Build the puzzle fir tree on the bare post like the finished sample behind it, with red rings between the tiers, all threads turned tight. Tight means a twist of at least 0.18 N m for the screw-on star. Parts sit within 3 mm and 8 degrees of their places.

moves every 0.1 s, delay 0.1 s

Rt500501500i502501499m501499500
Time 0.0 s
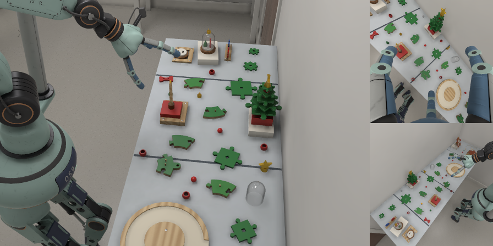C545 R479681492564575517526500403142t500418647i571541647m429541647e362604453

Ri513508492m503498500
Rt500508502i514508491
Rt500509503i514508491m504498500
Rt500509503i513508490m505497501
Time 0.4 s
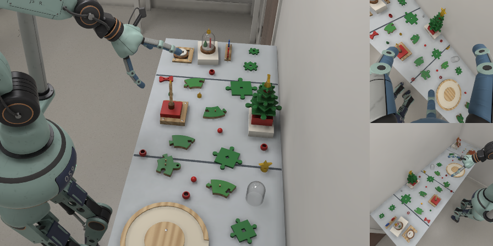C545 R479681492564575517526500403142t500423648i582547640m432539647e362604453

Rt500507501i513507489m505497501
Rt500504500i511506490m505497500
Rt500503500m505498500
Rt500504500m505498500
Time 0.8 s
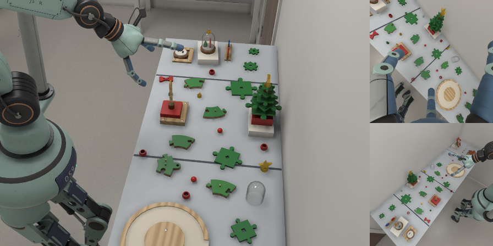C545 R479681492564575517526500403142t500431650i596555629m439535648e362604453

Rt500504500m505497500
Rt500504500m505497499
Rt500504500m505497500
Rt500504500m504497499
Rt500504500
Rt500504500 B495502500
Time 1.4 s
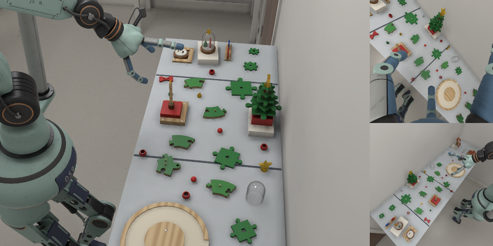C545 R479681492564575517526500403142t500438650i598556627m446531647e362604453

Rt500504500 B483506500
Rt500504499 B468512500
Rt500503499 B457516501
Rt500504499 B454517501
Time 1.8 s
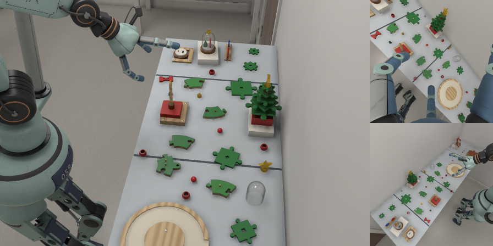C545 R471681497563575517526500404137t500443649i598556627m448530647e352604460

Rt500505499 B460515500
Rt500505499 B473511500
Rt500505499 B488505500
Rt500505499
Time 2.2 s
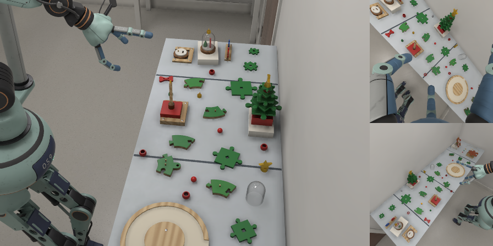C545 R456681506564575517526499404134t500448648i598556627m448530647e341604467

Rt500505498
Rt500505498
Rt500504498
Rt500504498
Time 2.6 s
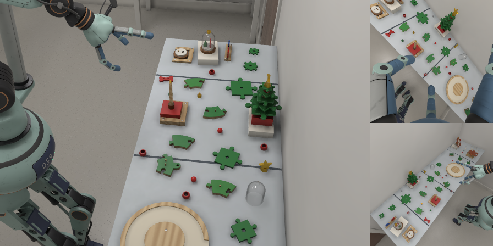C545 R457681505563575517526500404129t500455646i598556627m448530647e341604467

Rt500502499
hold
hold
Rt500499501
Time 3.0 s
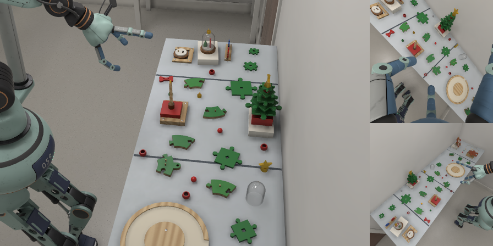C545 R457681506564575517526500404127t500458644i598556627m448530647e341604467

R501501501
R506504504499499501500
R512509510498498503500
R523518519496497505500
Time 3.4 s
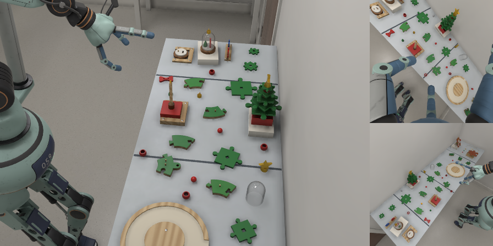C545 R458682507563576517527499404128t500457645i598556627m448530647e343604468

R534526527494496506500
R542532533492495506500
R543533535491495504500
R543535536491495502500
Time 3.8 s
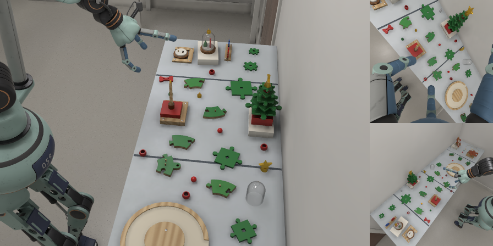C545 R476696521554584511534490407128t500457645i598556627m448530646e374603479

R544535536491495500500
R545535536491495498500
R545535536491496496500
R544536536492496494500
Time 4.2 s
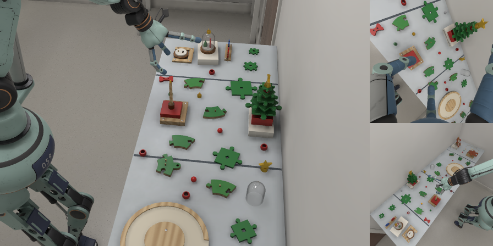C545 R495711536554584503540477411128t500457645i598556627m448530646e400612495

R544535536493496492500
R544535536494497491500
R544535536495497490500
R543535534497497489500
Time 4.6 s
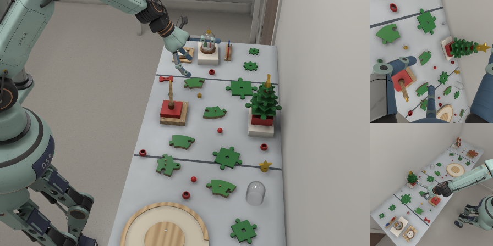C545 R511724550561579498541466415128t500457645i598556627m448530646e414624507

R544536535498497489500
R544536534499498489500
R544537533500498488500
R541535530501498488500
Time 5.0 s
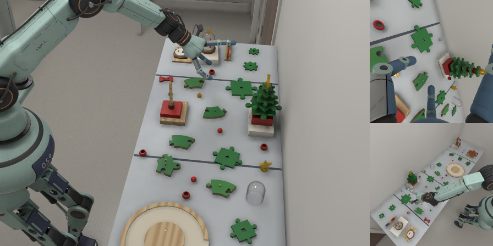C545 R533742566574567497537456418128t500457645i598556627m448530646e430651524

R538532527502499489500
R528523518503500491500
R517514509
R508506504501499497500
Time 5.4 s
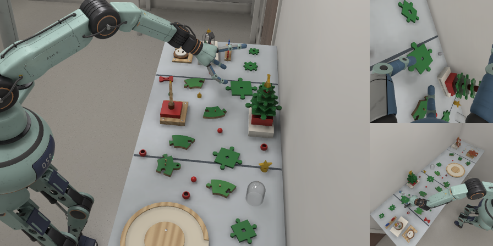C545 R544752574581559499532454417128t500457645i598556627m448530646e435669529

R504503502
R502500501501500499500
hold
hold
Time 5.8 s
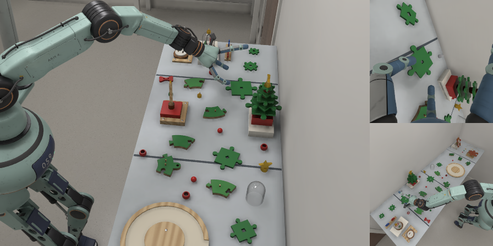C545 R546753575582558500532454417128t500457645i598556627m448530646e436673530

hold
hold
R507505499
R515510499499500500500
R522518499499499500500
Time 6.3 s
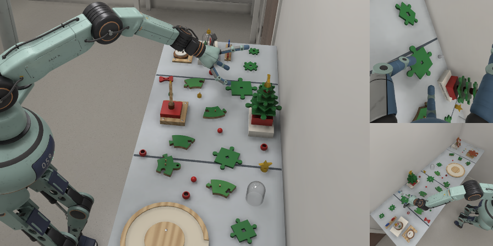C545 R549755575582558499532454417128t500457645i598556627m448530646e437677530

R524523499499499500500
R517526499
R507524500499499499500
R502518500
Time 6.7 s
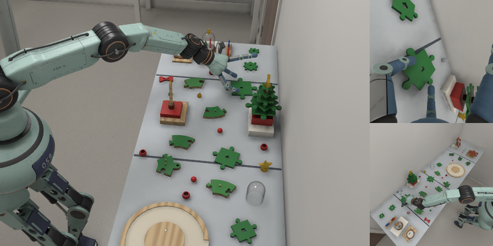C545 R556765575582558499533453418128t500457645i598556627m448530646e439694530

R501511500
hold
Rt500501499
Rt500503498
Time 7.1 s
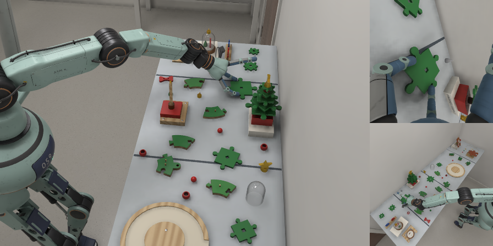C545 R556768575582557499533452418128t500457645i598556627m448530646e439697530

Rm499499501
Rm509494501
Rt500516499m514491500
hold
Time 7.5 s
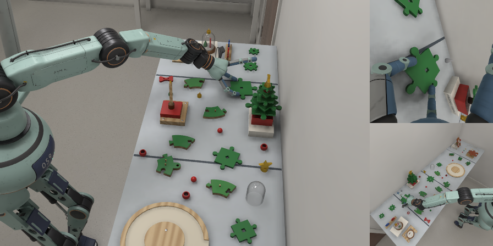C545 R556768575582557499533452418125t500459644i598556627m451530647e439697530

Rt500518498
Rt500520495
Rt500520495
R500500500t500520494
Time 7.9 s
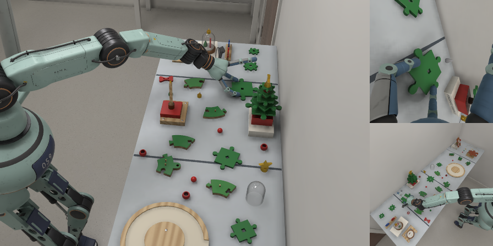C545 R556768575582557500533452418122t500468646i598556627m449536646e439698530

hold
Rt500489504
hold
Rt500487505
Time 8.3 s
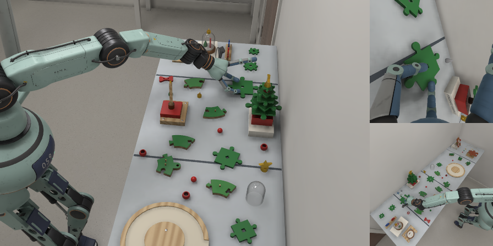C545 R556768575582557500533452418103t500479643i598556627m462522647e439698530

Rt500493502
hold
Rt500487501m489506500
Rt500484500m486508500
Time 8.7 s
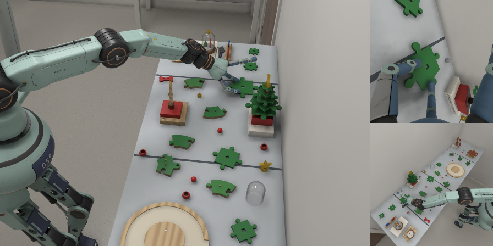C545 R556768575582557500533452418110t500468646i598556627m462522647e439698530

Rt500483500m486507500
Rt500485499m491505500
Rt500486498m497501500
Rt500487498
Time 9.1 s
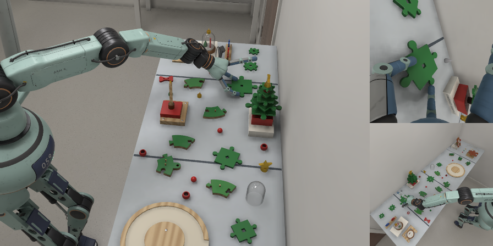C545 R556767574582557500532453418128t500457645i598556627m447530647e439697530

Rt500492498m501500500
Rt500499499m501500500
Rt500504499
hold
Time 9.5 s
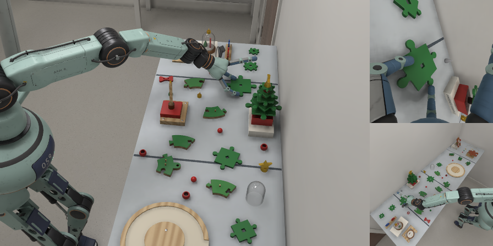C545 R556767575582557500533453418130t500454642i598556627m448530647e439697530

hold
Rt500501500
hold
R500500499t500501500
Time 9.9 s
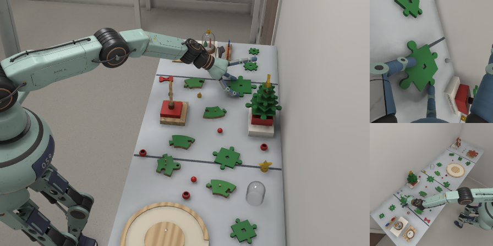C545 R556768575582557500533453418127t500458641i598556627m448530647e439697530

R499493500t500501499
R496486500
R488480500t500501499
R481479500
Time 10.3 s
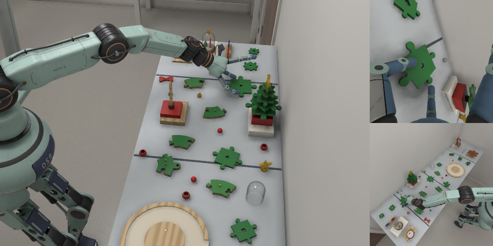C545 R555764574582557500533452418127t500459640i598556627m448530647e439693530

R480484500
R484492500
R491497500
R496499500
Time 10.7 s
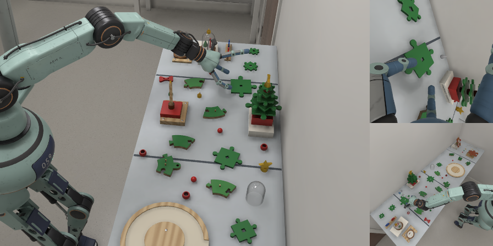C545 R547758575582557500533452418126t500460640i598556627m448530647e437678530

hold
R499500500
hold
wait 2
R506502502500501500500
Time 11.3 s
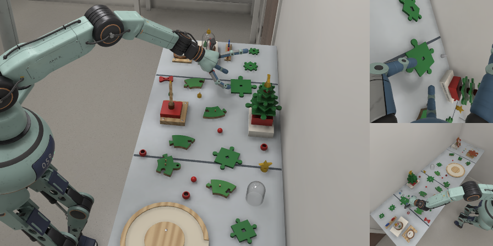C545 R547758575582557500533453418126t500460640i598556627m448530647e437677530

R513505504501502500500
R521511506501504500500
R524515506501505500500
R516517504501503500500
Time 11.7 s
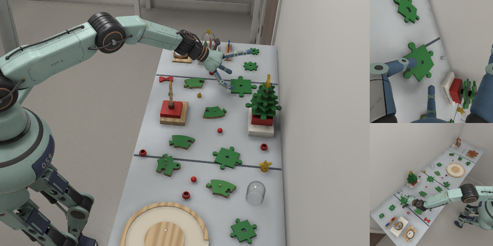C545 R553761576582558496529453416126t500460640i598556627m448530647e438694532

R507516502501501499500
R502512501
R501508501
hold
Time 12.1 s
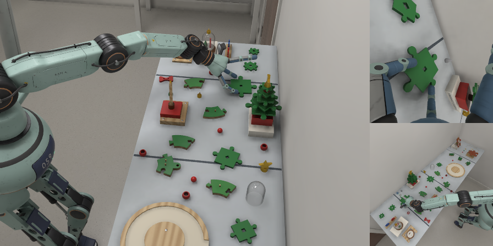C545 R556767577582558495528454415126t500460640i598556627m448530647e437706532

R500502500
Rm500499500
hold
Rt500498504m508495500
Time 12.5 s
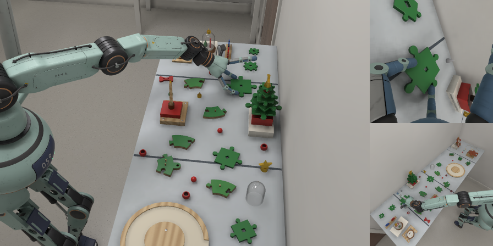C545 R556768577582557496527454415126t500460640i598556627m448531647e437707532

Rt500508504m515491500
Rt500508504m515491500
Rt500511502m514492499
Rt500505501m510494499
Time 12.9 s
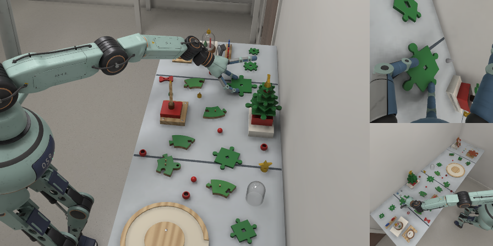C545 R556768577582557496527454415114t500465644i598556627m459524647e437707532

Rm505497500
Rt500499501
Rt500498501
Rt500497501
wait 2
Rt500486501m485508501
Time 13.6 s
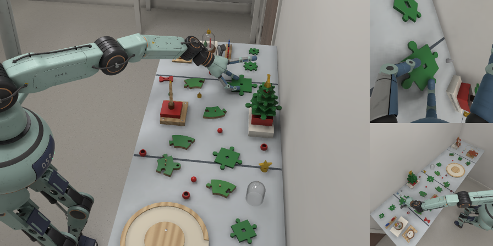C545 R556768577582557496527454415106t500467646i598556627m468519647e437707532

hold
Rt500486500m486508500
Rt500484499m490506499
Rt500485498m493504499
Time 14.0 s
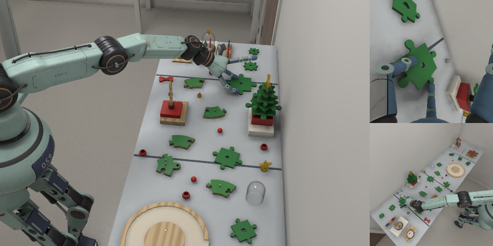C545 R556767577582557496527454415123t500458646i598556627m454527648e437706532

Rt500487497
Rt500495498
Rt500504498
Rt500506499
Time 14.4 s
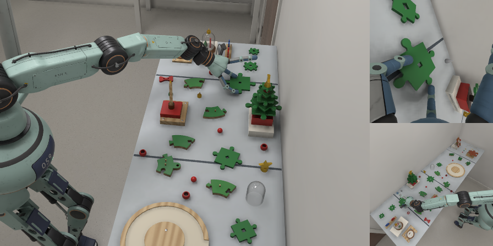C545 R556767577582557496527455415131t500452642i598556627m448530647e437706532

Rt500504499
hold
Rt500501499
R499499500t500502499
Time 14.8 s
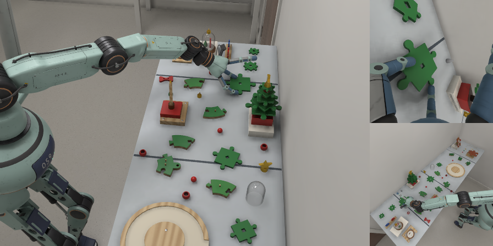C545 R556768577582557496527454415128t500457641i598556627m448530647e437707532

R498493500t500502499
R496486500
R489480501
R481479501
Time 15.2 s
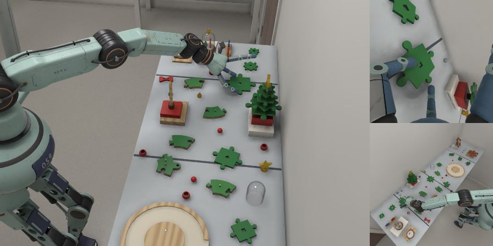C545 R555764577582557496527454415127t500459640i598556627m448530647e437700532

R480484501
R484491501
R491497500
R496499500
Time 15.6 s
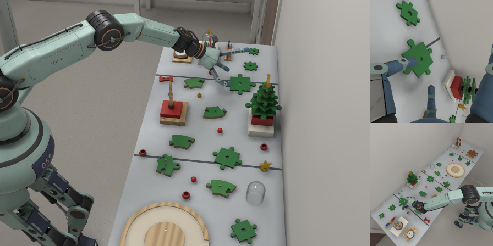C545 R547758578582557496527454415127t500459640i598556627m448530647e436681533

R498500500
hold
hold
hold
hold
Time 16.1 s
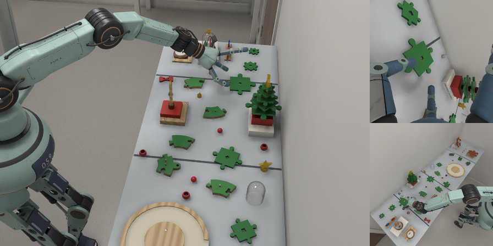C545 R547758578582557496527454415127t500459640i598556627m448530647e436681533

R506503503499500500500
R513506506
R518510508498501500500
R518511508498501500500
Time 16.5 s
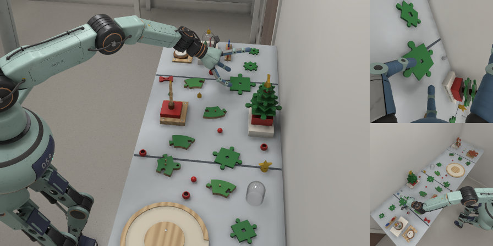C545 R550759579582557495527453416127t500459640i598556627m448530647e436687534

R511510506
hold
R502499501e497516500
Re498513500
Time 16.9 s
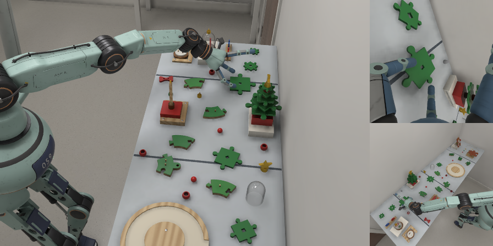C545 R554762581581558493527452416127t500459640i598556627m448530647e435707535

hold
hold
hold
hold
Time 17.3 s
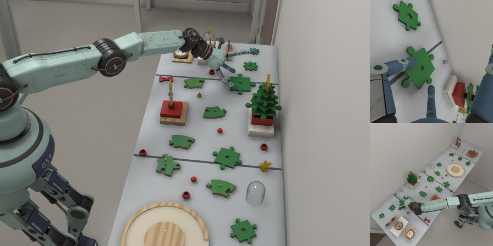C545 R555763581582557493527452416127t500459640i598556627m448530647e434711535

hold
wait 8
Rt500485504
Rt500490504
Rt500492504
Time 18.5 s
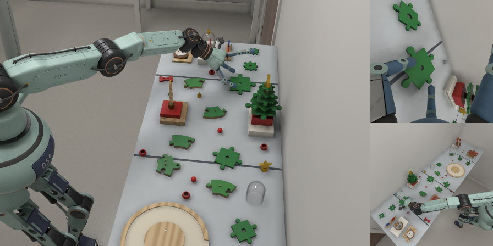C545 R554762581582557493527452416131t500452642i598556627m448530647e434711535

Rt500494503
Rt500493503
Rt500491502
Rt500490501
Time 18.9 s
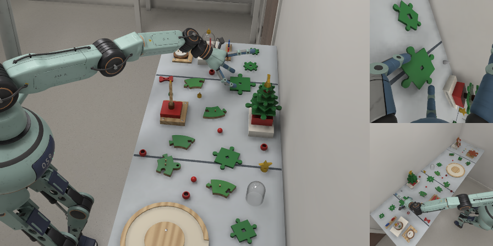C545 R554762581582557493527452416137t500444646i598556627m448530647e434711535

Rt500489501
Rt500489500
Rt500489499
Rt500493499
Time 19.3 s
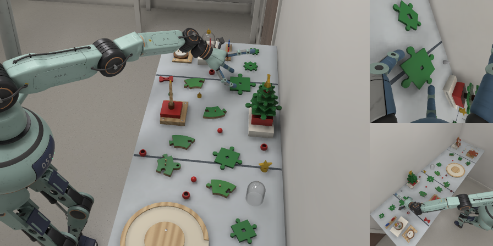C545 R554762581582557493527452416142t500430648i598556627m448530647e434711535

hold
hold
R499500498 B500502500
R498500495 B500504500
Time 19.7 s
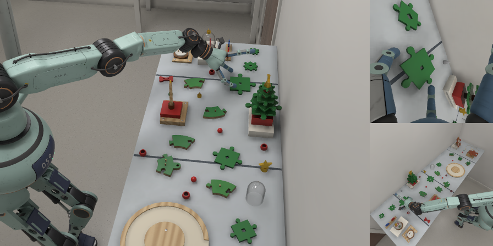C545 R554762581582557493527452416142t500423646i598556627m448530647e434711535

R498499493 B500507500
R498501490 B501510500
R497500488 B501513500
R497500487 B500514500
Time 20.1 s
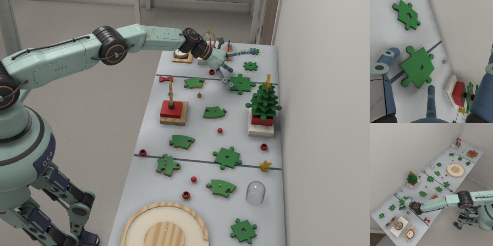C545 R554762581582557493527452416142t500423646i598556627m448530647e437698536

R497500487 B500514500
R496500486 B500514500
R497500487 B501513500
R498500489 B501511500
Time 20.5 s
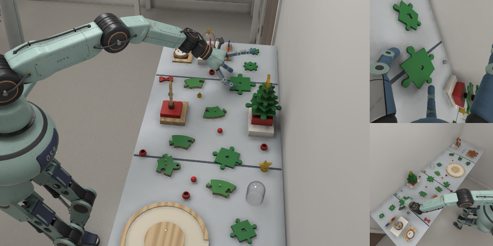C545 R554762581582557493527452416142t500423647i598556627m448530647e440688540

R498500492 B500508500
R498499494 B500505500
hold
hold
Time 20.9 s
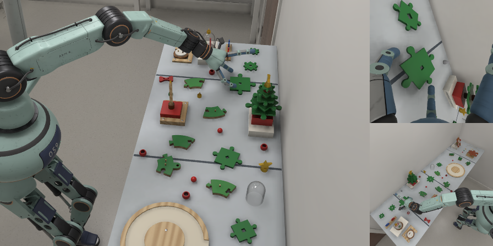C545 R554762581582557493527452416142t500423647i598556627m448530647e442684542

hold
hold
hold
Rt500502500
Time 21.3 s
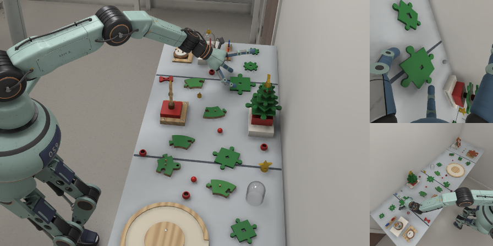C545 R554762581582557493527452416142t500423647i598556627m448530647e442684542

Rt500510503
Rt500512503
Rt500510503
Rt500506501
Rt500504500
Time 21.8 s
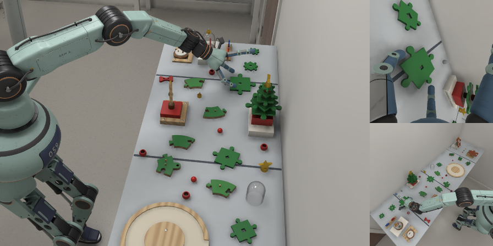C545 R554762581582557493527452416142t500434649i598556627m448530647e442684542

hold
Rt500503500
Rt500504500
Rt500504500
Rt500504499
Rt500503499
Rt500504499
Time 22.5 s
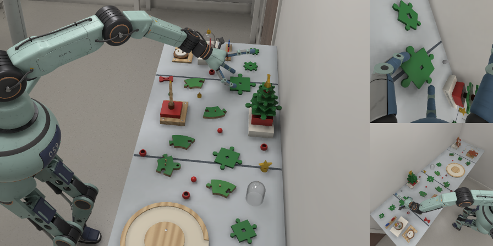C545 R554762581582557493527452416137t500444649i598556627m448530647e442684542

Rt500504499
Rt500505499
Rt500505499
Rt500505499
Rt500505499
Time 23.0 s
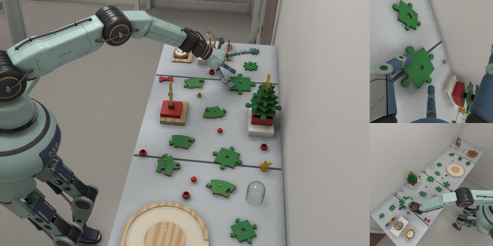C545 R554762581582557493527452416132t500450648i598556627m448530647e442684542

Rt500504499
Rt500504498
Rt500504498
hold
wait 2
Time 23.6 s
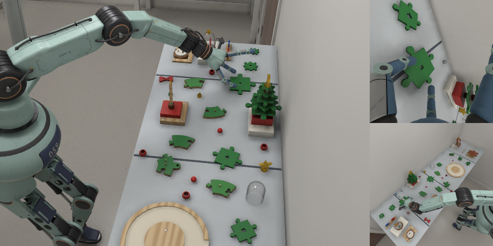C545 R554762581582557493527452416127t500458645i598557626m448530647e442684542

Ri501501499
hold
hold
Ri501500499
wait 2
Ri501501499
Ri501501499
hold
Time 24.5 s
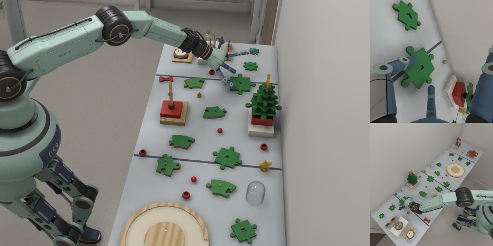C545 R554762581582557493527452416128t500458645i599557626m448530647e442684542

Ri501501499
hold
hold
Rt500499500i499500500
Ri499499501
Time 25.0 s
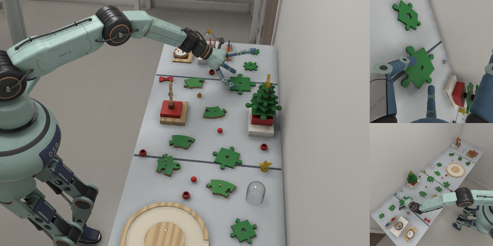C545 R554762581582557493527452416129t500458645i600558625m448530647e442684542

Ri498499502
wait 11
Rt500490501m511494500
hold
hold
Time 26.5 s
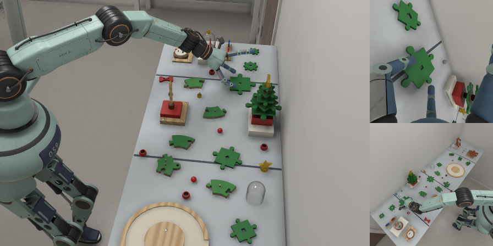C545 R554762581582557493527452416127t500452645i597557627m453527647e442684542

hold
Rm502499500
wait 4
Rt500504500m489506500
hold
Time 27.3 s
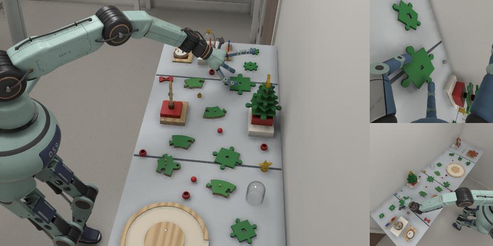C545 R554762581582557493527452416126t500447646i597557627m459524647e442684542

hold
hold
hold
hold
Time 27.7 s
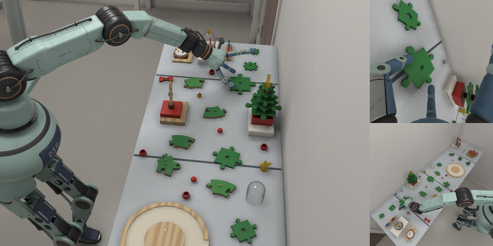C545 R554762581582557493527452416131t500452646i597557627m449529647e442684542

Rt500501500
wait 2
Rt500489502i491495508
Rt500480499i488493512
Rt500478497i487492511
Rt500479495i487492510
Rt500479493i486492509
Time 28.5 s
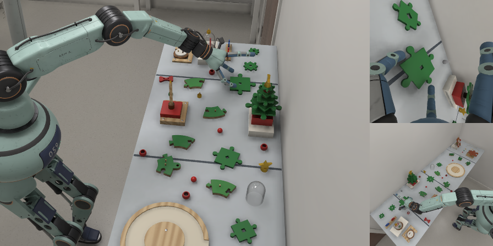C545 R554762581582557493527452416135t500432645i586550638m449529647e442684542

Rt500484494i486492508
Rt500488495i485492507
Rt500491497i487492506
Rt500491497i489494504
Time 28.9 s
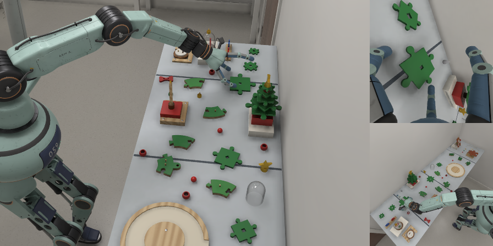C545 R554762581582557493527452416135t500410637i567539648m449529647e442684542

Rt500491497i492495502
Rt500492497
Rt500492496i495497500
R500499500t500492496i495497500
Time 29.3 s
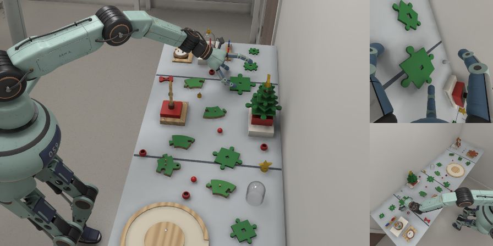C545 R554762581582557493527452416135t500401634i559534650m449529647e442684542

R500492500t500492496i495497500
R500485500503501502500t500492495i495497500
R500483499512503509500t500494496i495497500
R501485498522506515500t500497497i495497500
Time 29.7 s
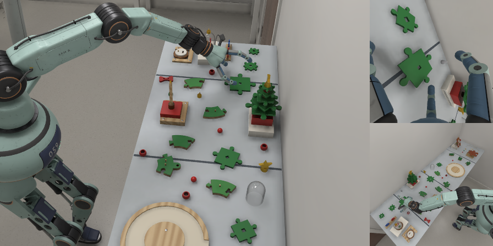C545 R554758581580560495527456414138t500390628i553531650m448529647e442681541

R501487498529508516500i496498499
R499490499532509514500i496498499
R498490499536513511500i496498499
R496491498540519509500i496498499
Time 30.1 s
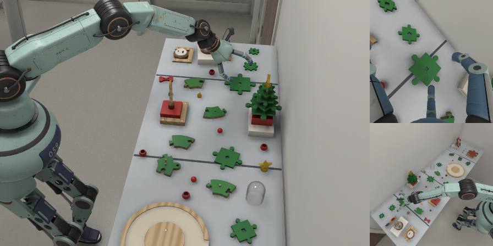C545 R554753581566573516520503402135t500389626i548528649m448529647e444672534

R492495497543525508500i496498499
R490499497544529509500i496498499
R489502497542530509500i496498498
R489503498538528508500
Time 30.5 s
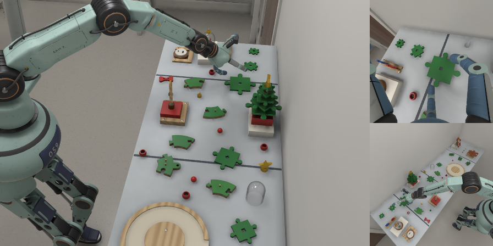C545 R551751580568564535481561423131t500389626i543525648m448529647e444664526

R489503500532525505500i498499499
R492503500524523503500
R493504500517523501500
R494504499510524500500
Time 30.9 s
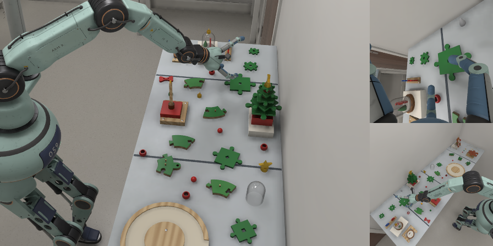C545 R547752580579552533455585473129t500389626i541524647m448529647e442661528

R495504499506524501500
R495505499504525502500
R497506499504525504500
R498508500504524505500
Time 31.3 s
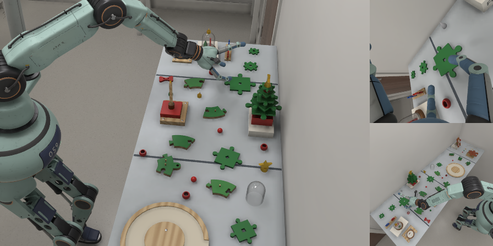C545 R545754578584553507447585499129t500389626i541524647m448529647e440664536

R501508500502517504500
R502508500501510503500
R502506500501506502500
R501503500
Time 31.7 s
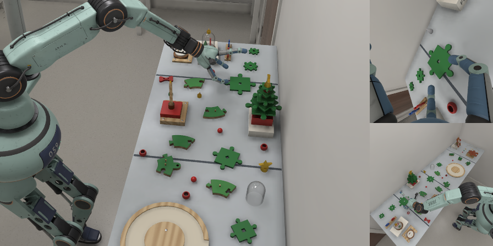C545 R546757578582557494443582511129t500389626i541524647m448529647e439669540

hold
hold
hold
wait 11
R507503500
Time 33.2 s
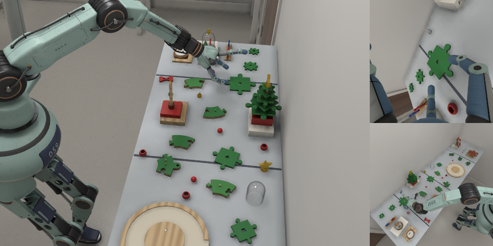C545 R546758578581558493443582512129t500389626i541524647m448529647e439671541

R514506500
R520511499
R522515499
R516518500
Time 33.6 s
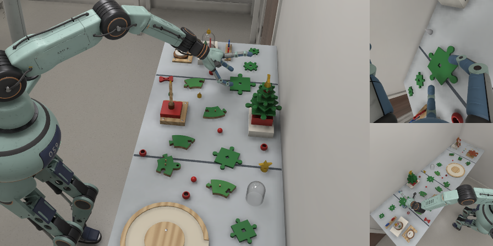C545 R552761578581558492443581512129t500389626i541524647m448529647e441677540

R508517500
R502512500
R500507500
R500503500
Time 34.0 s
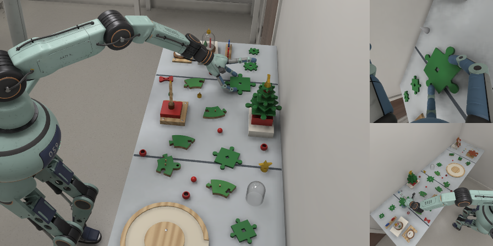C545 R556767578581558493443582512129t500389626i541524647m448529647e443687540

Rm500501500
Ri499500500m500502500
Ri499500499m500503499
Ri491496500m510497500
Ri488494500m516493500
Ri489495500
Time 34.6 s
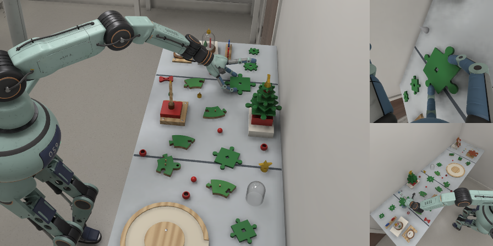C545 R556768578581558493443582512128t500389626i540522646m448529646e443688540

Ri492499500m509498501
Ri491501499m508500500
Rm507501500
hold
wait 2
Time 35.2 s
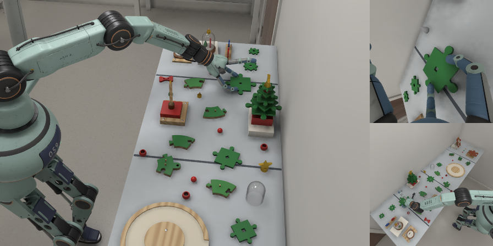C545 R556768578581558493443582512123t500389626i538520648m452526647e443688540

hold
R500491500
R499479500500499500500
R491462495498492503500
R480451488495484506500
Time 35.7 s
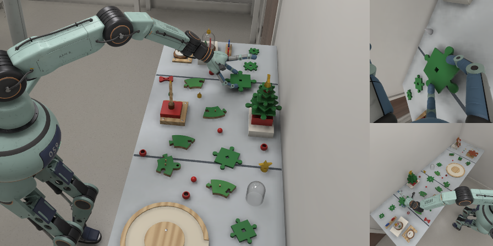C545 R554759577581559496442581508124t500389626i538521648m452527647e442677538

R469445480494477508500
R460448475493472509500
R453450472494467508500
R452458471495467507500
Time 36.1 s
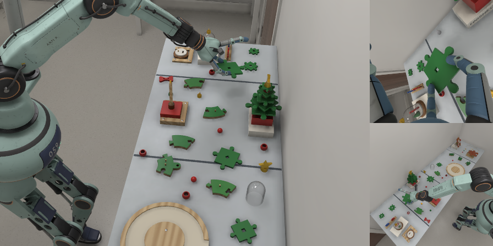C545 R540739570573566517437575480124t500389626i538521648m452528647e437650527

R462474477497476505500
R477488487499486502500
R487496493501491501500
R489495493501492500500
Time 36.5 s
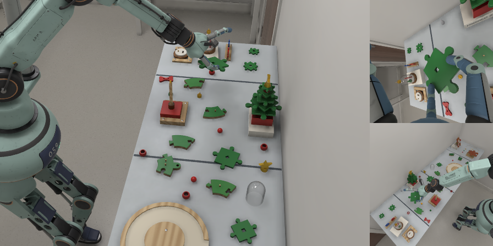C545 R526729563561571536443570457124t500389626i538521648m452528647e427630512

R488494492501493499500
R488494493501493499500
R489494494500493500500
R489494493500492500500
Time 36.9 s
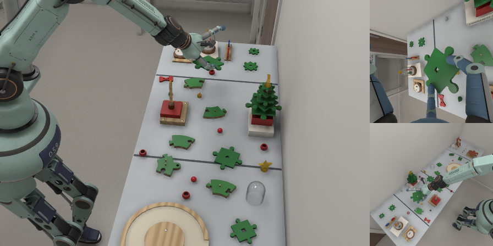C545 R522726560558570542448571453124t500389626i538521648m452528647e425627509

R486492492500491500500
R471487483501483499500
R456481474503474498500
R446480468505471497500
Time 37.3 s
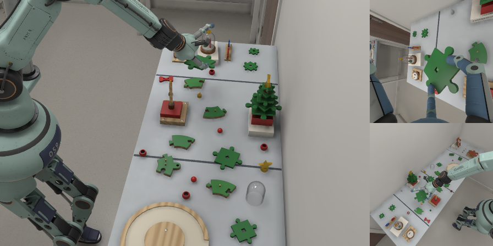C545 R512722555549569554461572443124t500389626i538521648m452528647e421622504

R445485468505474498500
R445491469506477500500
R444496470507480502500
R447503471508485504500
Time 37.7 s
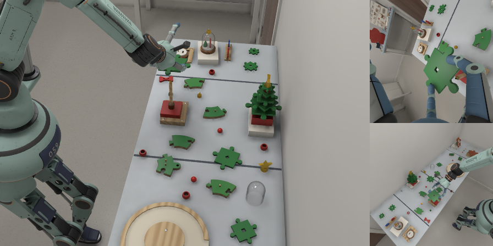C545 R487716541528563573485578439124t500389626i538521648m452528647e411615493

R454510475507490506500
R470513483505494506500
R484512491502497505500
R493509497501499504500
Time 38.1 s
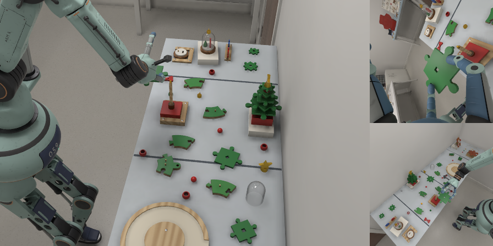C545 R470719532514557581487582444124t500389626i538521648m452528647e410614487

R497505499
hold
hold
hold
R500500500
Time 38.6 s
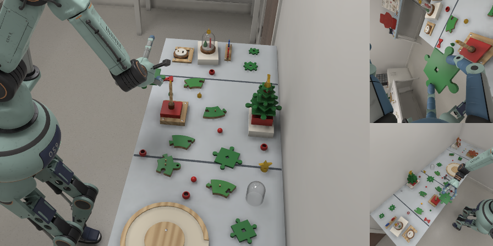C545 R469721532512557581485582445124t500389626i538521648m452528647e411615486

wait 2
R510500500
R522500500499500501500
R535500501498499501500
R544501502497499500500
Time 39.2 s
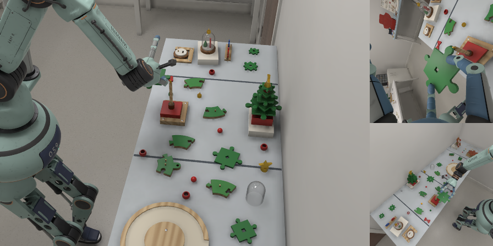C545 R478721532511558580485581443124t500389626i538521648m452528647e416618486

R537507502498500500500
R524513501499501500500
R511514500
R503513500
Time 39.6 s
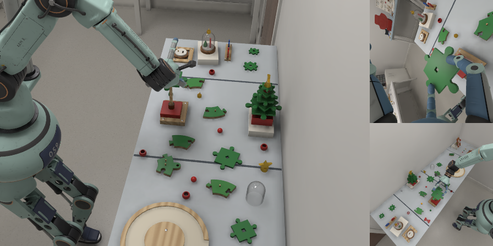C545 R489725532511560579484580442124t500389626i538521648m452528647e423624486

hold
R500502500
hold
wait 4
R500500500499499500500
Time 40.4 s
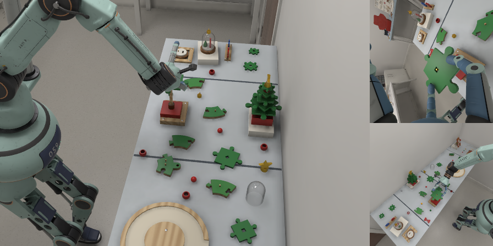C545 R490728532511560579484580442124t500389626i538521648m452528647e425626486

R500501501
R500503501
R500506500
R500507500
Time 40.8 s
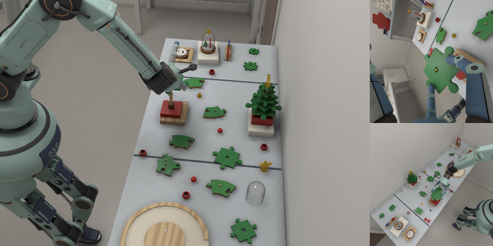C545 R490729533511561579485579441124t500389626i538521648m452528647e426626487

R500507500
hold
hold
R499500500
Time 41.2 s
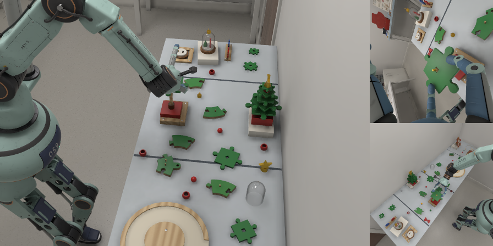C545 R490731533510561579485579441124t500389626i538521648m452528647e427627486

hold
R500501500
R500506500
R500513500
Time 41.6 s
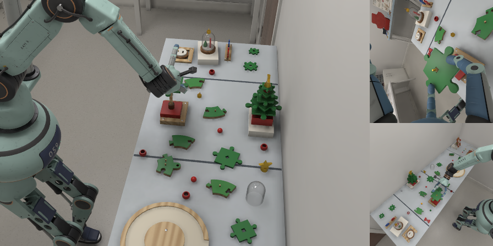C545 R489731533511561579485579441124t500389626i538521648m452528647e427627486

R500520500
R500524500
R500526500
R500526500
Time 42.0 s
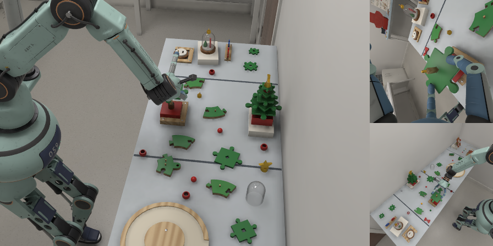C545 R490740533510561579485579441124t500389626i538521648m452528647e431632486

R499526500
R499525500
R500520500
R500513500
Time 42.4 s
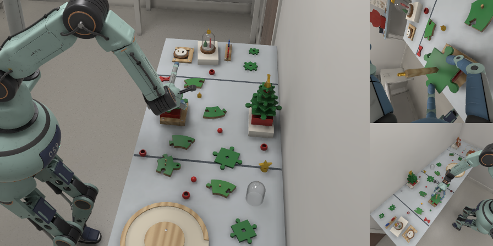C545 R489752533510561579485579441124t500389626i538521648m452528647e438640486

R500507500
hold
hold
hold
Ri510506500m489506499
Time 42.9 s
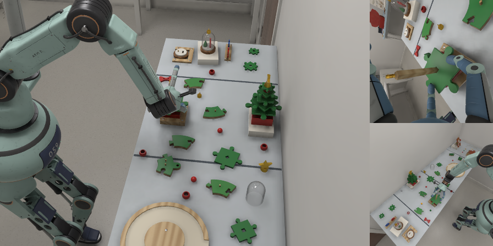C545 R490754533511561579485579441124t500389626i538521648m452528647e439641486

Ri514508500m486508498
Ri515508500m485508498
Ri505503499m493504499
Ri498499499m500500501
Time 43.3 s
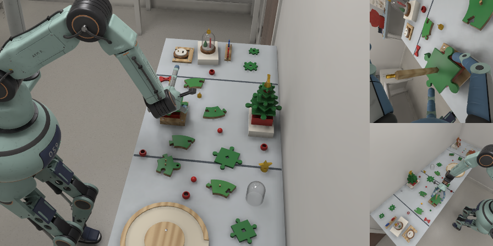C545 R490754533511561579485579441142t500389626i550528648m439535646e439641486

Ri495498499m503498501
hold
Rm502499500
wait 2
R499495493
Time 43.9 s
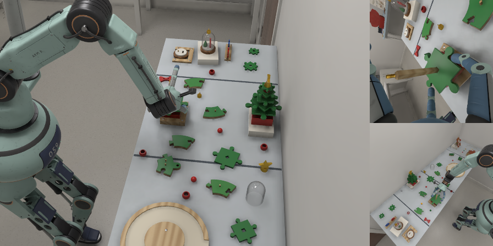C545 R490754533510561579485579441139t500389626i546527647m441534647e439641486

R499488486
R500474483500501501500
R502460484501502501500
R506447494501503502500
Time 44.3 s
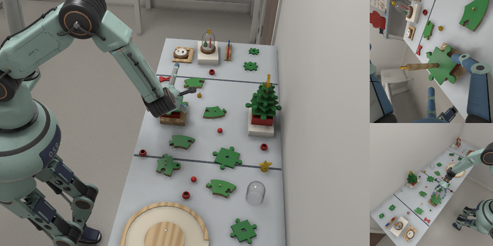C545 R490743526511561579484579441139t500389626i546527647m441534647e433634483

R511442505501504503500
R519448521501505503500
R527463534502505503500
R533486545502506504500
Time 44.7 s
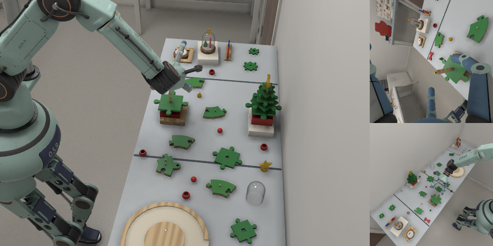C545 R497721534514560579476579444139t500389626i546527647m441534647e425625487

R535507549502506504500
R534524550502507503500
R532534548502507503500
R529542545502507503500
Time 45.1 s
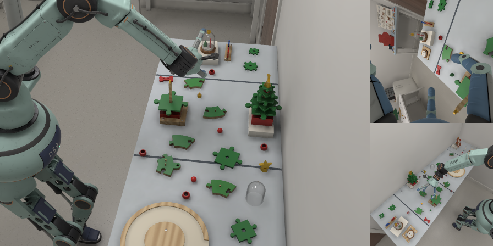C545 R512729555518559579466579449139t500389626i546527647m441534647e436636497

R526546541502507503500
R525550539502507503500
R523551536502506502500
R520551533501505502500
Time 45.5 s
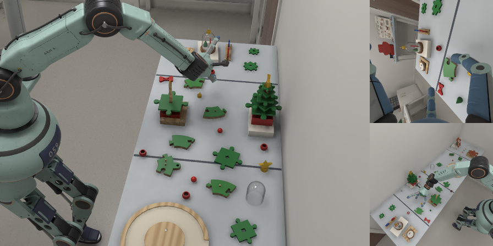C545 R523749573521558579458578454139t500389626i546527647m441534647e447656508

R517548529501504501500
R512536520501503500500
R506523512500502500500
R503511505
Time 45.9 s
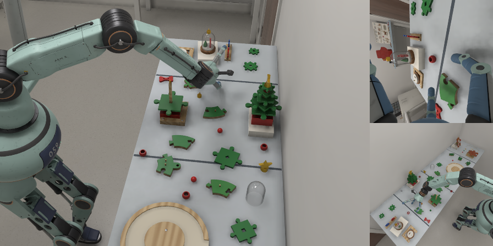C545 R529763582523557579455578456139t500389626i546527647m441534647e451670513

R501505501
R500502500
hold
Ri492495500m508496500
Ri490494502m515492502
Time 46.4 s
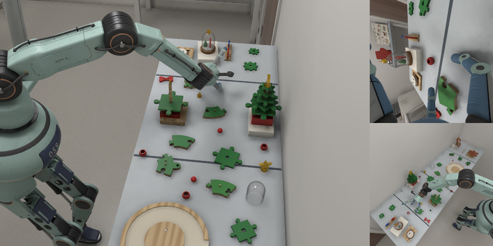C545 R529765583524557578455578457138t500389626i546527647m442534647e451673514

Ri494497503m515492501
Ri494497503m515491500
Ri493496502m514491499
Ri491494501
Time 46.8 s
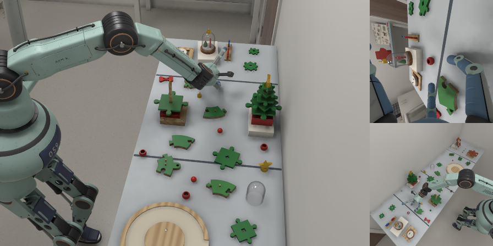C545 R529765583524558578455578457119t500389626i537522650m459524647e451673514

Ri490494500
Ri490494499
Ri489494499
Ri489494499m501500500
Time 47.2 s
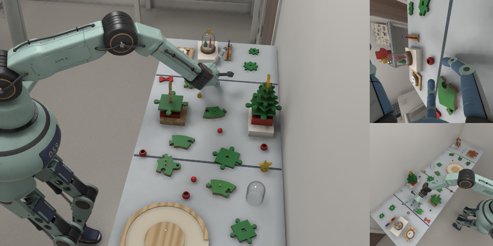C545 R529765583524558578455578457105t500389626i527516650m466519647e451673514

Ri490494498
Ri489494497
hold
R500500501
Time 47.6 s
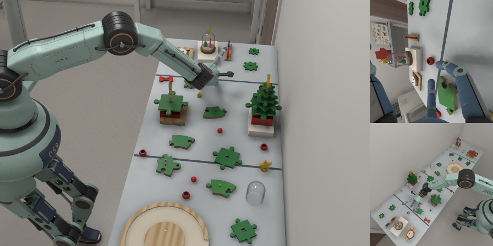C545 R529765583524558578455578457095t500389626i515509648m467519647e451673514

R502501507
R505503515i499499500
R508505524500499499500
R509507529
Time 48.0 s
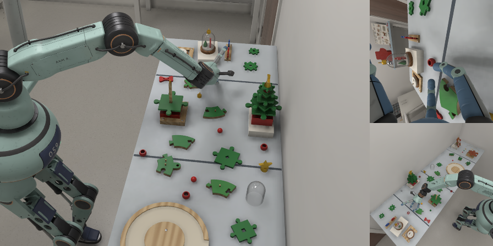C545 R530766586524558578454578457092t500389626i510506647m467519647e451675516

R507510523500500499500
R504512514
R502511505
R501508501
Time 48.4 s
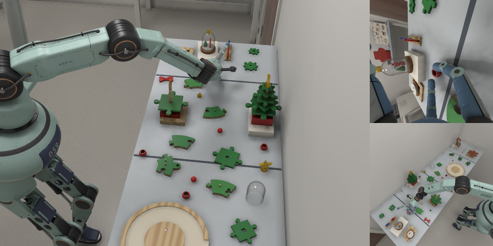C545 R533770596523557578456578456091t500389626i510506647m467519647e451685521

R501504500
hold
hold
hold
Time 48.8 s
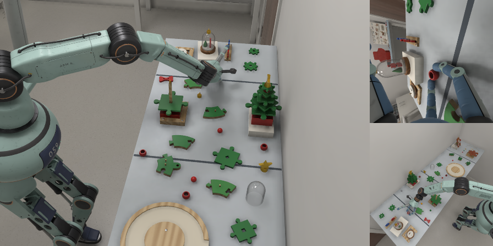C545 R533772596524557578456578456091t500389626i510506647m467519647e452687521

Rm508495500
hold
hold
Rm504498500
Ri500502499m506498499
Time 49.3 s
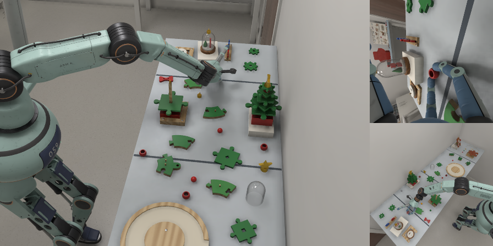C545 R533772596524557578456578456087t500389626i511505647m473515647e452687521

Rm507497498
Ri499503499m508497498
Ri497503499m508497497
Ri495503499
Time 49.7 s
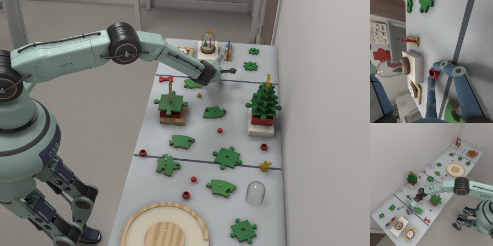C545 R533772596524557578456578456086t500389626i512506646m476514647e452687521

Ri493503499m507498497
hold
hold
R500493500
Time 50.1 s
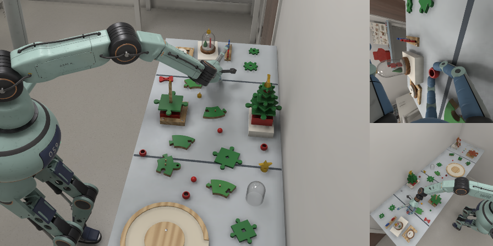C545 R533772596524557578456578456085t500389626i512506647m476513646e452687521

R499483499
R494470494500501500500
R487461486500503500500
R479456476500504500500
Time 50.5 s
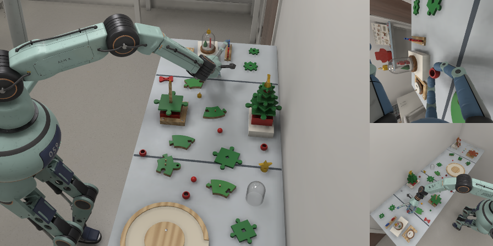C545 R531763594525557578455578457086t500389626i512508648m476514646e451679521

R472456468500505501500
R468457463500507501500
R466458462500508501500
R464460461500508501500
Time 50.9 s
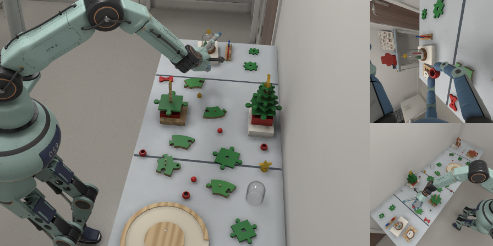C545 R519744580533557576451579462086t500389626i512508648m476514646e443651513

R464463460500508501500
R463466458500508501500
R462470457499508501500
R460476456499507501500
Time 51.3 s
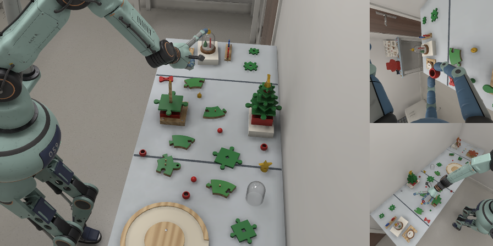C545 R504729562542557571446578469086t500389626i512508648m476514646e428628504

R460484455500506501500
R462495456500506501500
R466505461500505501500
R476510473
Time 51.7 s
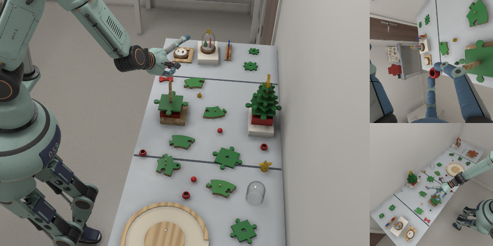C545 R487724543548557566443578474086t500389626i512508648m476514646e412615495

R487510485
R495507493500500500500
R498503497
hold
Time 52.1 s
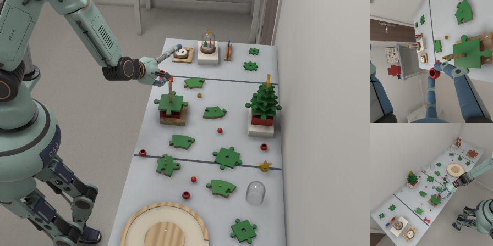C545 R482727537549557566443578475086t500389626i512508648m476514646e411615492

hold
hold
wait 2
R508500498496500496500
R515501496493500492500
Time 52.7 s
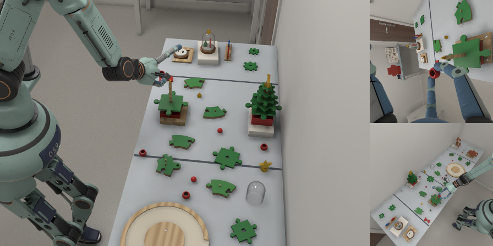C545 R482727536549557566443578475086t500389626i512508648m476514646e411615492

R516505496491500490500
R513509497492500490500
R508512498495500494500
R503512499
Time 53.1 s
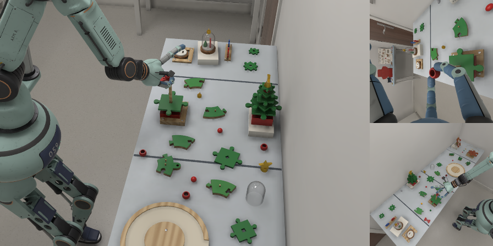C545 R488729535557557559453582466086t500389626i512508648m476514646e413616493

R500512499
R499513500
R499514500
R500515500
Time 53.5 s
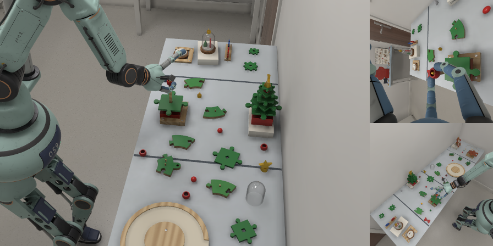C545 R489735534558557558455582465086t500389626i512508648m476514646e418620493

R500522500
R500529500
R500534500
R500532500
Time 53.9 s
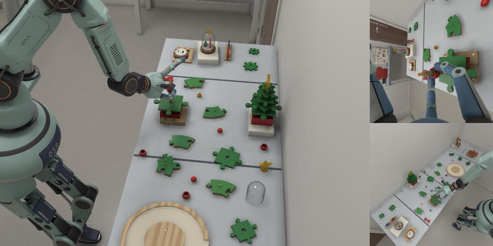C545 R489746534558557558455582465086t500389626i512508648m476514646e429629494

R499525500
R499516500
R500507500
hold
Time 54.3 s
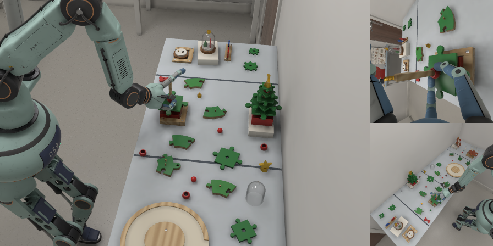C545 R489755534558557558455582465086t500389626i512508648m476514646e434635494

hold
Ri498497499m494503500
Ri496495498m492504500
Ri495493496m493504499
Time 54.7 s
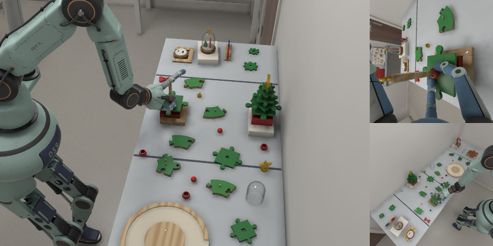C545 R489755534558557558455582465088t500389626i511506647m472515646e435635494

Ri494494496m495503500
Rm500501500
Ri498502499m502499500
Ri501507502
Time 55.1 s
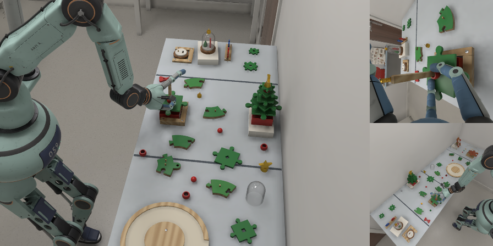C545 R489755534558557558455582465087t500389626i507501644m469518646e435635494

Ri505512504
Ri508513505m501499500
Ri509511505
Ri505503503
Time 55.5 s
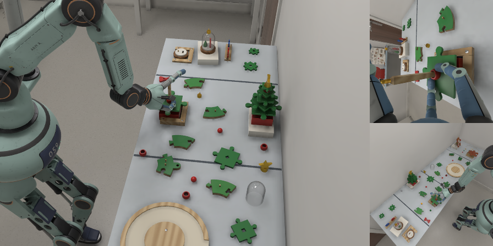C545 R489755534558557558455582465093t500389626i513514649m471516646e435635494

Ri499493499
R499500499i497491498
R495495494
R492489487500501502500m500500501
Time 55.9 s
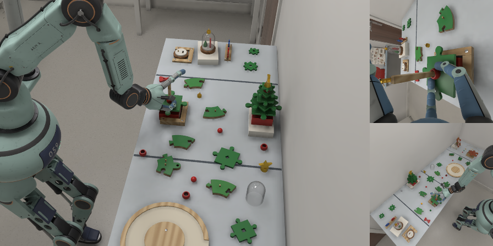C545 R488755534558557558455582465090t500389626i513507648m471516646e435635494

R497485476502505510500
R505486467502508518500
R516491466498510522500
R524497468493512522500
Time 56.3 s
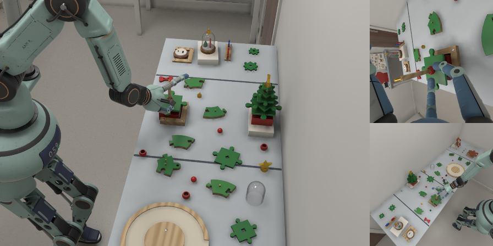C545 R488750523551566555438573470089t500389626i511505648m471516647e428628489

R527500472489516518500
R526501475486519513500m500501500
R527502476483523507500
R529504474481528502500
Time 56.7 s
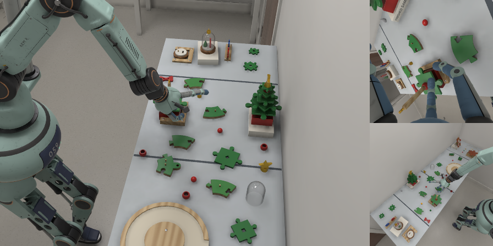C545 R499750510544585531417551479089t500389626i511505647m471517647e425625489

R529506475482530497500
R530505477485528493500
R530505478488525488500
R529507479491523483500
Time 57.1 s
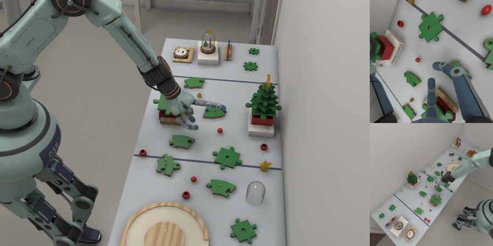C545 R514752496555582486417556506089t500389626i511505647m471517647e430631497

R528511478495520481500
R528514478499516479500
R522514483501510484500
R514513490501505491500
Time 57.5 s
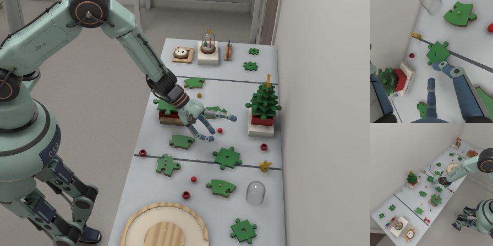C545 R526756487568566470437575520089t500389626i511505647m471517647e438639499

R507509496
R502505499500501499500
hold
hold
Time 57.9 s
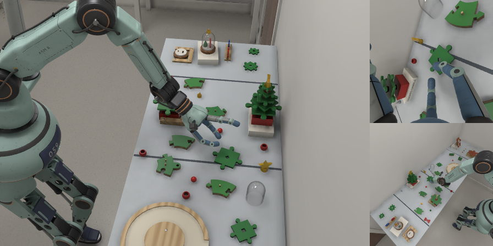C545 R529758485571563468442578523089t500389626i511505647m471517647e441644498

R499500500
hold
Ri505504500m490505500
hold
Ri505504500m490505500
Ri505504499
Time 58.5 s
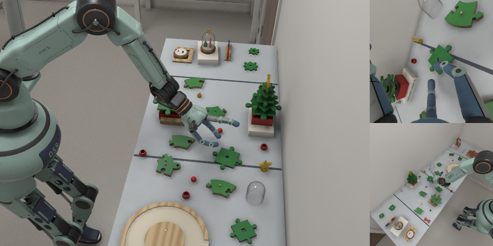C545 R529758485571563468441578523098t500389626i515508647m463521647e441644498

Ri506504500
Ri507504500m499501500
Ri508505501
Ri508505501
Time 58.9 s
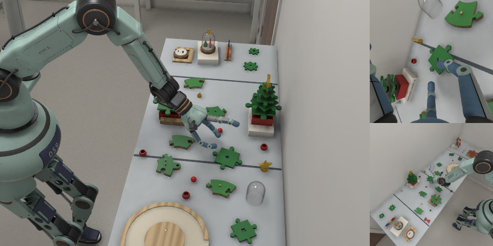C545 R529758485571563468441578523105t500389626i521512647m460523647e441644498

Ri509505501
Ri509505500
Ri509505500
Ri509505500
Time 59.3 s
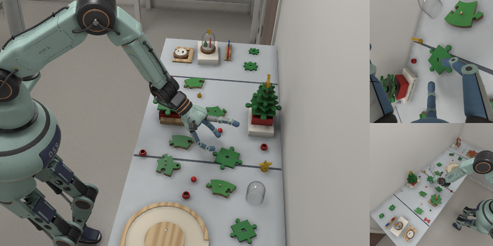C545 R529758485571563468441578523112t500389626i530517648m460523647e441644498

Ri509505499
R502501499i510506499
R507503497
R512507494
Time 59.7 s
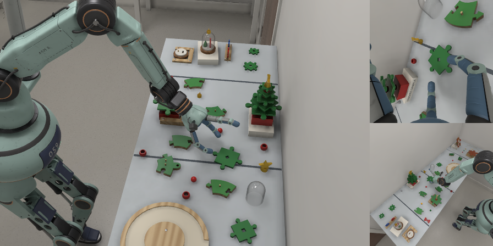C545 R529759485571563468441578523120t500389626i540523647m460523647e442645498

R518513492
R519517492
R512517495
R504515498
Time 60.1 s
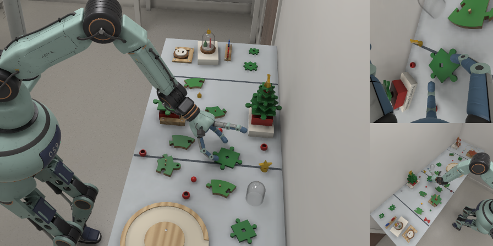C545 R537764482571563468441578523124t500389626i545526647m460523647e446653496

R500511500
R500506500
R500503500
hold
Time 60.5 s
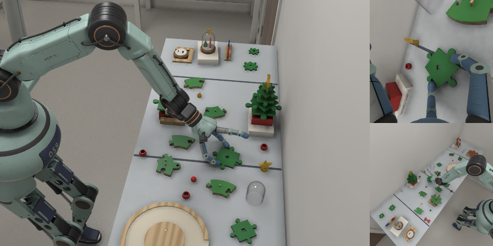C545 R537769481571563468441578523124t500389626i545526647m460523647e448656497

R500500500
hold
Ri489494500m510494500
Rm509495501
Rm509495501
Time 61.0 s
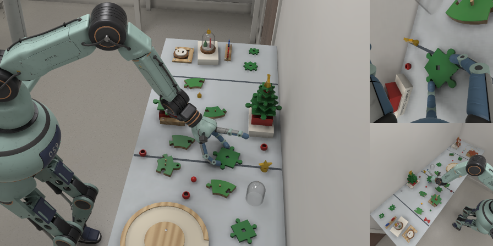C545 R537769481571563468441578523118t500389626i541524647m463521647e448656496

Ri489495499m509496501
Ri486494498m511497500
Ri484494497m512497499
Ri483496497
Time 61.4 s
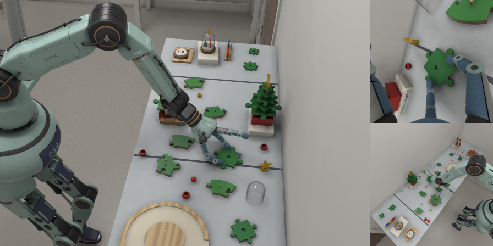C545 R537769481571563468441578523113t500389626i538519647m464517649e448656496

Ri483498497
Ri482500497m513499498
hold
hold
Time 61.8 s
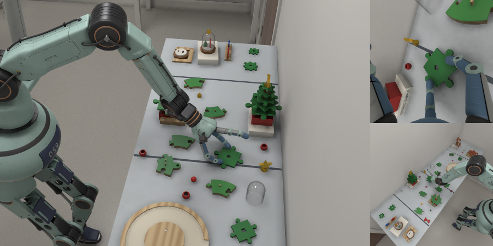C545 R537769481571563468441578523113t500389626i536521648m463517650e448656496

R500492500
R500483501
R496469508499502500500
R491459516499504501500
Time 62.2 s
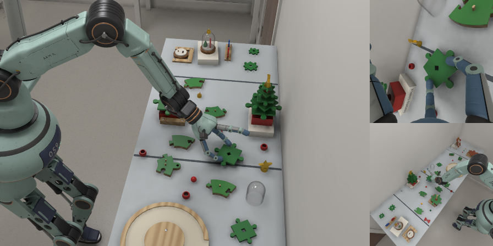C545 R537764482571563467442578523113t500389626i535522648m462517650e446653496

R485454528500506500500
R480456537500508500500
R477459544500509500500
R476461548500510501500
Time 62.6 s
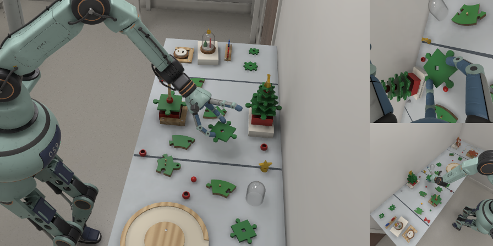C545 R529745495567563461444578529113t500389626i535522648m462517650e437639503

R475466548499511501500
R473468550499512500500
R473471552500511500500
R472473553500511500500
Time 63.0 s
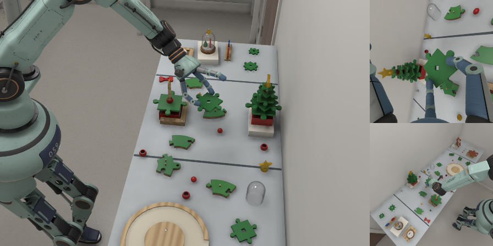C545 R518730515560563450450578537113t500389626i535522648m462517650e427631515

R471477554500511500500
R472482554500509501500
R473489552500508501500
R475497546499506500500
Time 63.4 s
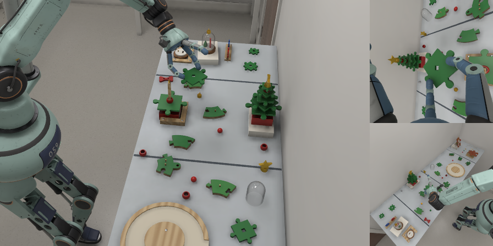C545 R505721538552563443455577544113t500389626i535522648m462517650e420630527

R483504532499504500500
R491508517
R497506507
R498504503
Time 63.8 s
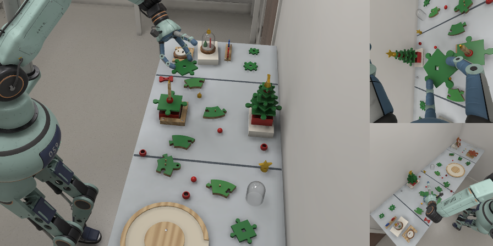C545 R499722550549563440457578546113t500389626i535522648m462517650e419634535

hold
hold
hold
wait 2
R494499494501500500500
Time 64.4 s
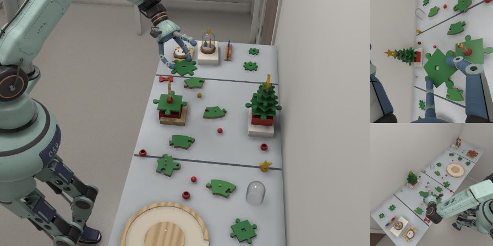C545 R498723550549563440457578546113t500389626i535522648m462517650e419634536

R487499486
R478499477502499501500
R473500472503498502500
R476504476503498502500
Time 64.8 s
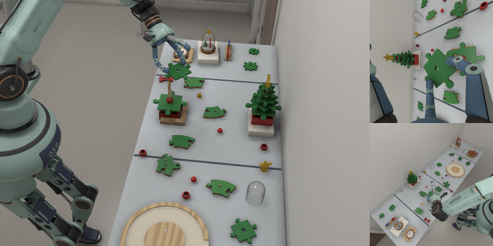C545 R490723541550565443455576548113t500389626i535522648m462517650e414626529

R484509484501499502500
R493512493
R498512498
R500508500
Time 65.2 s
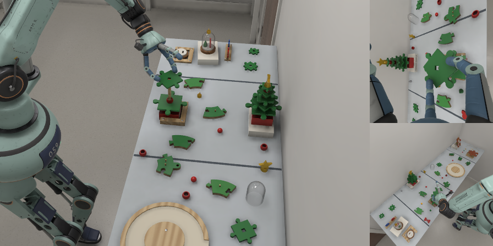C545 R485727537549567444453575548113t500389626i535522648m462517650e413624527

hold
hold
hold
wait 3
R499504500501500500500
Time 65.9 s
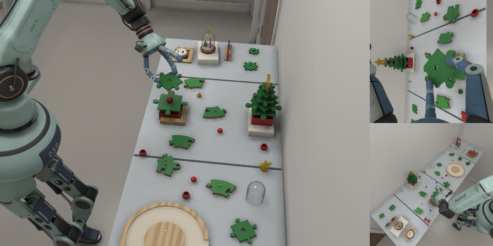C545 R486728537549567444453574548113t500389626i535522648m462517650e414625528

R499509500
R500514500
R500518500
R500521500
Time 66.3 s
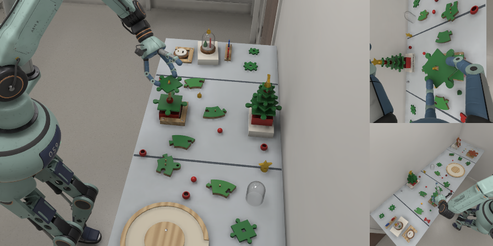C545 R485733537549567444453574548114t500389626i535522648m462517650e415627529

R500524500
R500525500
R499524500
R499520500
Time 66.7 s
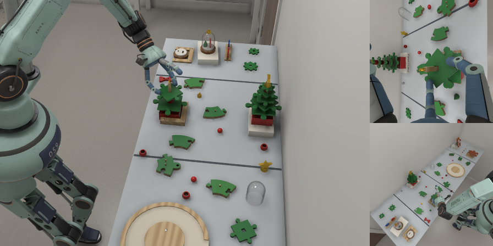C545 R485743537549567444453574548114t500389626i535522648m462517650e419632533

R500514500
R500507500
R500502500
hold
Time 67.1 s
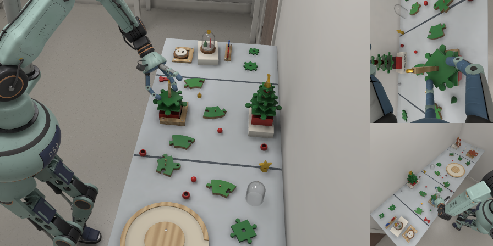C545 R485748537549567444454574548114t500389626i535522648m462517650e421636535

hold
Ri508504500m491505500
Ri513507500m486508500
Ri514508500m485508500
Ri508504499m492506498
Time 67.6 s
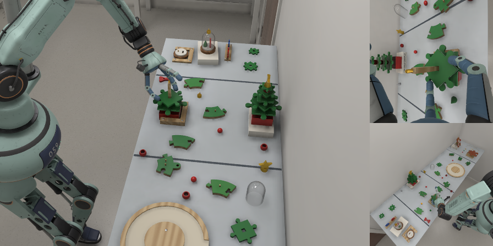C545 R485748537549567444453574548129t500389626i544528648m451523650e422636535

Ri500499499m500503498
Ri497497499m503502498
Rm504501499
Rm504500499
Ri499499500m503500499
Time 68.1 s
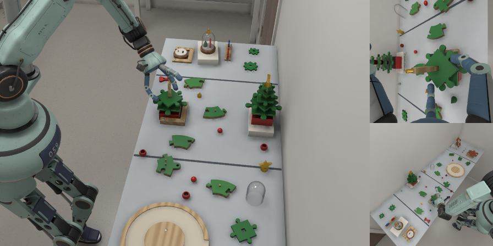C545 R485748537549567444453574548128t500389626i544526647m453526648e422636535

hold
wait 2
R495495505
R490488509501499500500
R489475510504497502500
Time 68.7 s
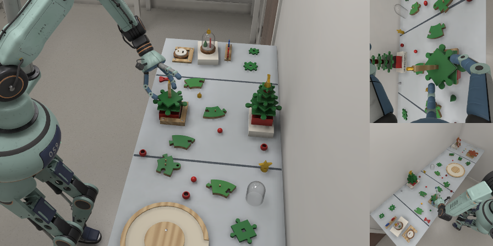C545 R484747539549567445453574548127t500389626i544526647m455526647e421635535

R493463507508494504500
R508457495513494505500
R525459480516496506500
R540471468516495506500
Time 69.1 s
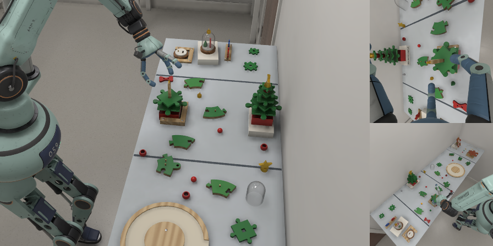C545 R484732539549577459445564555127t500389626i544526647m455526647e412623525

R549484462516493505500
R553497459515490503500
R552507459512487500500
R551516459509484495500
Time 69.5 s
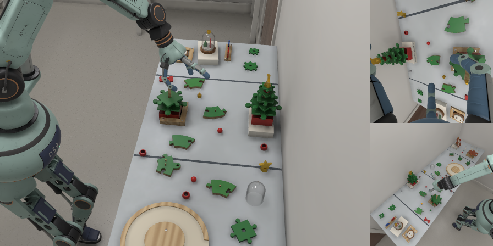C545 R508727521548587487433546558127t500389626i544526647m455526647e416619505

R549522460506483491500
R548528460503483488500
R546531463501484487500
R542532467500486487500
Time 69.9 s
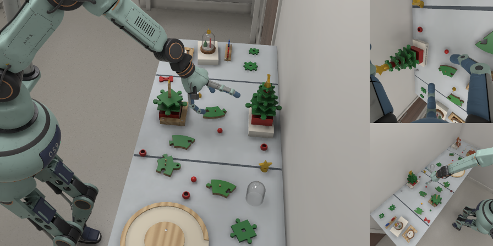C545 R529737505562579504428554544127t500389626i544526647m455526647e429629495

R539531470498488487500
R538533471497490486500
R538539471496491486500
R535542475495492487500
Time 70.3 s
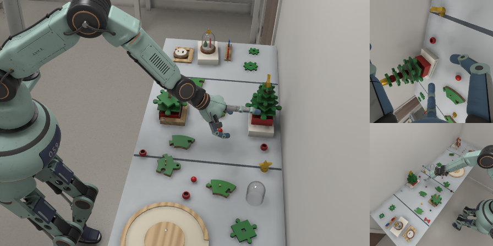C545 R547751492574566512434569530127t500389626i544526647m455526647e442646487

R531541480495494488500
R522534488496497491500
R513524495498499495500
R506513499
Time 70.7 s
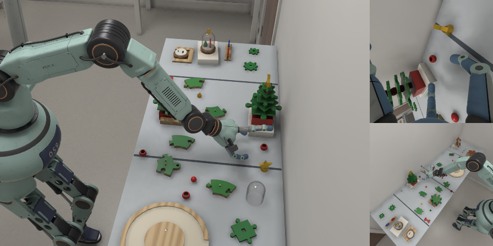C545 R557763486581557513442578522127t500389626i544526647m455526647e449660483

R502506501
hold
hold
hold
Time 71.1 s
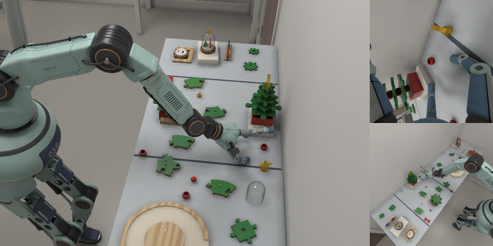C545 R558765486582556513442579522127t500389626i544526647m455526647e451664483

hold
Rt500505505i488493500m512492500
Rt500517514i494496503
Rt500519514i494496503
Rt500519512i494496502
Rt500521510i492495501
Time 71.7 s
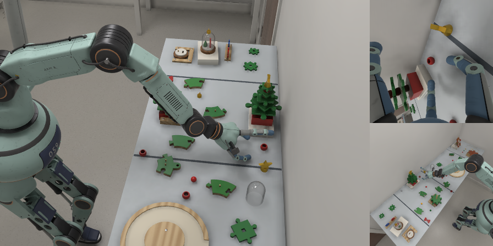C545 R558765486582556513442579522105t500402638i537522649m465520647e451664483

Rt500521509i491494501
Rt500522507i491494500
Rt500524505i490494499
Rt500525503i489494498
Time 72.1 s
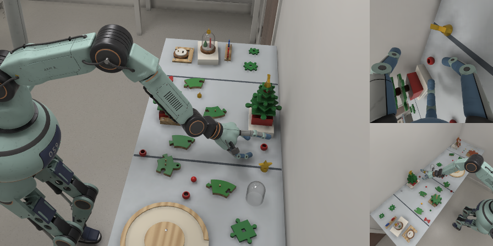C545 R558765486582556513442579522076t500431650i527515650m467519647e451664483

Rt500526501i489494498
Rt500521499i490494498
Rt500516498i491495498
R501500500t500511497
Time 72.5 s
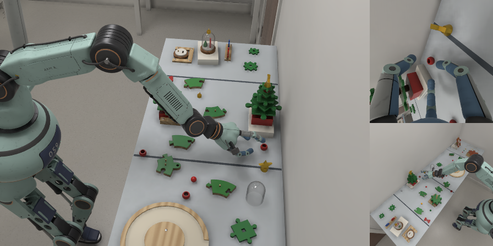C545 R558765486582556513442579522049t500458652i516509648m467519647e451664483

R508501500t500509496
R516503502t500507496
R525505503499500499500
R529507503
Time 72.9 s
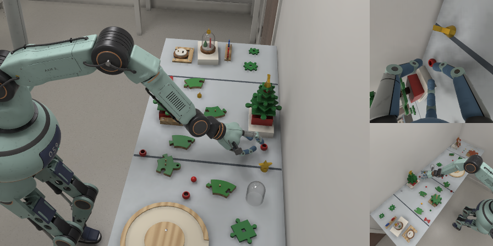C545 R561766486582556513442579522036t500472648i510506647m467519647e452667483

R523511502
R514512501500500500500
R506510501
R502508501
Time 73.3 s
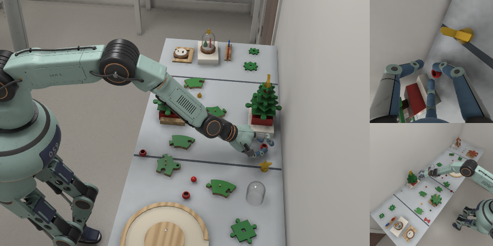C545 R571770487582556513443579521035t500473647i510506647m467519647e455678484

R500504500
hold
hold
Ri501502500
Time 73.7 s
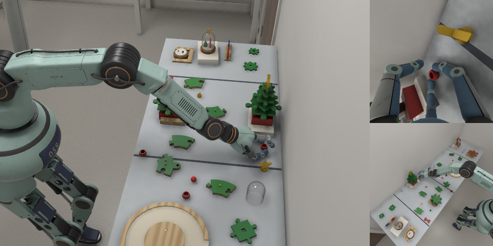C545 R571772487582556513443579521034t500473647i509505647m467519647e455680484

Ri502503500m509496499
Ri503504500
hold
Ri504505502m505497500
Ri503505503m507496500
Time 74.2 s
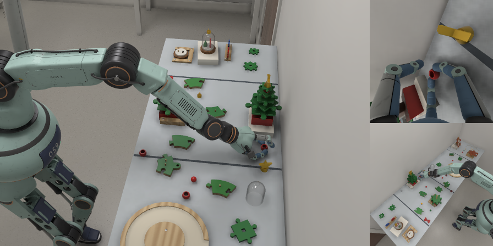C545 R571772487582556513443579521030t500473647i511506646m473516647e455680484

Ri501504502m508495499
Ri498503502m509495498
Ri496503501m509497497
Ri494503500m509499497
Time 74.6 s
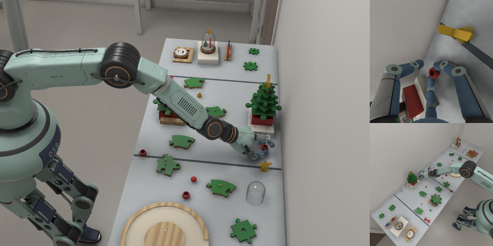C545 R571771488582556513443579521029t500473647i512506648m475512647e455680484

hold
hold
R501493500
R499484500498498500500
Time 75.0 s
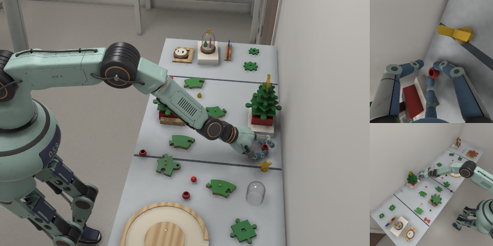C545 R571771487582556513443579521029t500474646i512506649m476512647e455679484

R491472502491490498500
R480466505482480497500
R469464509473468496500
R462467513467459495500
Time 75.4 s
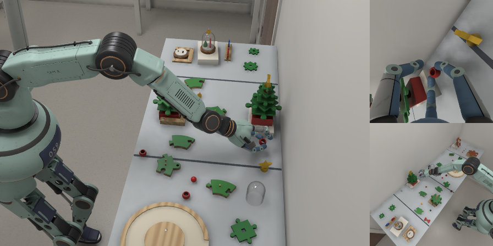C545 R567761489581556517443582502030t500474646i513508650m477513647e452668483

R462472516466454494500
R464474518466451493500
R468478517468451492500
R471480518468450492500
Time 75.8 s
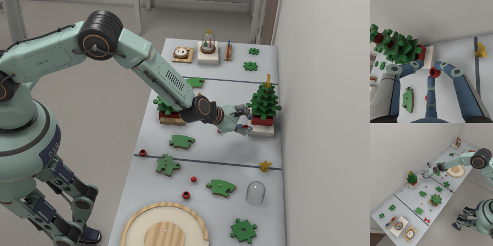C545 R549747496567564539481565426030t500474646i513509650m477513647e443648481

R473481518469450492500
R475482518469450492500
R476482518469449492500
R477483519469450493500
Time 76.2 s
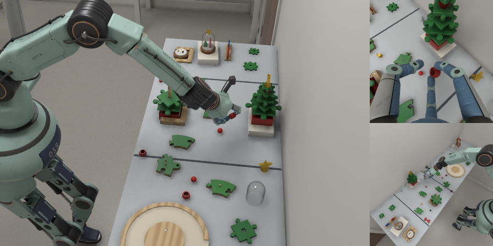C545 R539741503547575546541528413030t500474646i513509650m477513647e440643482

R478484520469451494500
R478484521468450495500
R478485521467450497500
R478486522466450498500
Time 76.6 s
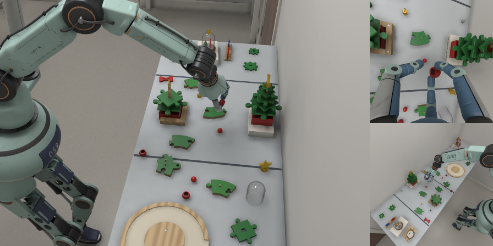C545 R528734511525591533591489460030t500474646i513509650m477513647e436637490

R479487523467452499500
R479488524466452501500
R478488526465452502500
R477489528464452503500
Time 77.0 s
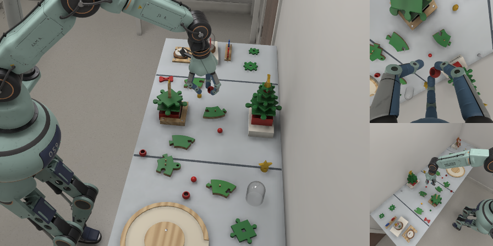C545 R518729520515599498592487538030t500474646i513509650m477513647e432633503

R476491529463454504500
R477492530463455504500
R476494532462455504500
R475497534463456504500
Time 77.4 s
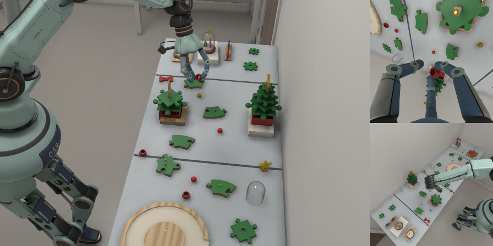C545 R508725531526587459545526585030t500473646i513509650m477513647e425630519

R476502536464459504500
R478507537466462503500
R485509530476474502500
R492509519488486501500
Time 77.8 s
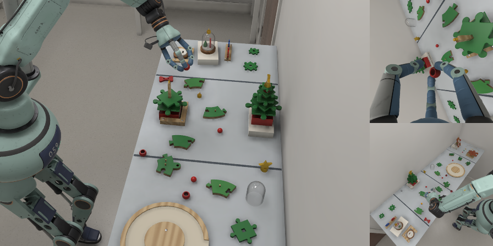C545 R498725548557559443488575566030t500474646i513509650m477513647e418633536

R497506509495494501500
hold
hold
hold
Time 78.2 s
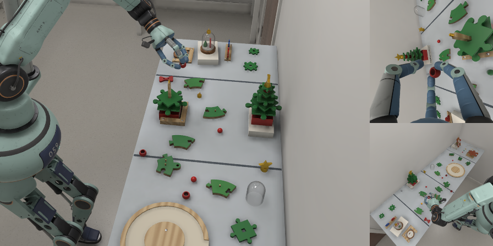C545 R497727551561556444482579559030t500473646i513509650m477513647e417634538

hold
Rt500487500m498502500
Rt500481503m497503500
Rt500481502m497503499
Rt500480500i496499498m500502498
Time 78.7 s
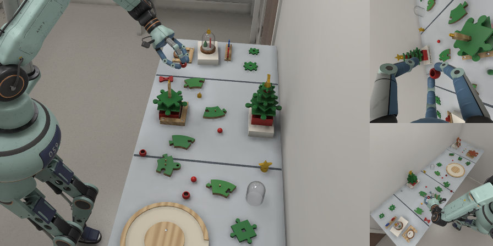C545 R497727551561556444482579559041t500459648i510509649m473515647e417634538

Rt500480499m504500498
Rt500480498m508497498
Rt500480496i498499498m510496499
Rt500480495m508496500
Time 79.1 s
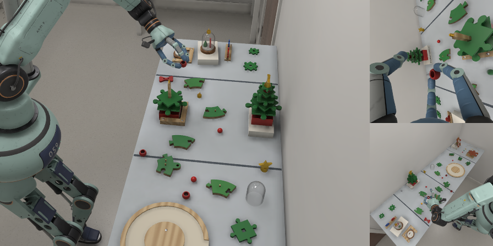C545 R497727551561556444482579559058t500433647i511508648m474516646e417634538

Rt500481494i497499498m507496501
Rt500483494i496499498m507495500
Rt500487495m507495499
hold
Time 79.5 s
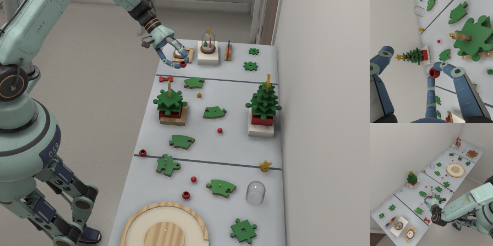C545 R497727551561556444482579559071t500410640i512507648m476513648e417634538

R499500499
R494500492499500501500
R488500484497500501500
R481500474495500503500
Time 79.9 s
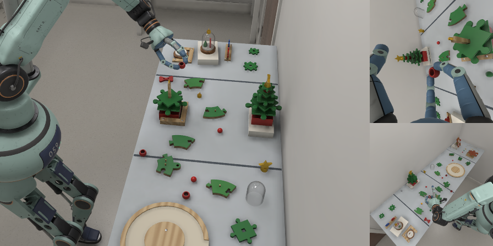C545 R495727549560556443481579558073t500407638i512507648m476512648e417633537

R476500468493500504500
R478503471493500504500
R484507479495501503500
R492511489
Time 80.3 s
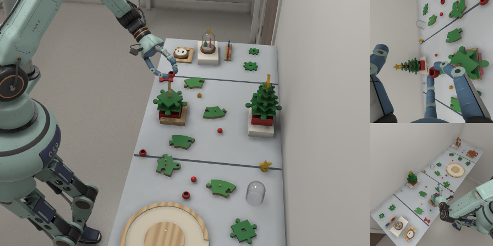C545 R486728537558553438477583550073t500407638i513507648m476512648e415628533

R497513497
R499514500
R500514500
R501515500
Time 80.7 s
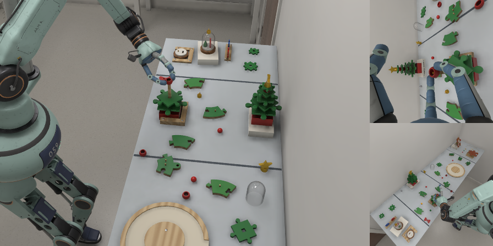C545 R484733535557553437477584550073t500407638i512507648m476512648e416631534

R500518500
R500525500
R500531500
R500526500
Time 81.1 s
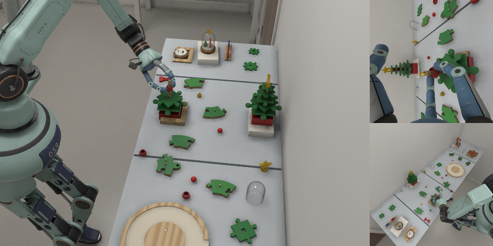C545 R485743535557553437477584550073t500407638i512507648m476511648e420636537

R500516500
R500507500
hold
hold
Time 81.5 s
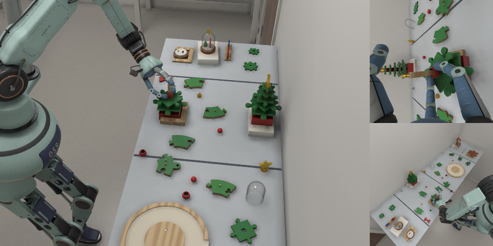C545 R485749535557553437477584550073t500407638i512507648m476511648e423641540

R500500500t500493497i502501500m493504500
Ri504502500m492505500
Rt500493497i505503500
Rt500494497i502501500
Rt500494496m500501499
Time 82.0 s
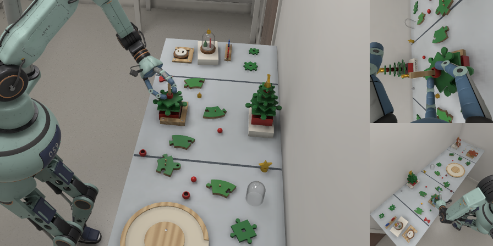C545 R485749535557553437477584550087t500399635i516509648m468516648e423641540

Rt500493496i499500499m502501499
Rt500494496i499500499
Rt500495496
Rt500493494
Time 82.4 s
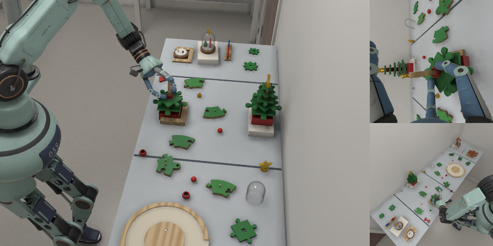C545 R485749535557553437477584550091t500391630i515508647m470517647e423641540

hold
hold
Rt500496496
R499499500
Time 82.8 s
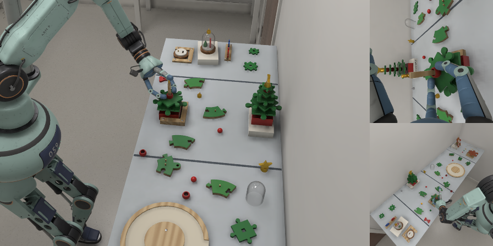C545 R485749535557553437477584550095t500385624i515508647m470517647e423641540

R495496504t500498498
R490492508499499501500
R482487506499495503500t500501501
R477486499500492506500
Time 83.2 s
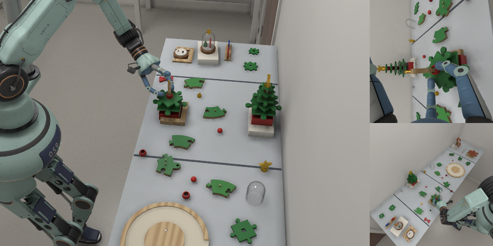C545 R482747537558553438475584549097t500382622i515509647m470517647e421640541

R480489480501492509500
R488495462501494512500t500499499
R498500447503495515500
R506502440506496515500
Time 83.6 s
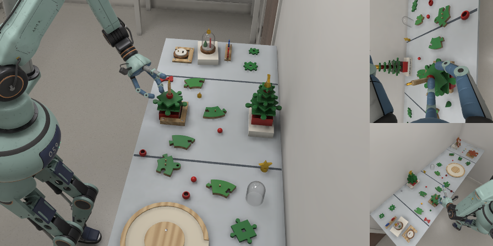C545 R474743526556562445458578546097t500383622i515509647m470517647e416629532

R512503436508496514500
R516504438509495512500t500501501
R520505439510494510500
R522505440511492508500t500501500
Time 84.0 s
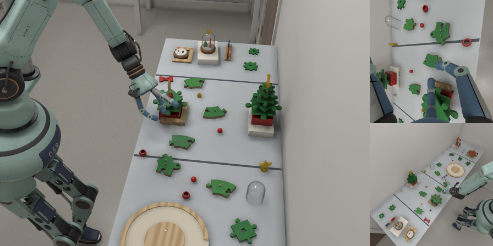C545 R480746499545578458440562550097t500383622i515509647m470517647e416620510

R523505441511489506500t500499499
R525505440511487505500t500498498
R526507440510485503500
R525507442509483500500t500500499
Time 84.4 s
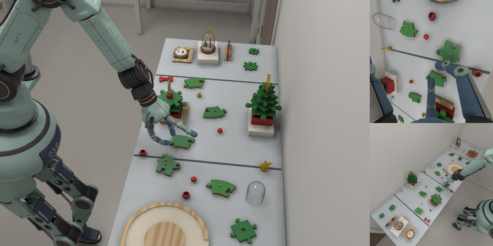C545 R491748473543588479426548547097t500382622i515509647m470517647e418619490

R527506443508481496500t500501501
R531504444506480492500
R534504444504478489500t500497497
R534506445502478488500t500498498
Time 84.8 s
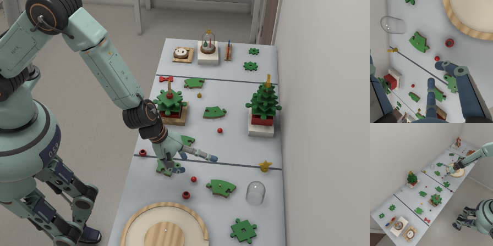C545 R505751446553585504417550525097t500383622i515509647m470517647e425630467

R534508444500478487500
R534508445499478485500
R535509447497478484500t500501501
R535510451494480484500
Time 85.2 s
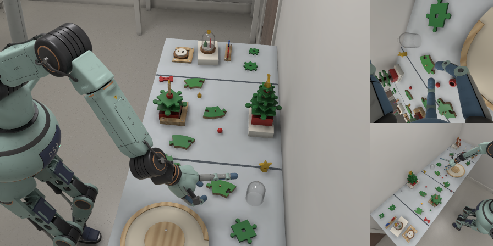C545 R517754425563575521423564501098t500381621i515509647m470517647e429643452

R535511456492483485500
R532511462492486487500t500499500
R525510475494491490500
R517509488497496494500
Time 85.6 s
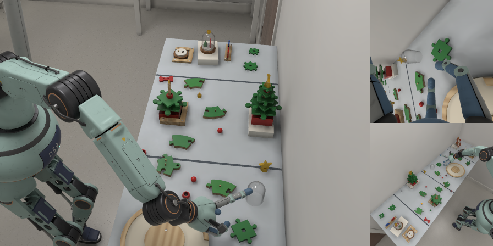C545 R532758406570565530441576475097t500382621i515509647m470517647e434671436

R510505497498499497500t500501501
R504502500
R501500501500501499500
Rt500499499
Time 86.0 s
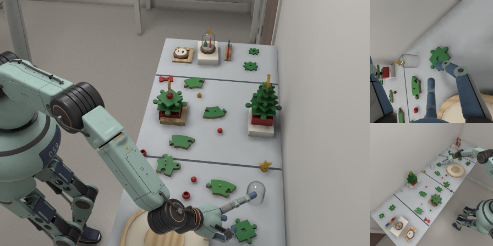C545 R534759405571563530443577472097t500383622i515509647m470517647e434674435

hold
Rt500505506i506503499m496503499
Rt500501501
Ri506504500
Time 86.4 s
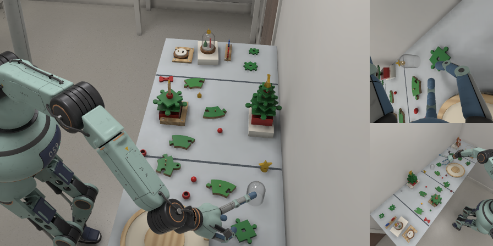C545 R534760405572563530443578473098t500384624i517510646m469518647e434674435

Ri508505501m498501500
Rt500498498i509505501
Ri509505500
Ri509505500
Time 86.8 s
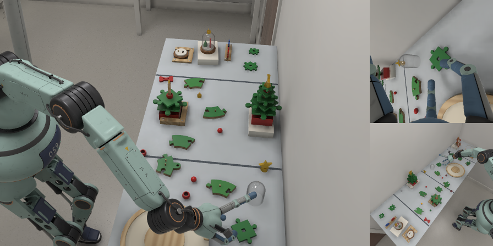C545 R534759405572563530443578473109t500382622i526515647m466520646e434674435

Rt500501501i509505500
Ri508505500
Ri505503500
Rt500499499
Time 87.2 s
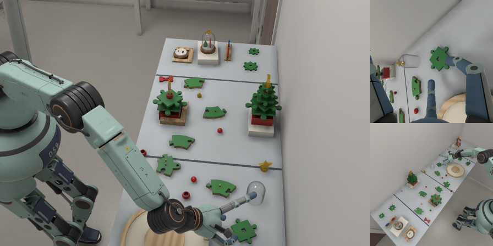C545 R534759405572563530443578473116t500383623i536521647m466520646e434674435

hold
hold
R506502502t500501501
R512506504t500502502
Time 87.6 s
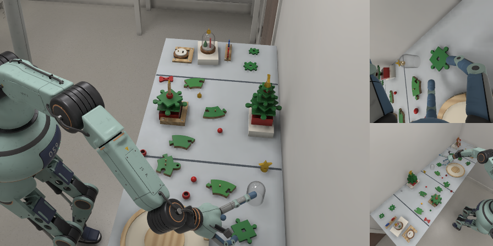C545 R535760406572563530443578473117t500382622i537521647m466520646e435675435

R518511505t500502502
R521516506t500502502
R515517505t500502501
R507516502t500502501
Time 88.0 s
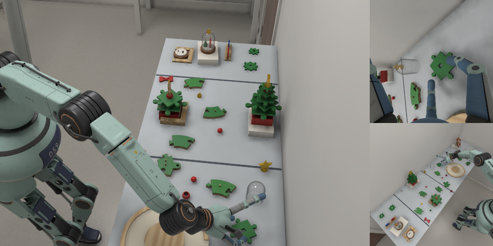C545 R543766408572563530443578473115t500385624i537521647m466520646e438685437

R501511500t500502501
R500507500t500503501
R500504500t500502501
hold
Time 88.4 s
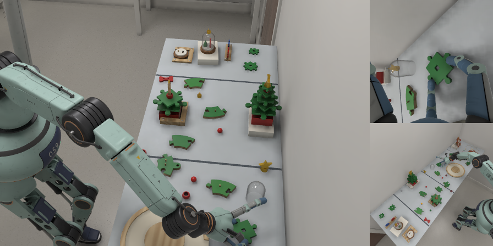C545 R543769408572563530443578473113t500388626i537521647m466520646e438689437

hold
Ri491495500m509495500
Rm506497502
Rm506496502
Ri490495499m506497502
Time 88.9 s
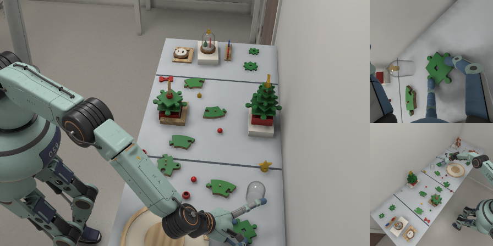C545 R543769408572563530443578473106t500388626i532518647m470517647e438689437

Ri488495498m507499501
Ri487496498m510500501
Ri485497497m512501500
Ri484498495
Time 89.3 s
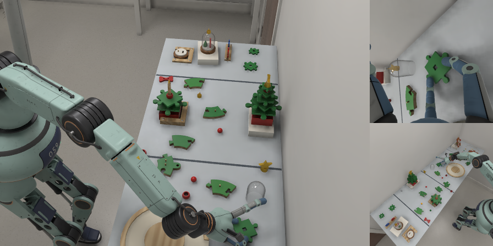C545 R543769408572563530443578473104t500388626i530515648m469514650e438689436

Ri485500495
hold
hold
R500493501
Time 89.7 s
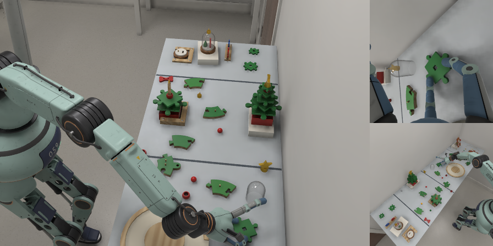C545 R543769408572563530443578473104t500388626i529517647m468514652e438689436

R499484502
R494474506501502503500
R486469514503505506500
R477468528504508509500
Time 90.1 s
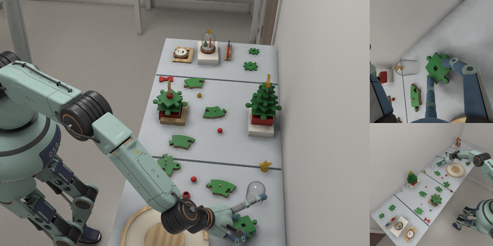C545 R542763409571564530442577474105t500388626i528517647m467516652e438681438

R471471539505509511500
R468473547504510512500
R467475552503511512500
R467475554501512511500
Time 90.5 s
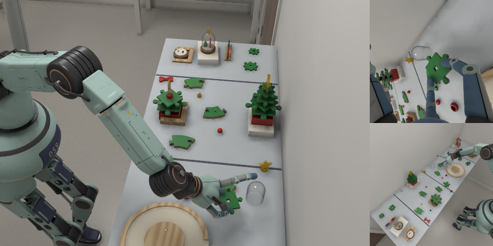C545 R530750424566571524429569488105t500388626i528517647m467517652e434652448

R468476554500511510500
R469477555498511508500
R470478557497511507500
R471478559496510505500
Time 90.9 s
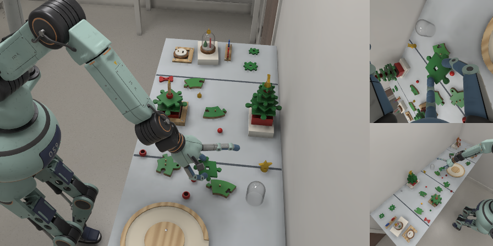C545 R514739450559580511419559503105t500388626i528517647m467517652e421625471

R471479559496509503500
R471482558495508501500
R471483558495507499500
R473484557496505498500
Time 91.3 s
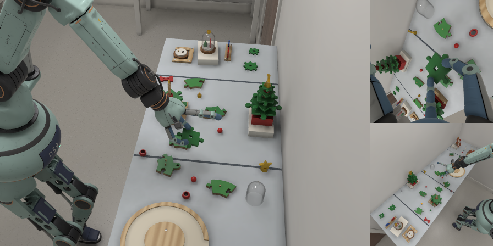C545 R503731472557582499418557510105t500388626i528517647m467517652e411615483

R476484557497504496500
R477486557497502494500
R478487557498500493500
R479488557499499493500
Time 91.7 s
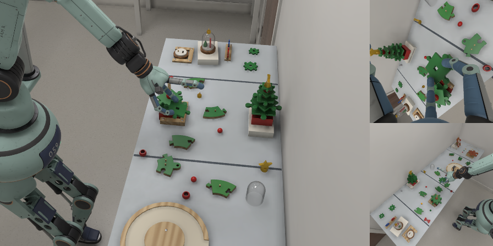C545 R492724497562578491423563512105t500388626i528517647m467517652e399609493

R480489557500498493500
R481491558500497493500
R483493558500496493500
R485496559501495493500
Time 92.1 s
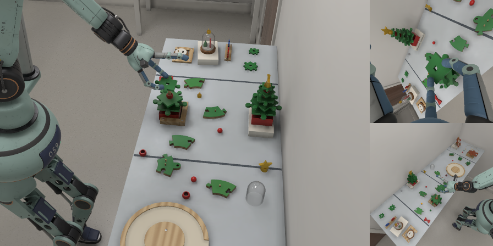C545 R483718522571570492430571510105t500388626i528517647m467517652e393607499

R488500560502495494500
R493507555501495495500
R498512548500496496500
R502513532
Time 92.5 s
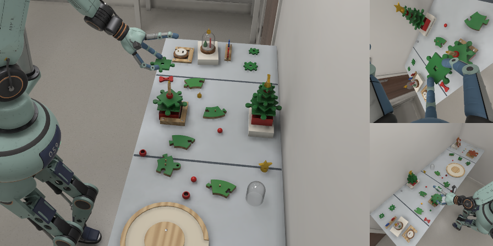C545 R478718548577564497437577506105t500388626i528517647m467517652e396609510

R504510516
R503506506
R501503502
hold
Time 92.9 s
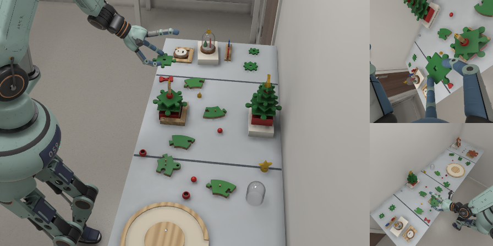C545 R479723557578562498438578505105t500388626i528517647m467517652e401613518

hold
hold
hold
hold
R502500494
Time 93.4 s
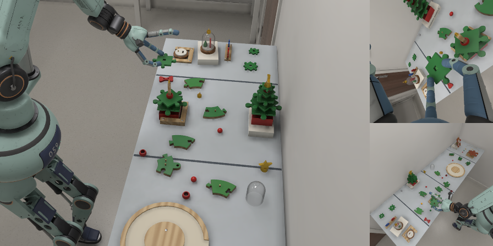C545 R479723557578562499438578505105t500388626i528517647m467517652e401613518

R504500486
R506500475501500501500
R507500466502500502500
R508500462503501502500
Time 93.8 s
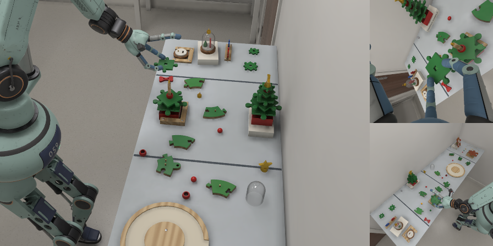C545 R481723549578563499437578506105t500388626i528517647m467517652e401613515

R507502463503501502500
R505506472
R504510484
R502514493500501500500
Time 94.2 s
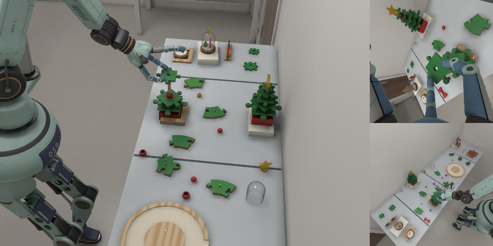C545 R484725536576565501435576509105t500388626i528517647m467517652e400611507

R500513498
R500508500
hold
hold
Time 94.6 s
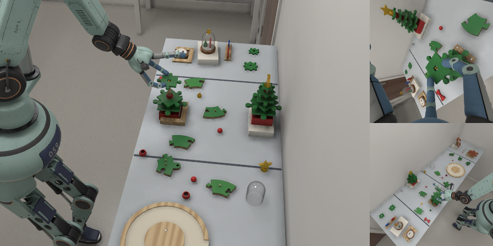C545 R484729535576565500436576509105t500388626i528517647m467517652e404613509

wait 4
R500500499500499501500
R501500499501499502500
R501504499
R500508500
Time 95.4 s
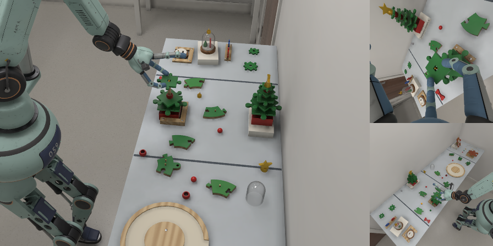C545 R485729535575566501434575509105t500388626i528517647m467517652e404613508

R500513500
R500517500
R500521500
R500522500
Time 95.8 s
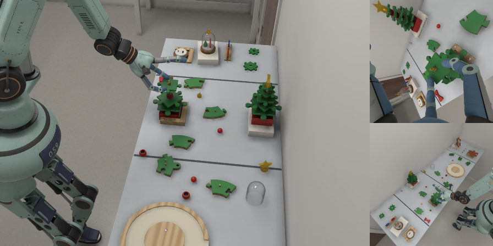C545 R485736535575566501434575509105t500388626i528517647m467517652e410617511

R500518500
R500513500
R500507500
hold
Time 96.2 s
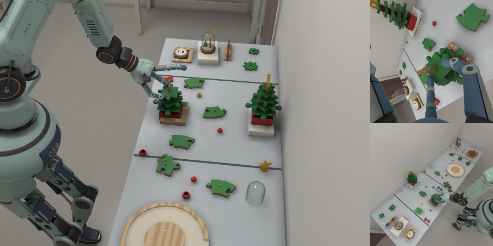C545 R485742535575566501434575509105t500388626i528517647m467517652e415620514

hold
Ri509505500m492505500
Ri510506500m490506499
Ri511506500
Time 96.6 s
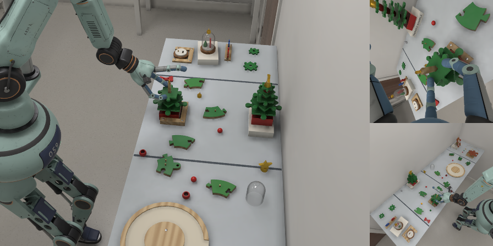C545 R485743535575566501434575509105t500388626i528517647m467517652e415621514

Ri508504500m494504498
Ri503500500m495504497
Ri500499500
Rm498502497
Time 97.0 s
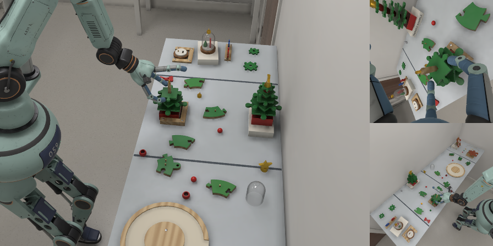C545 R485743535575566501434575509121t500388626i539523647m457524650e415621514

Rm501500498
Rm502499498
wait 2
R492495499
R486487498499500500500
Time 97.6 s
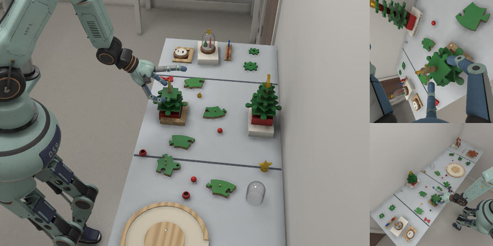C545 R485743535575566501434575509120t500388626i538522647m458524647e415621514

R487473497499502501500
R494463493499505503500
R505458481501510506500
R515460470504514509500
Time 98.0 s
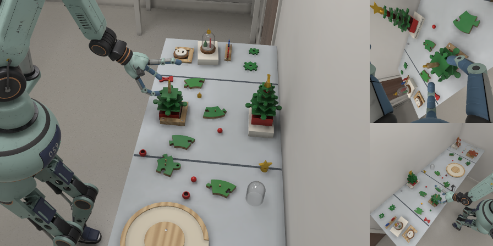C545 R480733533574567498433574511120t500388626i538522647m458524647e404613509

R519473462509514511500
R518489457513514511500
R516497459514512509500
R510502468512509505500
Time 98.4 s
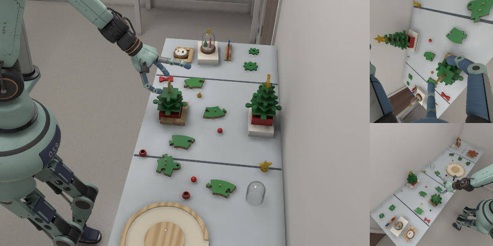C545 R487721517562578494427560533120t500388626i538522647m458524647e395607498

R506506474510507502500
R504508477509506501500
R504508478509506501500
R504508478509506501500
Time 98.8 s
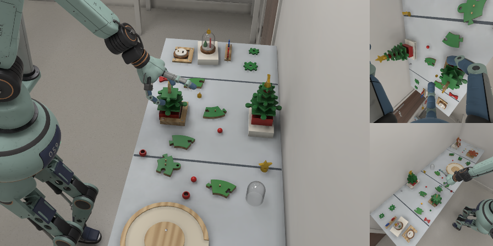C545 R490723504557582501429549551120t500388626i538522647m458524647e397608493

R505508476509506500500
R505510473511507499500
R505511472511507499500
R505512473511507498500
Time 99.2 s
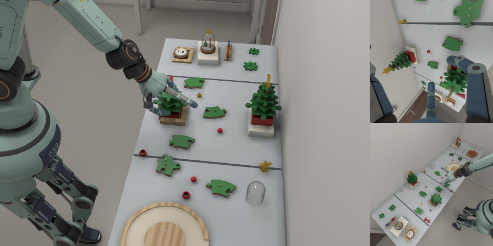C545 R492727494557582508434540564120t500388626i538522647m458524647e401610489

R503516470512508496500
R502521465511511493500
R502523462507513490500
R501524464500513489500
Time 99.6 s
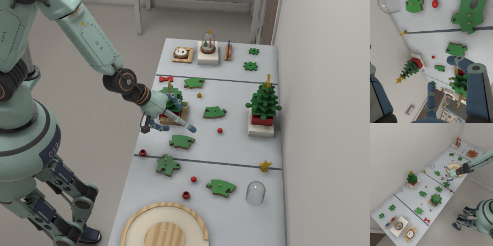C545 R494735479565575513448531579120t500388626i538522647m458524647e411616480

R500525465492514489500
R498528466485514492500
R496530465479513496500
R495532466474512500500
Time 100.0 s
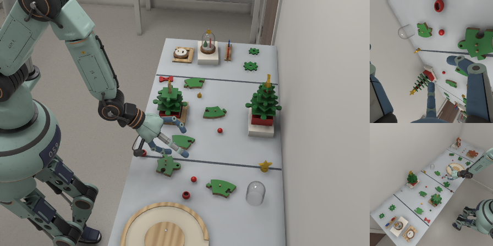C545 R494745465575566495467545583120t500388626i538522647m458524647e420622477

R492533468473512504500
R489534472474511507500
R489530479480508508500
R494521489489505506500
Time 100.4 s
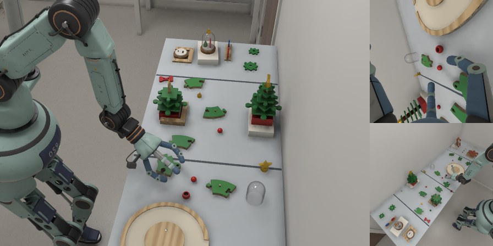C545 R491759449569560458477572566120t500388626i538522647m458524647e434636478

R498513495495503503500
hold
R500502501
R500500501
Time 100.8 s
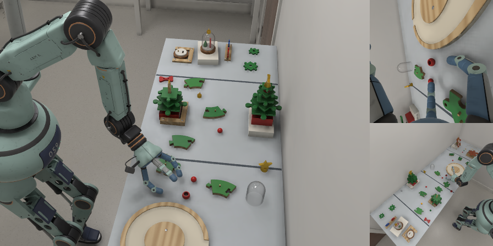C545 R489765445563558449476577559120t500388626i538522647m458524647e439643479

hold
Rt500509508i492495501m510495500
Rt500513511i494496502
Ri494496503
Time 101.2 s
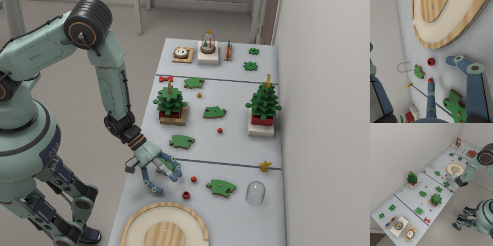C545 R489765446563558449476577559112t500393630i535520647m462522647e439643479

Ri494496502
Ri493496501
Rt500501501i491495500
Rt500501501i490495499
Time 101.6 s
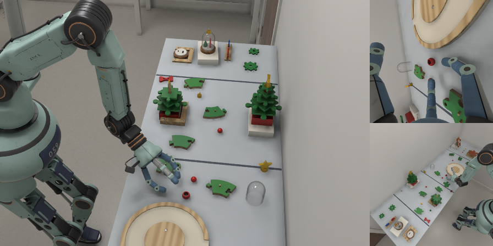C545 R489765446563558449476577559096t500401637i527516650m467519647e439643479

Rt500500501i490494499
Rt500499500i490494498
Rt500497499i490494498
Rt500496498
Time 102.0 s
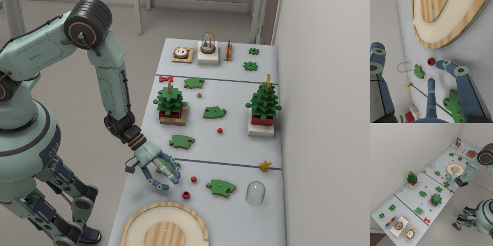C545 R489765446563558449476577559087t500400637i515508648m467519647e439643479

Rt500495497
Rt500497498i498499499
R503501497t500499499
R509502493
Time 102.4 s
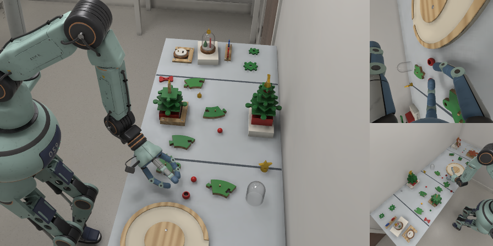C545 R489765445563558449476577559087t500396635i510506647m467519647e439643479

R516504488500499501500
R522507483
R521510483t500499499
R514513489
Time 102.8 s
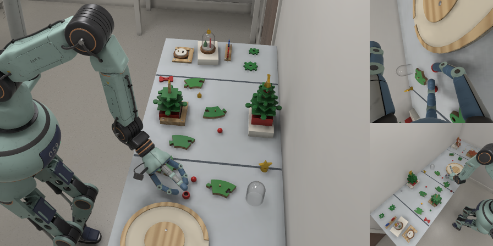C545 R497767440563559449475577559086t500396635i510506646m467519647e440645476

R507513495
R502510499
R500506500
hold
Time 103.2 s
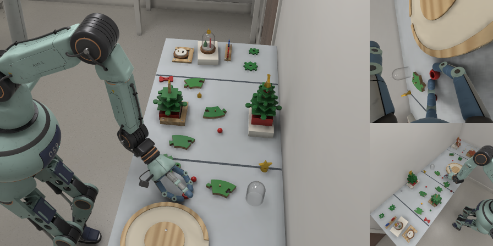C545 R499772438563559449475577559087t500395634i510506646m467519647e443650474

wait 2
Rm508495499
hold
Rm507496500
Rm505497500
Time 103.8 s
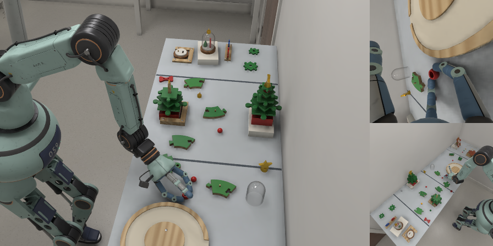C545 R499773438563559449475577559083t500395634i510506646m472516647e443651474

Rm506497500
Ri498501500m508496499
Ri497502500m508496498
Ri495502499m508497497
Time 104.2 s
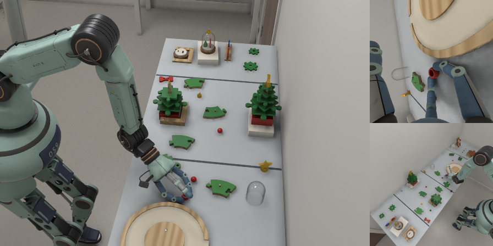C545 R499772438563559449475577559082t500395634i512505647m475514647e443651474

Ri493503499
hold
hold
R500493500
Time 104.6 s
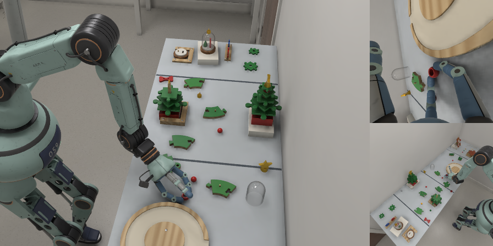C545 R499772438563559449475577559081t500395634i512506648m476513647e443651474

R500485499
R496474493
R491467484500501500500
R482465472500503500500
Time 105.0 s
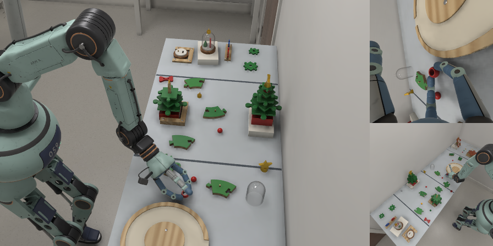C545 R499766436563559449475577559082t500395634i512507649m476513647e440645473

R475466461500504500500
R471468455500505500500
R470471453500506500500
R470472452500506500500
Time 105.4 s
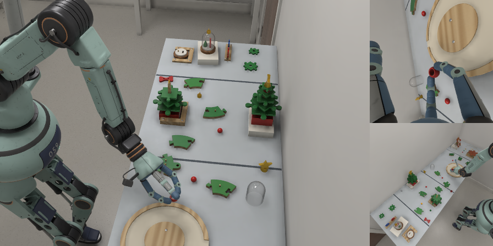C545 R489751421560559446478577560082t500395634i512507649m476513647e427632467

R470474453500506500500
R469474452500507500500
R470475453500507500500
R470475453500507500500
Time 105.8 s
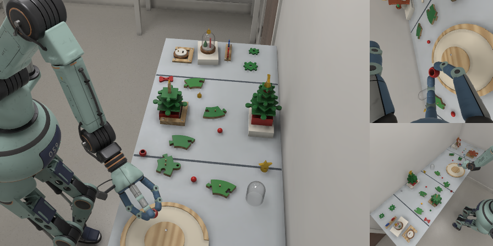C545 R475740400555559441484577562082t500395634i512507649m476513647e414624460

R469476452500506500500
R469476451500506500500
R470476452500505500500
R472478456499504500500
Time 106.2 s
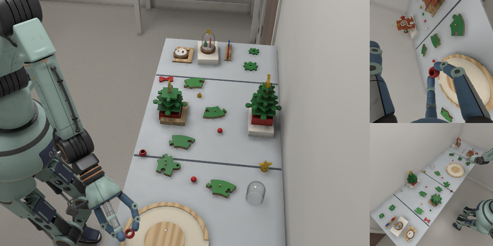C545 R461729379550559437490577564082t500395634i512507649m476513647e403619456

R474480460499504500500
R482486472
R489491482
R495496492
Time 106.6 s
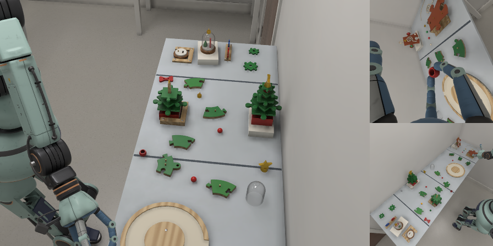C545 R451720362547559434493577564082t500395634i512507649m476513647e397617453

hold
R500500500
hold
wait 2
B500502500
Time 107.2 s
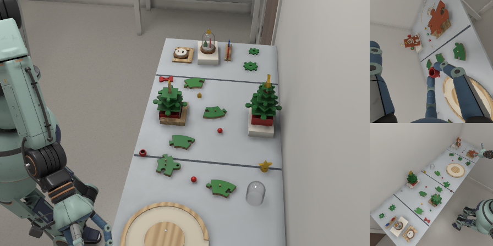C545 R449719360547559434493577563082t500395634i512507649m476513647e396617452

B500505500
B500507500
B501508500
B501510500
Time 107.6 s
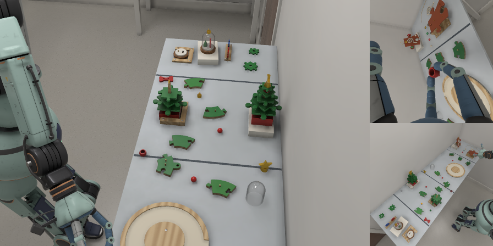C545 R450719362547559434493577563082t500395634i512507649m476513647e396617454

B500512500
B500514500
B501516500
B501517500
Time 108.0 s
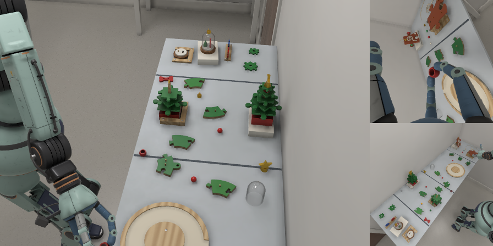C545 R451719367547559434493577563082t500395634i512507649m476513647e397617459

B501519500
B501520500
B501522500
B500523501
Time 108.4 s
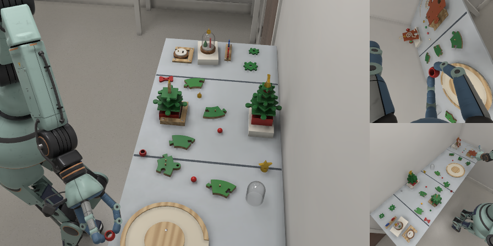C545 R453719376547559434493577563082t500395634i512507649m476513647e399617467

B500525501
B501527500
B502528500
B501529500
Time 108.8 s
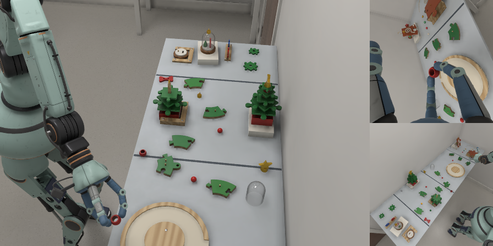C545 R456719387547559434493577563082t500395634i512507649m476513647e402617477

B501531500
B501531500
B501533500
B501534500
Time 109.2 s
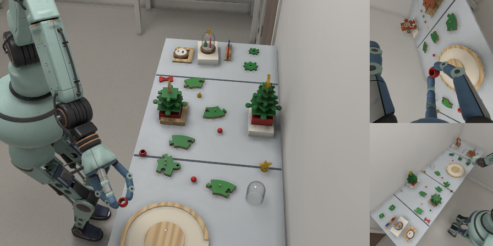C545 R459719400547559434493577563082t500395634i512507649m476513647e405617490

B502535500
B502536501
B501537501
B501538500
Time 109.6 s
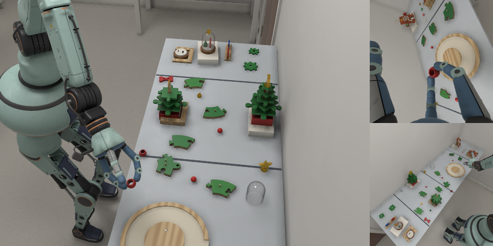C545 R463719415547559434492577563082t500395634i512507649m476513647e409617505

B502539500
B502540500
B501539500
B501539500
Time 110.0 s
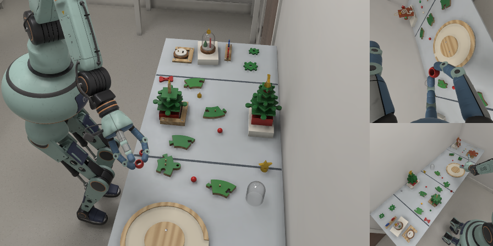C545 R467719432547559434492577563082t500395634i512507649m476513647e413617521

B502540500
B502541500
B502541501
B501541501
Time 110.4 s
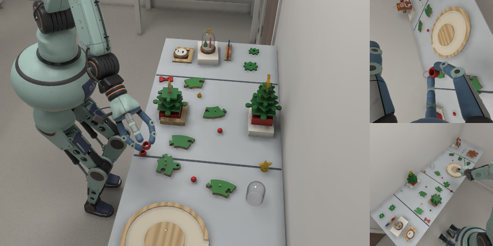C545 R471719448547559434492577563082t500395634i512507649m476513647e416617538

B501541500
B501541500
B502541500
B502541500
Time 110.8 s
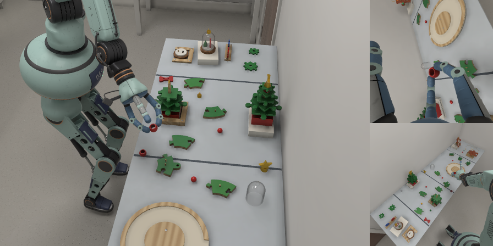C545 R475719466547559434492577563082t500395634i512507649m476513647e420617556

B502541500
B501540501
B501539501
B502539500
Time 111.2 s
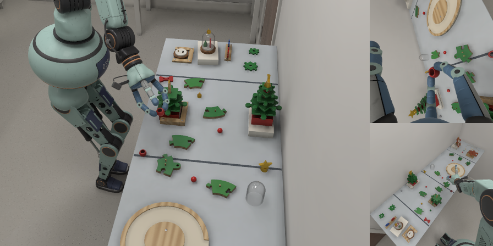C545 R479719483547559434492577563082t500395634i512507649m476513647e425617573

B502538500
B501538500
B501537500
B501536500
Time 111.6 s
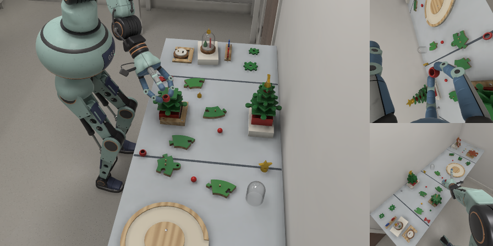C545 R483719499547559434492577563082t500395634i512507649m476513647e428617589

B502534500
B502533500
B501533500
B501532501
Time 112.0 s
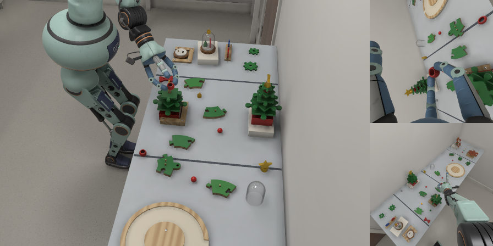C545 R487719514547559434492577563082t500395634i512507649m476513647e432617604

B501531501
B501529500
B501527500
B501526500
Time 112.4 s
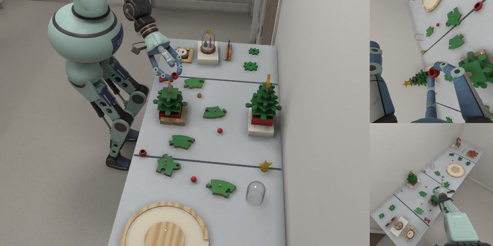C545 R490719527547559434492577563082t500395634i512507649m476513647e435617617

B501525500
B501523500
B501522500
B501520500
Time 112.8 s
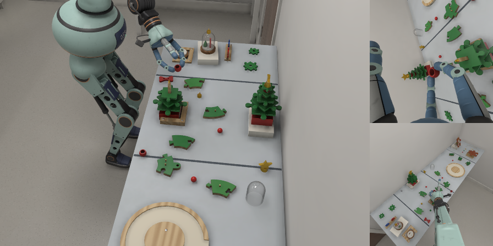C545 R492719537547559434492577563082t500395634i512507649m476513647e437617628

B501518500
B500517500
B500515500
B501513500
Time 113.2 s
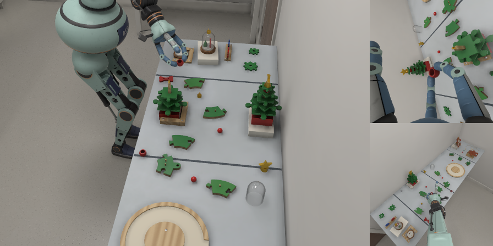C545 R494719545547559434492577563082t500395634i512507649m476513647e439617636

B501511500
B500510500
B500508500
B500506500
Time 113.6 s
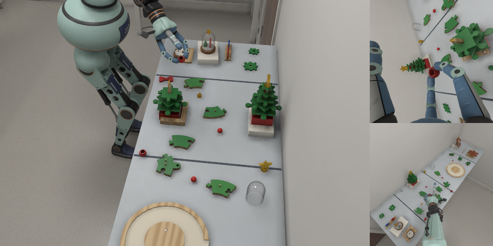C545 R495719550547559434492577563082t500395634i512507649m476513647e441617642

B500504501
hold
hold
hold
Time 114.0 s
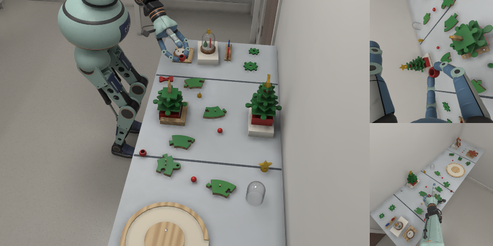C545 R495719551547559434492577563082t500395634i512507649m476513647e441617643

R499503496
R499507491
R498513485500501500500
R497516481
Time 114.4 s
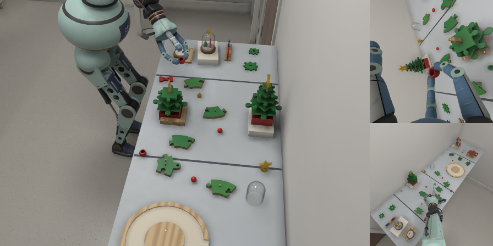C545 R495721548547559434492577563082t500395634i512507649m476513647e441618641

R497514484
R498508490
R499504495
hold
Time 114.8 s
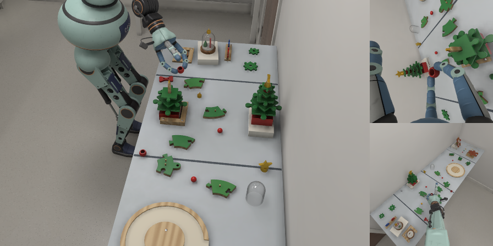C545 R494727543547559434493577563082t500395634i512507649m476513647e443623635

R500501499
hold
hold
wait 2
R495499497499500501500
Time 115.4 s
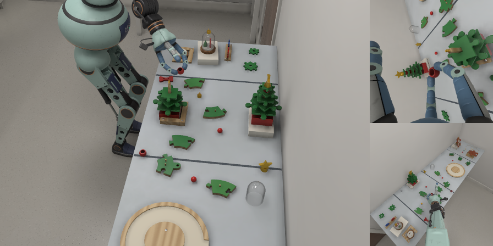C545 R494727542547559434493577563082t500395634i512507649m476513647e443623634

R490499493497500503500
R483500488494500508500
R480501484492500512500
R483504487493500510500
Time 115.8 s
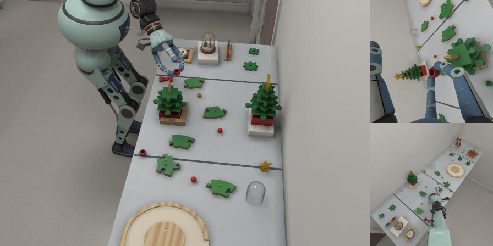C545 R488727538542558430486580558082t500395634i512507649m476513647e442624632

R489508492495501506500
R494511496
R499513499499500501500
R500514500
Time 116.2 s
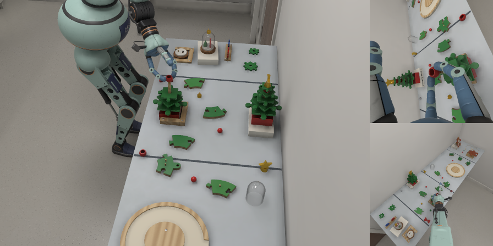C545 R484730535537557426480582553082t500395634i512507649m476513647e443626630

R500515501
R500517501
R500520500
R500519500
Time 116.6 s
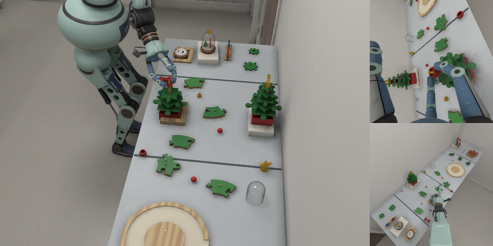C545 R484736535537557426480582553082t500395634i512508649m476513647e445629627

R500516500
R500509500
hold
hold
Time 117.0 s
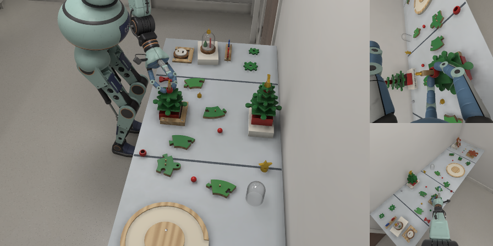C545 R484743535537557426480582553082t500395634i512508649m476513647e446634623

Ri506503499m492504500
Ri506502499
Ri507502499m493504499
Ri503500499m495504500
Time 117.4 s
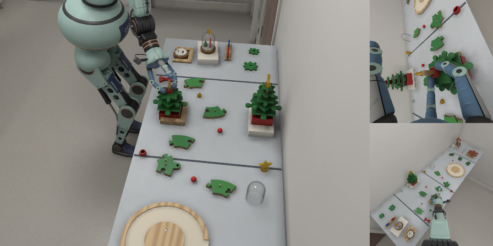C545 R484743535537557426480582553087t500395634i515509648m472515647e446633623

Ri499499499m499502500
Ri497499499
Rm501500500
hold
Ri499500500
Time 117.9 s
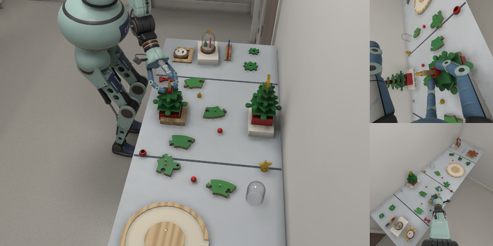C545 R484743535537557426480582553090t500395634i516509646m468518646e446633623

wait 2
R496495506
R494490513500499500500
R500486522500495500500
R510485529500489501500
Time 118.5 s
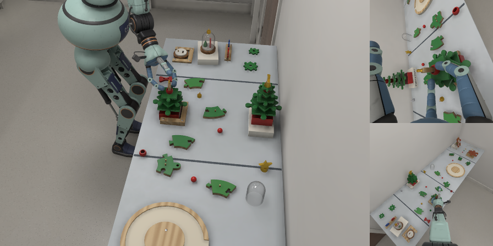C545 R483740539538557427479582553090t500395634i515509647m468518646e445629627

R526489536499480502500
R540496539499473502500
R548503538499467502500
R550507536499463502500
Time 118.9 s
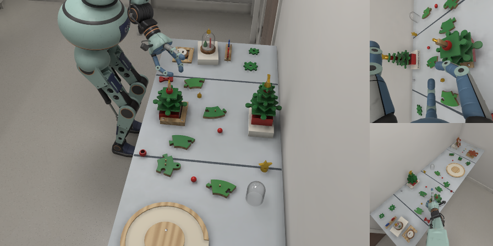C545 R493736553554557438464582544090t500395634i515509647m468518646e445626632

R549510533499462502500
R547511531499461502500
R546513529499461502500
R546515528499461502500
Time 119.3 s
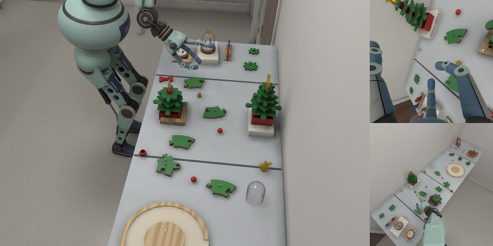C545 R515740568576559473444581516090t500395634i515509647m468518646e448631628

R547517528499461502500
R547519529499462503500
R551522530499462503500
R552523530499465502500
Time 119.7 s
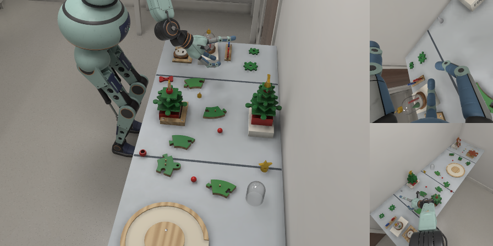C545 R535747582576562517441578480090t500395634i515509647m469518646e458644622

R548525530499470502500
R543526528499476501500
R530521519500486500500
R517516512500494500500
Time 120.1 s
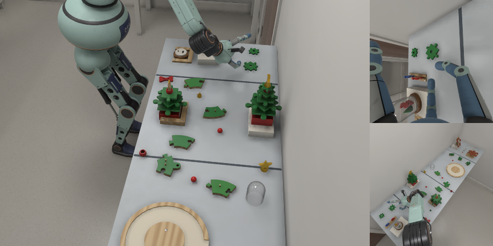C545 R556757596559566547453575454090t500395634i515509647m469518646e472667620

R507508505
R502502501500500499500
hold
hold
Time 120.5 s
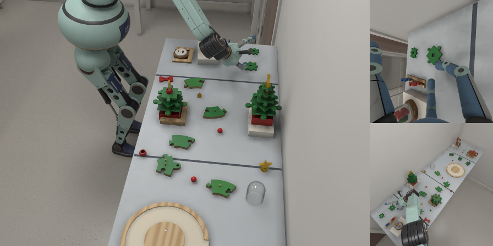C545 R560762599556566551456575451090t500395634i515509647m469518646e475674620

Rt500512508i506504499m505497500
Ri506503499
Ri507504500
Ri508505500
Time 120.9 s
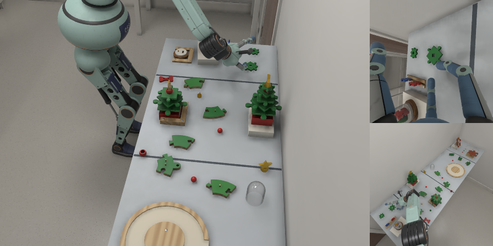C545 R560761599556565551456575451083t500405641i519511646m472516646e475674620

Ri509505501
Ri509505500
Ri507504500
Ri505503500
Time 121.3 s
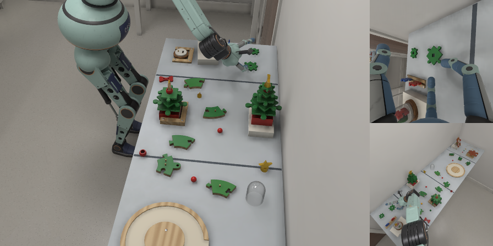C545 R560761599556565551456575451088t500407642i528516646m473515646e475674620

hold
hold
R505502505
R512504510
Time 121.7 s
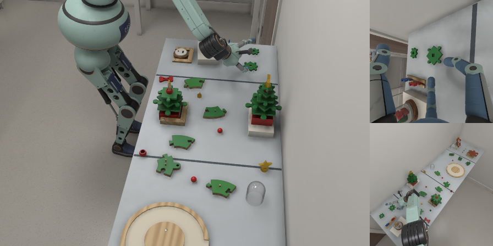C545 R560761599556565551456575451091t500407642i532519646m473515646e475674620

R519508516500501501500
R522511519
R516514514
R508515507
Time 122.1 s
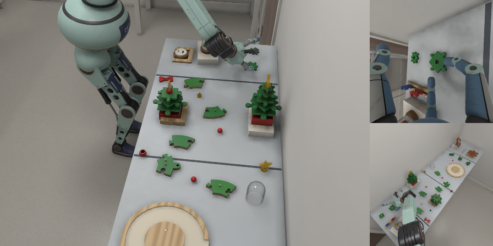C545 R568765605556566550455575452092t500407642i533519646m473515646e479678623

R503513503
R501508501
R500504500
hold
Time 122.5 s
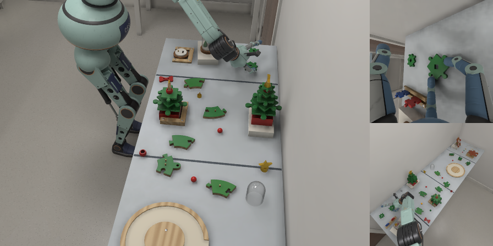C545 R570770607556566550455575452091t500407642i533519646m473515646e480682624

hold
Ri492495500m508496500
Rm506497502
Rm506497501
Ri494497500m506497501
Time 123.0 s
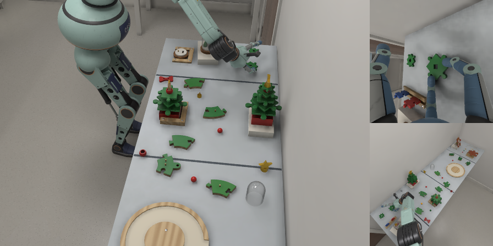C545 R570770607556566550455575452085t500407642i528516646m477513647e480682624

Ri491497500m507498501
Ri489497499m508499501
Ri487498498m509501501
Ri485498495m511502500
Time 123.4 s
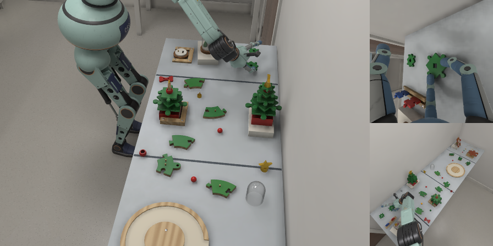C545 R570770607556566550455575452083t500407642i527514648m477510650e480682624

Ri486500496m513503499
hold
hold
R501493501
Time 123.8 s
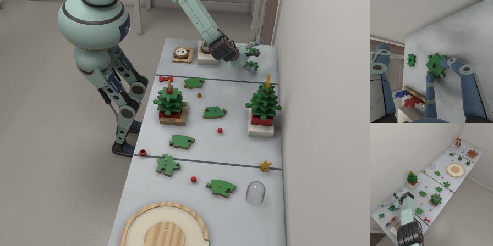C545 R570770607556566550455575452082t500407642i526515648m477510653e480682624

R499483500500501500500
R490472494500506500500
R480465487500511500500
R466464479501518500500
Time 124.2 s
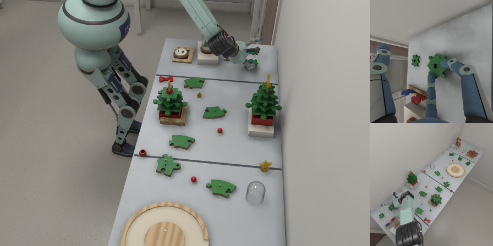C545 R567761605559566547452575455084t500407642i525516648m477514654e477668625

R455467473501525500500
R450470470501530500500
R448472470501533501500
R447474469501536501500
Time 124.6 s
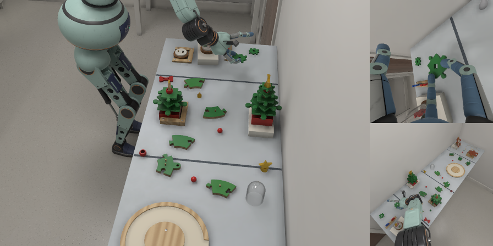C545 R548747593574564521440576478084t500407642i525516648m477514654e462642628

R448476469501537501500
R448477469501537501500
R447477468501536501500
R448478468500534501500
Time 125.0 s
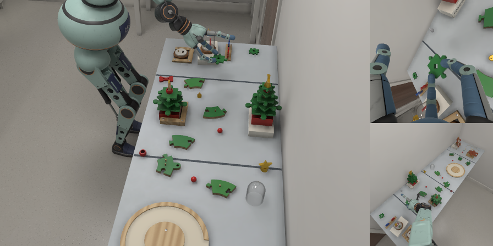C545 R525736578574564481437576514084t500407642i525516648m477514654e450626636

R449478467500532501500
R451478468501527501500
R456480470500522500500
R468485477500514500500
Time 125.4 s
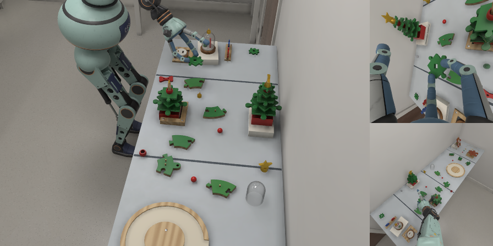C545 R505728565561565455447576538084t500407642i525516648m477514654e443619641

R481491485500506501500
R492496492
R498498497499501500500
hold
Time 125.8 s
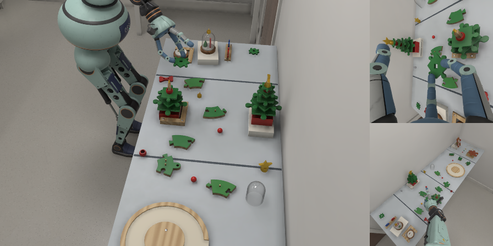C545 R495723558554566447452576545084t500407642i525516648m477514654e439616642

R501500500500500500500
hold
hold
Ri499497497
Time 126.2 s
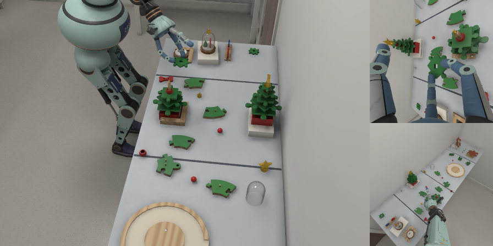C545 R495723558554565447453576545084t500407642i525516648m477514654e439616643

Ri501497498
Ri501497498
Ri496498497m511499497
Ri490500497m510500498
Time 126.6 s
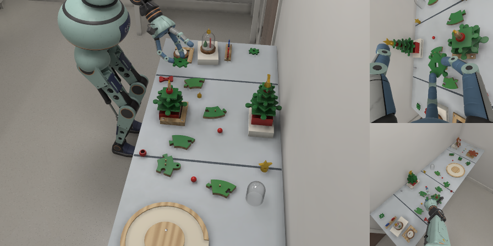C545 R495723558554565447453576545084t500407642i531514647m482515653e439616643

Ri483501496m510501499
Ri482503496m511501498
hold
hold
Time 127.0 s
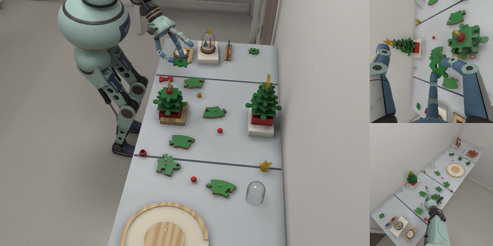C545 R495723558554565447453576545085t500407642i527515646m479519655e439616643

R497500494501501499500i497498500
R494500487502502498500i496495501
R489500477503503496500i494494500
R485500469505504494500i490496499
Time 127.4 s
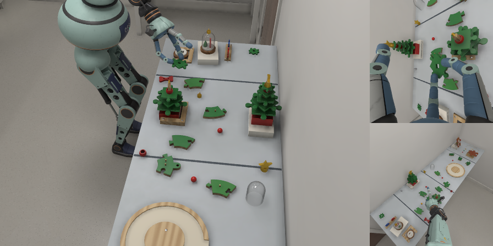C545 R493723554554565447455576547086t500407642i530513648m482520654e438618639

R483500465506505493500i484498497
R483503466506506493500i482503496
R487507475504505495500
R493511486502503497500
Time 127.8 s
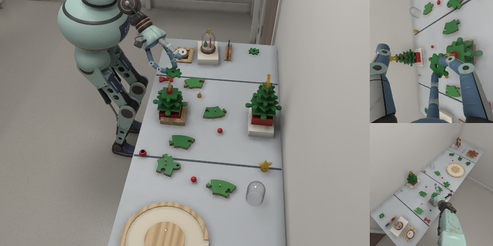C545 R487724541557564448465575556084t500407642i527510648m481521654e436621632

R497513494
R499513498
R500508500i500503499
Ri502505498
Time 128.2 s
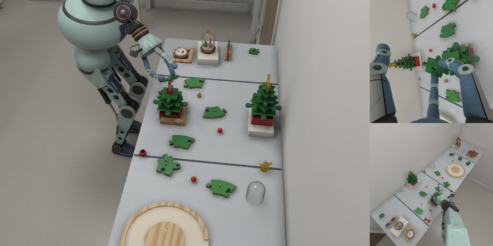C545 R485729537557564448469575558083t500407642i523512647m479522655e436625627

Ri508501501
hold
hold
Ri500499500
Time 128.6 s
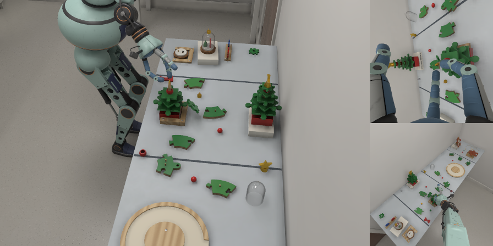C545 R485729538557564448469575558077t500407642i525515646m493517651e436626626

hold
hold
hold
hold
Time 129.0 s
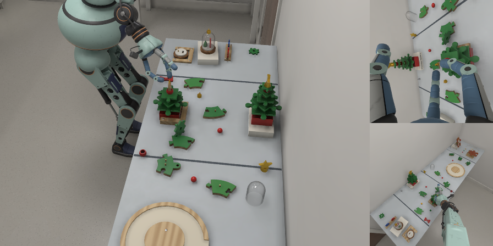C545 R485729537557564448469575558077t500407642i525514647m493517651e436625626

hold
hold
hold
hold
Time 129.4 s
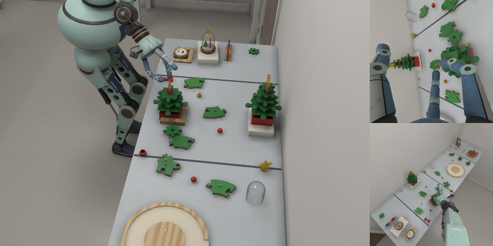C545 R485729537557564448469575558077t500407642i525514647m493517651e436625626

hold
hold
hold
hold
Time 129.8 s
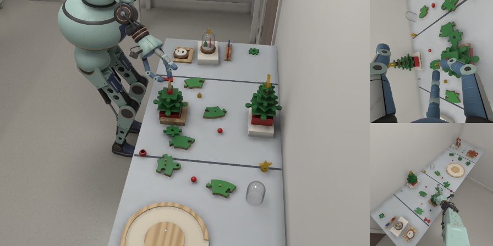C545 R485729537557564448469575558077t500407642i525514647m493517651e436625626

hold
hold
hold
Rt500508503i505503500m488494500
Rt500515506
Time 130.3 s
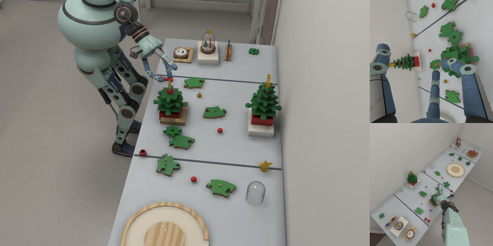C545 R485729537557564448469575558077t500407642i525514647m493517651e436625626

Rt500525509m489496500
Rt500526507m492501499
Rt500526505m493503499
Rt500519502m494504499
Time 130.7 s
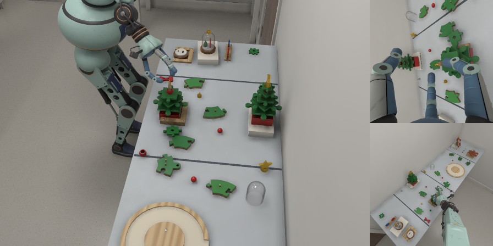C545 R485729537557564448469575558067t500431650i529517647m481511651e436625626

Rt500515500m494504499
Rt500511498m494504498
Rt500509498m494503498
Rt500509497m496502498
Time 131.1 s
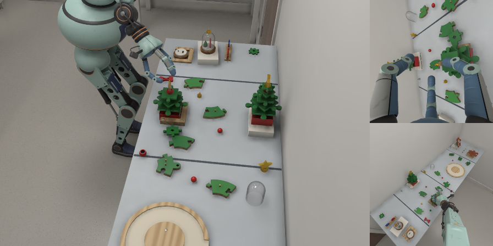C545 R485729537557564448469575558058t500453652i530517647m474515649e436625626

Rt500509496m498501498
Rt500508497
R500499500
R500492500t500502499
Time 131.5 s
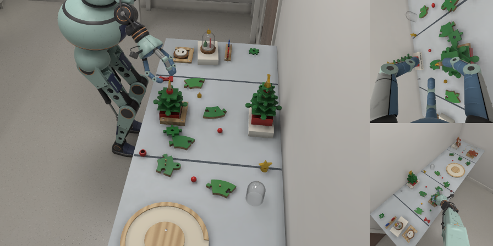C545 R485729537557564448469575558053t500464647i530517647m471517646e436625626

R500483501501503499500
R501474506507517496500
R502470512512530493500
R502479512510527494500
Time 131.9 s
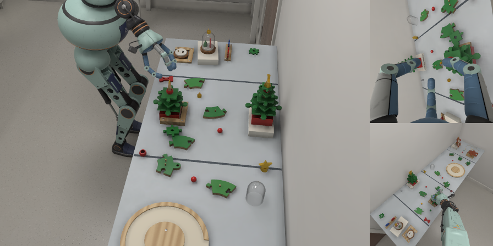C545 R485721539551565443483572567052t500466647i530517647m470517646e436619636

R502492508507517496500
R501499505505511497500
R501499505504510498500
R501498506504510498500
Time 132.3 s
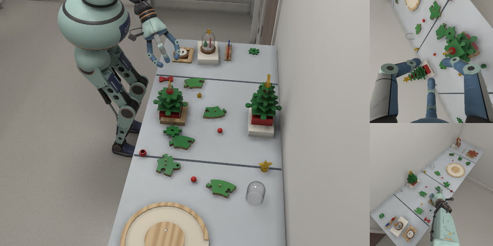C545 R485717542541568439504565576052t500466646i530517647m470517646e437617640

R501498507505510497500
R501498506505510497500
R501498505504511497500
R501499506504510497500
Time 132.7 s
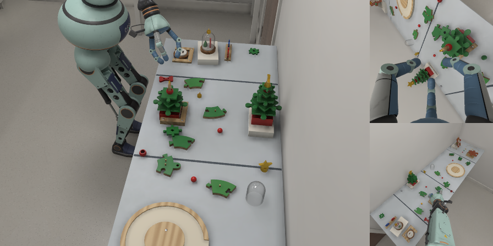C545 R485716545534571438519559578052t500466646i530517647m470517646e438615643

R501499508505515496500
R501497510506523494500
R503497512506529492500
R503497513506533490500
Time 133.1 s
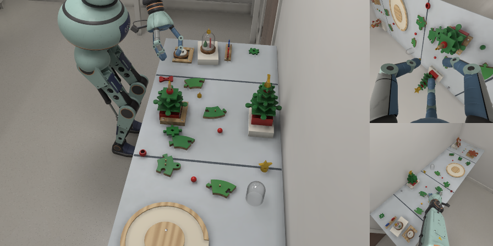C545 R485715548524574437541551575052t500466646i530517647m470517646e439614647

R503498515509542488500
R503498518511551485500
R504499520512555484500
R504499519513555485500
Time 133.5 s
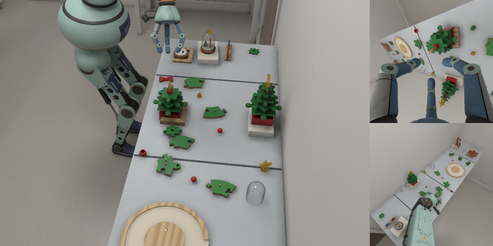C545 R486714555499580439587531539052t500466646i530517647m470517646e444615649

R503500518515555486500
R502500517516555487500
R502500516517551490500
R502500515518548492500
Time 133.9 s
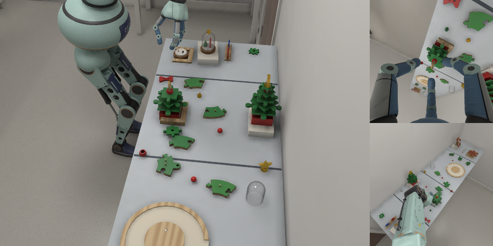C545 R486714565477594473590509457052t500466646i530517647m470517646e450622642

R501501514519544494500
R500501513520540495500
R500502513522537497500
R500502514523534499500
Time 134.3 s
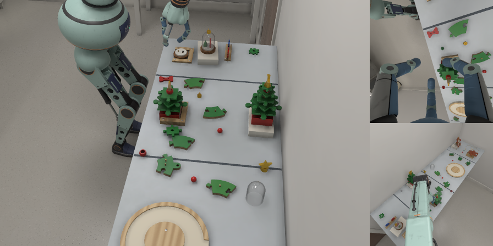C545 R487714572480597510554519418052t500466646i530517647m470517646e451629633

R500503516524530502500
R500503517524525503500
R501503516519517502500
R501502514513509502500
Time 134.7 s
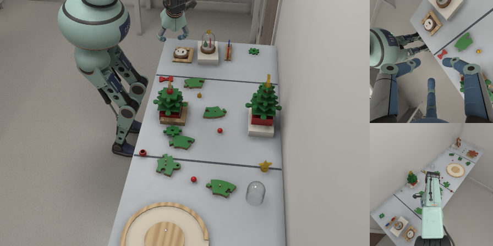C545 R487715580491587549514550414052t500466646i530517647m470517646e451638622

R500501509507504501500
hold
hold
hold
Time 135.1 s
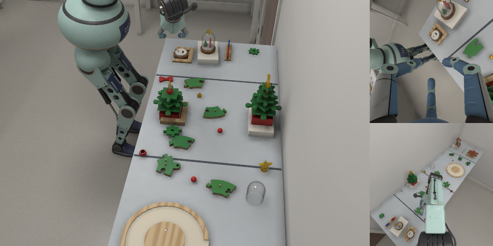C545 R488715585495580560506560420052t500466646i530517647m470517646e451641619

B500499500
B500496500
B501492500
B501488500
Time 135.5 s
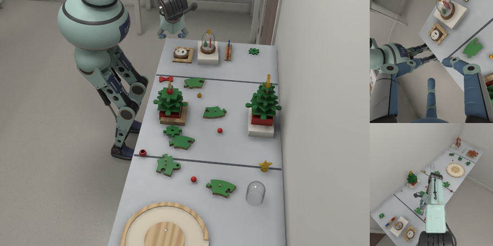C545 R488715584495580560506560420052t500466646i530517647m470517646e451641619

R500501499 B501485500
B502481500
B502477500
B502474501
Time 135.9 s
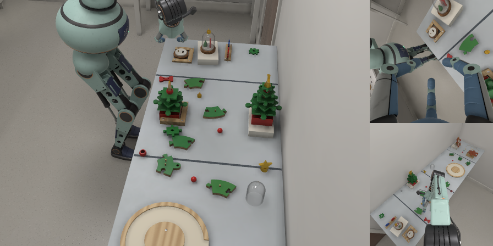C545 R487715577495580560506560420052t500466646i530517647m470517646e450641612

B503471501
B503468500
B503466500
B503465500
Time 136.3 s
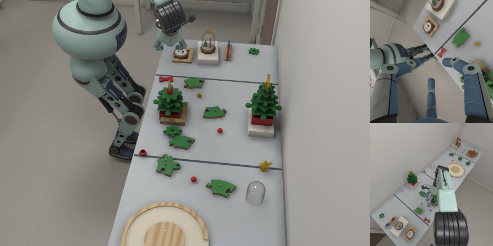C545 R486715563495580560506560420052t500466646i530517647m470517646e449641600

B503464500
B503463500
B503462501
B503461501
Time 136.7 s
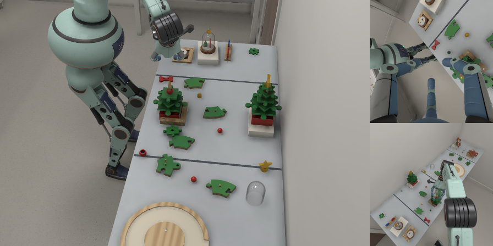C545 R484715548495580560506560420052t500466646i530517647m470517646e447641584

B503462500
B503463500
B503464501
B503466501
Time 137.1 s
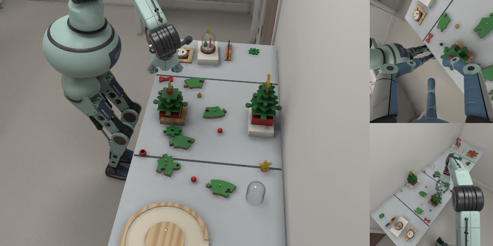C545 R483715531494580560506560420052t500466646i530517647m470517646e446641568

B503468500
B503471500
B503474500
B502477500
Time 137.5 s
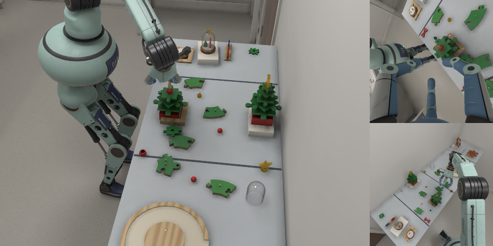C545 R481716518494580560506560420052t500466646i530517647m470517646e445641554

B501480500
B501483500
B501487500
B501492500
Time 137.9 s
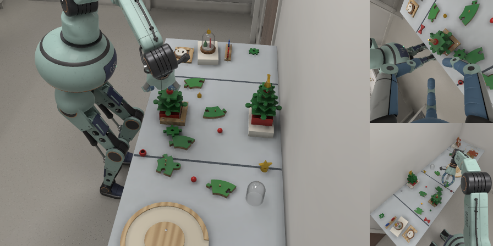C545 R480716509494580560506560420052t500466646i530517647m470517646e444641545

B501496500
hold
hold
hold
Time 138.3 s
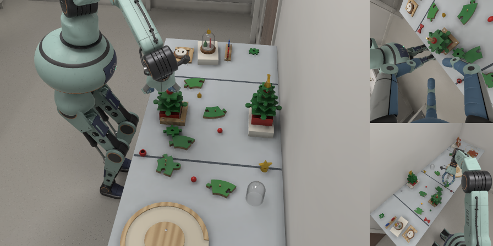C545 R481716508494580560506560420052t500466646i530517647m470517646e444641542

hold
R502508497
R504518494
R507533488
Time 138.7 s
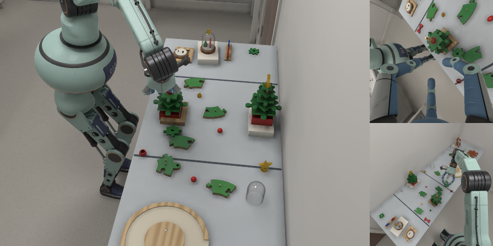C545 R481719507494580560506560420052t500466646i530517647m470517646e445643541

R511546484
R513557481
R513561481
R511559485
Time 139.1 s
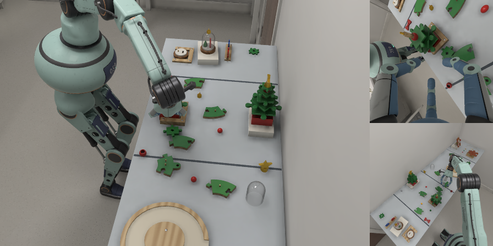C545 R487742499494580560506560421052t500466646i530517647m470517646e449664532

R509554490
R506538496
R503523501
R501511502
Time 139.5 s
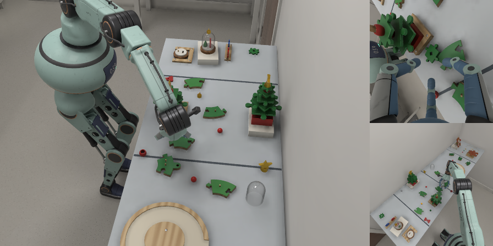C545 R490759496494580560506560421052t500466646i530517647m470517646e452679528

R500505502
hold
hold
hold
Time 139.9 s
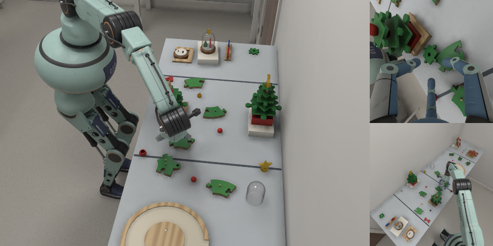C545 R490760497494580560506560420052t500466646i530517647m470517646e452679529

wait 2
R500502507
R499504515499501499500
R498506524498501498500
R497509529498501498500
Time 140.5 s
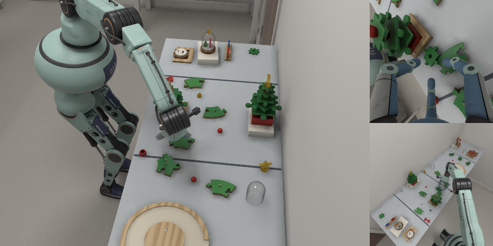C545 R489762500495580559506560420052t500466646i530517647m470517646e452674530

R498513523498500498500
R499515512499500499500
R500513504
R500509501
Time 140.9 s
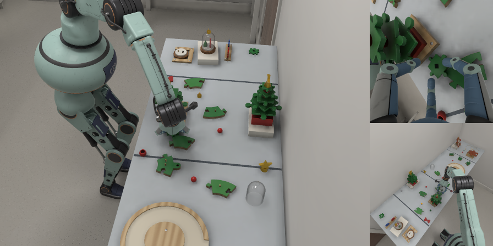C545 R489768509498582558507558419052t500466646i530517647m470517646e453667533

hold
hold
hold
hold
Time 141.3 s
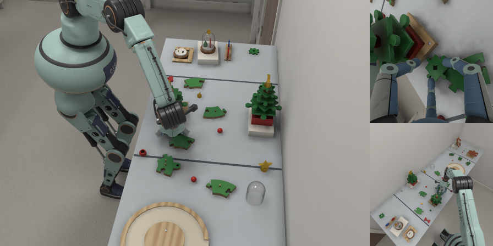C545 R489769510498582558507558419052t500466646i530517647m470517646e454667533

Ri492495500m508496501
hold
Ri492495500m508495500
Ri491496499m510495499
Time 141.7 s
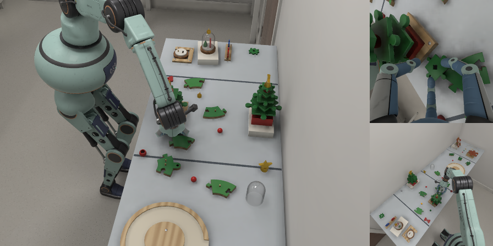C545 R489769509498582558507558419047t500466646i527515647m473515648e454667533

Ri489497499m511496498
Ri488498498
Rm509500498
Ri488497497m508501499
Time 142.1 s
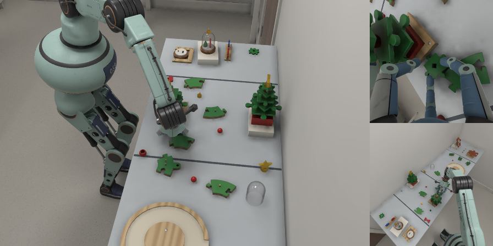C545 R489769509498582558507558419045t500466646i527513649m475511648e454667533

hold
hold
R500494500
R500488499
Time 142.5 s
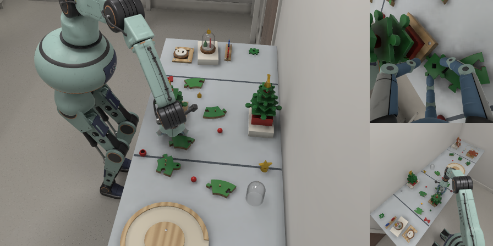C545 R489769509498582558507558419045t500466646i527513649m474512649e453667533

R500483492
R501482486
R501486484
R501492488
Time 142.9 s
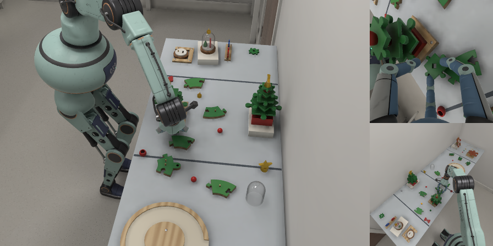C545 R489761505498582557507557418045t500466646i527513649m474512649e452666533

R501497493
R501498496
hold
hold
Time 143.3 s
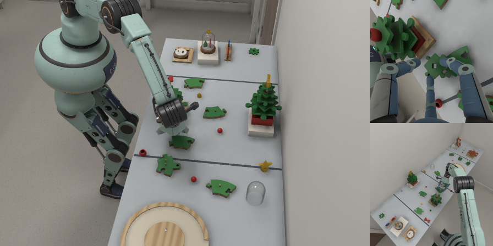C545 R489760503498582558507558419045t500466646i527513649m474512649e452668532

hold
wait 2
R500494500
R499485501500502499500
R497471504501508498500
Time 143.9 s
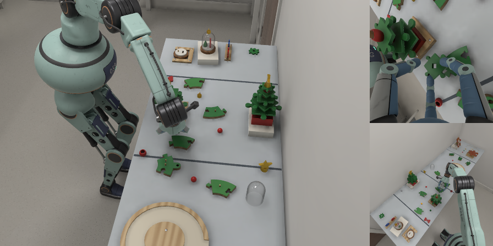C545 R489758503498582558507558419045t500466646i527513649m474512649e452667532

R494460509502515497500
R489453515503522495500
R485454521504526493500
R483457526504528492500
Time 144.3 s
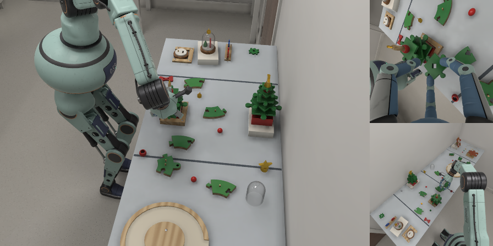C545 R486741507518580558490560421045t500466646i527513649m474512649e445649536

R482461529504529493500
R480467534505528493500
R478474537505526493500
R477486539504521495500
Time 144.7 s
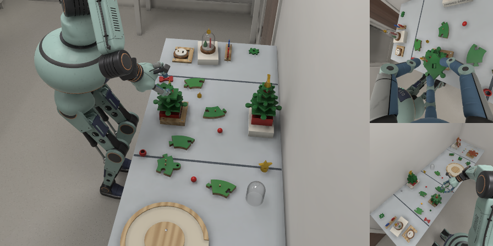C545 R478724523553571546464568436045t500466646i527513649m474512649e428621555

R478496538503517496500
R485504527502510498500
R492507514
R497506506501500500500
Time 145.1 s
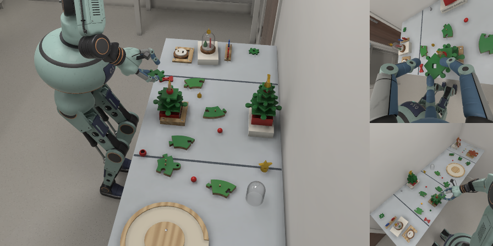C545 R471724534563568537456571445045t500466646i527513649m474512649e423614564

R498503503
hold
hold
hold
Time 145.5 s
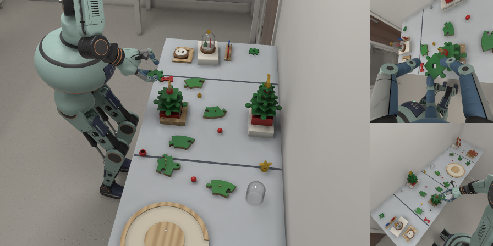C545 R471725535563567538457572445045t500466646i527513649m474512649e422614563

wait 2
R507500500
R515500499499500501500
R524501499
R529502499499500502500
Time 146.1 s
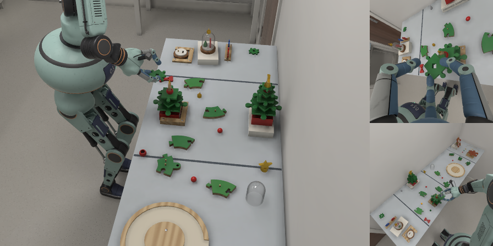C545 R474725535563568538456571445045t500466646i527513649m474512649e424615564

R523508499
R513513499499500501500
R504514499
R501513500
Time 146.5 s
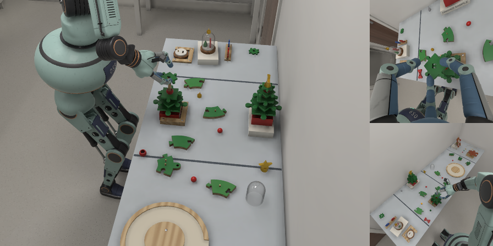C545 R483728534561570537455569444045t500466646i527513649m474512649e429617562

R500507500
hold
hold
hold
hold
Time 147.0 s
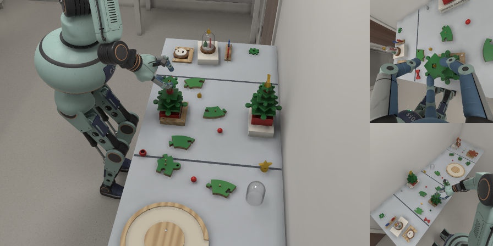C545 R484732534561570537455569444045t500466646i527513649m474512649e430618560

hold
R500500501499501499500
R500501501
R500504501
R500508501
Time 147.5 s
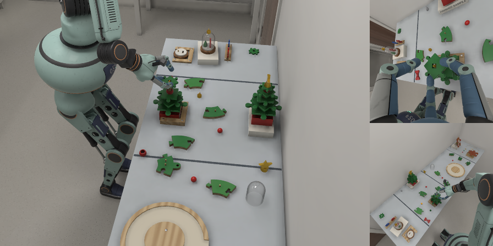C545 R484732534562570535455569443045t500466646i527513649m474512649e430618561

R500512500
R500515500
R500514500
R500511500
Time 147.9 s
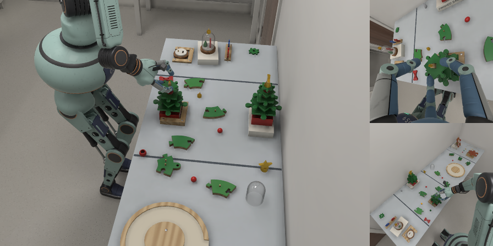C545 R484737534562570536455569444045t500466646i527513649m474512649e431621558

R500506500
R500502500
hold
hold
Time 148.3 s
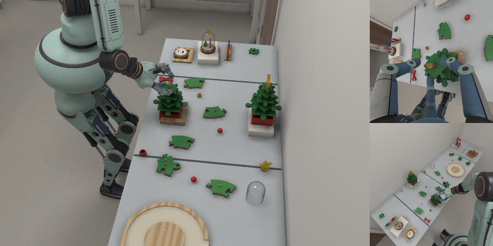C545 R484740534562570536455569443045t500466646i527513649m474512649e432622556

Ri510506500m491505500
hold
hold
Ri505503499m493504499
Ri500501498m498503498
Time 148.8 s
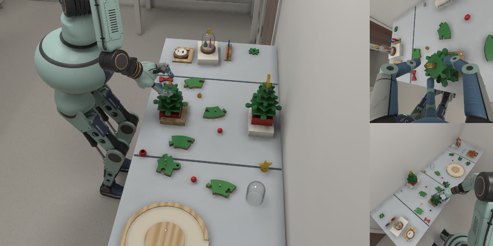C545 R484740534562570536455569443058t500466646i535518649m466517649e432622556

hold
Rm501501499
Ri499501499
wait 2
R495496497
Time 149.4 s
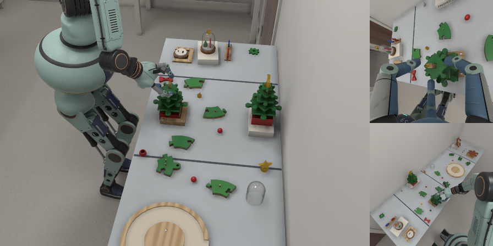C545 R484740534562570536455569443059t500466646i534520647m465519647e432622556

R490492493498498500500
R485489488487490502500
R482490485474480505500
R483494485467470507500
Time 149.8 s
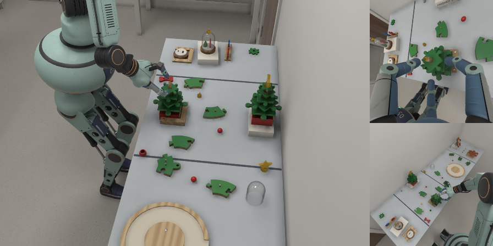C545 R478736530557576532460559430059t500466646i534520647m465519647e429620558

R486500486465464509500
R488504485465460510500
R489506486468459511500
R490506488470457512500
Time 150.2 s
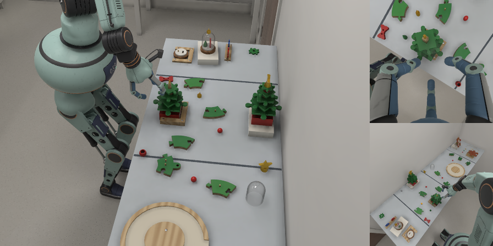C545 R472737524534593512504511401059t500466646i534520647m465519647e429614568

R491507489472457512500
R491508489474456511500
R491509489475453511500
R491509489476453511500
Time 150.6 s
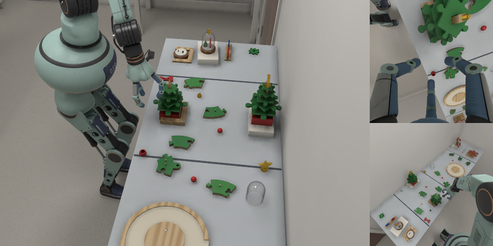C545 R467740518517598488566479427059t500466646i534520647m465519647e430612573

R491509490478454511500
R491509490479454512500
R492510490480453513500
R492509491482459514500
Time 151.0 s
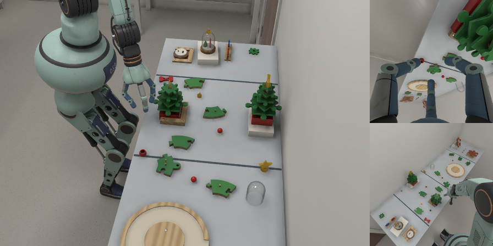C545 R463744512516593467598481495059t500466646i534520647m465519647e431612574

R491509491484464514500
R489508490483466515500
R489509489481462518500
R489511487480457519500
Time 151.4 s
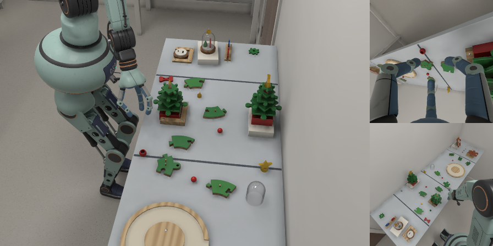C545 R460747508519586453586508551059t500466646i534520647m465519647e433614571

R488513485479453519500
R488515484479453517500
R487517482477453514500
R486520480476454510500
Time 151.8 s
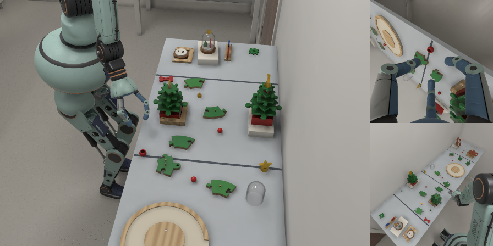C545 R455754500536575444520552583059t500466646i534520647m465519647e432623555

R486524476475456506500
R488525476478464502500
R493521482485476499500
R498515489492489498500
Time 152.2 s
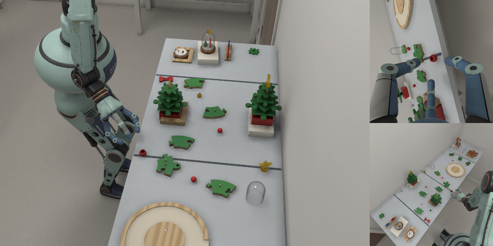C545 R451763491561560449477575562059t500466646i534520647m465519647e421640532

R501507495497497499500
hold
hold
Ri497498499m502500499
Ri494496502
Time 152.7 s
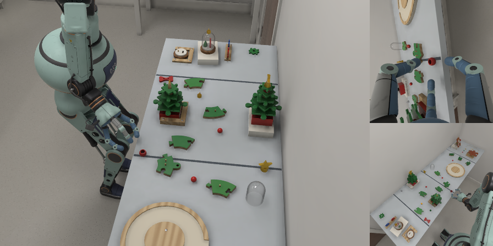C545 R451765489563559449476577559059t500466646i534520647m466519647e420643530

hold
Ri494496502
Ri493496501
Ri492496500
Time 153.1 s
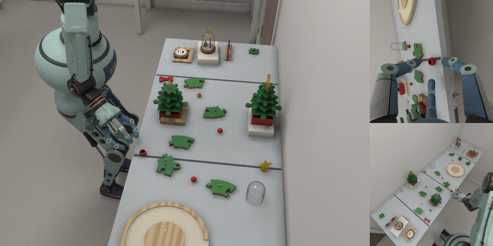C545 R451765489563559449476577559052t500466646i527515649m467519646e420643530

Ri491495499
Ri491495499
Ri491495498
Ri491495498
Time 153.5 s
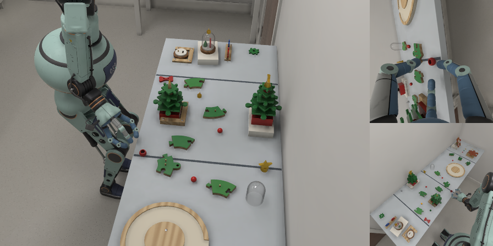C545 R451765489563559449476577559045t500466646i518510648m467519646e420643530

hold
hold
R505502495
R512504490
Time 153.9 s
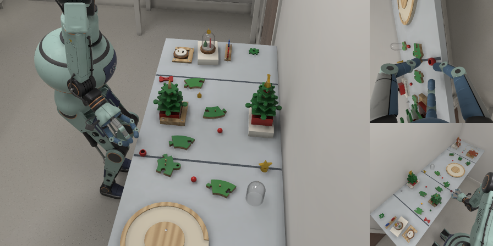C545 R451765489563559449476577559040t500466646i510506646m467519646e420643530

R519506485500499501500
R521508481499499501500
R516512485
R509514492
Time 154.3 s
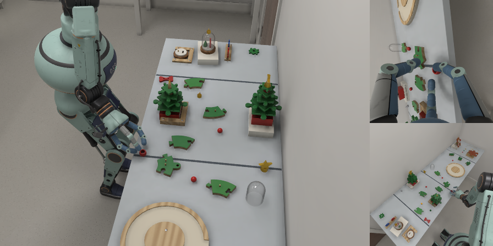C545 R460769482563559449475577558039t500466646i510506646m467519646e426647529

R504512497
R501508500
hold
hold
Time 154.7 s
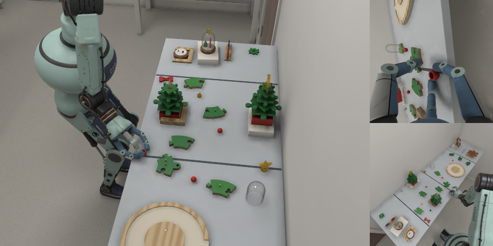C545 R461773481563559449475577558039t500466646i510505646m467519646e427651527

hold
Ri501502501m508495500
hold
Ri501503501
Ri501503501m504498500
Rm505497500
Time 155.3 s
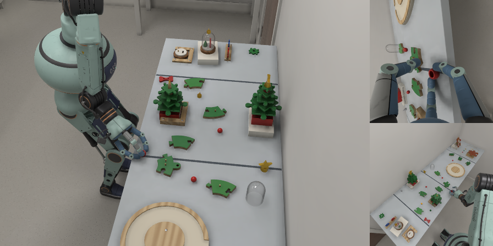C545 R461773481563559449475577558035t500466646i511506647m473515647e427651527

Ri500503501m507496500
Rm508496499
Ri498503500m509497498
Ri496503499m509498497
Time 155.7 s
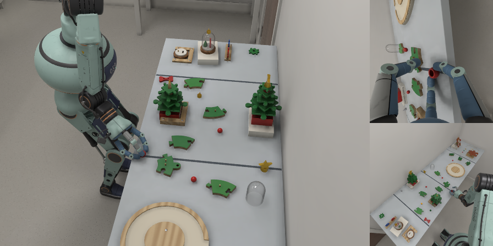C545 R461773481563559449475577558034t500467646i512506648m475513648e427651527

Ri494503498m508500497
hold
hold
R500494499
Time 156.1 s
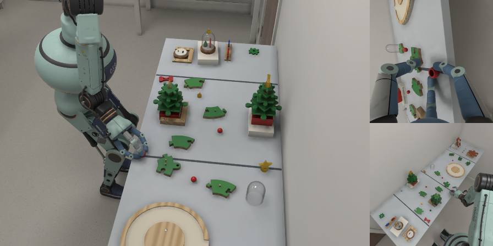C545 R461773481563559449475577558033t500467646i512506647m476514647e427651527

R500484501500499500500
R503471507500496500500
R506462516500491500500
R510458527500484500500
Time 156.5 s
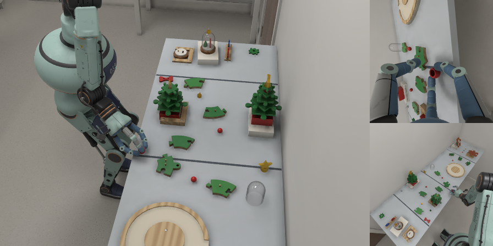C545 R462764484565559452472577557035t500467646i512508648m476515647e426640533

R513459537501479500500
R516460543501475499500
R518462545501472499500
R518464546501471499500
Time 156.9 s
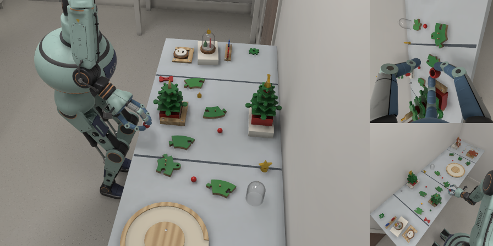C545 R467748498575559471458577548035t500467646i512508648m476515647e423629543

R518466547501471499500
R519467549501472499500
R519469550501474500500
R518476547501479500500
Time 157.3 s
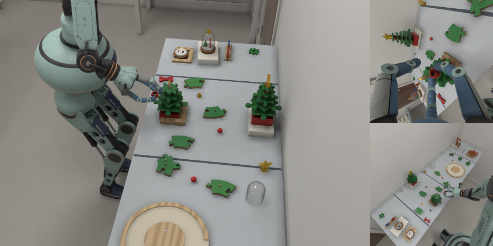C545 R475733519581559503443577527035t500467646i512508648m476515647e423619556

R516485541501484499500
R512494529501490499500
R506502517
R502504507501498500500
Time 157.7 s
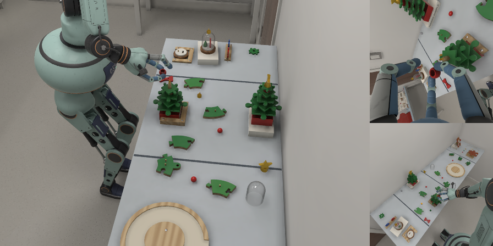C545 R481726537578559522438577514035t500467646i512508648m476515647e425614565

R501503503
R501501501
hold
hold
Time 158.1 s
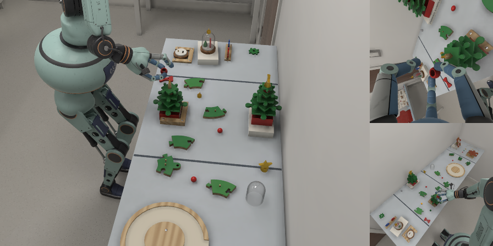C545 R482727539577559524437577513035t500467646i512508648m476515647e426615565

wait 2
R505500493496500499500
R510501487492500498500
R511504486490500497500
R509508488491501497500
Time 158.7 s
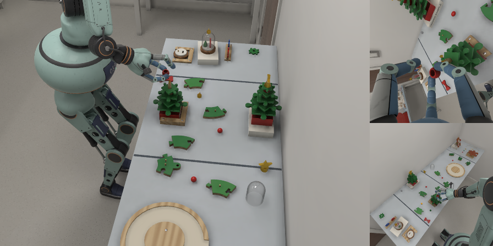C545 R484727536578559521439578509035t500467646i512508648m476515647e426615564

R505511492494501498500
R502513497
R500514500
R500514501
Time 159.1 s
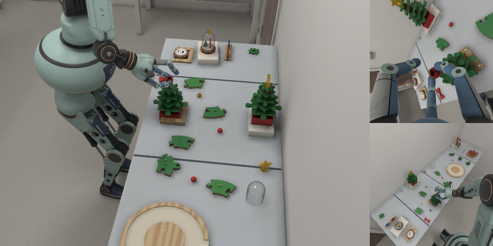C545 R487732533580558515441581502035t500467646i512508648m476515647e429619560

R500513500
R499510500
R499506500
hold
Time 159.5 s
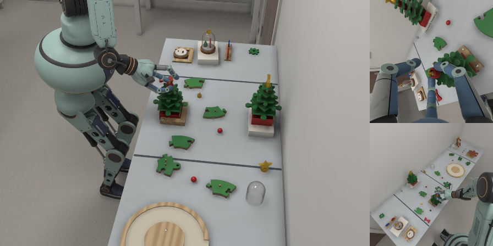C545 R487737533580558515441581502035t500467646i512508648m476515647e430621556

hold
hold
Ri505501499m494504500
Ri507502499m492504499
Ri507501499m493504499
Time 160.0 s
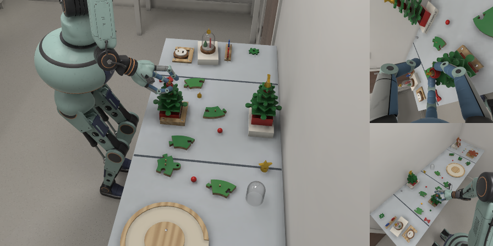C545 R487738533580558515441581502037t500467646i514508647m474516647e431621556

Ri503501499m495502500
Ri499500500m499500500
Ri497499500m501499500
hold
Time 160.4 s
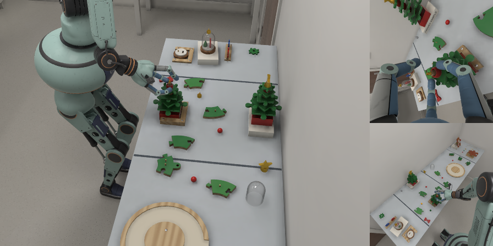C545 R487737533580558515441581502044t500466646i518509646m469518646e431621556

hold
Ri499500500
Ri499500500
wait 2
R494495498
R488489496
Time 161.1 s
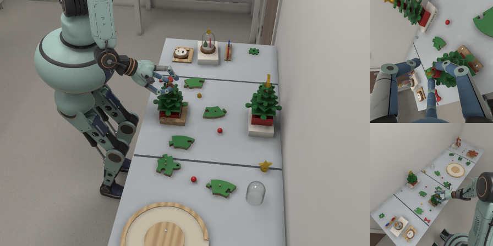C545 R486737533580558515441581502041t500466646i515508646m470518646e431621556

R489481496497502501500
R497474499494504502500
R515473512493502504500
R533475525493499505500
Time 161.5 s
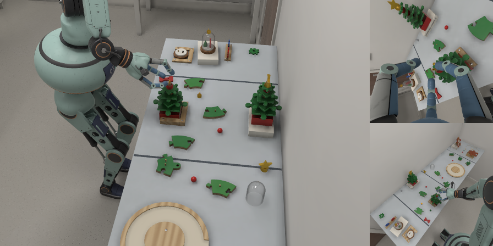C545 R484728532579561509439579499041t500466646i515508646m470518646e426615564

R544483537494499507500
R548490544496500508500
R546496547497501509500
R545500548498503509500
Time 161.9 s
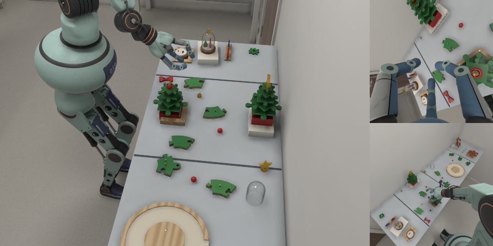C545 R502722548572569504431572493041t500466646i515508646m470518646e427608583

R545504550499506509500
R544507552499508509500
R541509552498511509500
R540512553498513509500
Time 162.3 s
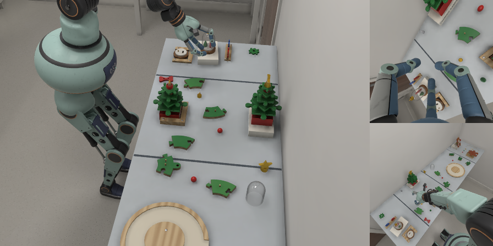C545 R521724570562579496421562499041t500466646i515508646m470518646e432608593

R539512551497514506500
R538511548496516503500
R538512548495517500500
R536514548495518499500
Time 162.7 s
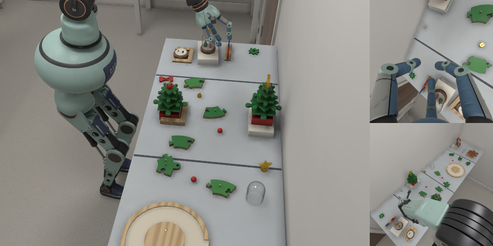C545 R538730592552583479418555516041t500466646i515508646m470518646e445613602

R535516549495520499500
R533518548495520497500
R532520549495521495500
R532521549496521494500
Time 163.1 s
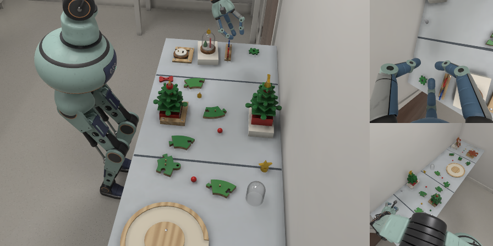C545 R554738615544578456430560538041t500466646i515508646m470518646e466631621

R530522549497520493500
R529524548498519492500
R526525545500518491500
R523527542501516490500
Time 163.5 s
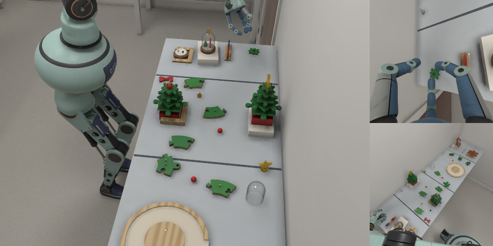C545 R565747633537574443447567553041t500466646i515508646m470518646e476650635

R517529535501513491500
R511530527501510493500
R506524513501506496500
R502517503
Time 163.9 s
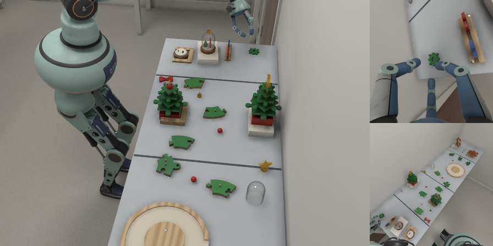C545 R571759647533571438465571562041t500466646i515508646m470518646e482676647

R500509498500501499500
hold
hold
R501499500
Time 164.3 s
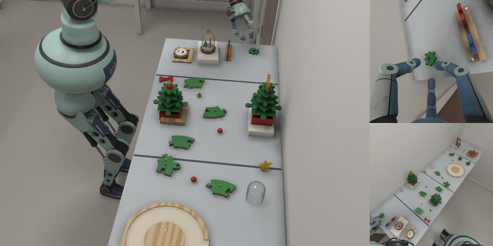C545 R571763647533570437467571563041t500466646i515508646m470518646e483682648

hold
hold
Ri507504500m505496500
hold
Ri507504500
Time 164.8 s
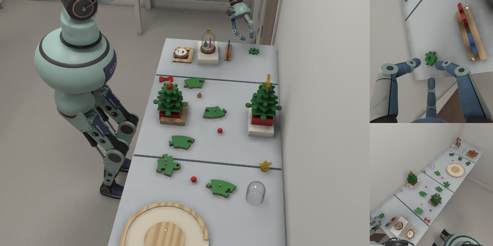C545 R571763647533571437467571563041t500466646i518510646m472516646e483682648

Ri505503500
hold
hold
Ri501501500
hold
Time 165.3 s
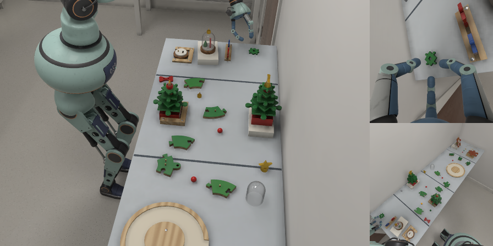C545 R571763647533571437467571563044t500466646i524514646m475514646e483682648

hold
R504502495
R509504488
R514507481
R516510478
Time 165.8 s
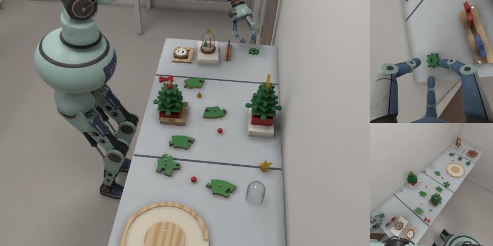C545 R575764642533571437467571563044t500466646i524514646m475514646e484685645

R512513484
R506515492
R503513497
R501509499
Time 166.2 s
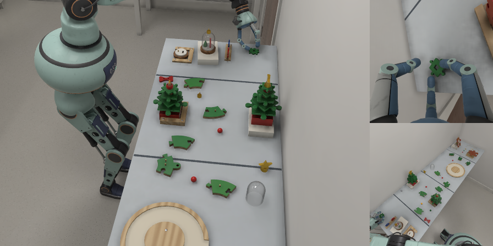C545 R578769637533571437467571563044t500466646i524514646m475514646e486690643

hold
hold
hold
Ri494496501m507497501
hold
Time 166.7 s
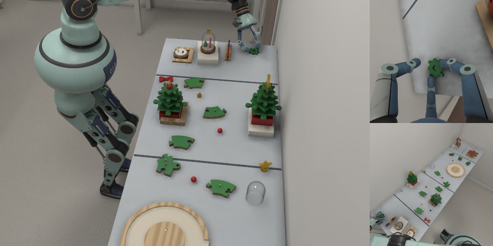C545 R578771637533570437467571563044t500466646i524514646m475514646e486692643

Ri493496501m507496501
Ri492496499m508496499
Ri491497499m509496499
R500501500i489498498m511497498
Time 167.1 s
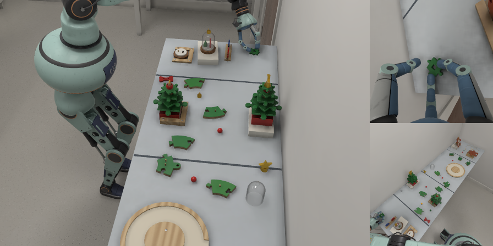C545 R578771637533570437467571562036t500466646i520509648m480510648e486692643

hold
hold
Ri489500497m511499497
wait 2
R500492500
R499483498
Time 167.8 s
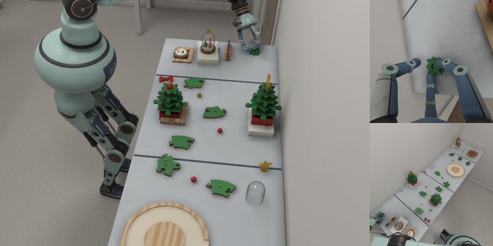C545 R578771638533570437467571562035t500467646i519508649m480508649e486692643

R494473492500501500500
R486468482500503500500
R477468470500505500500
R468471459500507500500
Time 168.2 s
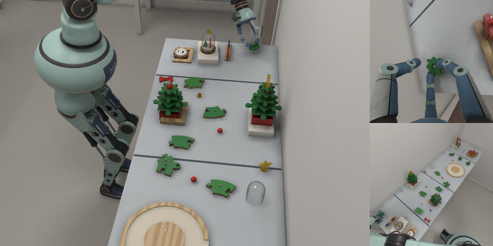C545 R575761634532570437469571563035t500467646i519510650m480509650e485678641

R463475454500509501500
R462477452500510501500
R461478450500511501500
R461480450500512501500
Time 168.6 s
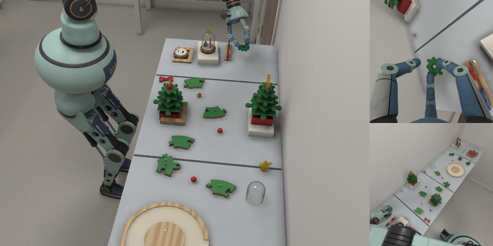C545 R560749614525570434476571566035t500467646i519510650m480509650e480654630

R461481450500513501500
R461481450499513501500
R461482450499513501500
R461482449500513500500
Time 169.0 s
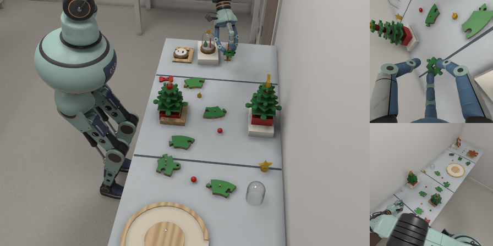C545 R541740590511571430489571570035t500467646i519510650m480509650e471636617

R460482448500512500500
R460482448499511501500
R462483450499511501500
R461483450500510501500
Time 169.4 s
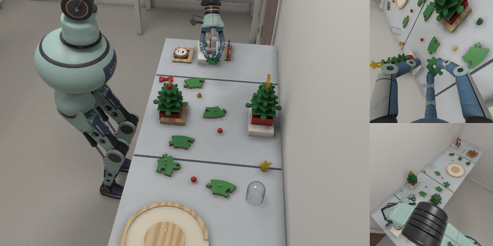C545 R525733571501571429499571571035t500467646i519510650m480509650e465628608

R463484453500508501500
R467485457499506500500
R477489470499504500500
R487494483
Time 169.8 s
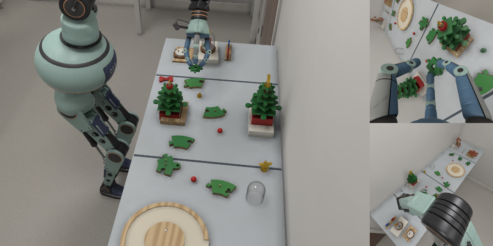C545 R508726548492570429508571570035t500467646i519510650m480509650e453618598

R494498492500501501500
R498499497
R499499499
hold
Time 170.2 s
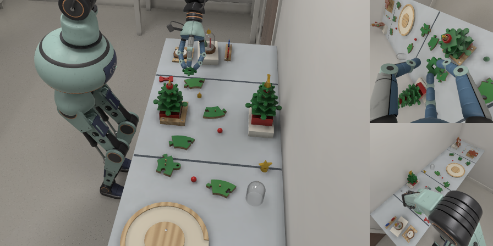C545 R505725545491571430509571570035t500467646i519510650m480509650e452618597

hold
hold
hold
R492500496501500500500
R482500492502500501500
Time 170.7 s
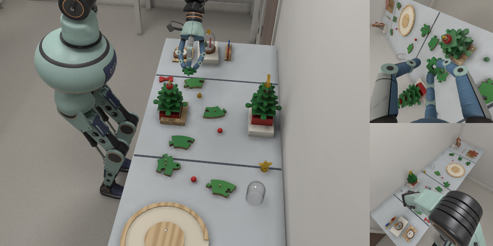C545 R504725544491571430509571570035t500467646i519510650m480509650e451617597

R469499486505500502500
R463500483508499503500
R468504486507499503500
R478509491504500502500
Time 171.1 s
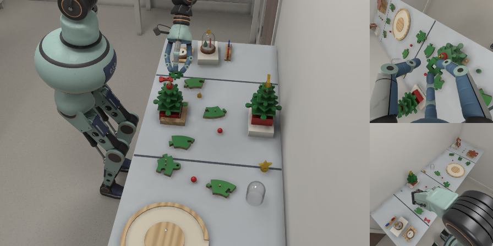C545 R491725539489576436506565576035t500467646i519510650m480509650e444613595

R490513496
R497513499
R499508500
R500502500501500500500
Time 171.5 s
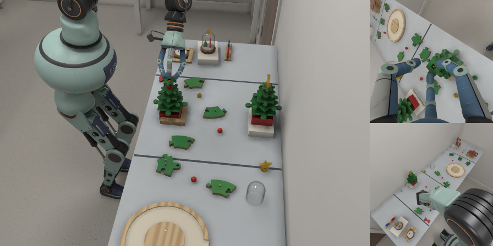C545 R487730537488577437505563577035t500467646i519510650m480509650e444613593

hold
R501500500500500500500
hold
R500500500
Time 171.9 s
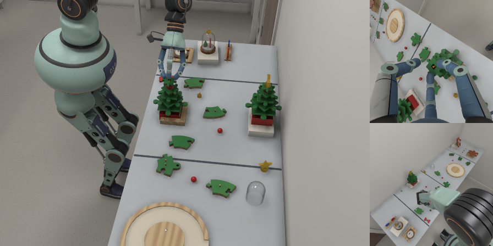C545 R487730537488577438505563578035t500467646i519510650m480509650e444614593

hold
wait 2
R500504500
R500507500
hold
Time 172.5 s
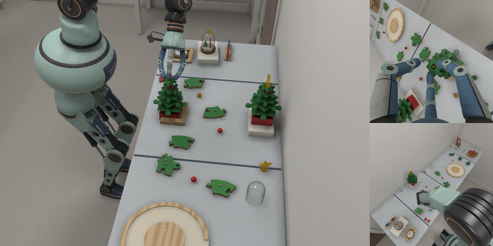C545 R487731537488577438505563577035t500467646i519510650m480509650e445614592

hold
hold
Rt500501500i508505500m492505500
Ri507504499m493504499
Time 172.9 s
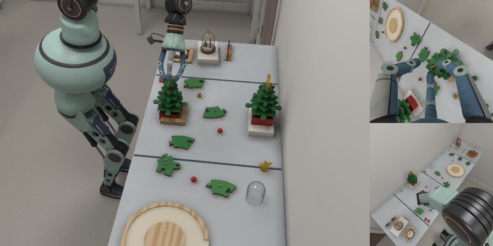C545 R487732537488577438505563577035t500467646i519510650m480509650e446614592

hold
Rt500501500i507504499m493504499
Ri503503499m496504499
Ri502502498
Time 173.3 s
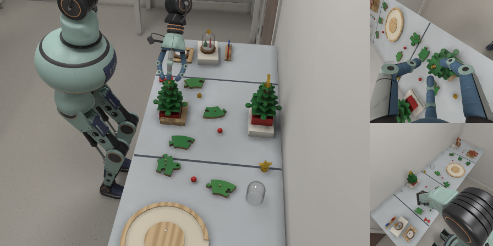C545 R487732537488577438505563577045t500467646i526514649m473513649e446614592

Rm499502498
hold
Rm500501499
R500501500
hold
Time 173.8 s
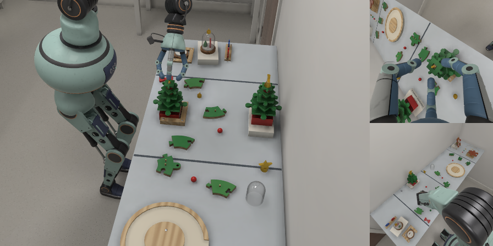C545 R487732537488577438505563577049t500468646i528516647m471516646e446614592

hold
R501495505t500505500i495497500m504498500
R503491512500499499500
R510488522502498499500t500505500m504498500
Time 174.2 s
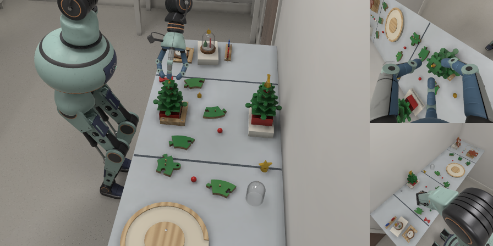C545 R488730540489577438505563577042t500471646i525514647m473515647e444613594

R519486530505497499500t500503500i497498500m504498500
R533490533510496498500t500501500i498499499m502499500
R544495533514494497500t500506498i492495497m507496497
R551499531517493496500t500502499i497499499m502499499
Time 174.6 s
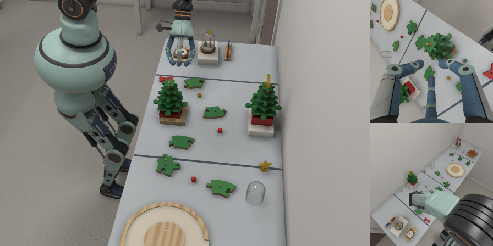C545 R501726554495585448502552585034t500475646i521512646m477513646e443613597

R554501530519492496500t500505499i493496498m506496498
R554503528520491495500t500499501i501501501m500500501
R555504528520491495500t500498502i504502502m499501502
R555504527519492495500t500497501i505503502
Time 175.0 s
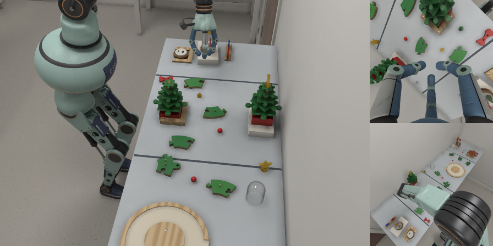C545 R521727566504595470494530595027t500478646i517510645m481511645e449616597

R554505526518493495500m498501501
R550505523515494496500
R545504520511495497500
R532504515507497498500
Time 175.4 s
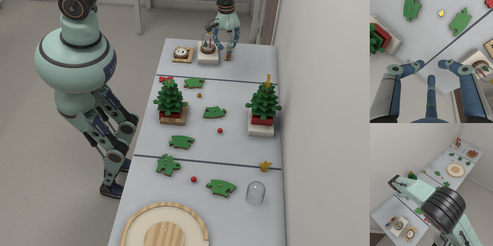C545 R544729578510599494485508599033t500475646i521512647m478512647e461625595

R519503509
R510501504
R503500501
hold
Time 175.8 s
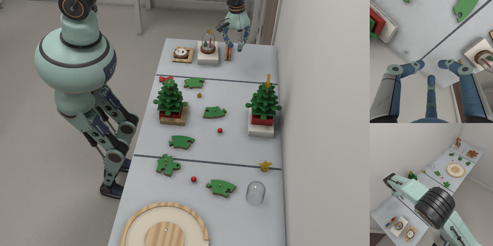C545 R551729581511599498483504599034t500475646i521512647m478512647e467630595

hold
hold
B500499500
B500496500
B500493500
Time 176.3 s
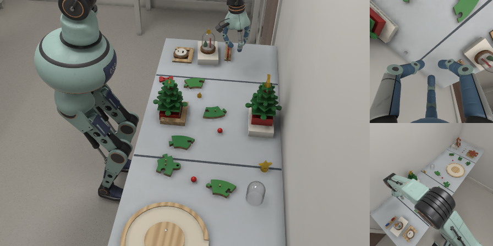C545 R551729581512599498483504599034t500475646i521512647m478512647e467630594

B501489500
B501486500
B501484500
B501481500
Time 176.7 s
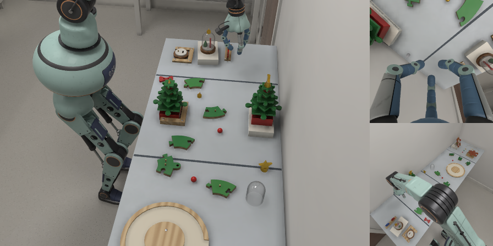C545 R551729576512599498483504599034t500475646i521512647m478512647e466630590

B501479500
B501476500
B501473500
B501472500
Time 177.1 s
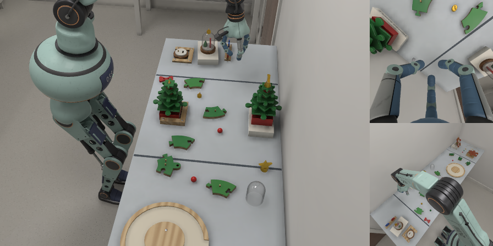C545 R549729567512599498483504599034t500475646i521512647m478512647e465630581

B502469500
B502468500
B502466500
B502465500
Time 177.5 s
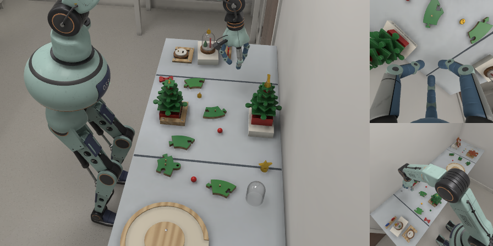C545 R548729553512599498483504599034t500475646i521512647m478512647e463630568

B502463500
B502462500
B502462500
B502461500
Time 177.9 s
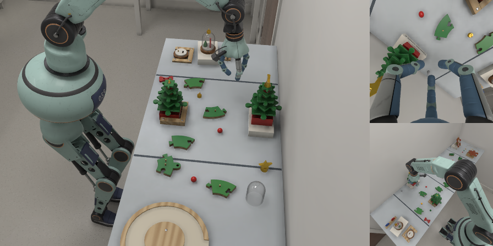C545 R546729537512599498483504599034t500475646i521512647m478512647e461630552

B502460500
B502460500
B502461500
B502460500
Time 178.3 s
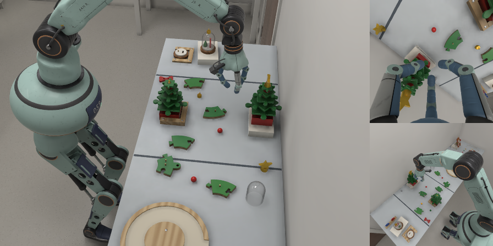C545 R543729520512599498483504599034t500475646i521512647m478512647e459630535

B502461500
B502462500
B502464500
B502465500
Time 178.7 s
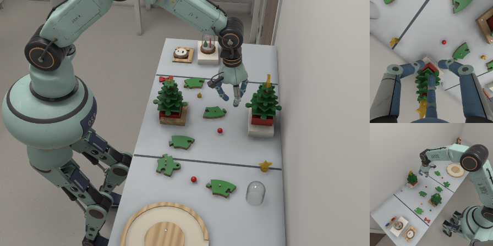C545 R541729503512599498483504599034t500475646i521512647m478512647e457630518

B501467500
B501468500
B502470500
B502472500
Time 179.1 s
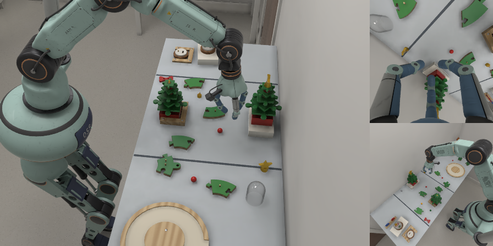C545 R539729489512599498483504599034t500475646i521512647m478512647e455630504

B501474500
B501476500
B501479500
B501482500
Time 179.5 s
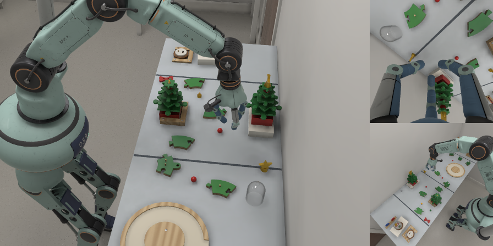C545 R538729478512599498483504599034t500475646i521512647m478512647e453630492

B501485500
B501488500
B500491500
B500494500
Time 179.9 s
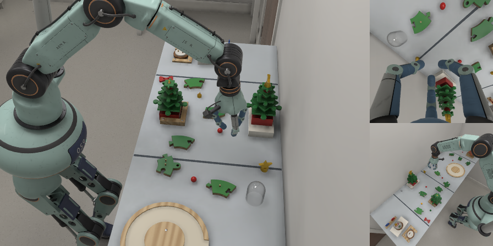C545 R537729471512599498483504599034t500475646i521512647m478512647e452630485

B500497500
hold
hold
hold
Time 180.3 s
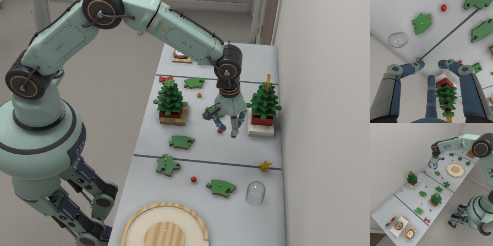C545 R537729471512599498483504599034t500475646i521512647m478512647e452630484

hold
hold
R505505501
R511512502
R523521502
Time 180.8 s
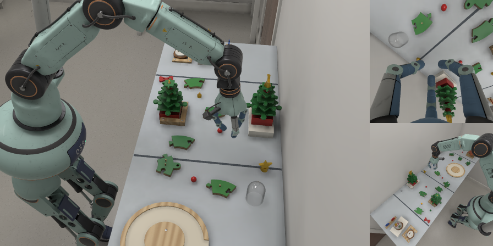C545 R537730471512599498483504599034t500475646i521512647m478512647e453631484

R534529500
R541536498
R544539496
R541539496
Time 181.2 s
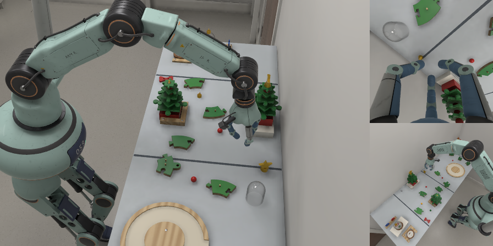C545 R551742471511599498483504599034t500475646i521512647m478512647e465647483

R534537496
R521528497500500498500
R510519498
R503508499
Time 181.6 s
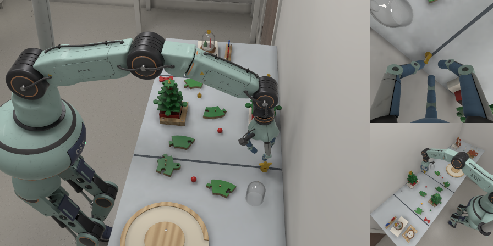C545 R565757470511599498483504599034t500475646i521512647m478512647e475671482

R501504500
hold
hold
hold
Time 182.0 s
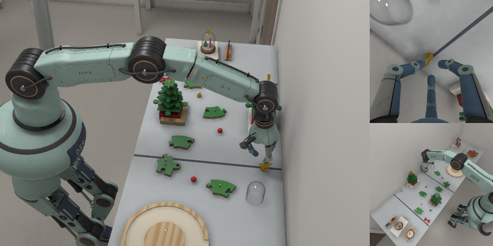C545 R566759469512599498483504599034t500475646i521512647m478512647e476673482

hold
hold
R503505498501501500500t500505500i495497500m505497500
R505511497501503500500
R504519497500504500500
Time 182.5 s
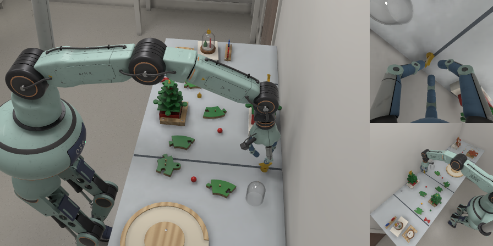C545 R567761469512599499484503599029t500478646i520511647m480511647e476675482

R504522497500504500500t500505500i495497500m505497500
R503519498t500505500i495497500m505497500
R502515499500501500500i495497500m505497500
R501508500t500505500i495497500m505497500
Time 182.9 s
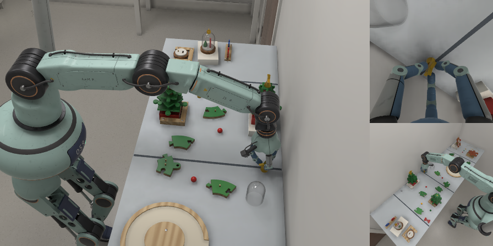C545 R568770468512599498489503599015t500484646i513508647m486508647e478686481

Rt500505500i495497500m505497500
Rt500499500i497498500m505497500
Ri500500499m506496499
Rt500506497i493495496m506496496
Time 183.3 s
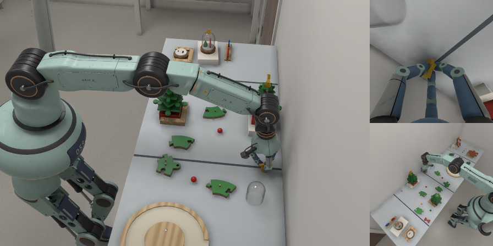C545 R568770468512599498489503599011t500484647i511507648m490506648e478686481

Rt500516493i485491490m513492491
Rt500522489i478487484m519488485
Ri478486483m521486483
hold
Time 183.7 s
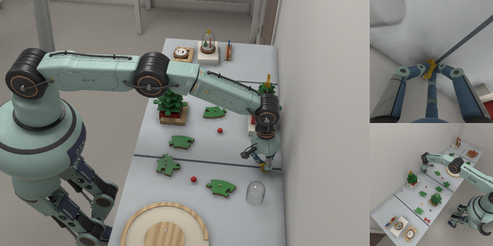C545 R568770468512599498489503599004t500487646i506506645m494506645e478686481

hold
R500492500i480486484m519486484
R499483501
R495473504500497500500
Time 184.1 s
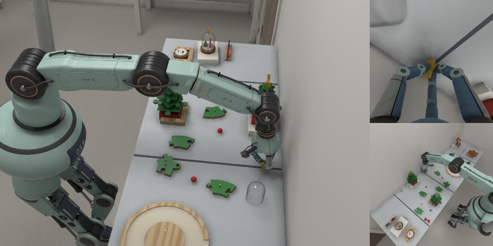C545 R568768468512599498489503599003t500487646i506506645m495506645e478685481

R489466509500494500500
R480465517501490500500
R470469524501486500500
R462472530500481500500
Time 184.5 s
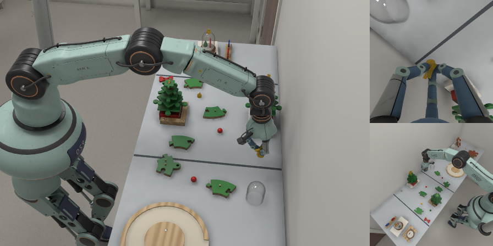C545 R562754473513599500478503597003t500487646i506506645m495506645e474667483

R457472535500477501500
R455474537500474501500
R454476537500472501500
R454477536500472501500
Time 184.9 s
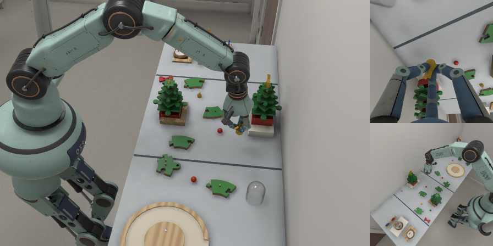C545 R543743488513599504445504584003t500487646i506506645m495506645e462641489

R453477537500471501500
R453478538500470501500
R454479538501470502500
R454480539501471502500
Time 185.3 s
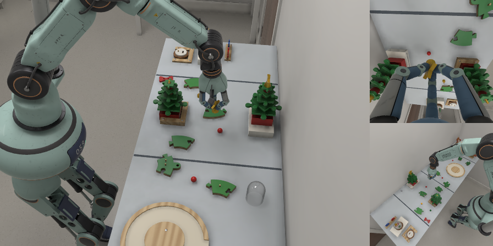C545 R523733505510599508415504553003t500487646i506506645m495506645e447625494

R454481538500473501500
R454480538500475501500
R454480538501476501500
R457483536501480501500
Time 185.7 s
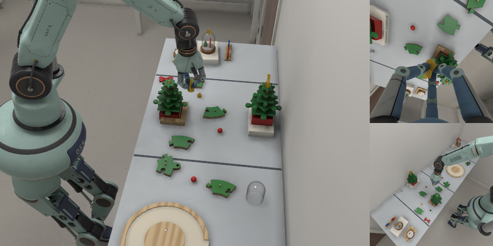C545 R500724523505599511401504512003t500487646i506506645m495506645e428612499

R461486532500485501500
R473492523500491501500
R484497514
R493500507t500519489i480485484m519486485
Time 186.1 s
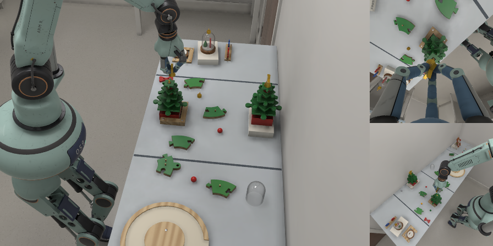C545 R488720533504599512400504497003t500487646i506506645m495506645e420608500

R497500503
hold
hold
hold
hold
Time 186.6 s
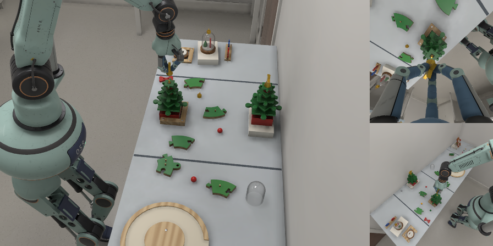C545 R486720534503599512400503497003t500487646i506506645m495506645e419608500

hold
R499507502499499500500
R498515504498499500500
R498519503498500500500
R499519501
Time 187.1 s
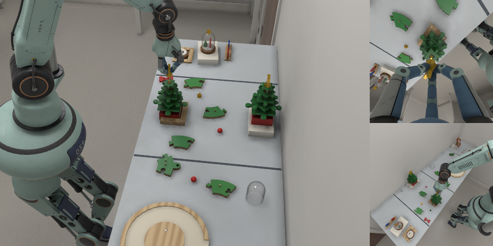C545 R486723535503599510400503496003t500487646i506506645m495506645e421609502

R500511500
R500503500
hold
hold
R500500500
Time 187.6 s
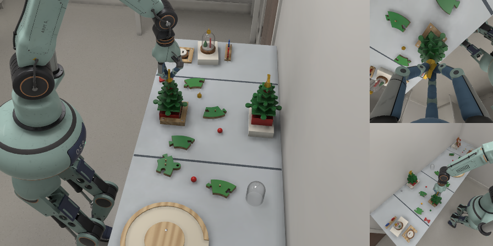C545 R486728535503599510400503497003t500487646i506506645m495506645e424610503

R500502500
R500504500
R500504500499500500500
R500504500
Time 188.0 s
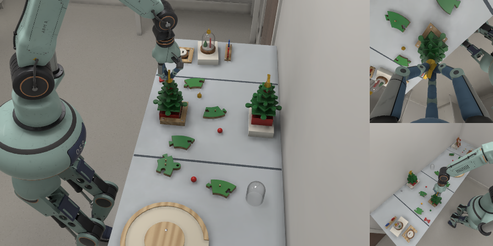C545 R486729535503600509400503497003t500487646i506506645m495506645e424610503

R500504500
R500504499
R500500500
Ri481484484m518486485
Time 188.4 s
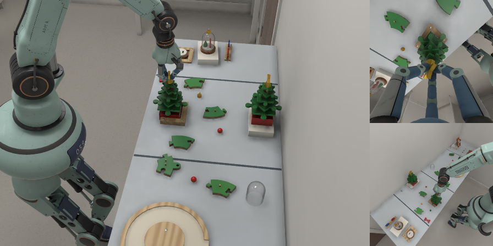C545 R486730535503600509400503497003t500487646i506506645m495506645e425611504

hold
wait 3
R500500500500525500500
R500500501500549500500
R499500502500558500500
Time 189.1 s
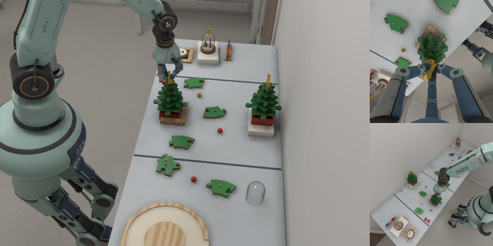C545 R486730535504600508401503511003t500487646i506505645m495506645e424611504

R500500502500558500500
R501500502500559500500
R501501502499560500500
R502501502499560500500
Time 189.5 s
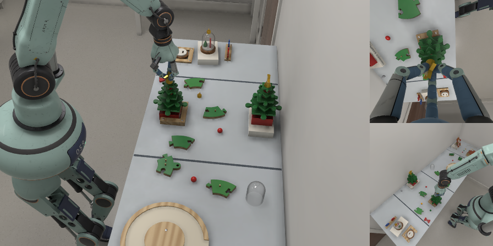C545 R486730536509600503444503583003t500487646i506505645m495506645e423610505

R502500501500559500500
R502500500500560500500
R502500500500560500500
R502500500500559500500
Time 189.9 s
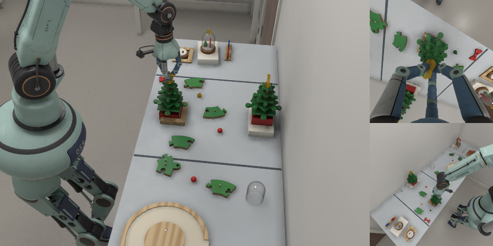C545 R487730536507600495529503596003t500487646i506505645m495506645e425612507

R502500499499559500500
R502500498499560500500
R501500498500559500500t500520488m517485486
R501500498500559500500
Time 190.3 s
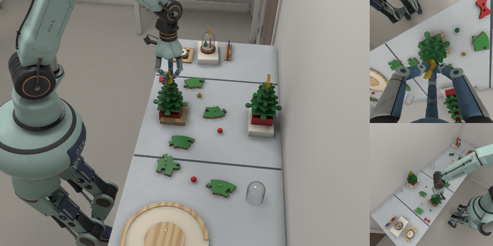C545 R488730536500600491593503538003t500487646i506505645m495506645e429614509

R500500498499559500500
R500500498499559500500
R500500498500558500500
R499500498500559500500
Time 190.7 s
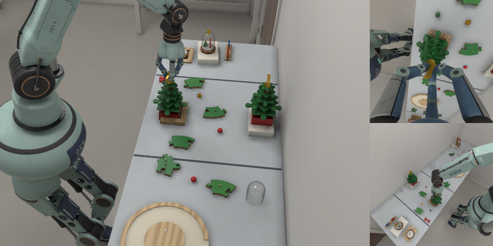C545 R488730535492600495582503443003t500487646i506505645m495506645e431615508

R499500498499560500500
R498500498499559500500
R498500499500558500500
R498500499500560500500
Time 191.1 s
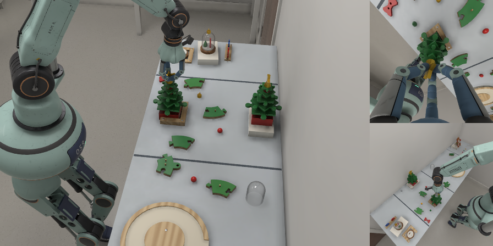C545 R487730535491600503508504400003t500487646i506505645m495506645e430614506

R498500500499559501500
R498500501499559501500
R498500501500555500500
R499500500500535500500
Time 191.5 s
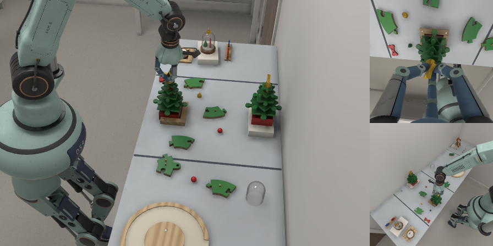C545 R486730535495600508436503423003t500487646i506505645m495506645e428613504

R500500500500513500500
hold
R500500500
Rt500516492i485488489m513489490
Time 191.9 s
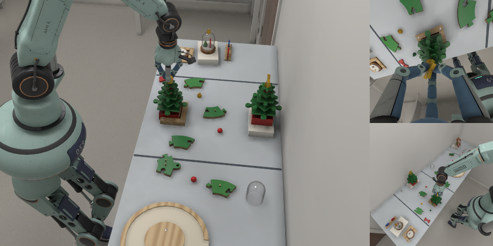C545 R486730535498600510415504447003t500487646i506505645m495506645e427612504

R500500500500499500500t500505498i495496497m504496497
R500500500500498500500t500499500i501500500m499500500
R500499500500498500500t500497500i503501500m497501500
R500498500t500495500i504502500m496502500
R501492500t500488499i513506500m486506500
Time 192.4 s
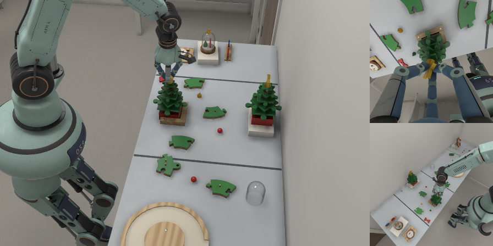C545 R486730535498600509417504445007t500485647i507507646m493507646e427612504

R501486500499501500500t500491499i515507500m484507500
R501485501495502499500t500495500i511504501m489504501
R502488502492497499500i504502501m496501501
R502492503494476498500t500501501i500500501
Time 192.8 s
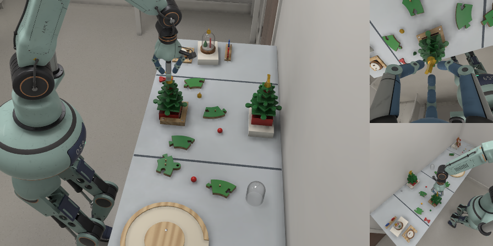C545 R486725535499600507416503446033t500475646i520512646m479513646e424610503

R501498502498454499500
R500500500500444500500
R499500500500442500500
R499500500500440499500
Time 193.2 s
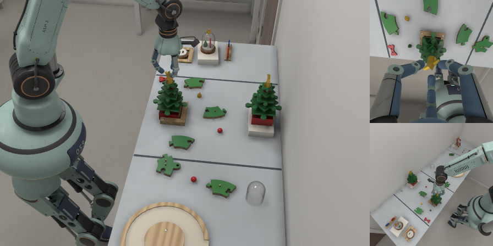C545 R487723535500600501458500409032t500476647i521512647m479512647e424610505

R500500500501440500500
R500500500501440500500
R500500500501440500500
R500500500500442500500
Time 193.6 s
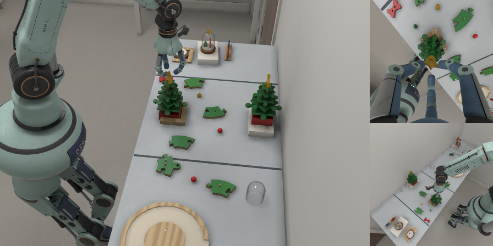C545 R487723535500600500546500411032t500476647i521512647m479512647e424610504

R500500500500441500500
R500500500501441500500
R500500500501440500500
R500500500500442500500
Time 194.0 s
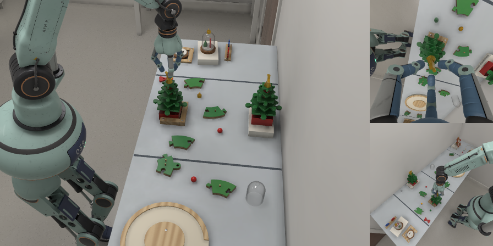C545 R487723535500600501599500489032t500476647i521512647m479512647e424610504

R500500500500440500500
R500500500500440500500
R500500500501441500500
R500500500501441500500
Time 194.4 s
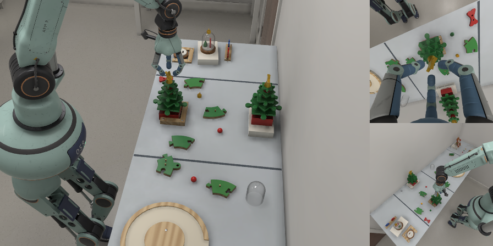C545 R487723535500600500578500562032t500476647i521512647m479512647e424610504

R500500500500440500500
R500500500500441500500
R500500500500440500500
R500500500500441500500
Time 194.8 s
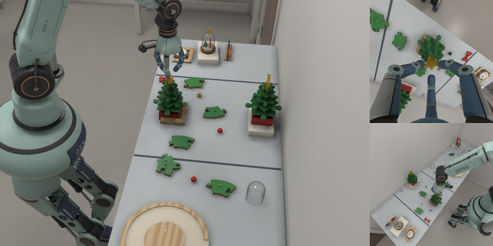C545 R487723535500600500500500600032t500476647i521512647m479512647e424610505

R500500500501441500500
R500500500501442500500
R500500500500446500500
R500500500500465500500
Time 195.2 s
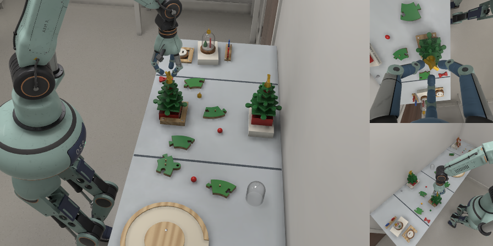C545 R487723535500600501417500555032t500476647i521512647m479512647e424610505

R500501500500487500500
hold
R500500500
R500501500t500506500i496497500m504498500
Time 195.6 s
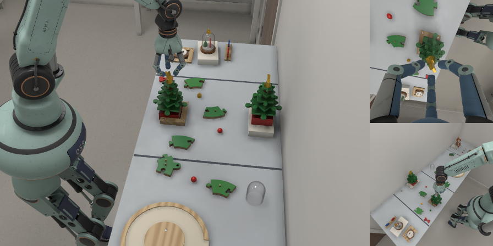C545 R487724535500600500407500537032t500476647i521512647m479512647e424610505

R501508501
R502515502t500506500i496497500m504497500
R502515501t500506500i496497500m504497500
R500511500t500506500i496498500m504497500
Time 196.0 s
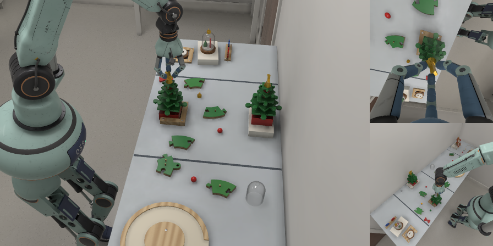C545 R487728536500600500407500537022t500482647i517510647m483510647e426612506

R499506500t500506500i495498500m505498500
R499502500t500501500i495498500m505498500
Ri495497500m505498500
R500500499500504500500i500499500m505497500
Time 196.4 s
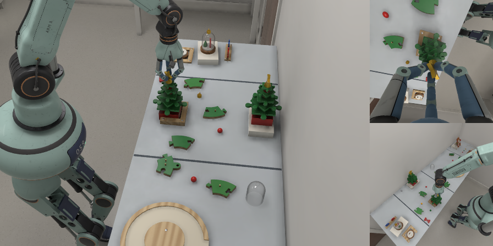C545 R487730536500600500407500537013t500487647i513507647m487507647e428612506

R500500499500524500500i500500499m506497499
R500500499500546500500m507497499
R500500499500557500500t500505498i493497497m506498497
R500500499499557500500t500512494i483491491m513493491
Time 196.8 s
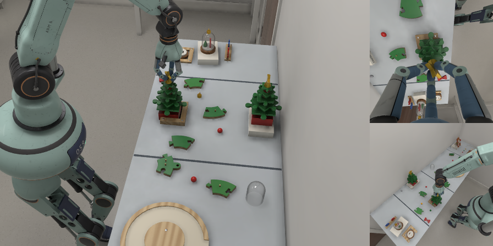C545 R487730536500600501433499574010t500486647i514507647m492504647e427612506

R500500499499558500500t500518490i474487484m519489485
R500500499500559500500t500519489i472485481m520490485
R500500499500559500500i474486482m520491485
R499499499499558500500
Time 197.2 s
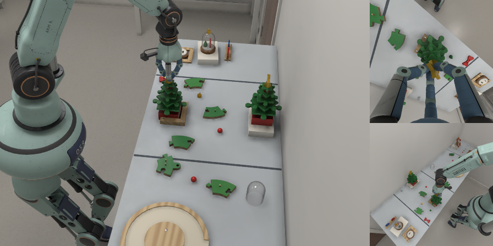C545 R487730535500600501513499599003t500490645i512507647m494500644e427612506

R499499500499559500500
R499500500500557500500
R499500500500558500500
R499500500499559500500
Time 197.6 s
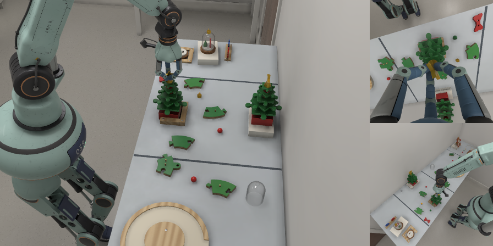C545 R487730535500600501585499553003t500490645i512507647m494500644e427612506

R499500500499558500500
R499500501499558500500
R500500501500558500500
R500500501500558500500
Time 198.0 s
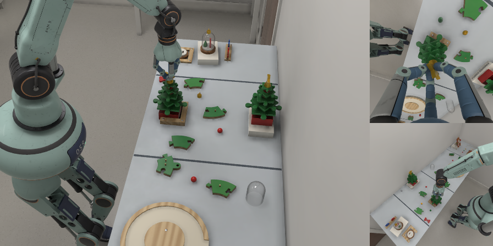C545 R486730535500600500595500470003t500490645i511507647m494500644e427612506

R500500500500559501500
R500500501499559501500
R500500501499557500500
R500500501499559500500
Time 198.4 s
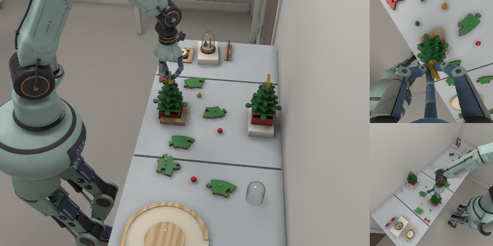C545 R486730536500600500538500408003t500490645i512507647m494500644e427612506

R500500500500559500500
R501500500500558500500
R501500500499558500500
R501500501499554500500
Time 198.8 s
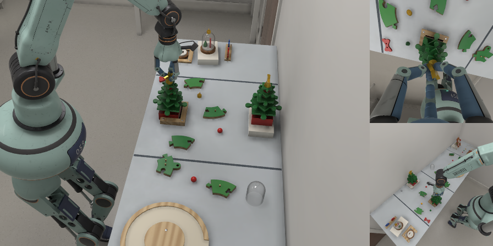C545 R487730536500600501454501411003t500490645i511507647m494500644e427612506

R500500501500535500500
R500500500
Rt500511494i482488488m514495491
Ri482489489m514496492
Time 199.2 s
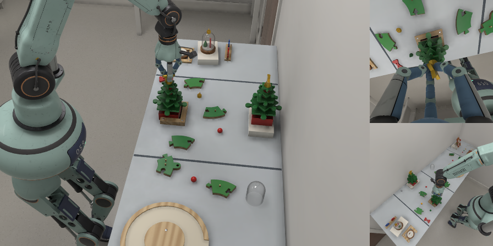C545 R487730536500600500422500438004t500490645i512507647m494500644e427612506

Rt500508496i486491492m511497494
R500500500500499500500t500503499i495497498m504499498
R500500500500497500500t500499500i501500500m499500500
R500499500t500497500i502501500m498502500
R500497500t500495499i504502499m496503499
R500492500500501500500t500487500i510505499m487510501
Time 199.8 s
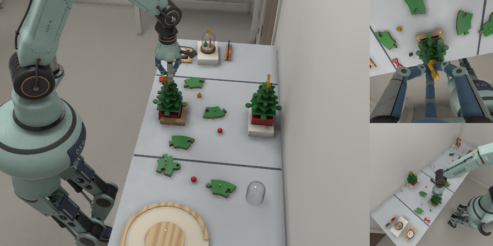C545 R487730536500600500423500436008t500488646i513508647m492501645e427612506

R500487499500502500500i509505499m485513501
R500486499t500493501i505503500m485513501
R501488498500498500500i501500500m492507501
R501494499500477501500m499501501
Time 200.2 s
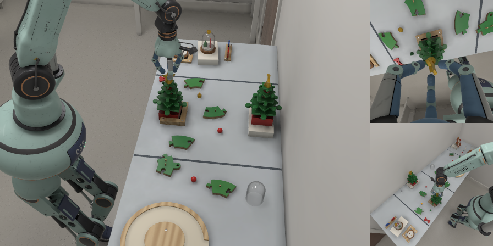C545 R487725536500600500422501437033t500476646i522513646m479512645e425611505

R500499500500455500500m503498501
R500500500501445500500
R500500500501442500500
R500500500500442500500
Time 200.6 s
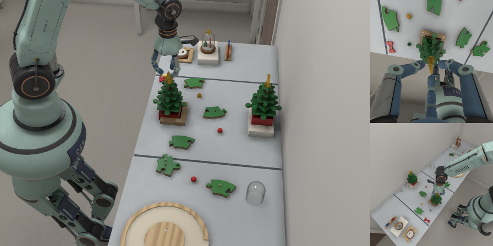C545 R487724536500600501477501403033t500476647i521512646m478513647e424610505

R500500500500443500500
R500500500501442500500
R500500500501442500500
R500500500500443500500
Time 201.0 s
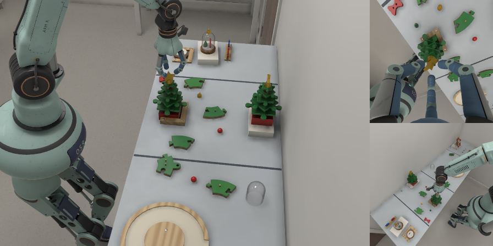C545 R487724536500600500550500414032t500476647i521512646m479513646e424610505

R500500500500443500500
R500500500501442500500
R500500500501443500500
R500500500500442500500
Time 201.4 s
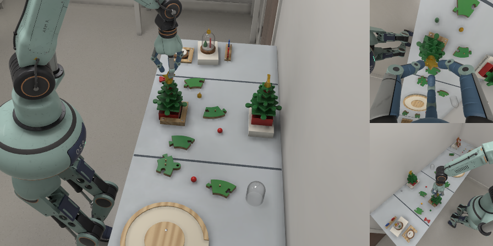C545 R487724536500600501598500481032t500476647i521512646m479513646e424610505

R500500500500442500500
R500500500501441500500
R500500500501442500500
R500500500500442500500
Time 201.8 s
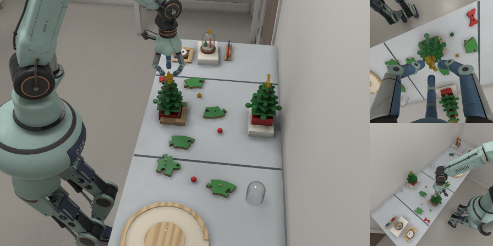C545 R487724536500600501578499563032t500476647i521512646m479513646e424610505

R500500500500443500500
R500500500500442500500
R500500500500443500500
R500500500501442500500
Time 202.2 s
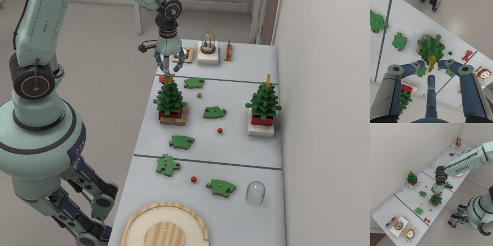C545 R487724535500600500503500600032t500476647i521512646m479512646e424610505

R500500500501442500500
R500500500500442500500
R500500500500446500500
R500500500501467500500
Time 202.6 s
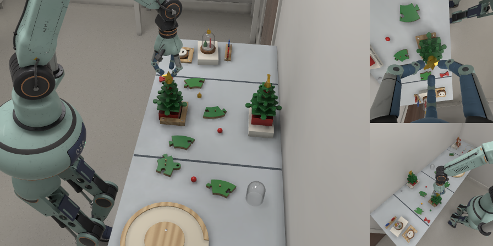C545 R487724535500600500425500567032t500476647i521512646m479512646e424611505

hold
R500500500500498500500
hold
hold
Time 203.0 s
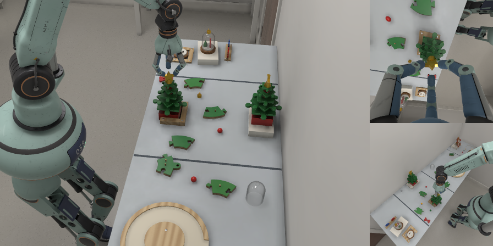C545 R487724535500600501409499542032t500476647i521512646m479512646e424611505

R500508498t500505500i497498500m504497500
R500516497
R500516498t500505500i496498500m504497500
R500512499t500505500i496498500m504498500
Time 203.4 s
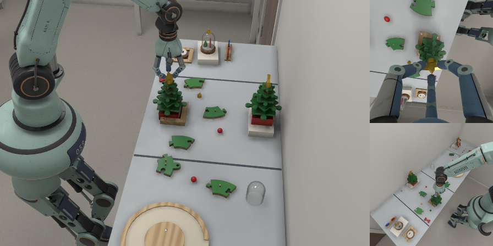C545 R487727535499600500409499542027t500480647i519511646m481511647e426611505

R500506500t500505500m504498500
R500502501t500505500i496498500m504498500
Rt500505500i496498500m504498500
R500500500500504500500t500501500m504498500
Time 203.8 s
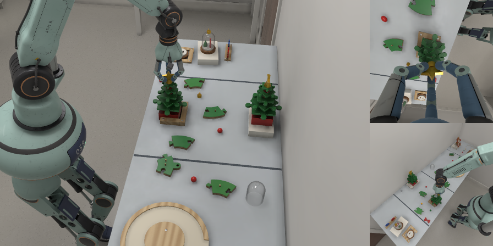C545 R487730535500600500409499542017t500485647i515509646m485508647e427612506

R499500500500524500500t500499500i496498500m505497500
R499500500499546500500t500503498i497498498m503498498
R499500501499555500500t500510495i489495494m511493493
R499500501499557500500t500516492i481491488m518489487
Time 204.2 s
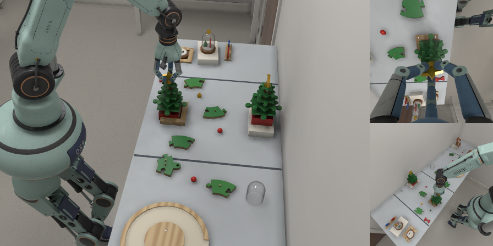C545 R487730535500600500429499570013t500486647i514506647m488507647e427612506

R500500501500558500500t500517490i476489484m523487483
R500500501500558500500t500515492i481494489m523485483
R499499501499557500500t500514492i483497491m522483483
R499499501499559500500i482495489m520483484
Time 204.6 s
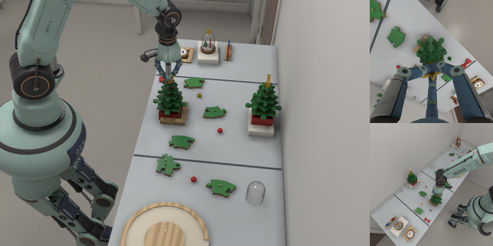C545 R486731535500600501506499600003t500493644i509500643m491509646e427612506

R500500501500558500500
R500500501500557500500m520482484
R500500501500557500500
R501500501499558500500
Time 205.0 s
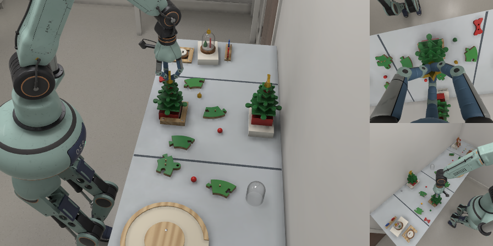C545 R486731536500600500586499550003t500493644i509500643m490508646e427612506

R501499500499558501500
R501499500500558500500
R501500500500558500500
R501500500500557500500
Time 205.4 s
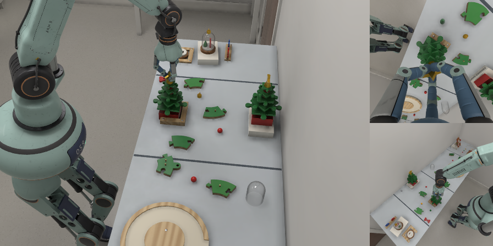C545 R487731536500600500597500477003t500493644i509500643m490508646e427612506

R501500500500558500500
R501500500499559500500
R501500499499558500500
R501500499500557500500
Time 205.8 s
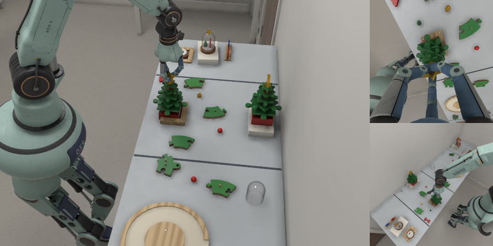C545 R487731536500600500546500411003t500493644i509500643m490508646e428613506

R501500499500558500500
R501500499499557500500
R500500499499558500500
R500500499499555500500
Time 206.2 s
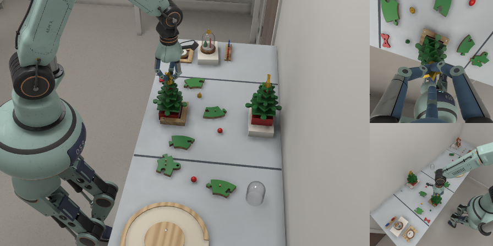C545 R487731536500600500463500407003t500493644i509500643m490508646e428613506

R500499499500534500500
R500499500500513500500m520481484
Rt500511494i485497491m517483486
Rt500508496i488499494m513485489
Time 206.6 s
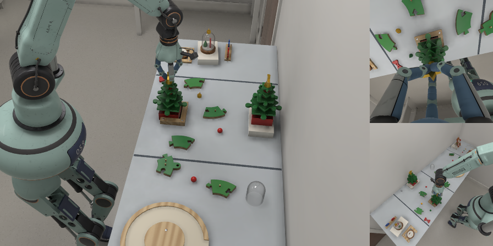C545 R487731535500600501421500438003t500493644i509500643m490508646e428613506

hold
hold
Rm514485489
hold
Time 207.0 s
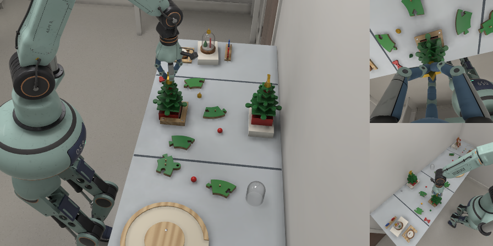C545 R487731535500600501421500438004t500492645i509500643m490508646e428613506

hold
R500499499500499500500t500505498i494499497m507492495
R500499499500497500500t500501500i499500500m501500500
R500498500t500498500i502501500m498501500
R499497500t500496500i503502500m497502500
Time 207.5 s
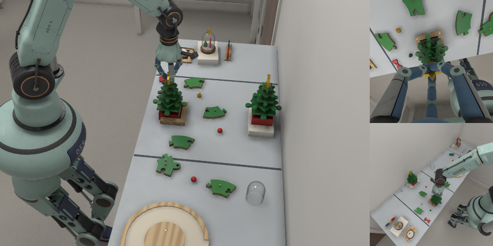C545 R487730535500600501423500436006t500491646i510500644m489509647e428613506

R499492500500501500500t500488500i509507501m491504499
R500487500500502500500t500486500i510510502m491504499
R499486500t500490501i511511503m494502500
R498488501500497500500i506508502
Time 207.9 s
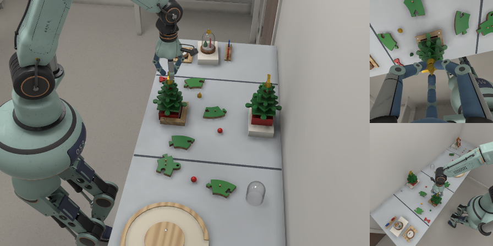C545 R487726535500600501422500438026t500479646i518507645m481512646e426611505

R499493501500477500500i502503501
R500498500500456500500i499501501
R500500500500446500500
R500500500501443500500
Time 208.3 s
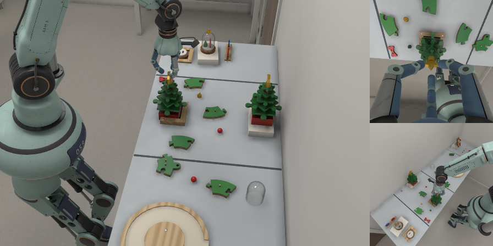C545 R487724535500600500456500410032t500476646i522512647m480512646e424611505

R500500500501444500500
R500501500501443500500
R500501500500443500500
R500500500500444500500
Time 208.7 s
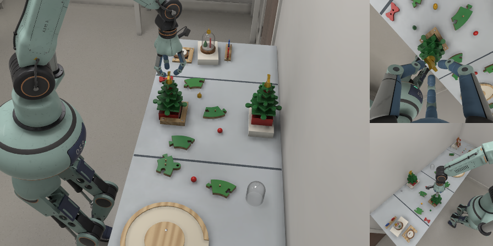C545 R487724535500600501539501408032t500476646i521512647m480512646e424611505

R500500500501444500500
R500500500501443500500
R500500500501443500500
R500500500500443500500
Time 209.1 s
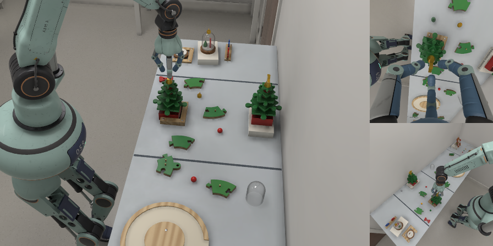C545 R487724535500600501595500468032t500476646i521512647m480512646e424611505

R500500500500444500500
R500500500501443500500
R500500500501443500500
R500500500500444500500
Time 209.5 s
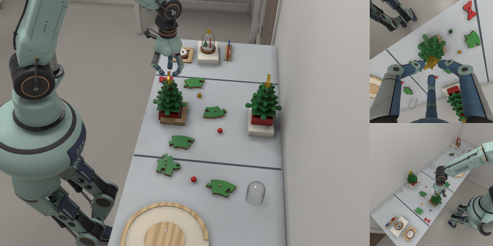C545 R487724535500600501587500550032t500476646i521512647m480512646e424610505

R500500500500443500500
R500500500501442500500
R500500500501444500500
R500500500500443500500
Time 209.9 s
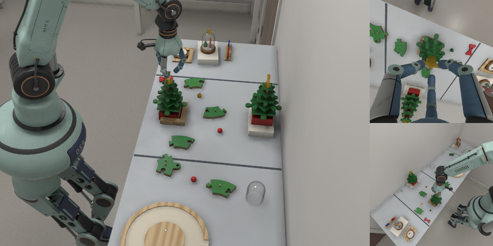C545 R487724535500600501519499598032t500476646i521512647m480512646e424611505

R500500500500444500500
R500500500501443500500
R500500500501444500500
R500500500500443499500
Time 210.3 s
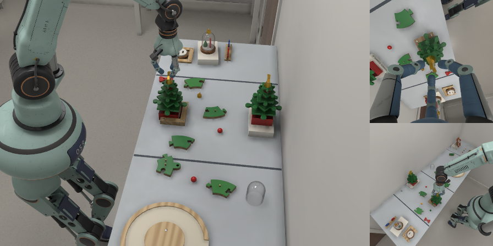C545 R487724535499600501439499579032t500476646i521512647m480512646e424611505

R500500500500447499500
R500500500501454500500
R500500500501469500500
R500500500500484500500
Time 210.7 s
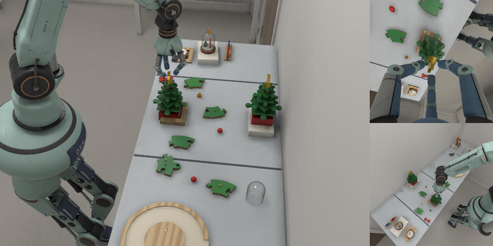C545 R487724535500600501401500515032t500476646i521512647m480512646e424610505

R500500500500493500500
R500500500
hold
hold
hold
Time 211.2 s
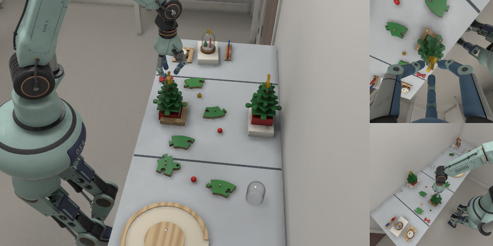C545 R487724535500600501400500509032t500476646i521512647m480512646e424610505

hold
hold
hold
R500501500
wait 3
R498508500t500505500i495497499m503498500
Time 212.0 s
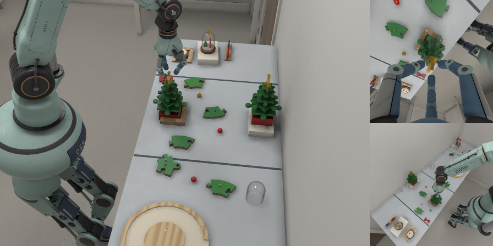C545 R487724535500600501400500509032t500476646i521512647m480512646e424611505

R497515501
R498516501t500505500i495497500m503498500
R499511500t500505500i496498500m503498500
R500506500t500505500i496498500m503498500
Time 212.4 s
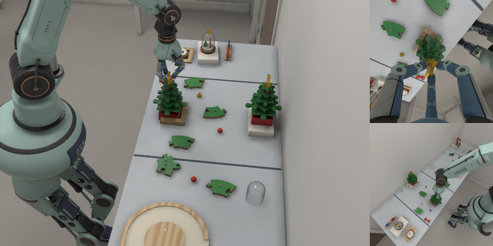C545 R486730536500600501400500509022t500482646i516509646m482510646e426612506

R501502500t500505500i496498500m503498500
Rt500505500i496498500m504498500
R500500500500504500500t500505500i501500500m504498500
R500500500499524500500t500501499i498498499m501499499
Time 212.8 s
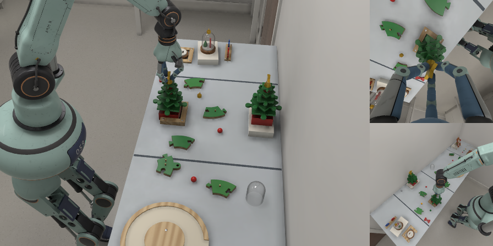C545 R486731536500600501400500509014t500487647i513508647m485509647e427612506

R501500501499545500500t500507496i489493494m509494495
R501500501500554500500t500514491i481489488m517487488
R501500501500557500500t500517490i480488487m519485486
R501500500499557500500t500519489m518484486
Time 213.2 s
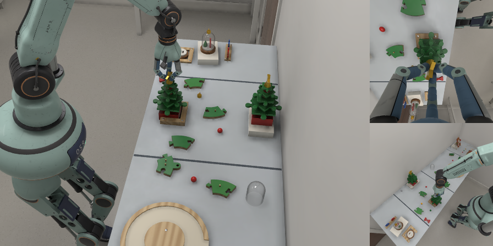C545 R486731536500600501426500568006t500488646i506506644m492508644e427612506

R501499500499557500500i486488489m512486490
R501499500500557500500i487487489m511486491
R501499500500557500500m510486491
R501499500500557500500
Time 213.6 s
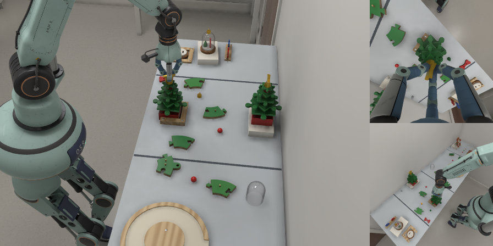C545 R487731536500600500513500599004t500488646i506506644m493508643e428613506

R501499500500557500500i487487489m510485490
R500499500500557500500
R500499499500557500500i488486489m509484490
R500499499500557500500
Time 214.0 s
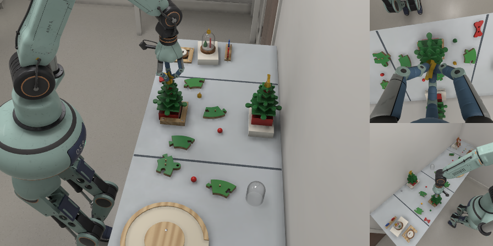C545 R487731536500600500577500564004t500488646i506506644m493507643e428613506

R500499499500557500500i488486490m508484491
R500499499499557500500
R500500499499556500500
R500500499500557500500t500519488i490486490
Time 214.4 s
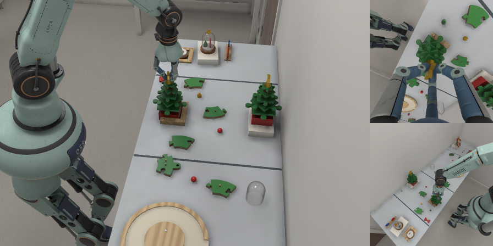C545 R487731535500600500599500485004t500488646i506505644m493507643e428613506

R500499499500557500500m507484492
R499499499500557500500
R499499500499558500500
R499500500499557500500t500520488i491486491m506484492
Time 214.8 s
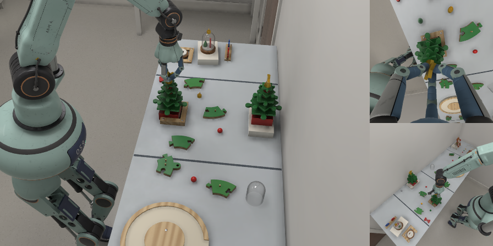C545 R487731535500600500543500410004t500487646i506505644m493506643e428612506

R499500500500556500500
R499499500500557500500
R499500500499558500500
R499500500499558500500i492486492m505483493
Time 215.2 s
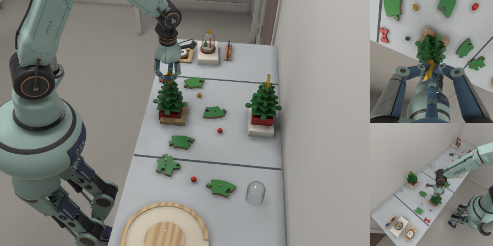C545 R487731535500600501472501404004t500487646i506505644m493506643e427612506

R499500500499553500500
R499500500500532500500
R500500501500512500500t500521487i493485492m504484493
hold
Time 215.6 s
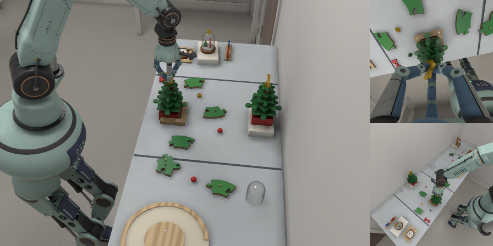C545 R486731535500600501422501438004t500487646i506505644m492506644e427612506

hold
R500500500500499500500t500516491i493492494m506491495
R500500500500498500500t500506497i498496498m501496498
R500499500500498500500t500499500i501500500m499500500
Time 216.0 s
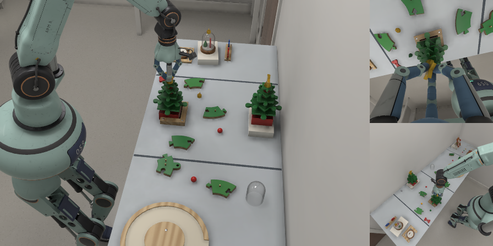C545 R486731535500600501422501438004t500487646i506505644m492506644e427612506

R500497500t500497500i503501500m497501500
R500491500t500495500i505502500m496502500
R500486500500501500500t500491499i513506501m489505501
R501486501500502500500t500492500i515506502m486506502
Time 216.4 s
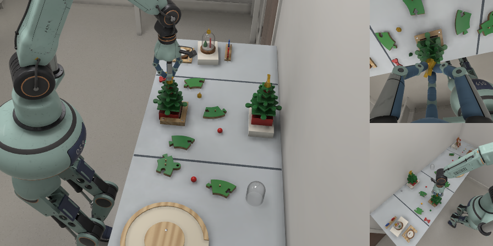C545 R486728535500600501423501437013t500483646i509507644m489508644e426612506

R502489501500498501500i511504502m490504502
R502494501500478500500i504502502m496501502
R500498500500457500500i500500501
R499500500500447500500
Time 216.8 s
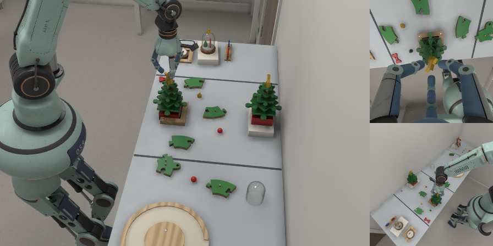C545 R487724536500600500438501422033t500476646i521512647m478513646e424611505

R500500500501445500500
R500500500501445500500m501500500
R500500500500446500500
R500500500500444500500
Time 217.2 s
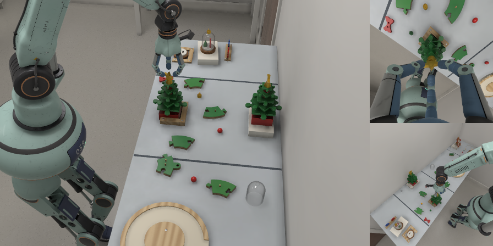C545 R487724536500600501515500401032t500476646i521512647m479512647e424611505

R500500500501445500500
R500500500501445500500
R500500500500445500500
R500500500500444500500
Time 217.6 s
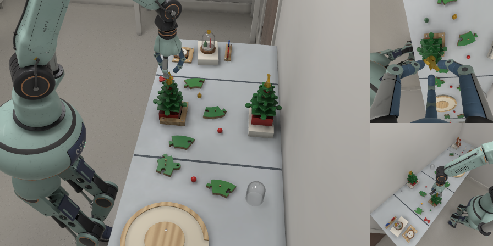C545 R487724536500600501582500443032t500476646i521512647m479512647e424611505

R500500500501444500500
R500500500501445500500
R500500500500445500500
R500500500500445500500
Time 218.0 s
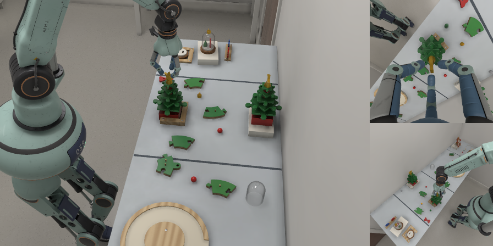C545 R487724536500600501597500523032t500476646i521512647m479512647e424610505

R500500500500445500500
R500500500500446500500
R500500500501444500500
R500500500501445500500
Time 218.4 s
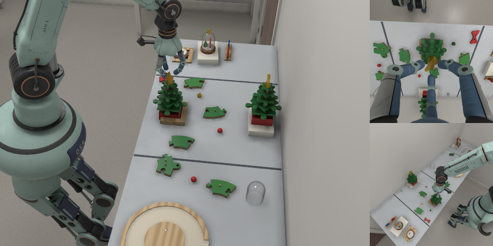C545 R487724536500600500548500587032t500476646i521512647m479512647e424611505

R500500500500445500500
R500500500500444500500
R500500500500445500500
R500500500501446500500
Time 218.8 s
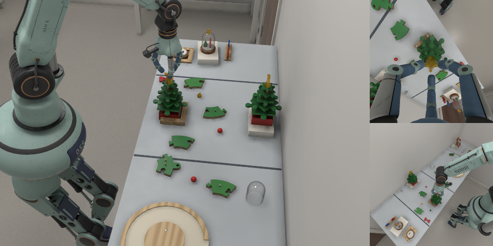C545 R487724536500600500468500595032t500476646i521512647m479512647e424611505

R500500500501446500500
R500500500500445500500
R500500500500448500500
R500500500501468500500
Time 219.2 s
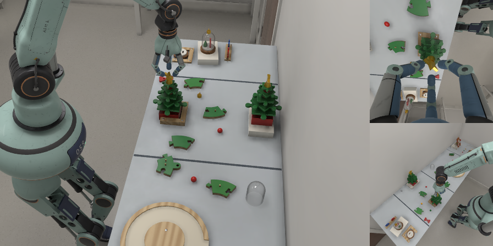C545 R487724536500600500406500534032t500476646i521512647m479512647e424611505

R500500500501488500500
hold
hold
R501509501t500504500i496497500m504497500
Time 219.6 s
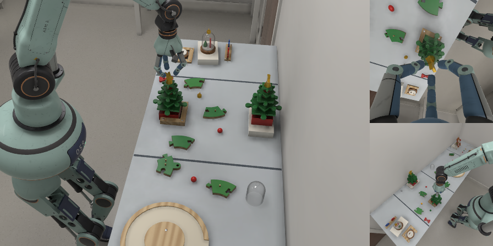C545 R487724536500600501403499524032t500476646i521512647m479512647e424611505

R502516502
R502516501t500504500i495497500m505497500
R501511500t500504500i495498500m505497500
R499506500t500504500i495498500m505497500
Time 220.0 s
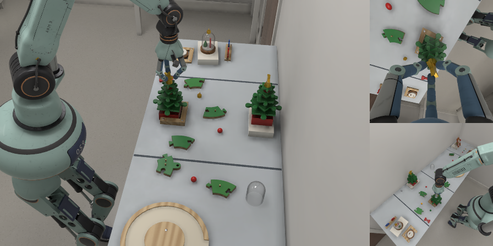C545 R487730536499600501403499524023t500480646i516509647m483509647e427612506

R499502500t500504501i495497500m505497500
Rt500504501i495497500m501500500
R500500499500504499500t500505500i495497500
R500500499499523500500t500506499i499499499m499501499
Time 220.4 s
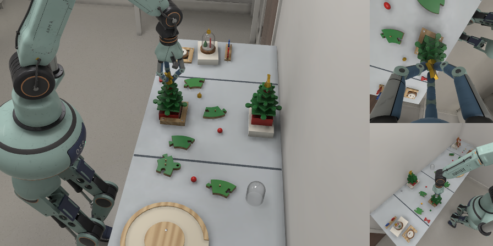C545 R487731536500600501403499525014t500485647i512507647m486507647e428613506

R500500499499543500500t500505497i494496496m508496496
R500500499499553500500t500511494i485491490m517491491
R500500499500556500500t500517490i476485483m524487485
R500500499500555500500t500518490i474484481
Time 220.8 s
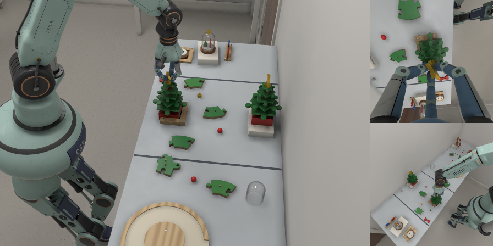C545 R487731536500600500445500584005t500489646i511507647m493501643e428613506

R500499499500555500500t500517490i474483480m517495490
R500500499499555500500i475485482m518493488
R500500500499556500500
R500500500499555500500m518494488
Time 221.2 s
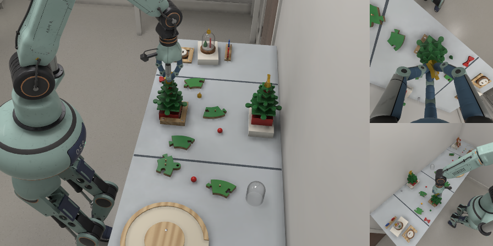C545 R487731535500600500514500599004t500490645i511507647m493500643e428613506

R500500499499555500500
R499500499499555500500
R499500500499556500500
R499500500499556500500
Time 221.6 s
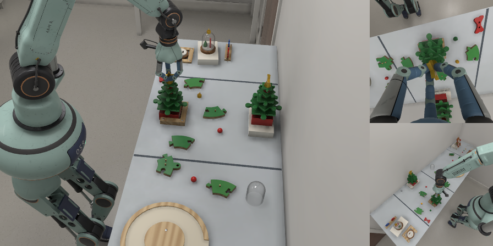C545 R487731535499600501583500556004t500490645i510508647m493500643e428613506

R499500500499555500500i476483482m519495488
R499500500499555500500
R499500500499555500500
R499500500499555500500
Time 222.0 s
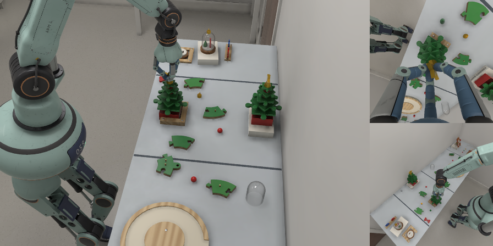C545 R486731535500600501597500478004t500490645i511507647m493500643e428612506

R499500501499555501500
R499500501499554501500
R500500501499555501500
R500500501500555500500t500513492i479485485m516497490
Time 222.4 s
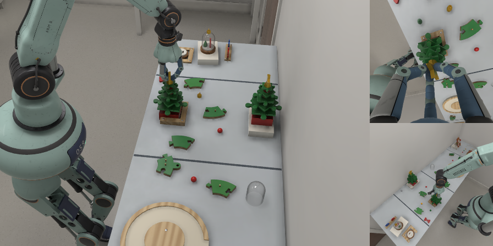C545 R486731536500600500540500408004t500490645i511507647m494500643e427612506

R500500501500555500500t500510494i482487488m513500493
R500500501500555501500
R500500501500556501500i481489488m512497493
R501500500499555501500
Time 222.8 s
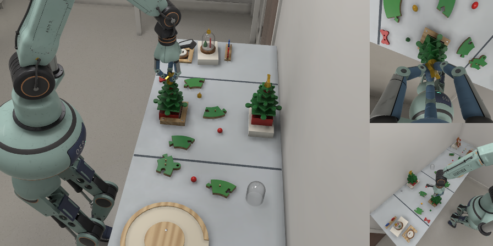C545 R486731536500600501470501405004t500489645i512506647m494500643e427612506

R501500500500552501500
R501500500500532500500
R500501500500513500500t500513493i478489486m513495491
R500501500t500515492i475487484m515494490
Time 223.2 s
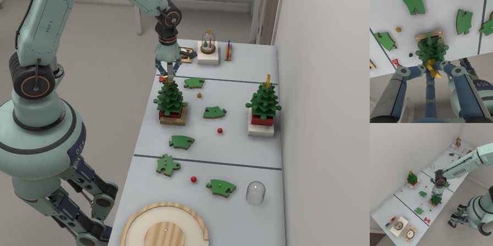C545 R487731536500600500422500438004t500489645i513506647m495501643e428613506

Rt500516491i473486482m517493488
R501501500501499500500i473487482m516493488
R500501500501493500500t500509494i481491488m509497494
R500500500501488500500t500496499i496499496m495505501
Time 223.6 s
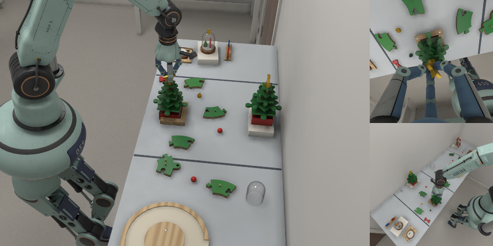C545 R487731536500600500422500437004t500490645i513506647m495500643e428613507

R500500500500491500500t500488501i507505499m485511504
R500497500t500486502i509506500m484513504
R500491500500503500500t500487502i509507501m485512504
R501487499501508500500t500494501i504503501m494504501
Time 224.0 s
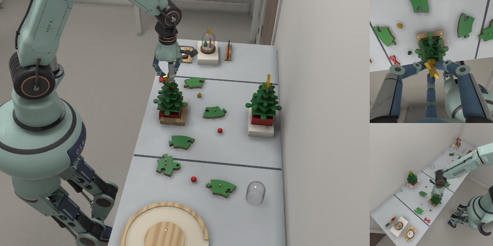C545 R486730536500600500429500430027t500478646i519510646m482510646e427612506

R500487499501509500500t500499500
R500488498500503500500t500502500m501499500
R501493499500480500500
R500498500500456500500
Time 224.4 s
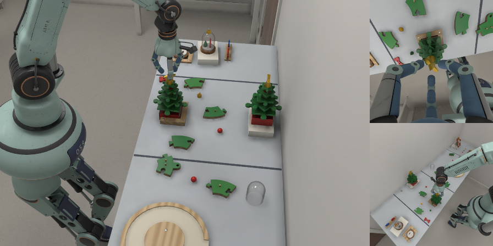C545 R487725536500600501426501433034t500475647i521512647m478512647e424611505

R500500500500444500500
R500500500500442500500
R500500500501441500500
R500500500501442500500
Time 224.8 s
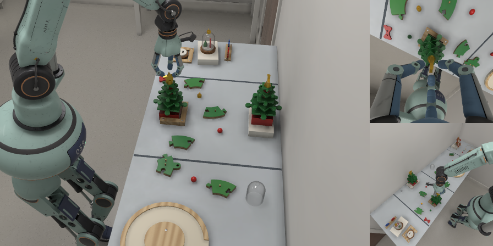C545 R487725536500600500498500400033t500476647i521512647m479512647e424611505

R500500500500441500500
R500501500500442500500
R500501500501442500500
R500500500501441500500
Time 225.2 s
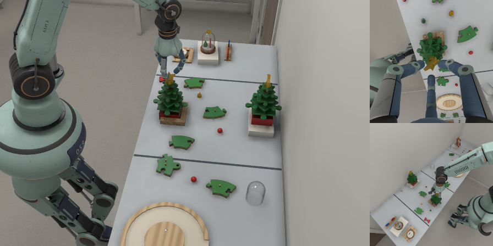C545 R487725536500600500576500434033t500476647i521512647m479512647e424611505

R500499500500442500500
R500500500500442500500
R500500500500443500500
R500500500501441500500
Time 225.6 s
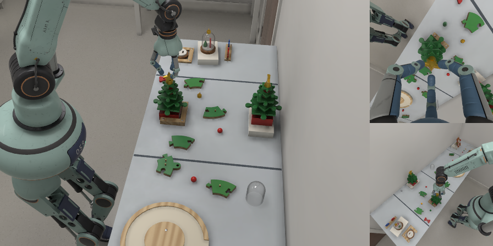C545 R487725536500600500599500516033t500476647i521512647m479512647e424611505

R500500500501442500500
R500500500500443500500
R500500500500442500500
R500500500500443500500
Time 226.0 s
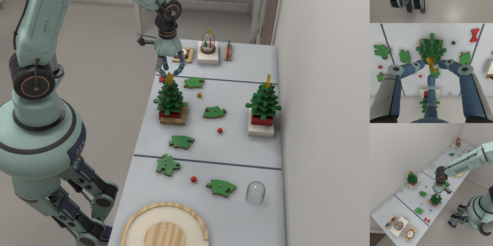C545 R487725536500600500552500585033t500476647i521512647m479512647e424611505

R500500500501445500500
R500500500501453500500
R500500500500467500500
R500500500500483500500
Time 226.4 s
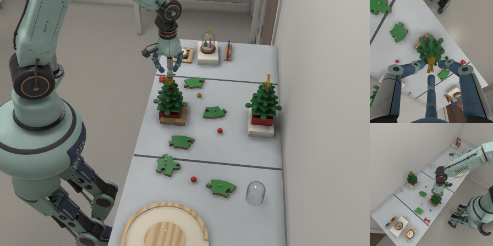C545 R487725536500600501476499597033t500476647i521512647m479512647e424611505

R500500500500493500500
hold
hold
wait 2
R500508501t500505500i496497500m505497500
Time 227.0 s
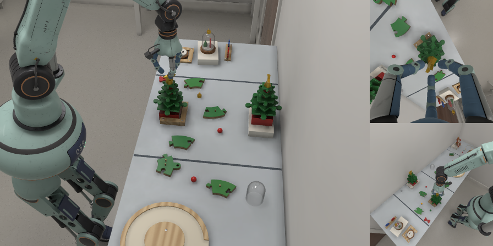C545 R487725536500600501470499595033t500476647i521512647m479512647e424611505

R500516502
R500516502t500505500i495497500m505497500
R500511501t500505500i495498500m505497500
R500506500t500505500i495498500m505497500
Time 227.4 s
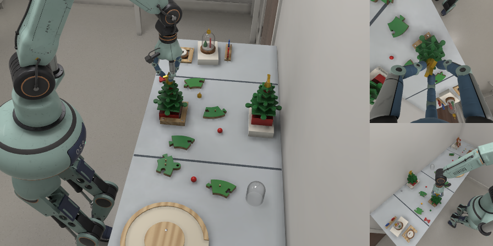C545 R487730536500600500470499595023t500481647i517510647m483510647e427612506

Rt500505500i495497500m505497500
Rt500505500i495497500
R500500499500503500500t500505500i495497500m500500499
R500500499500515500500t500504498i495497497m506496497
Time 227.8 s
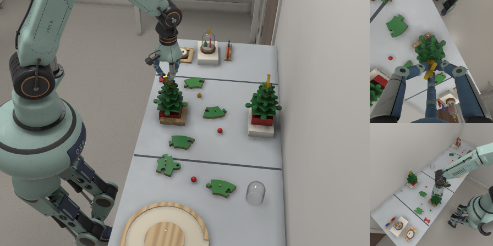C545 R487731536500600500470499595013t500486647i513508647m487508648e428613507

R501500499500528500500t500510494i486491491m516490491
R501500500499534500500t500516490i479487485m524484484
R500500500499534500500t500519488i481488486m523483482
R500499500500534500500t500521488m519482484
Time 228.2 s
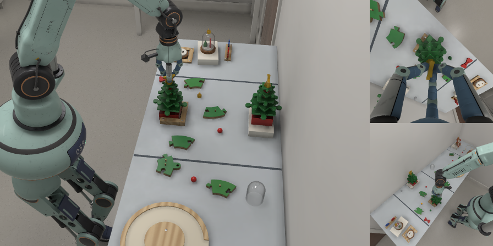C545 R487731536500600500504500600006t500487647i507505645m493509646e428613507

R501499500500535500500t500520489m516484486
R501500500500536500500i480489486m514484487
R500500500500533500500i480490485
R500499499500526500500
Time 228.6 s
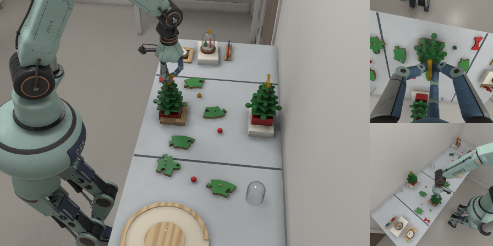C545 R487731536500600500553500585005t500487647i509503645m500509643e428613507

R500499499500517499500
R500500500500513499500
R500500500500512500500m509482489
R500500500500512500500
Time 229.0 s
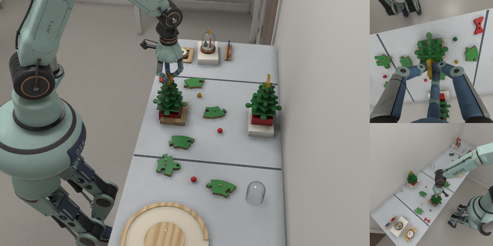C545 R487731536500600500577500564007t500487647i509502645m503510642e428613507

R500500500500512500500
R500500500500500500500i478491485m507481490
hold
Rm510483489
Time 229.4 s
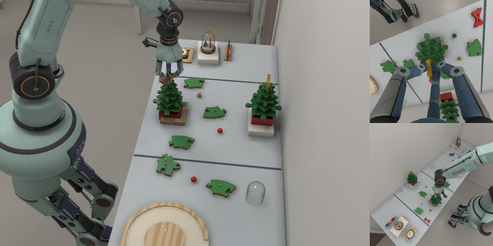C545 R487731536499600500581501558006t500486647i509502645m502510642e429613507

hold
hold
R500500500500509500500
R500500499500518500500
R500500499500522499500
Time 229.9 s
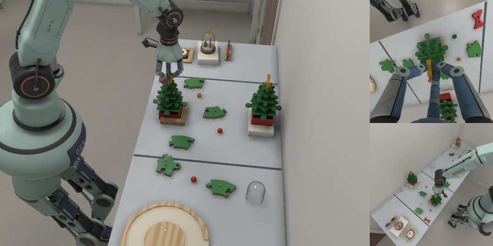C545 R487731536499600500583501556007t500486647i509502645m503510641e429613507

R500500500500522499500m507482490
R500500500500514500500m506481491
hold
hold
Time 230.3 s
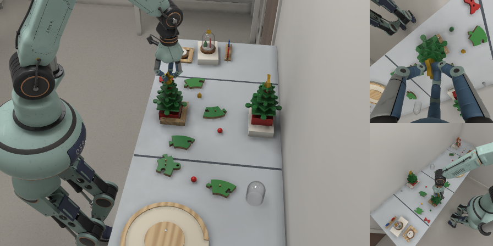C545 R487731535499600500595501532008t500486647i510501645m505511641e428613506

hold
R500500500500490499500t500511495i488496493m504492496
R500500500501479499500t500499500i499500500m501500500
R500500500501475500500t500498500i502501500m498501500
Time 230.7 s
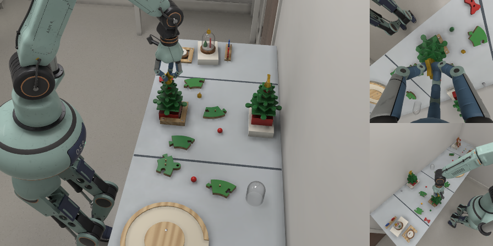C545 R487731535499600500593501537008t500486647i510502645m505511641e428613506

R500500500500478500500t500495500i504501500m497502500
R500500500500485500500t500490500i508506500m487504502
R500499500500492500500t500482499i518513500m475508504
R500494500t500486500i516513501m474505505
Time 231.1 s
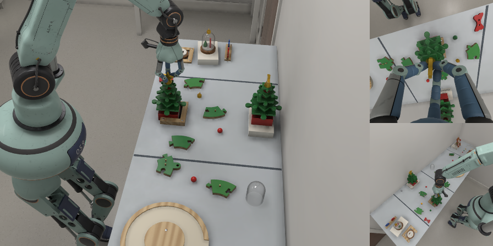C545 R487731535499600500576500565019t500478647i516505645m498514642e428613506

R499486500i510509501m480502504
R497473499500500500500t500498500m488499502
R493462497
R482462493
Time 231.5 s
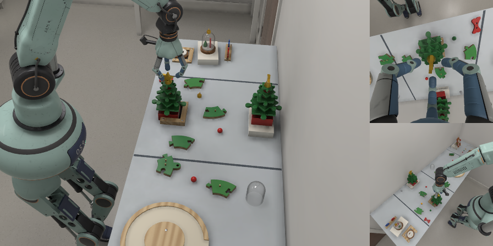C545 R487725535499600500575500566048t500467647i528516646m475517647e425611505

R471468489
R463479485m499500500
R462488484
R471495488
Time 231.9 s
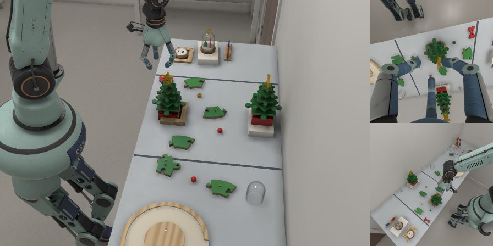C545 R475711531500600500575500566050t500467647i528516646m472517647e409605498

R482499493
R492501497
hold
R500500500
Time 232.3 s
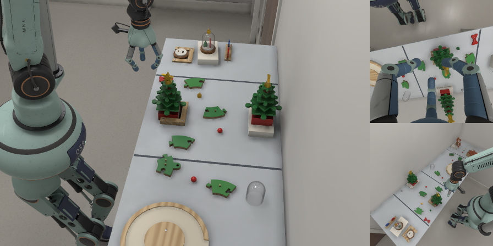C545 R466710527500600500575500566050t500467647i528516646m472517647e400603494

hold
hold
hold
hold
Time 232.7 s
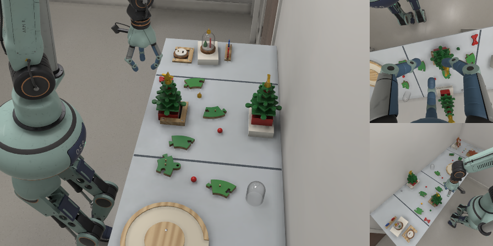C545 R466710527499600500575500566050t500467647i528516646m472517647e401603494

hold
hold
hold
hold
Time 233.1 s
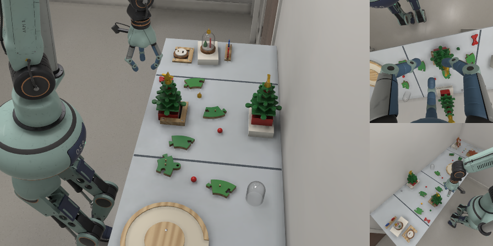C545 R466710527499600500575500566050t500467647i528516646m472517647e401603494

done
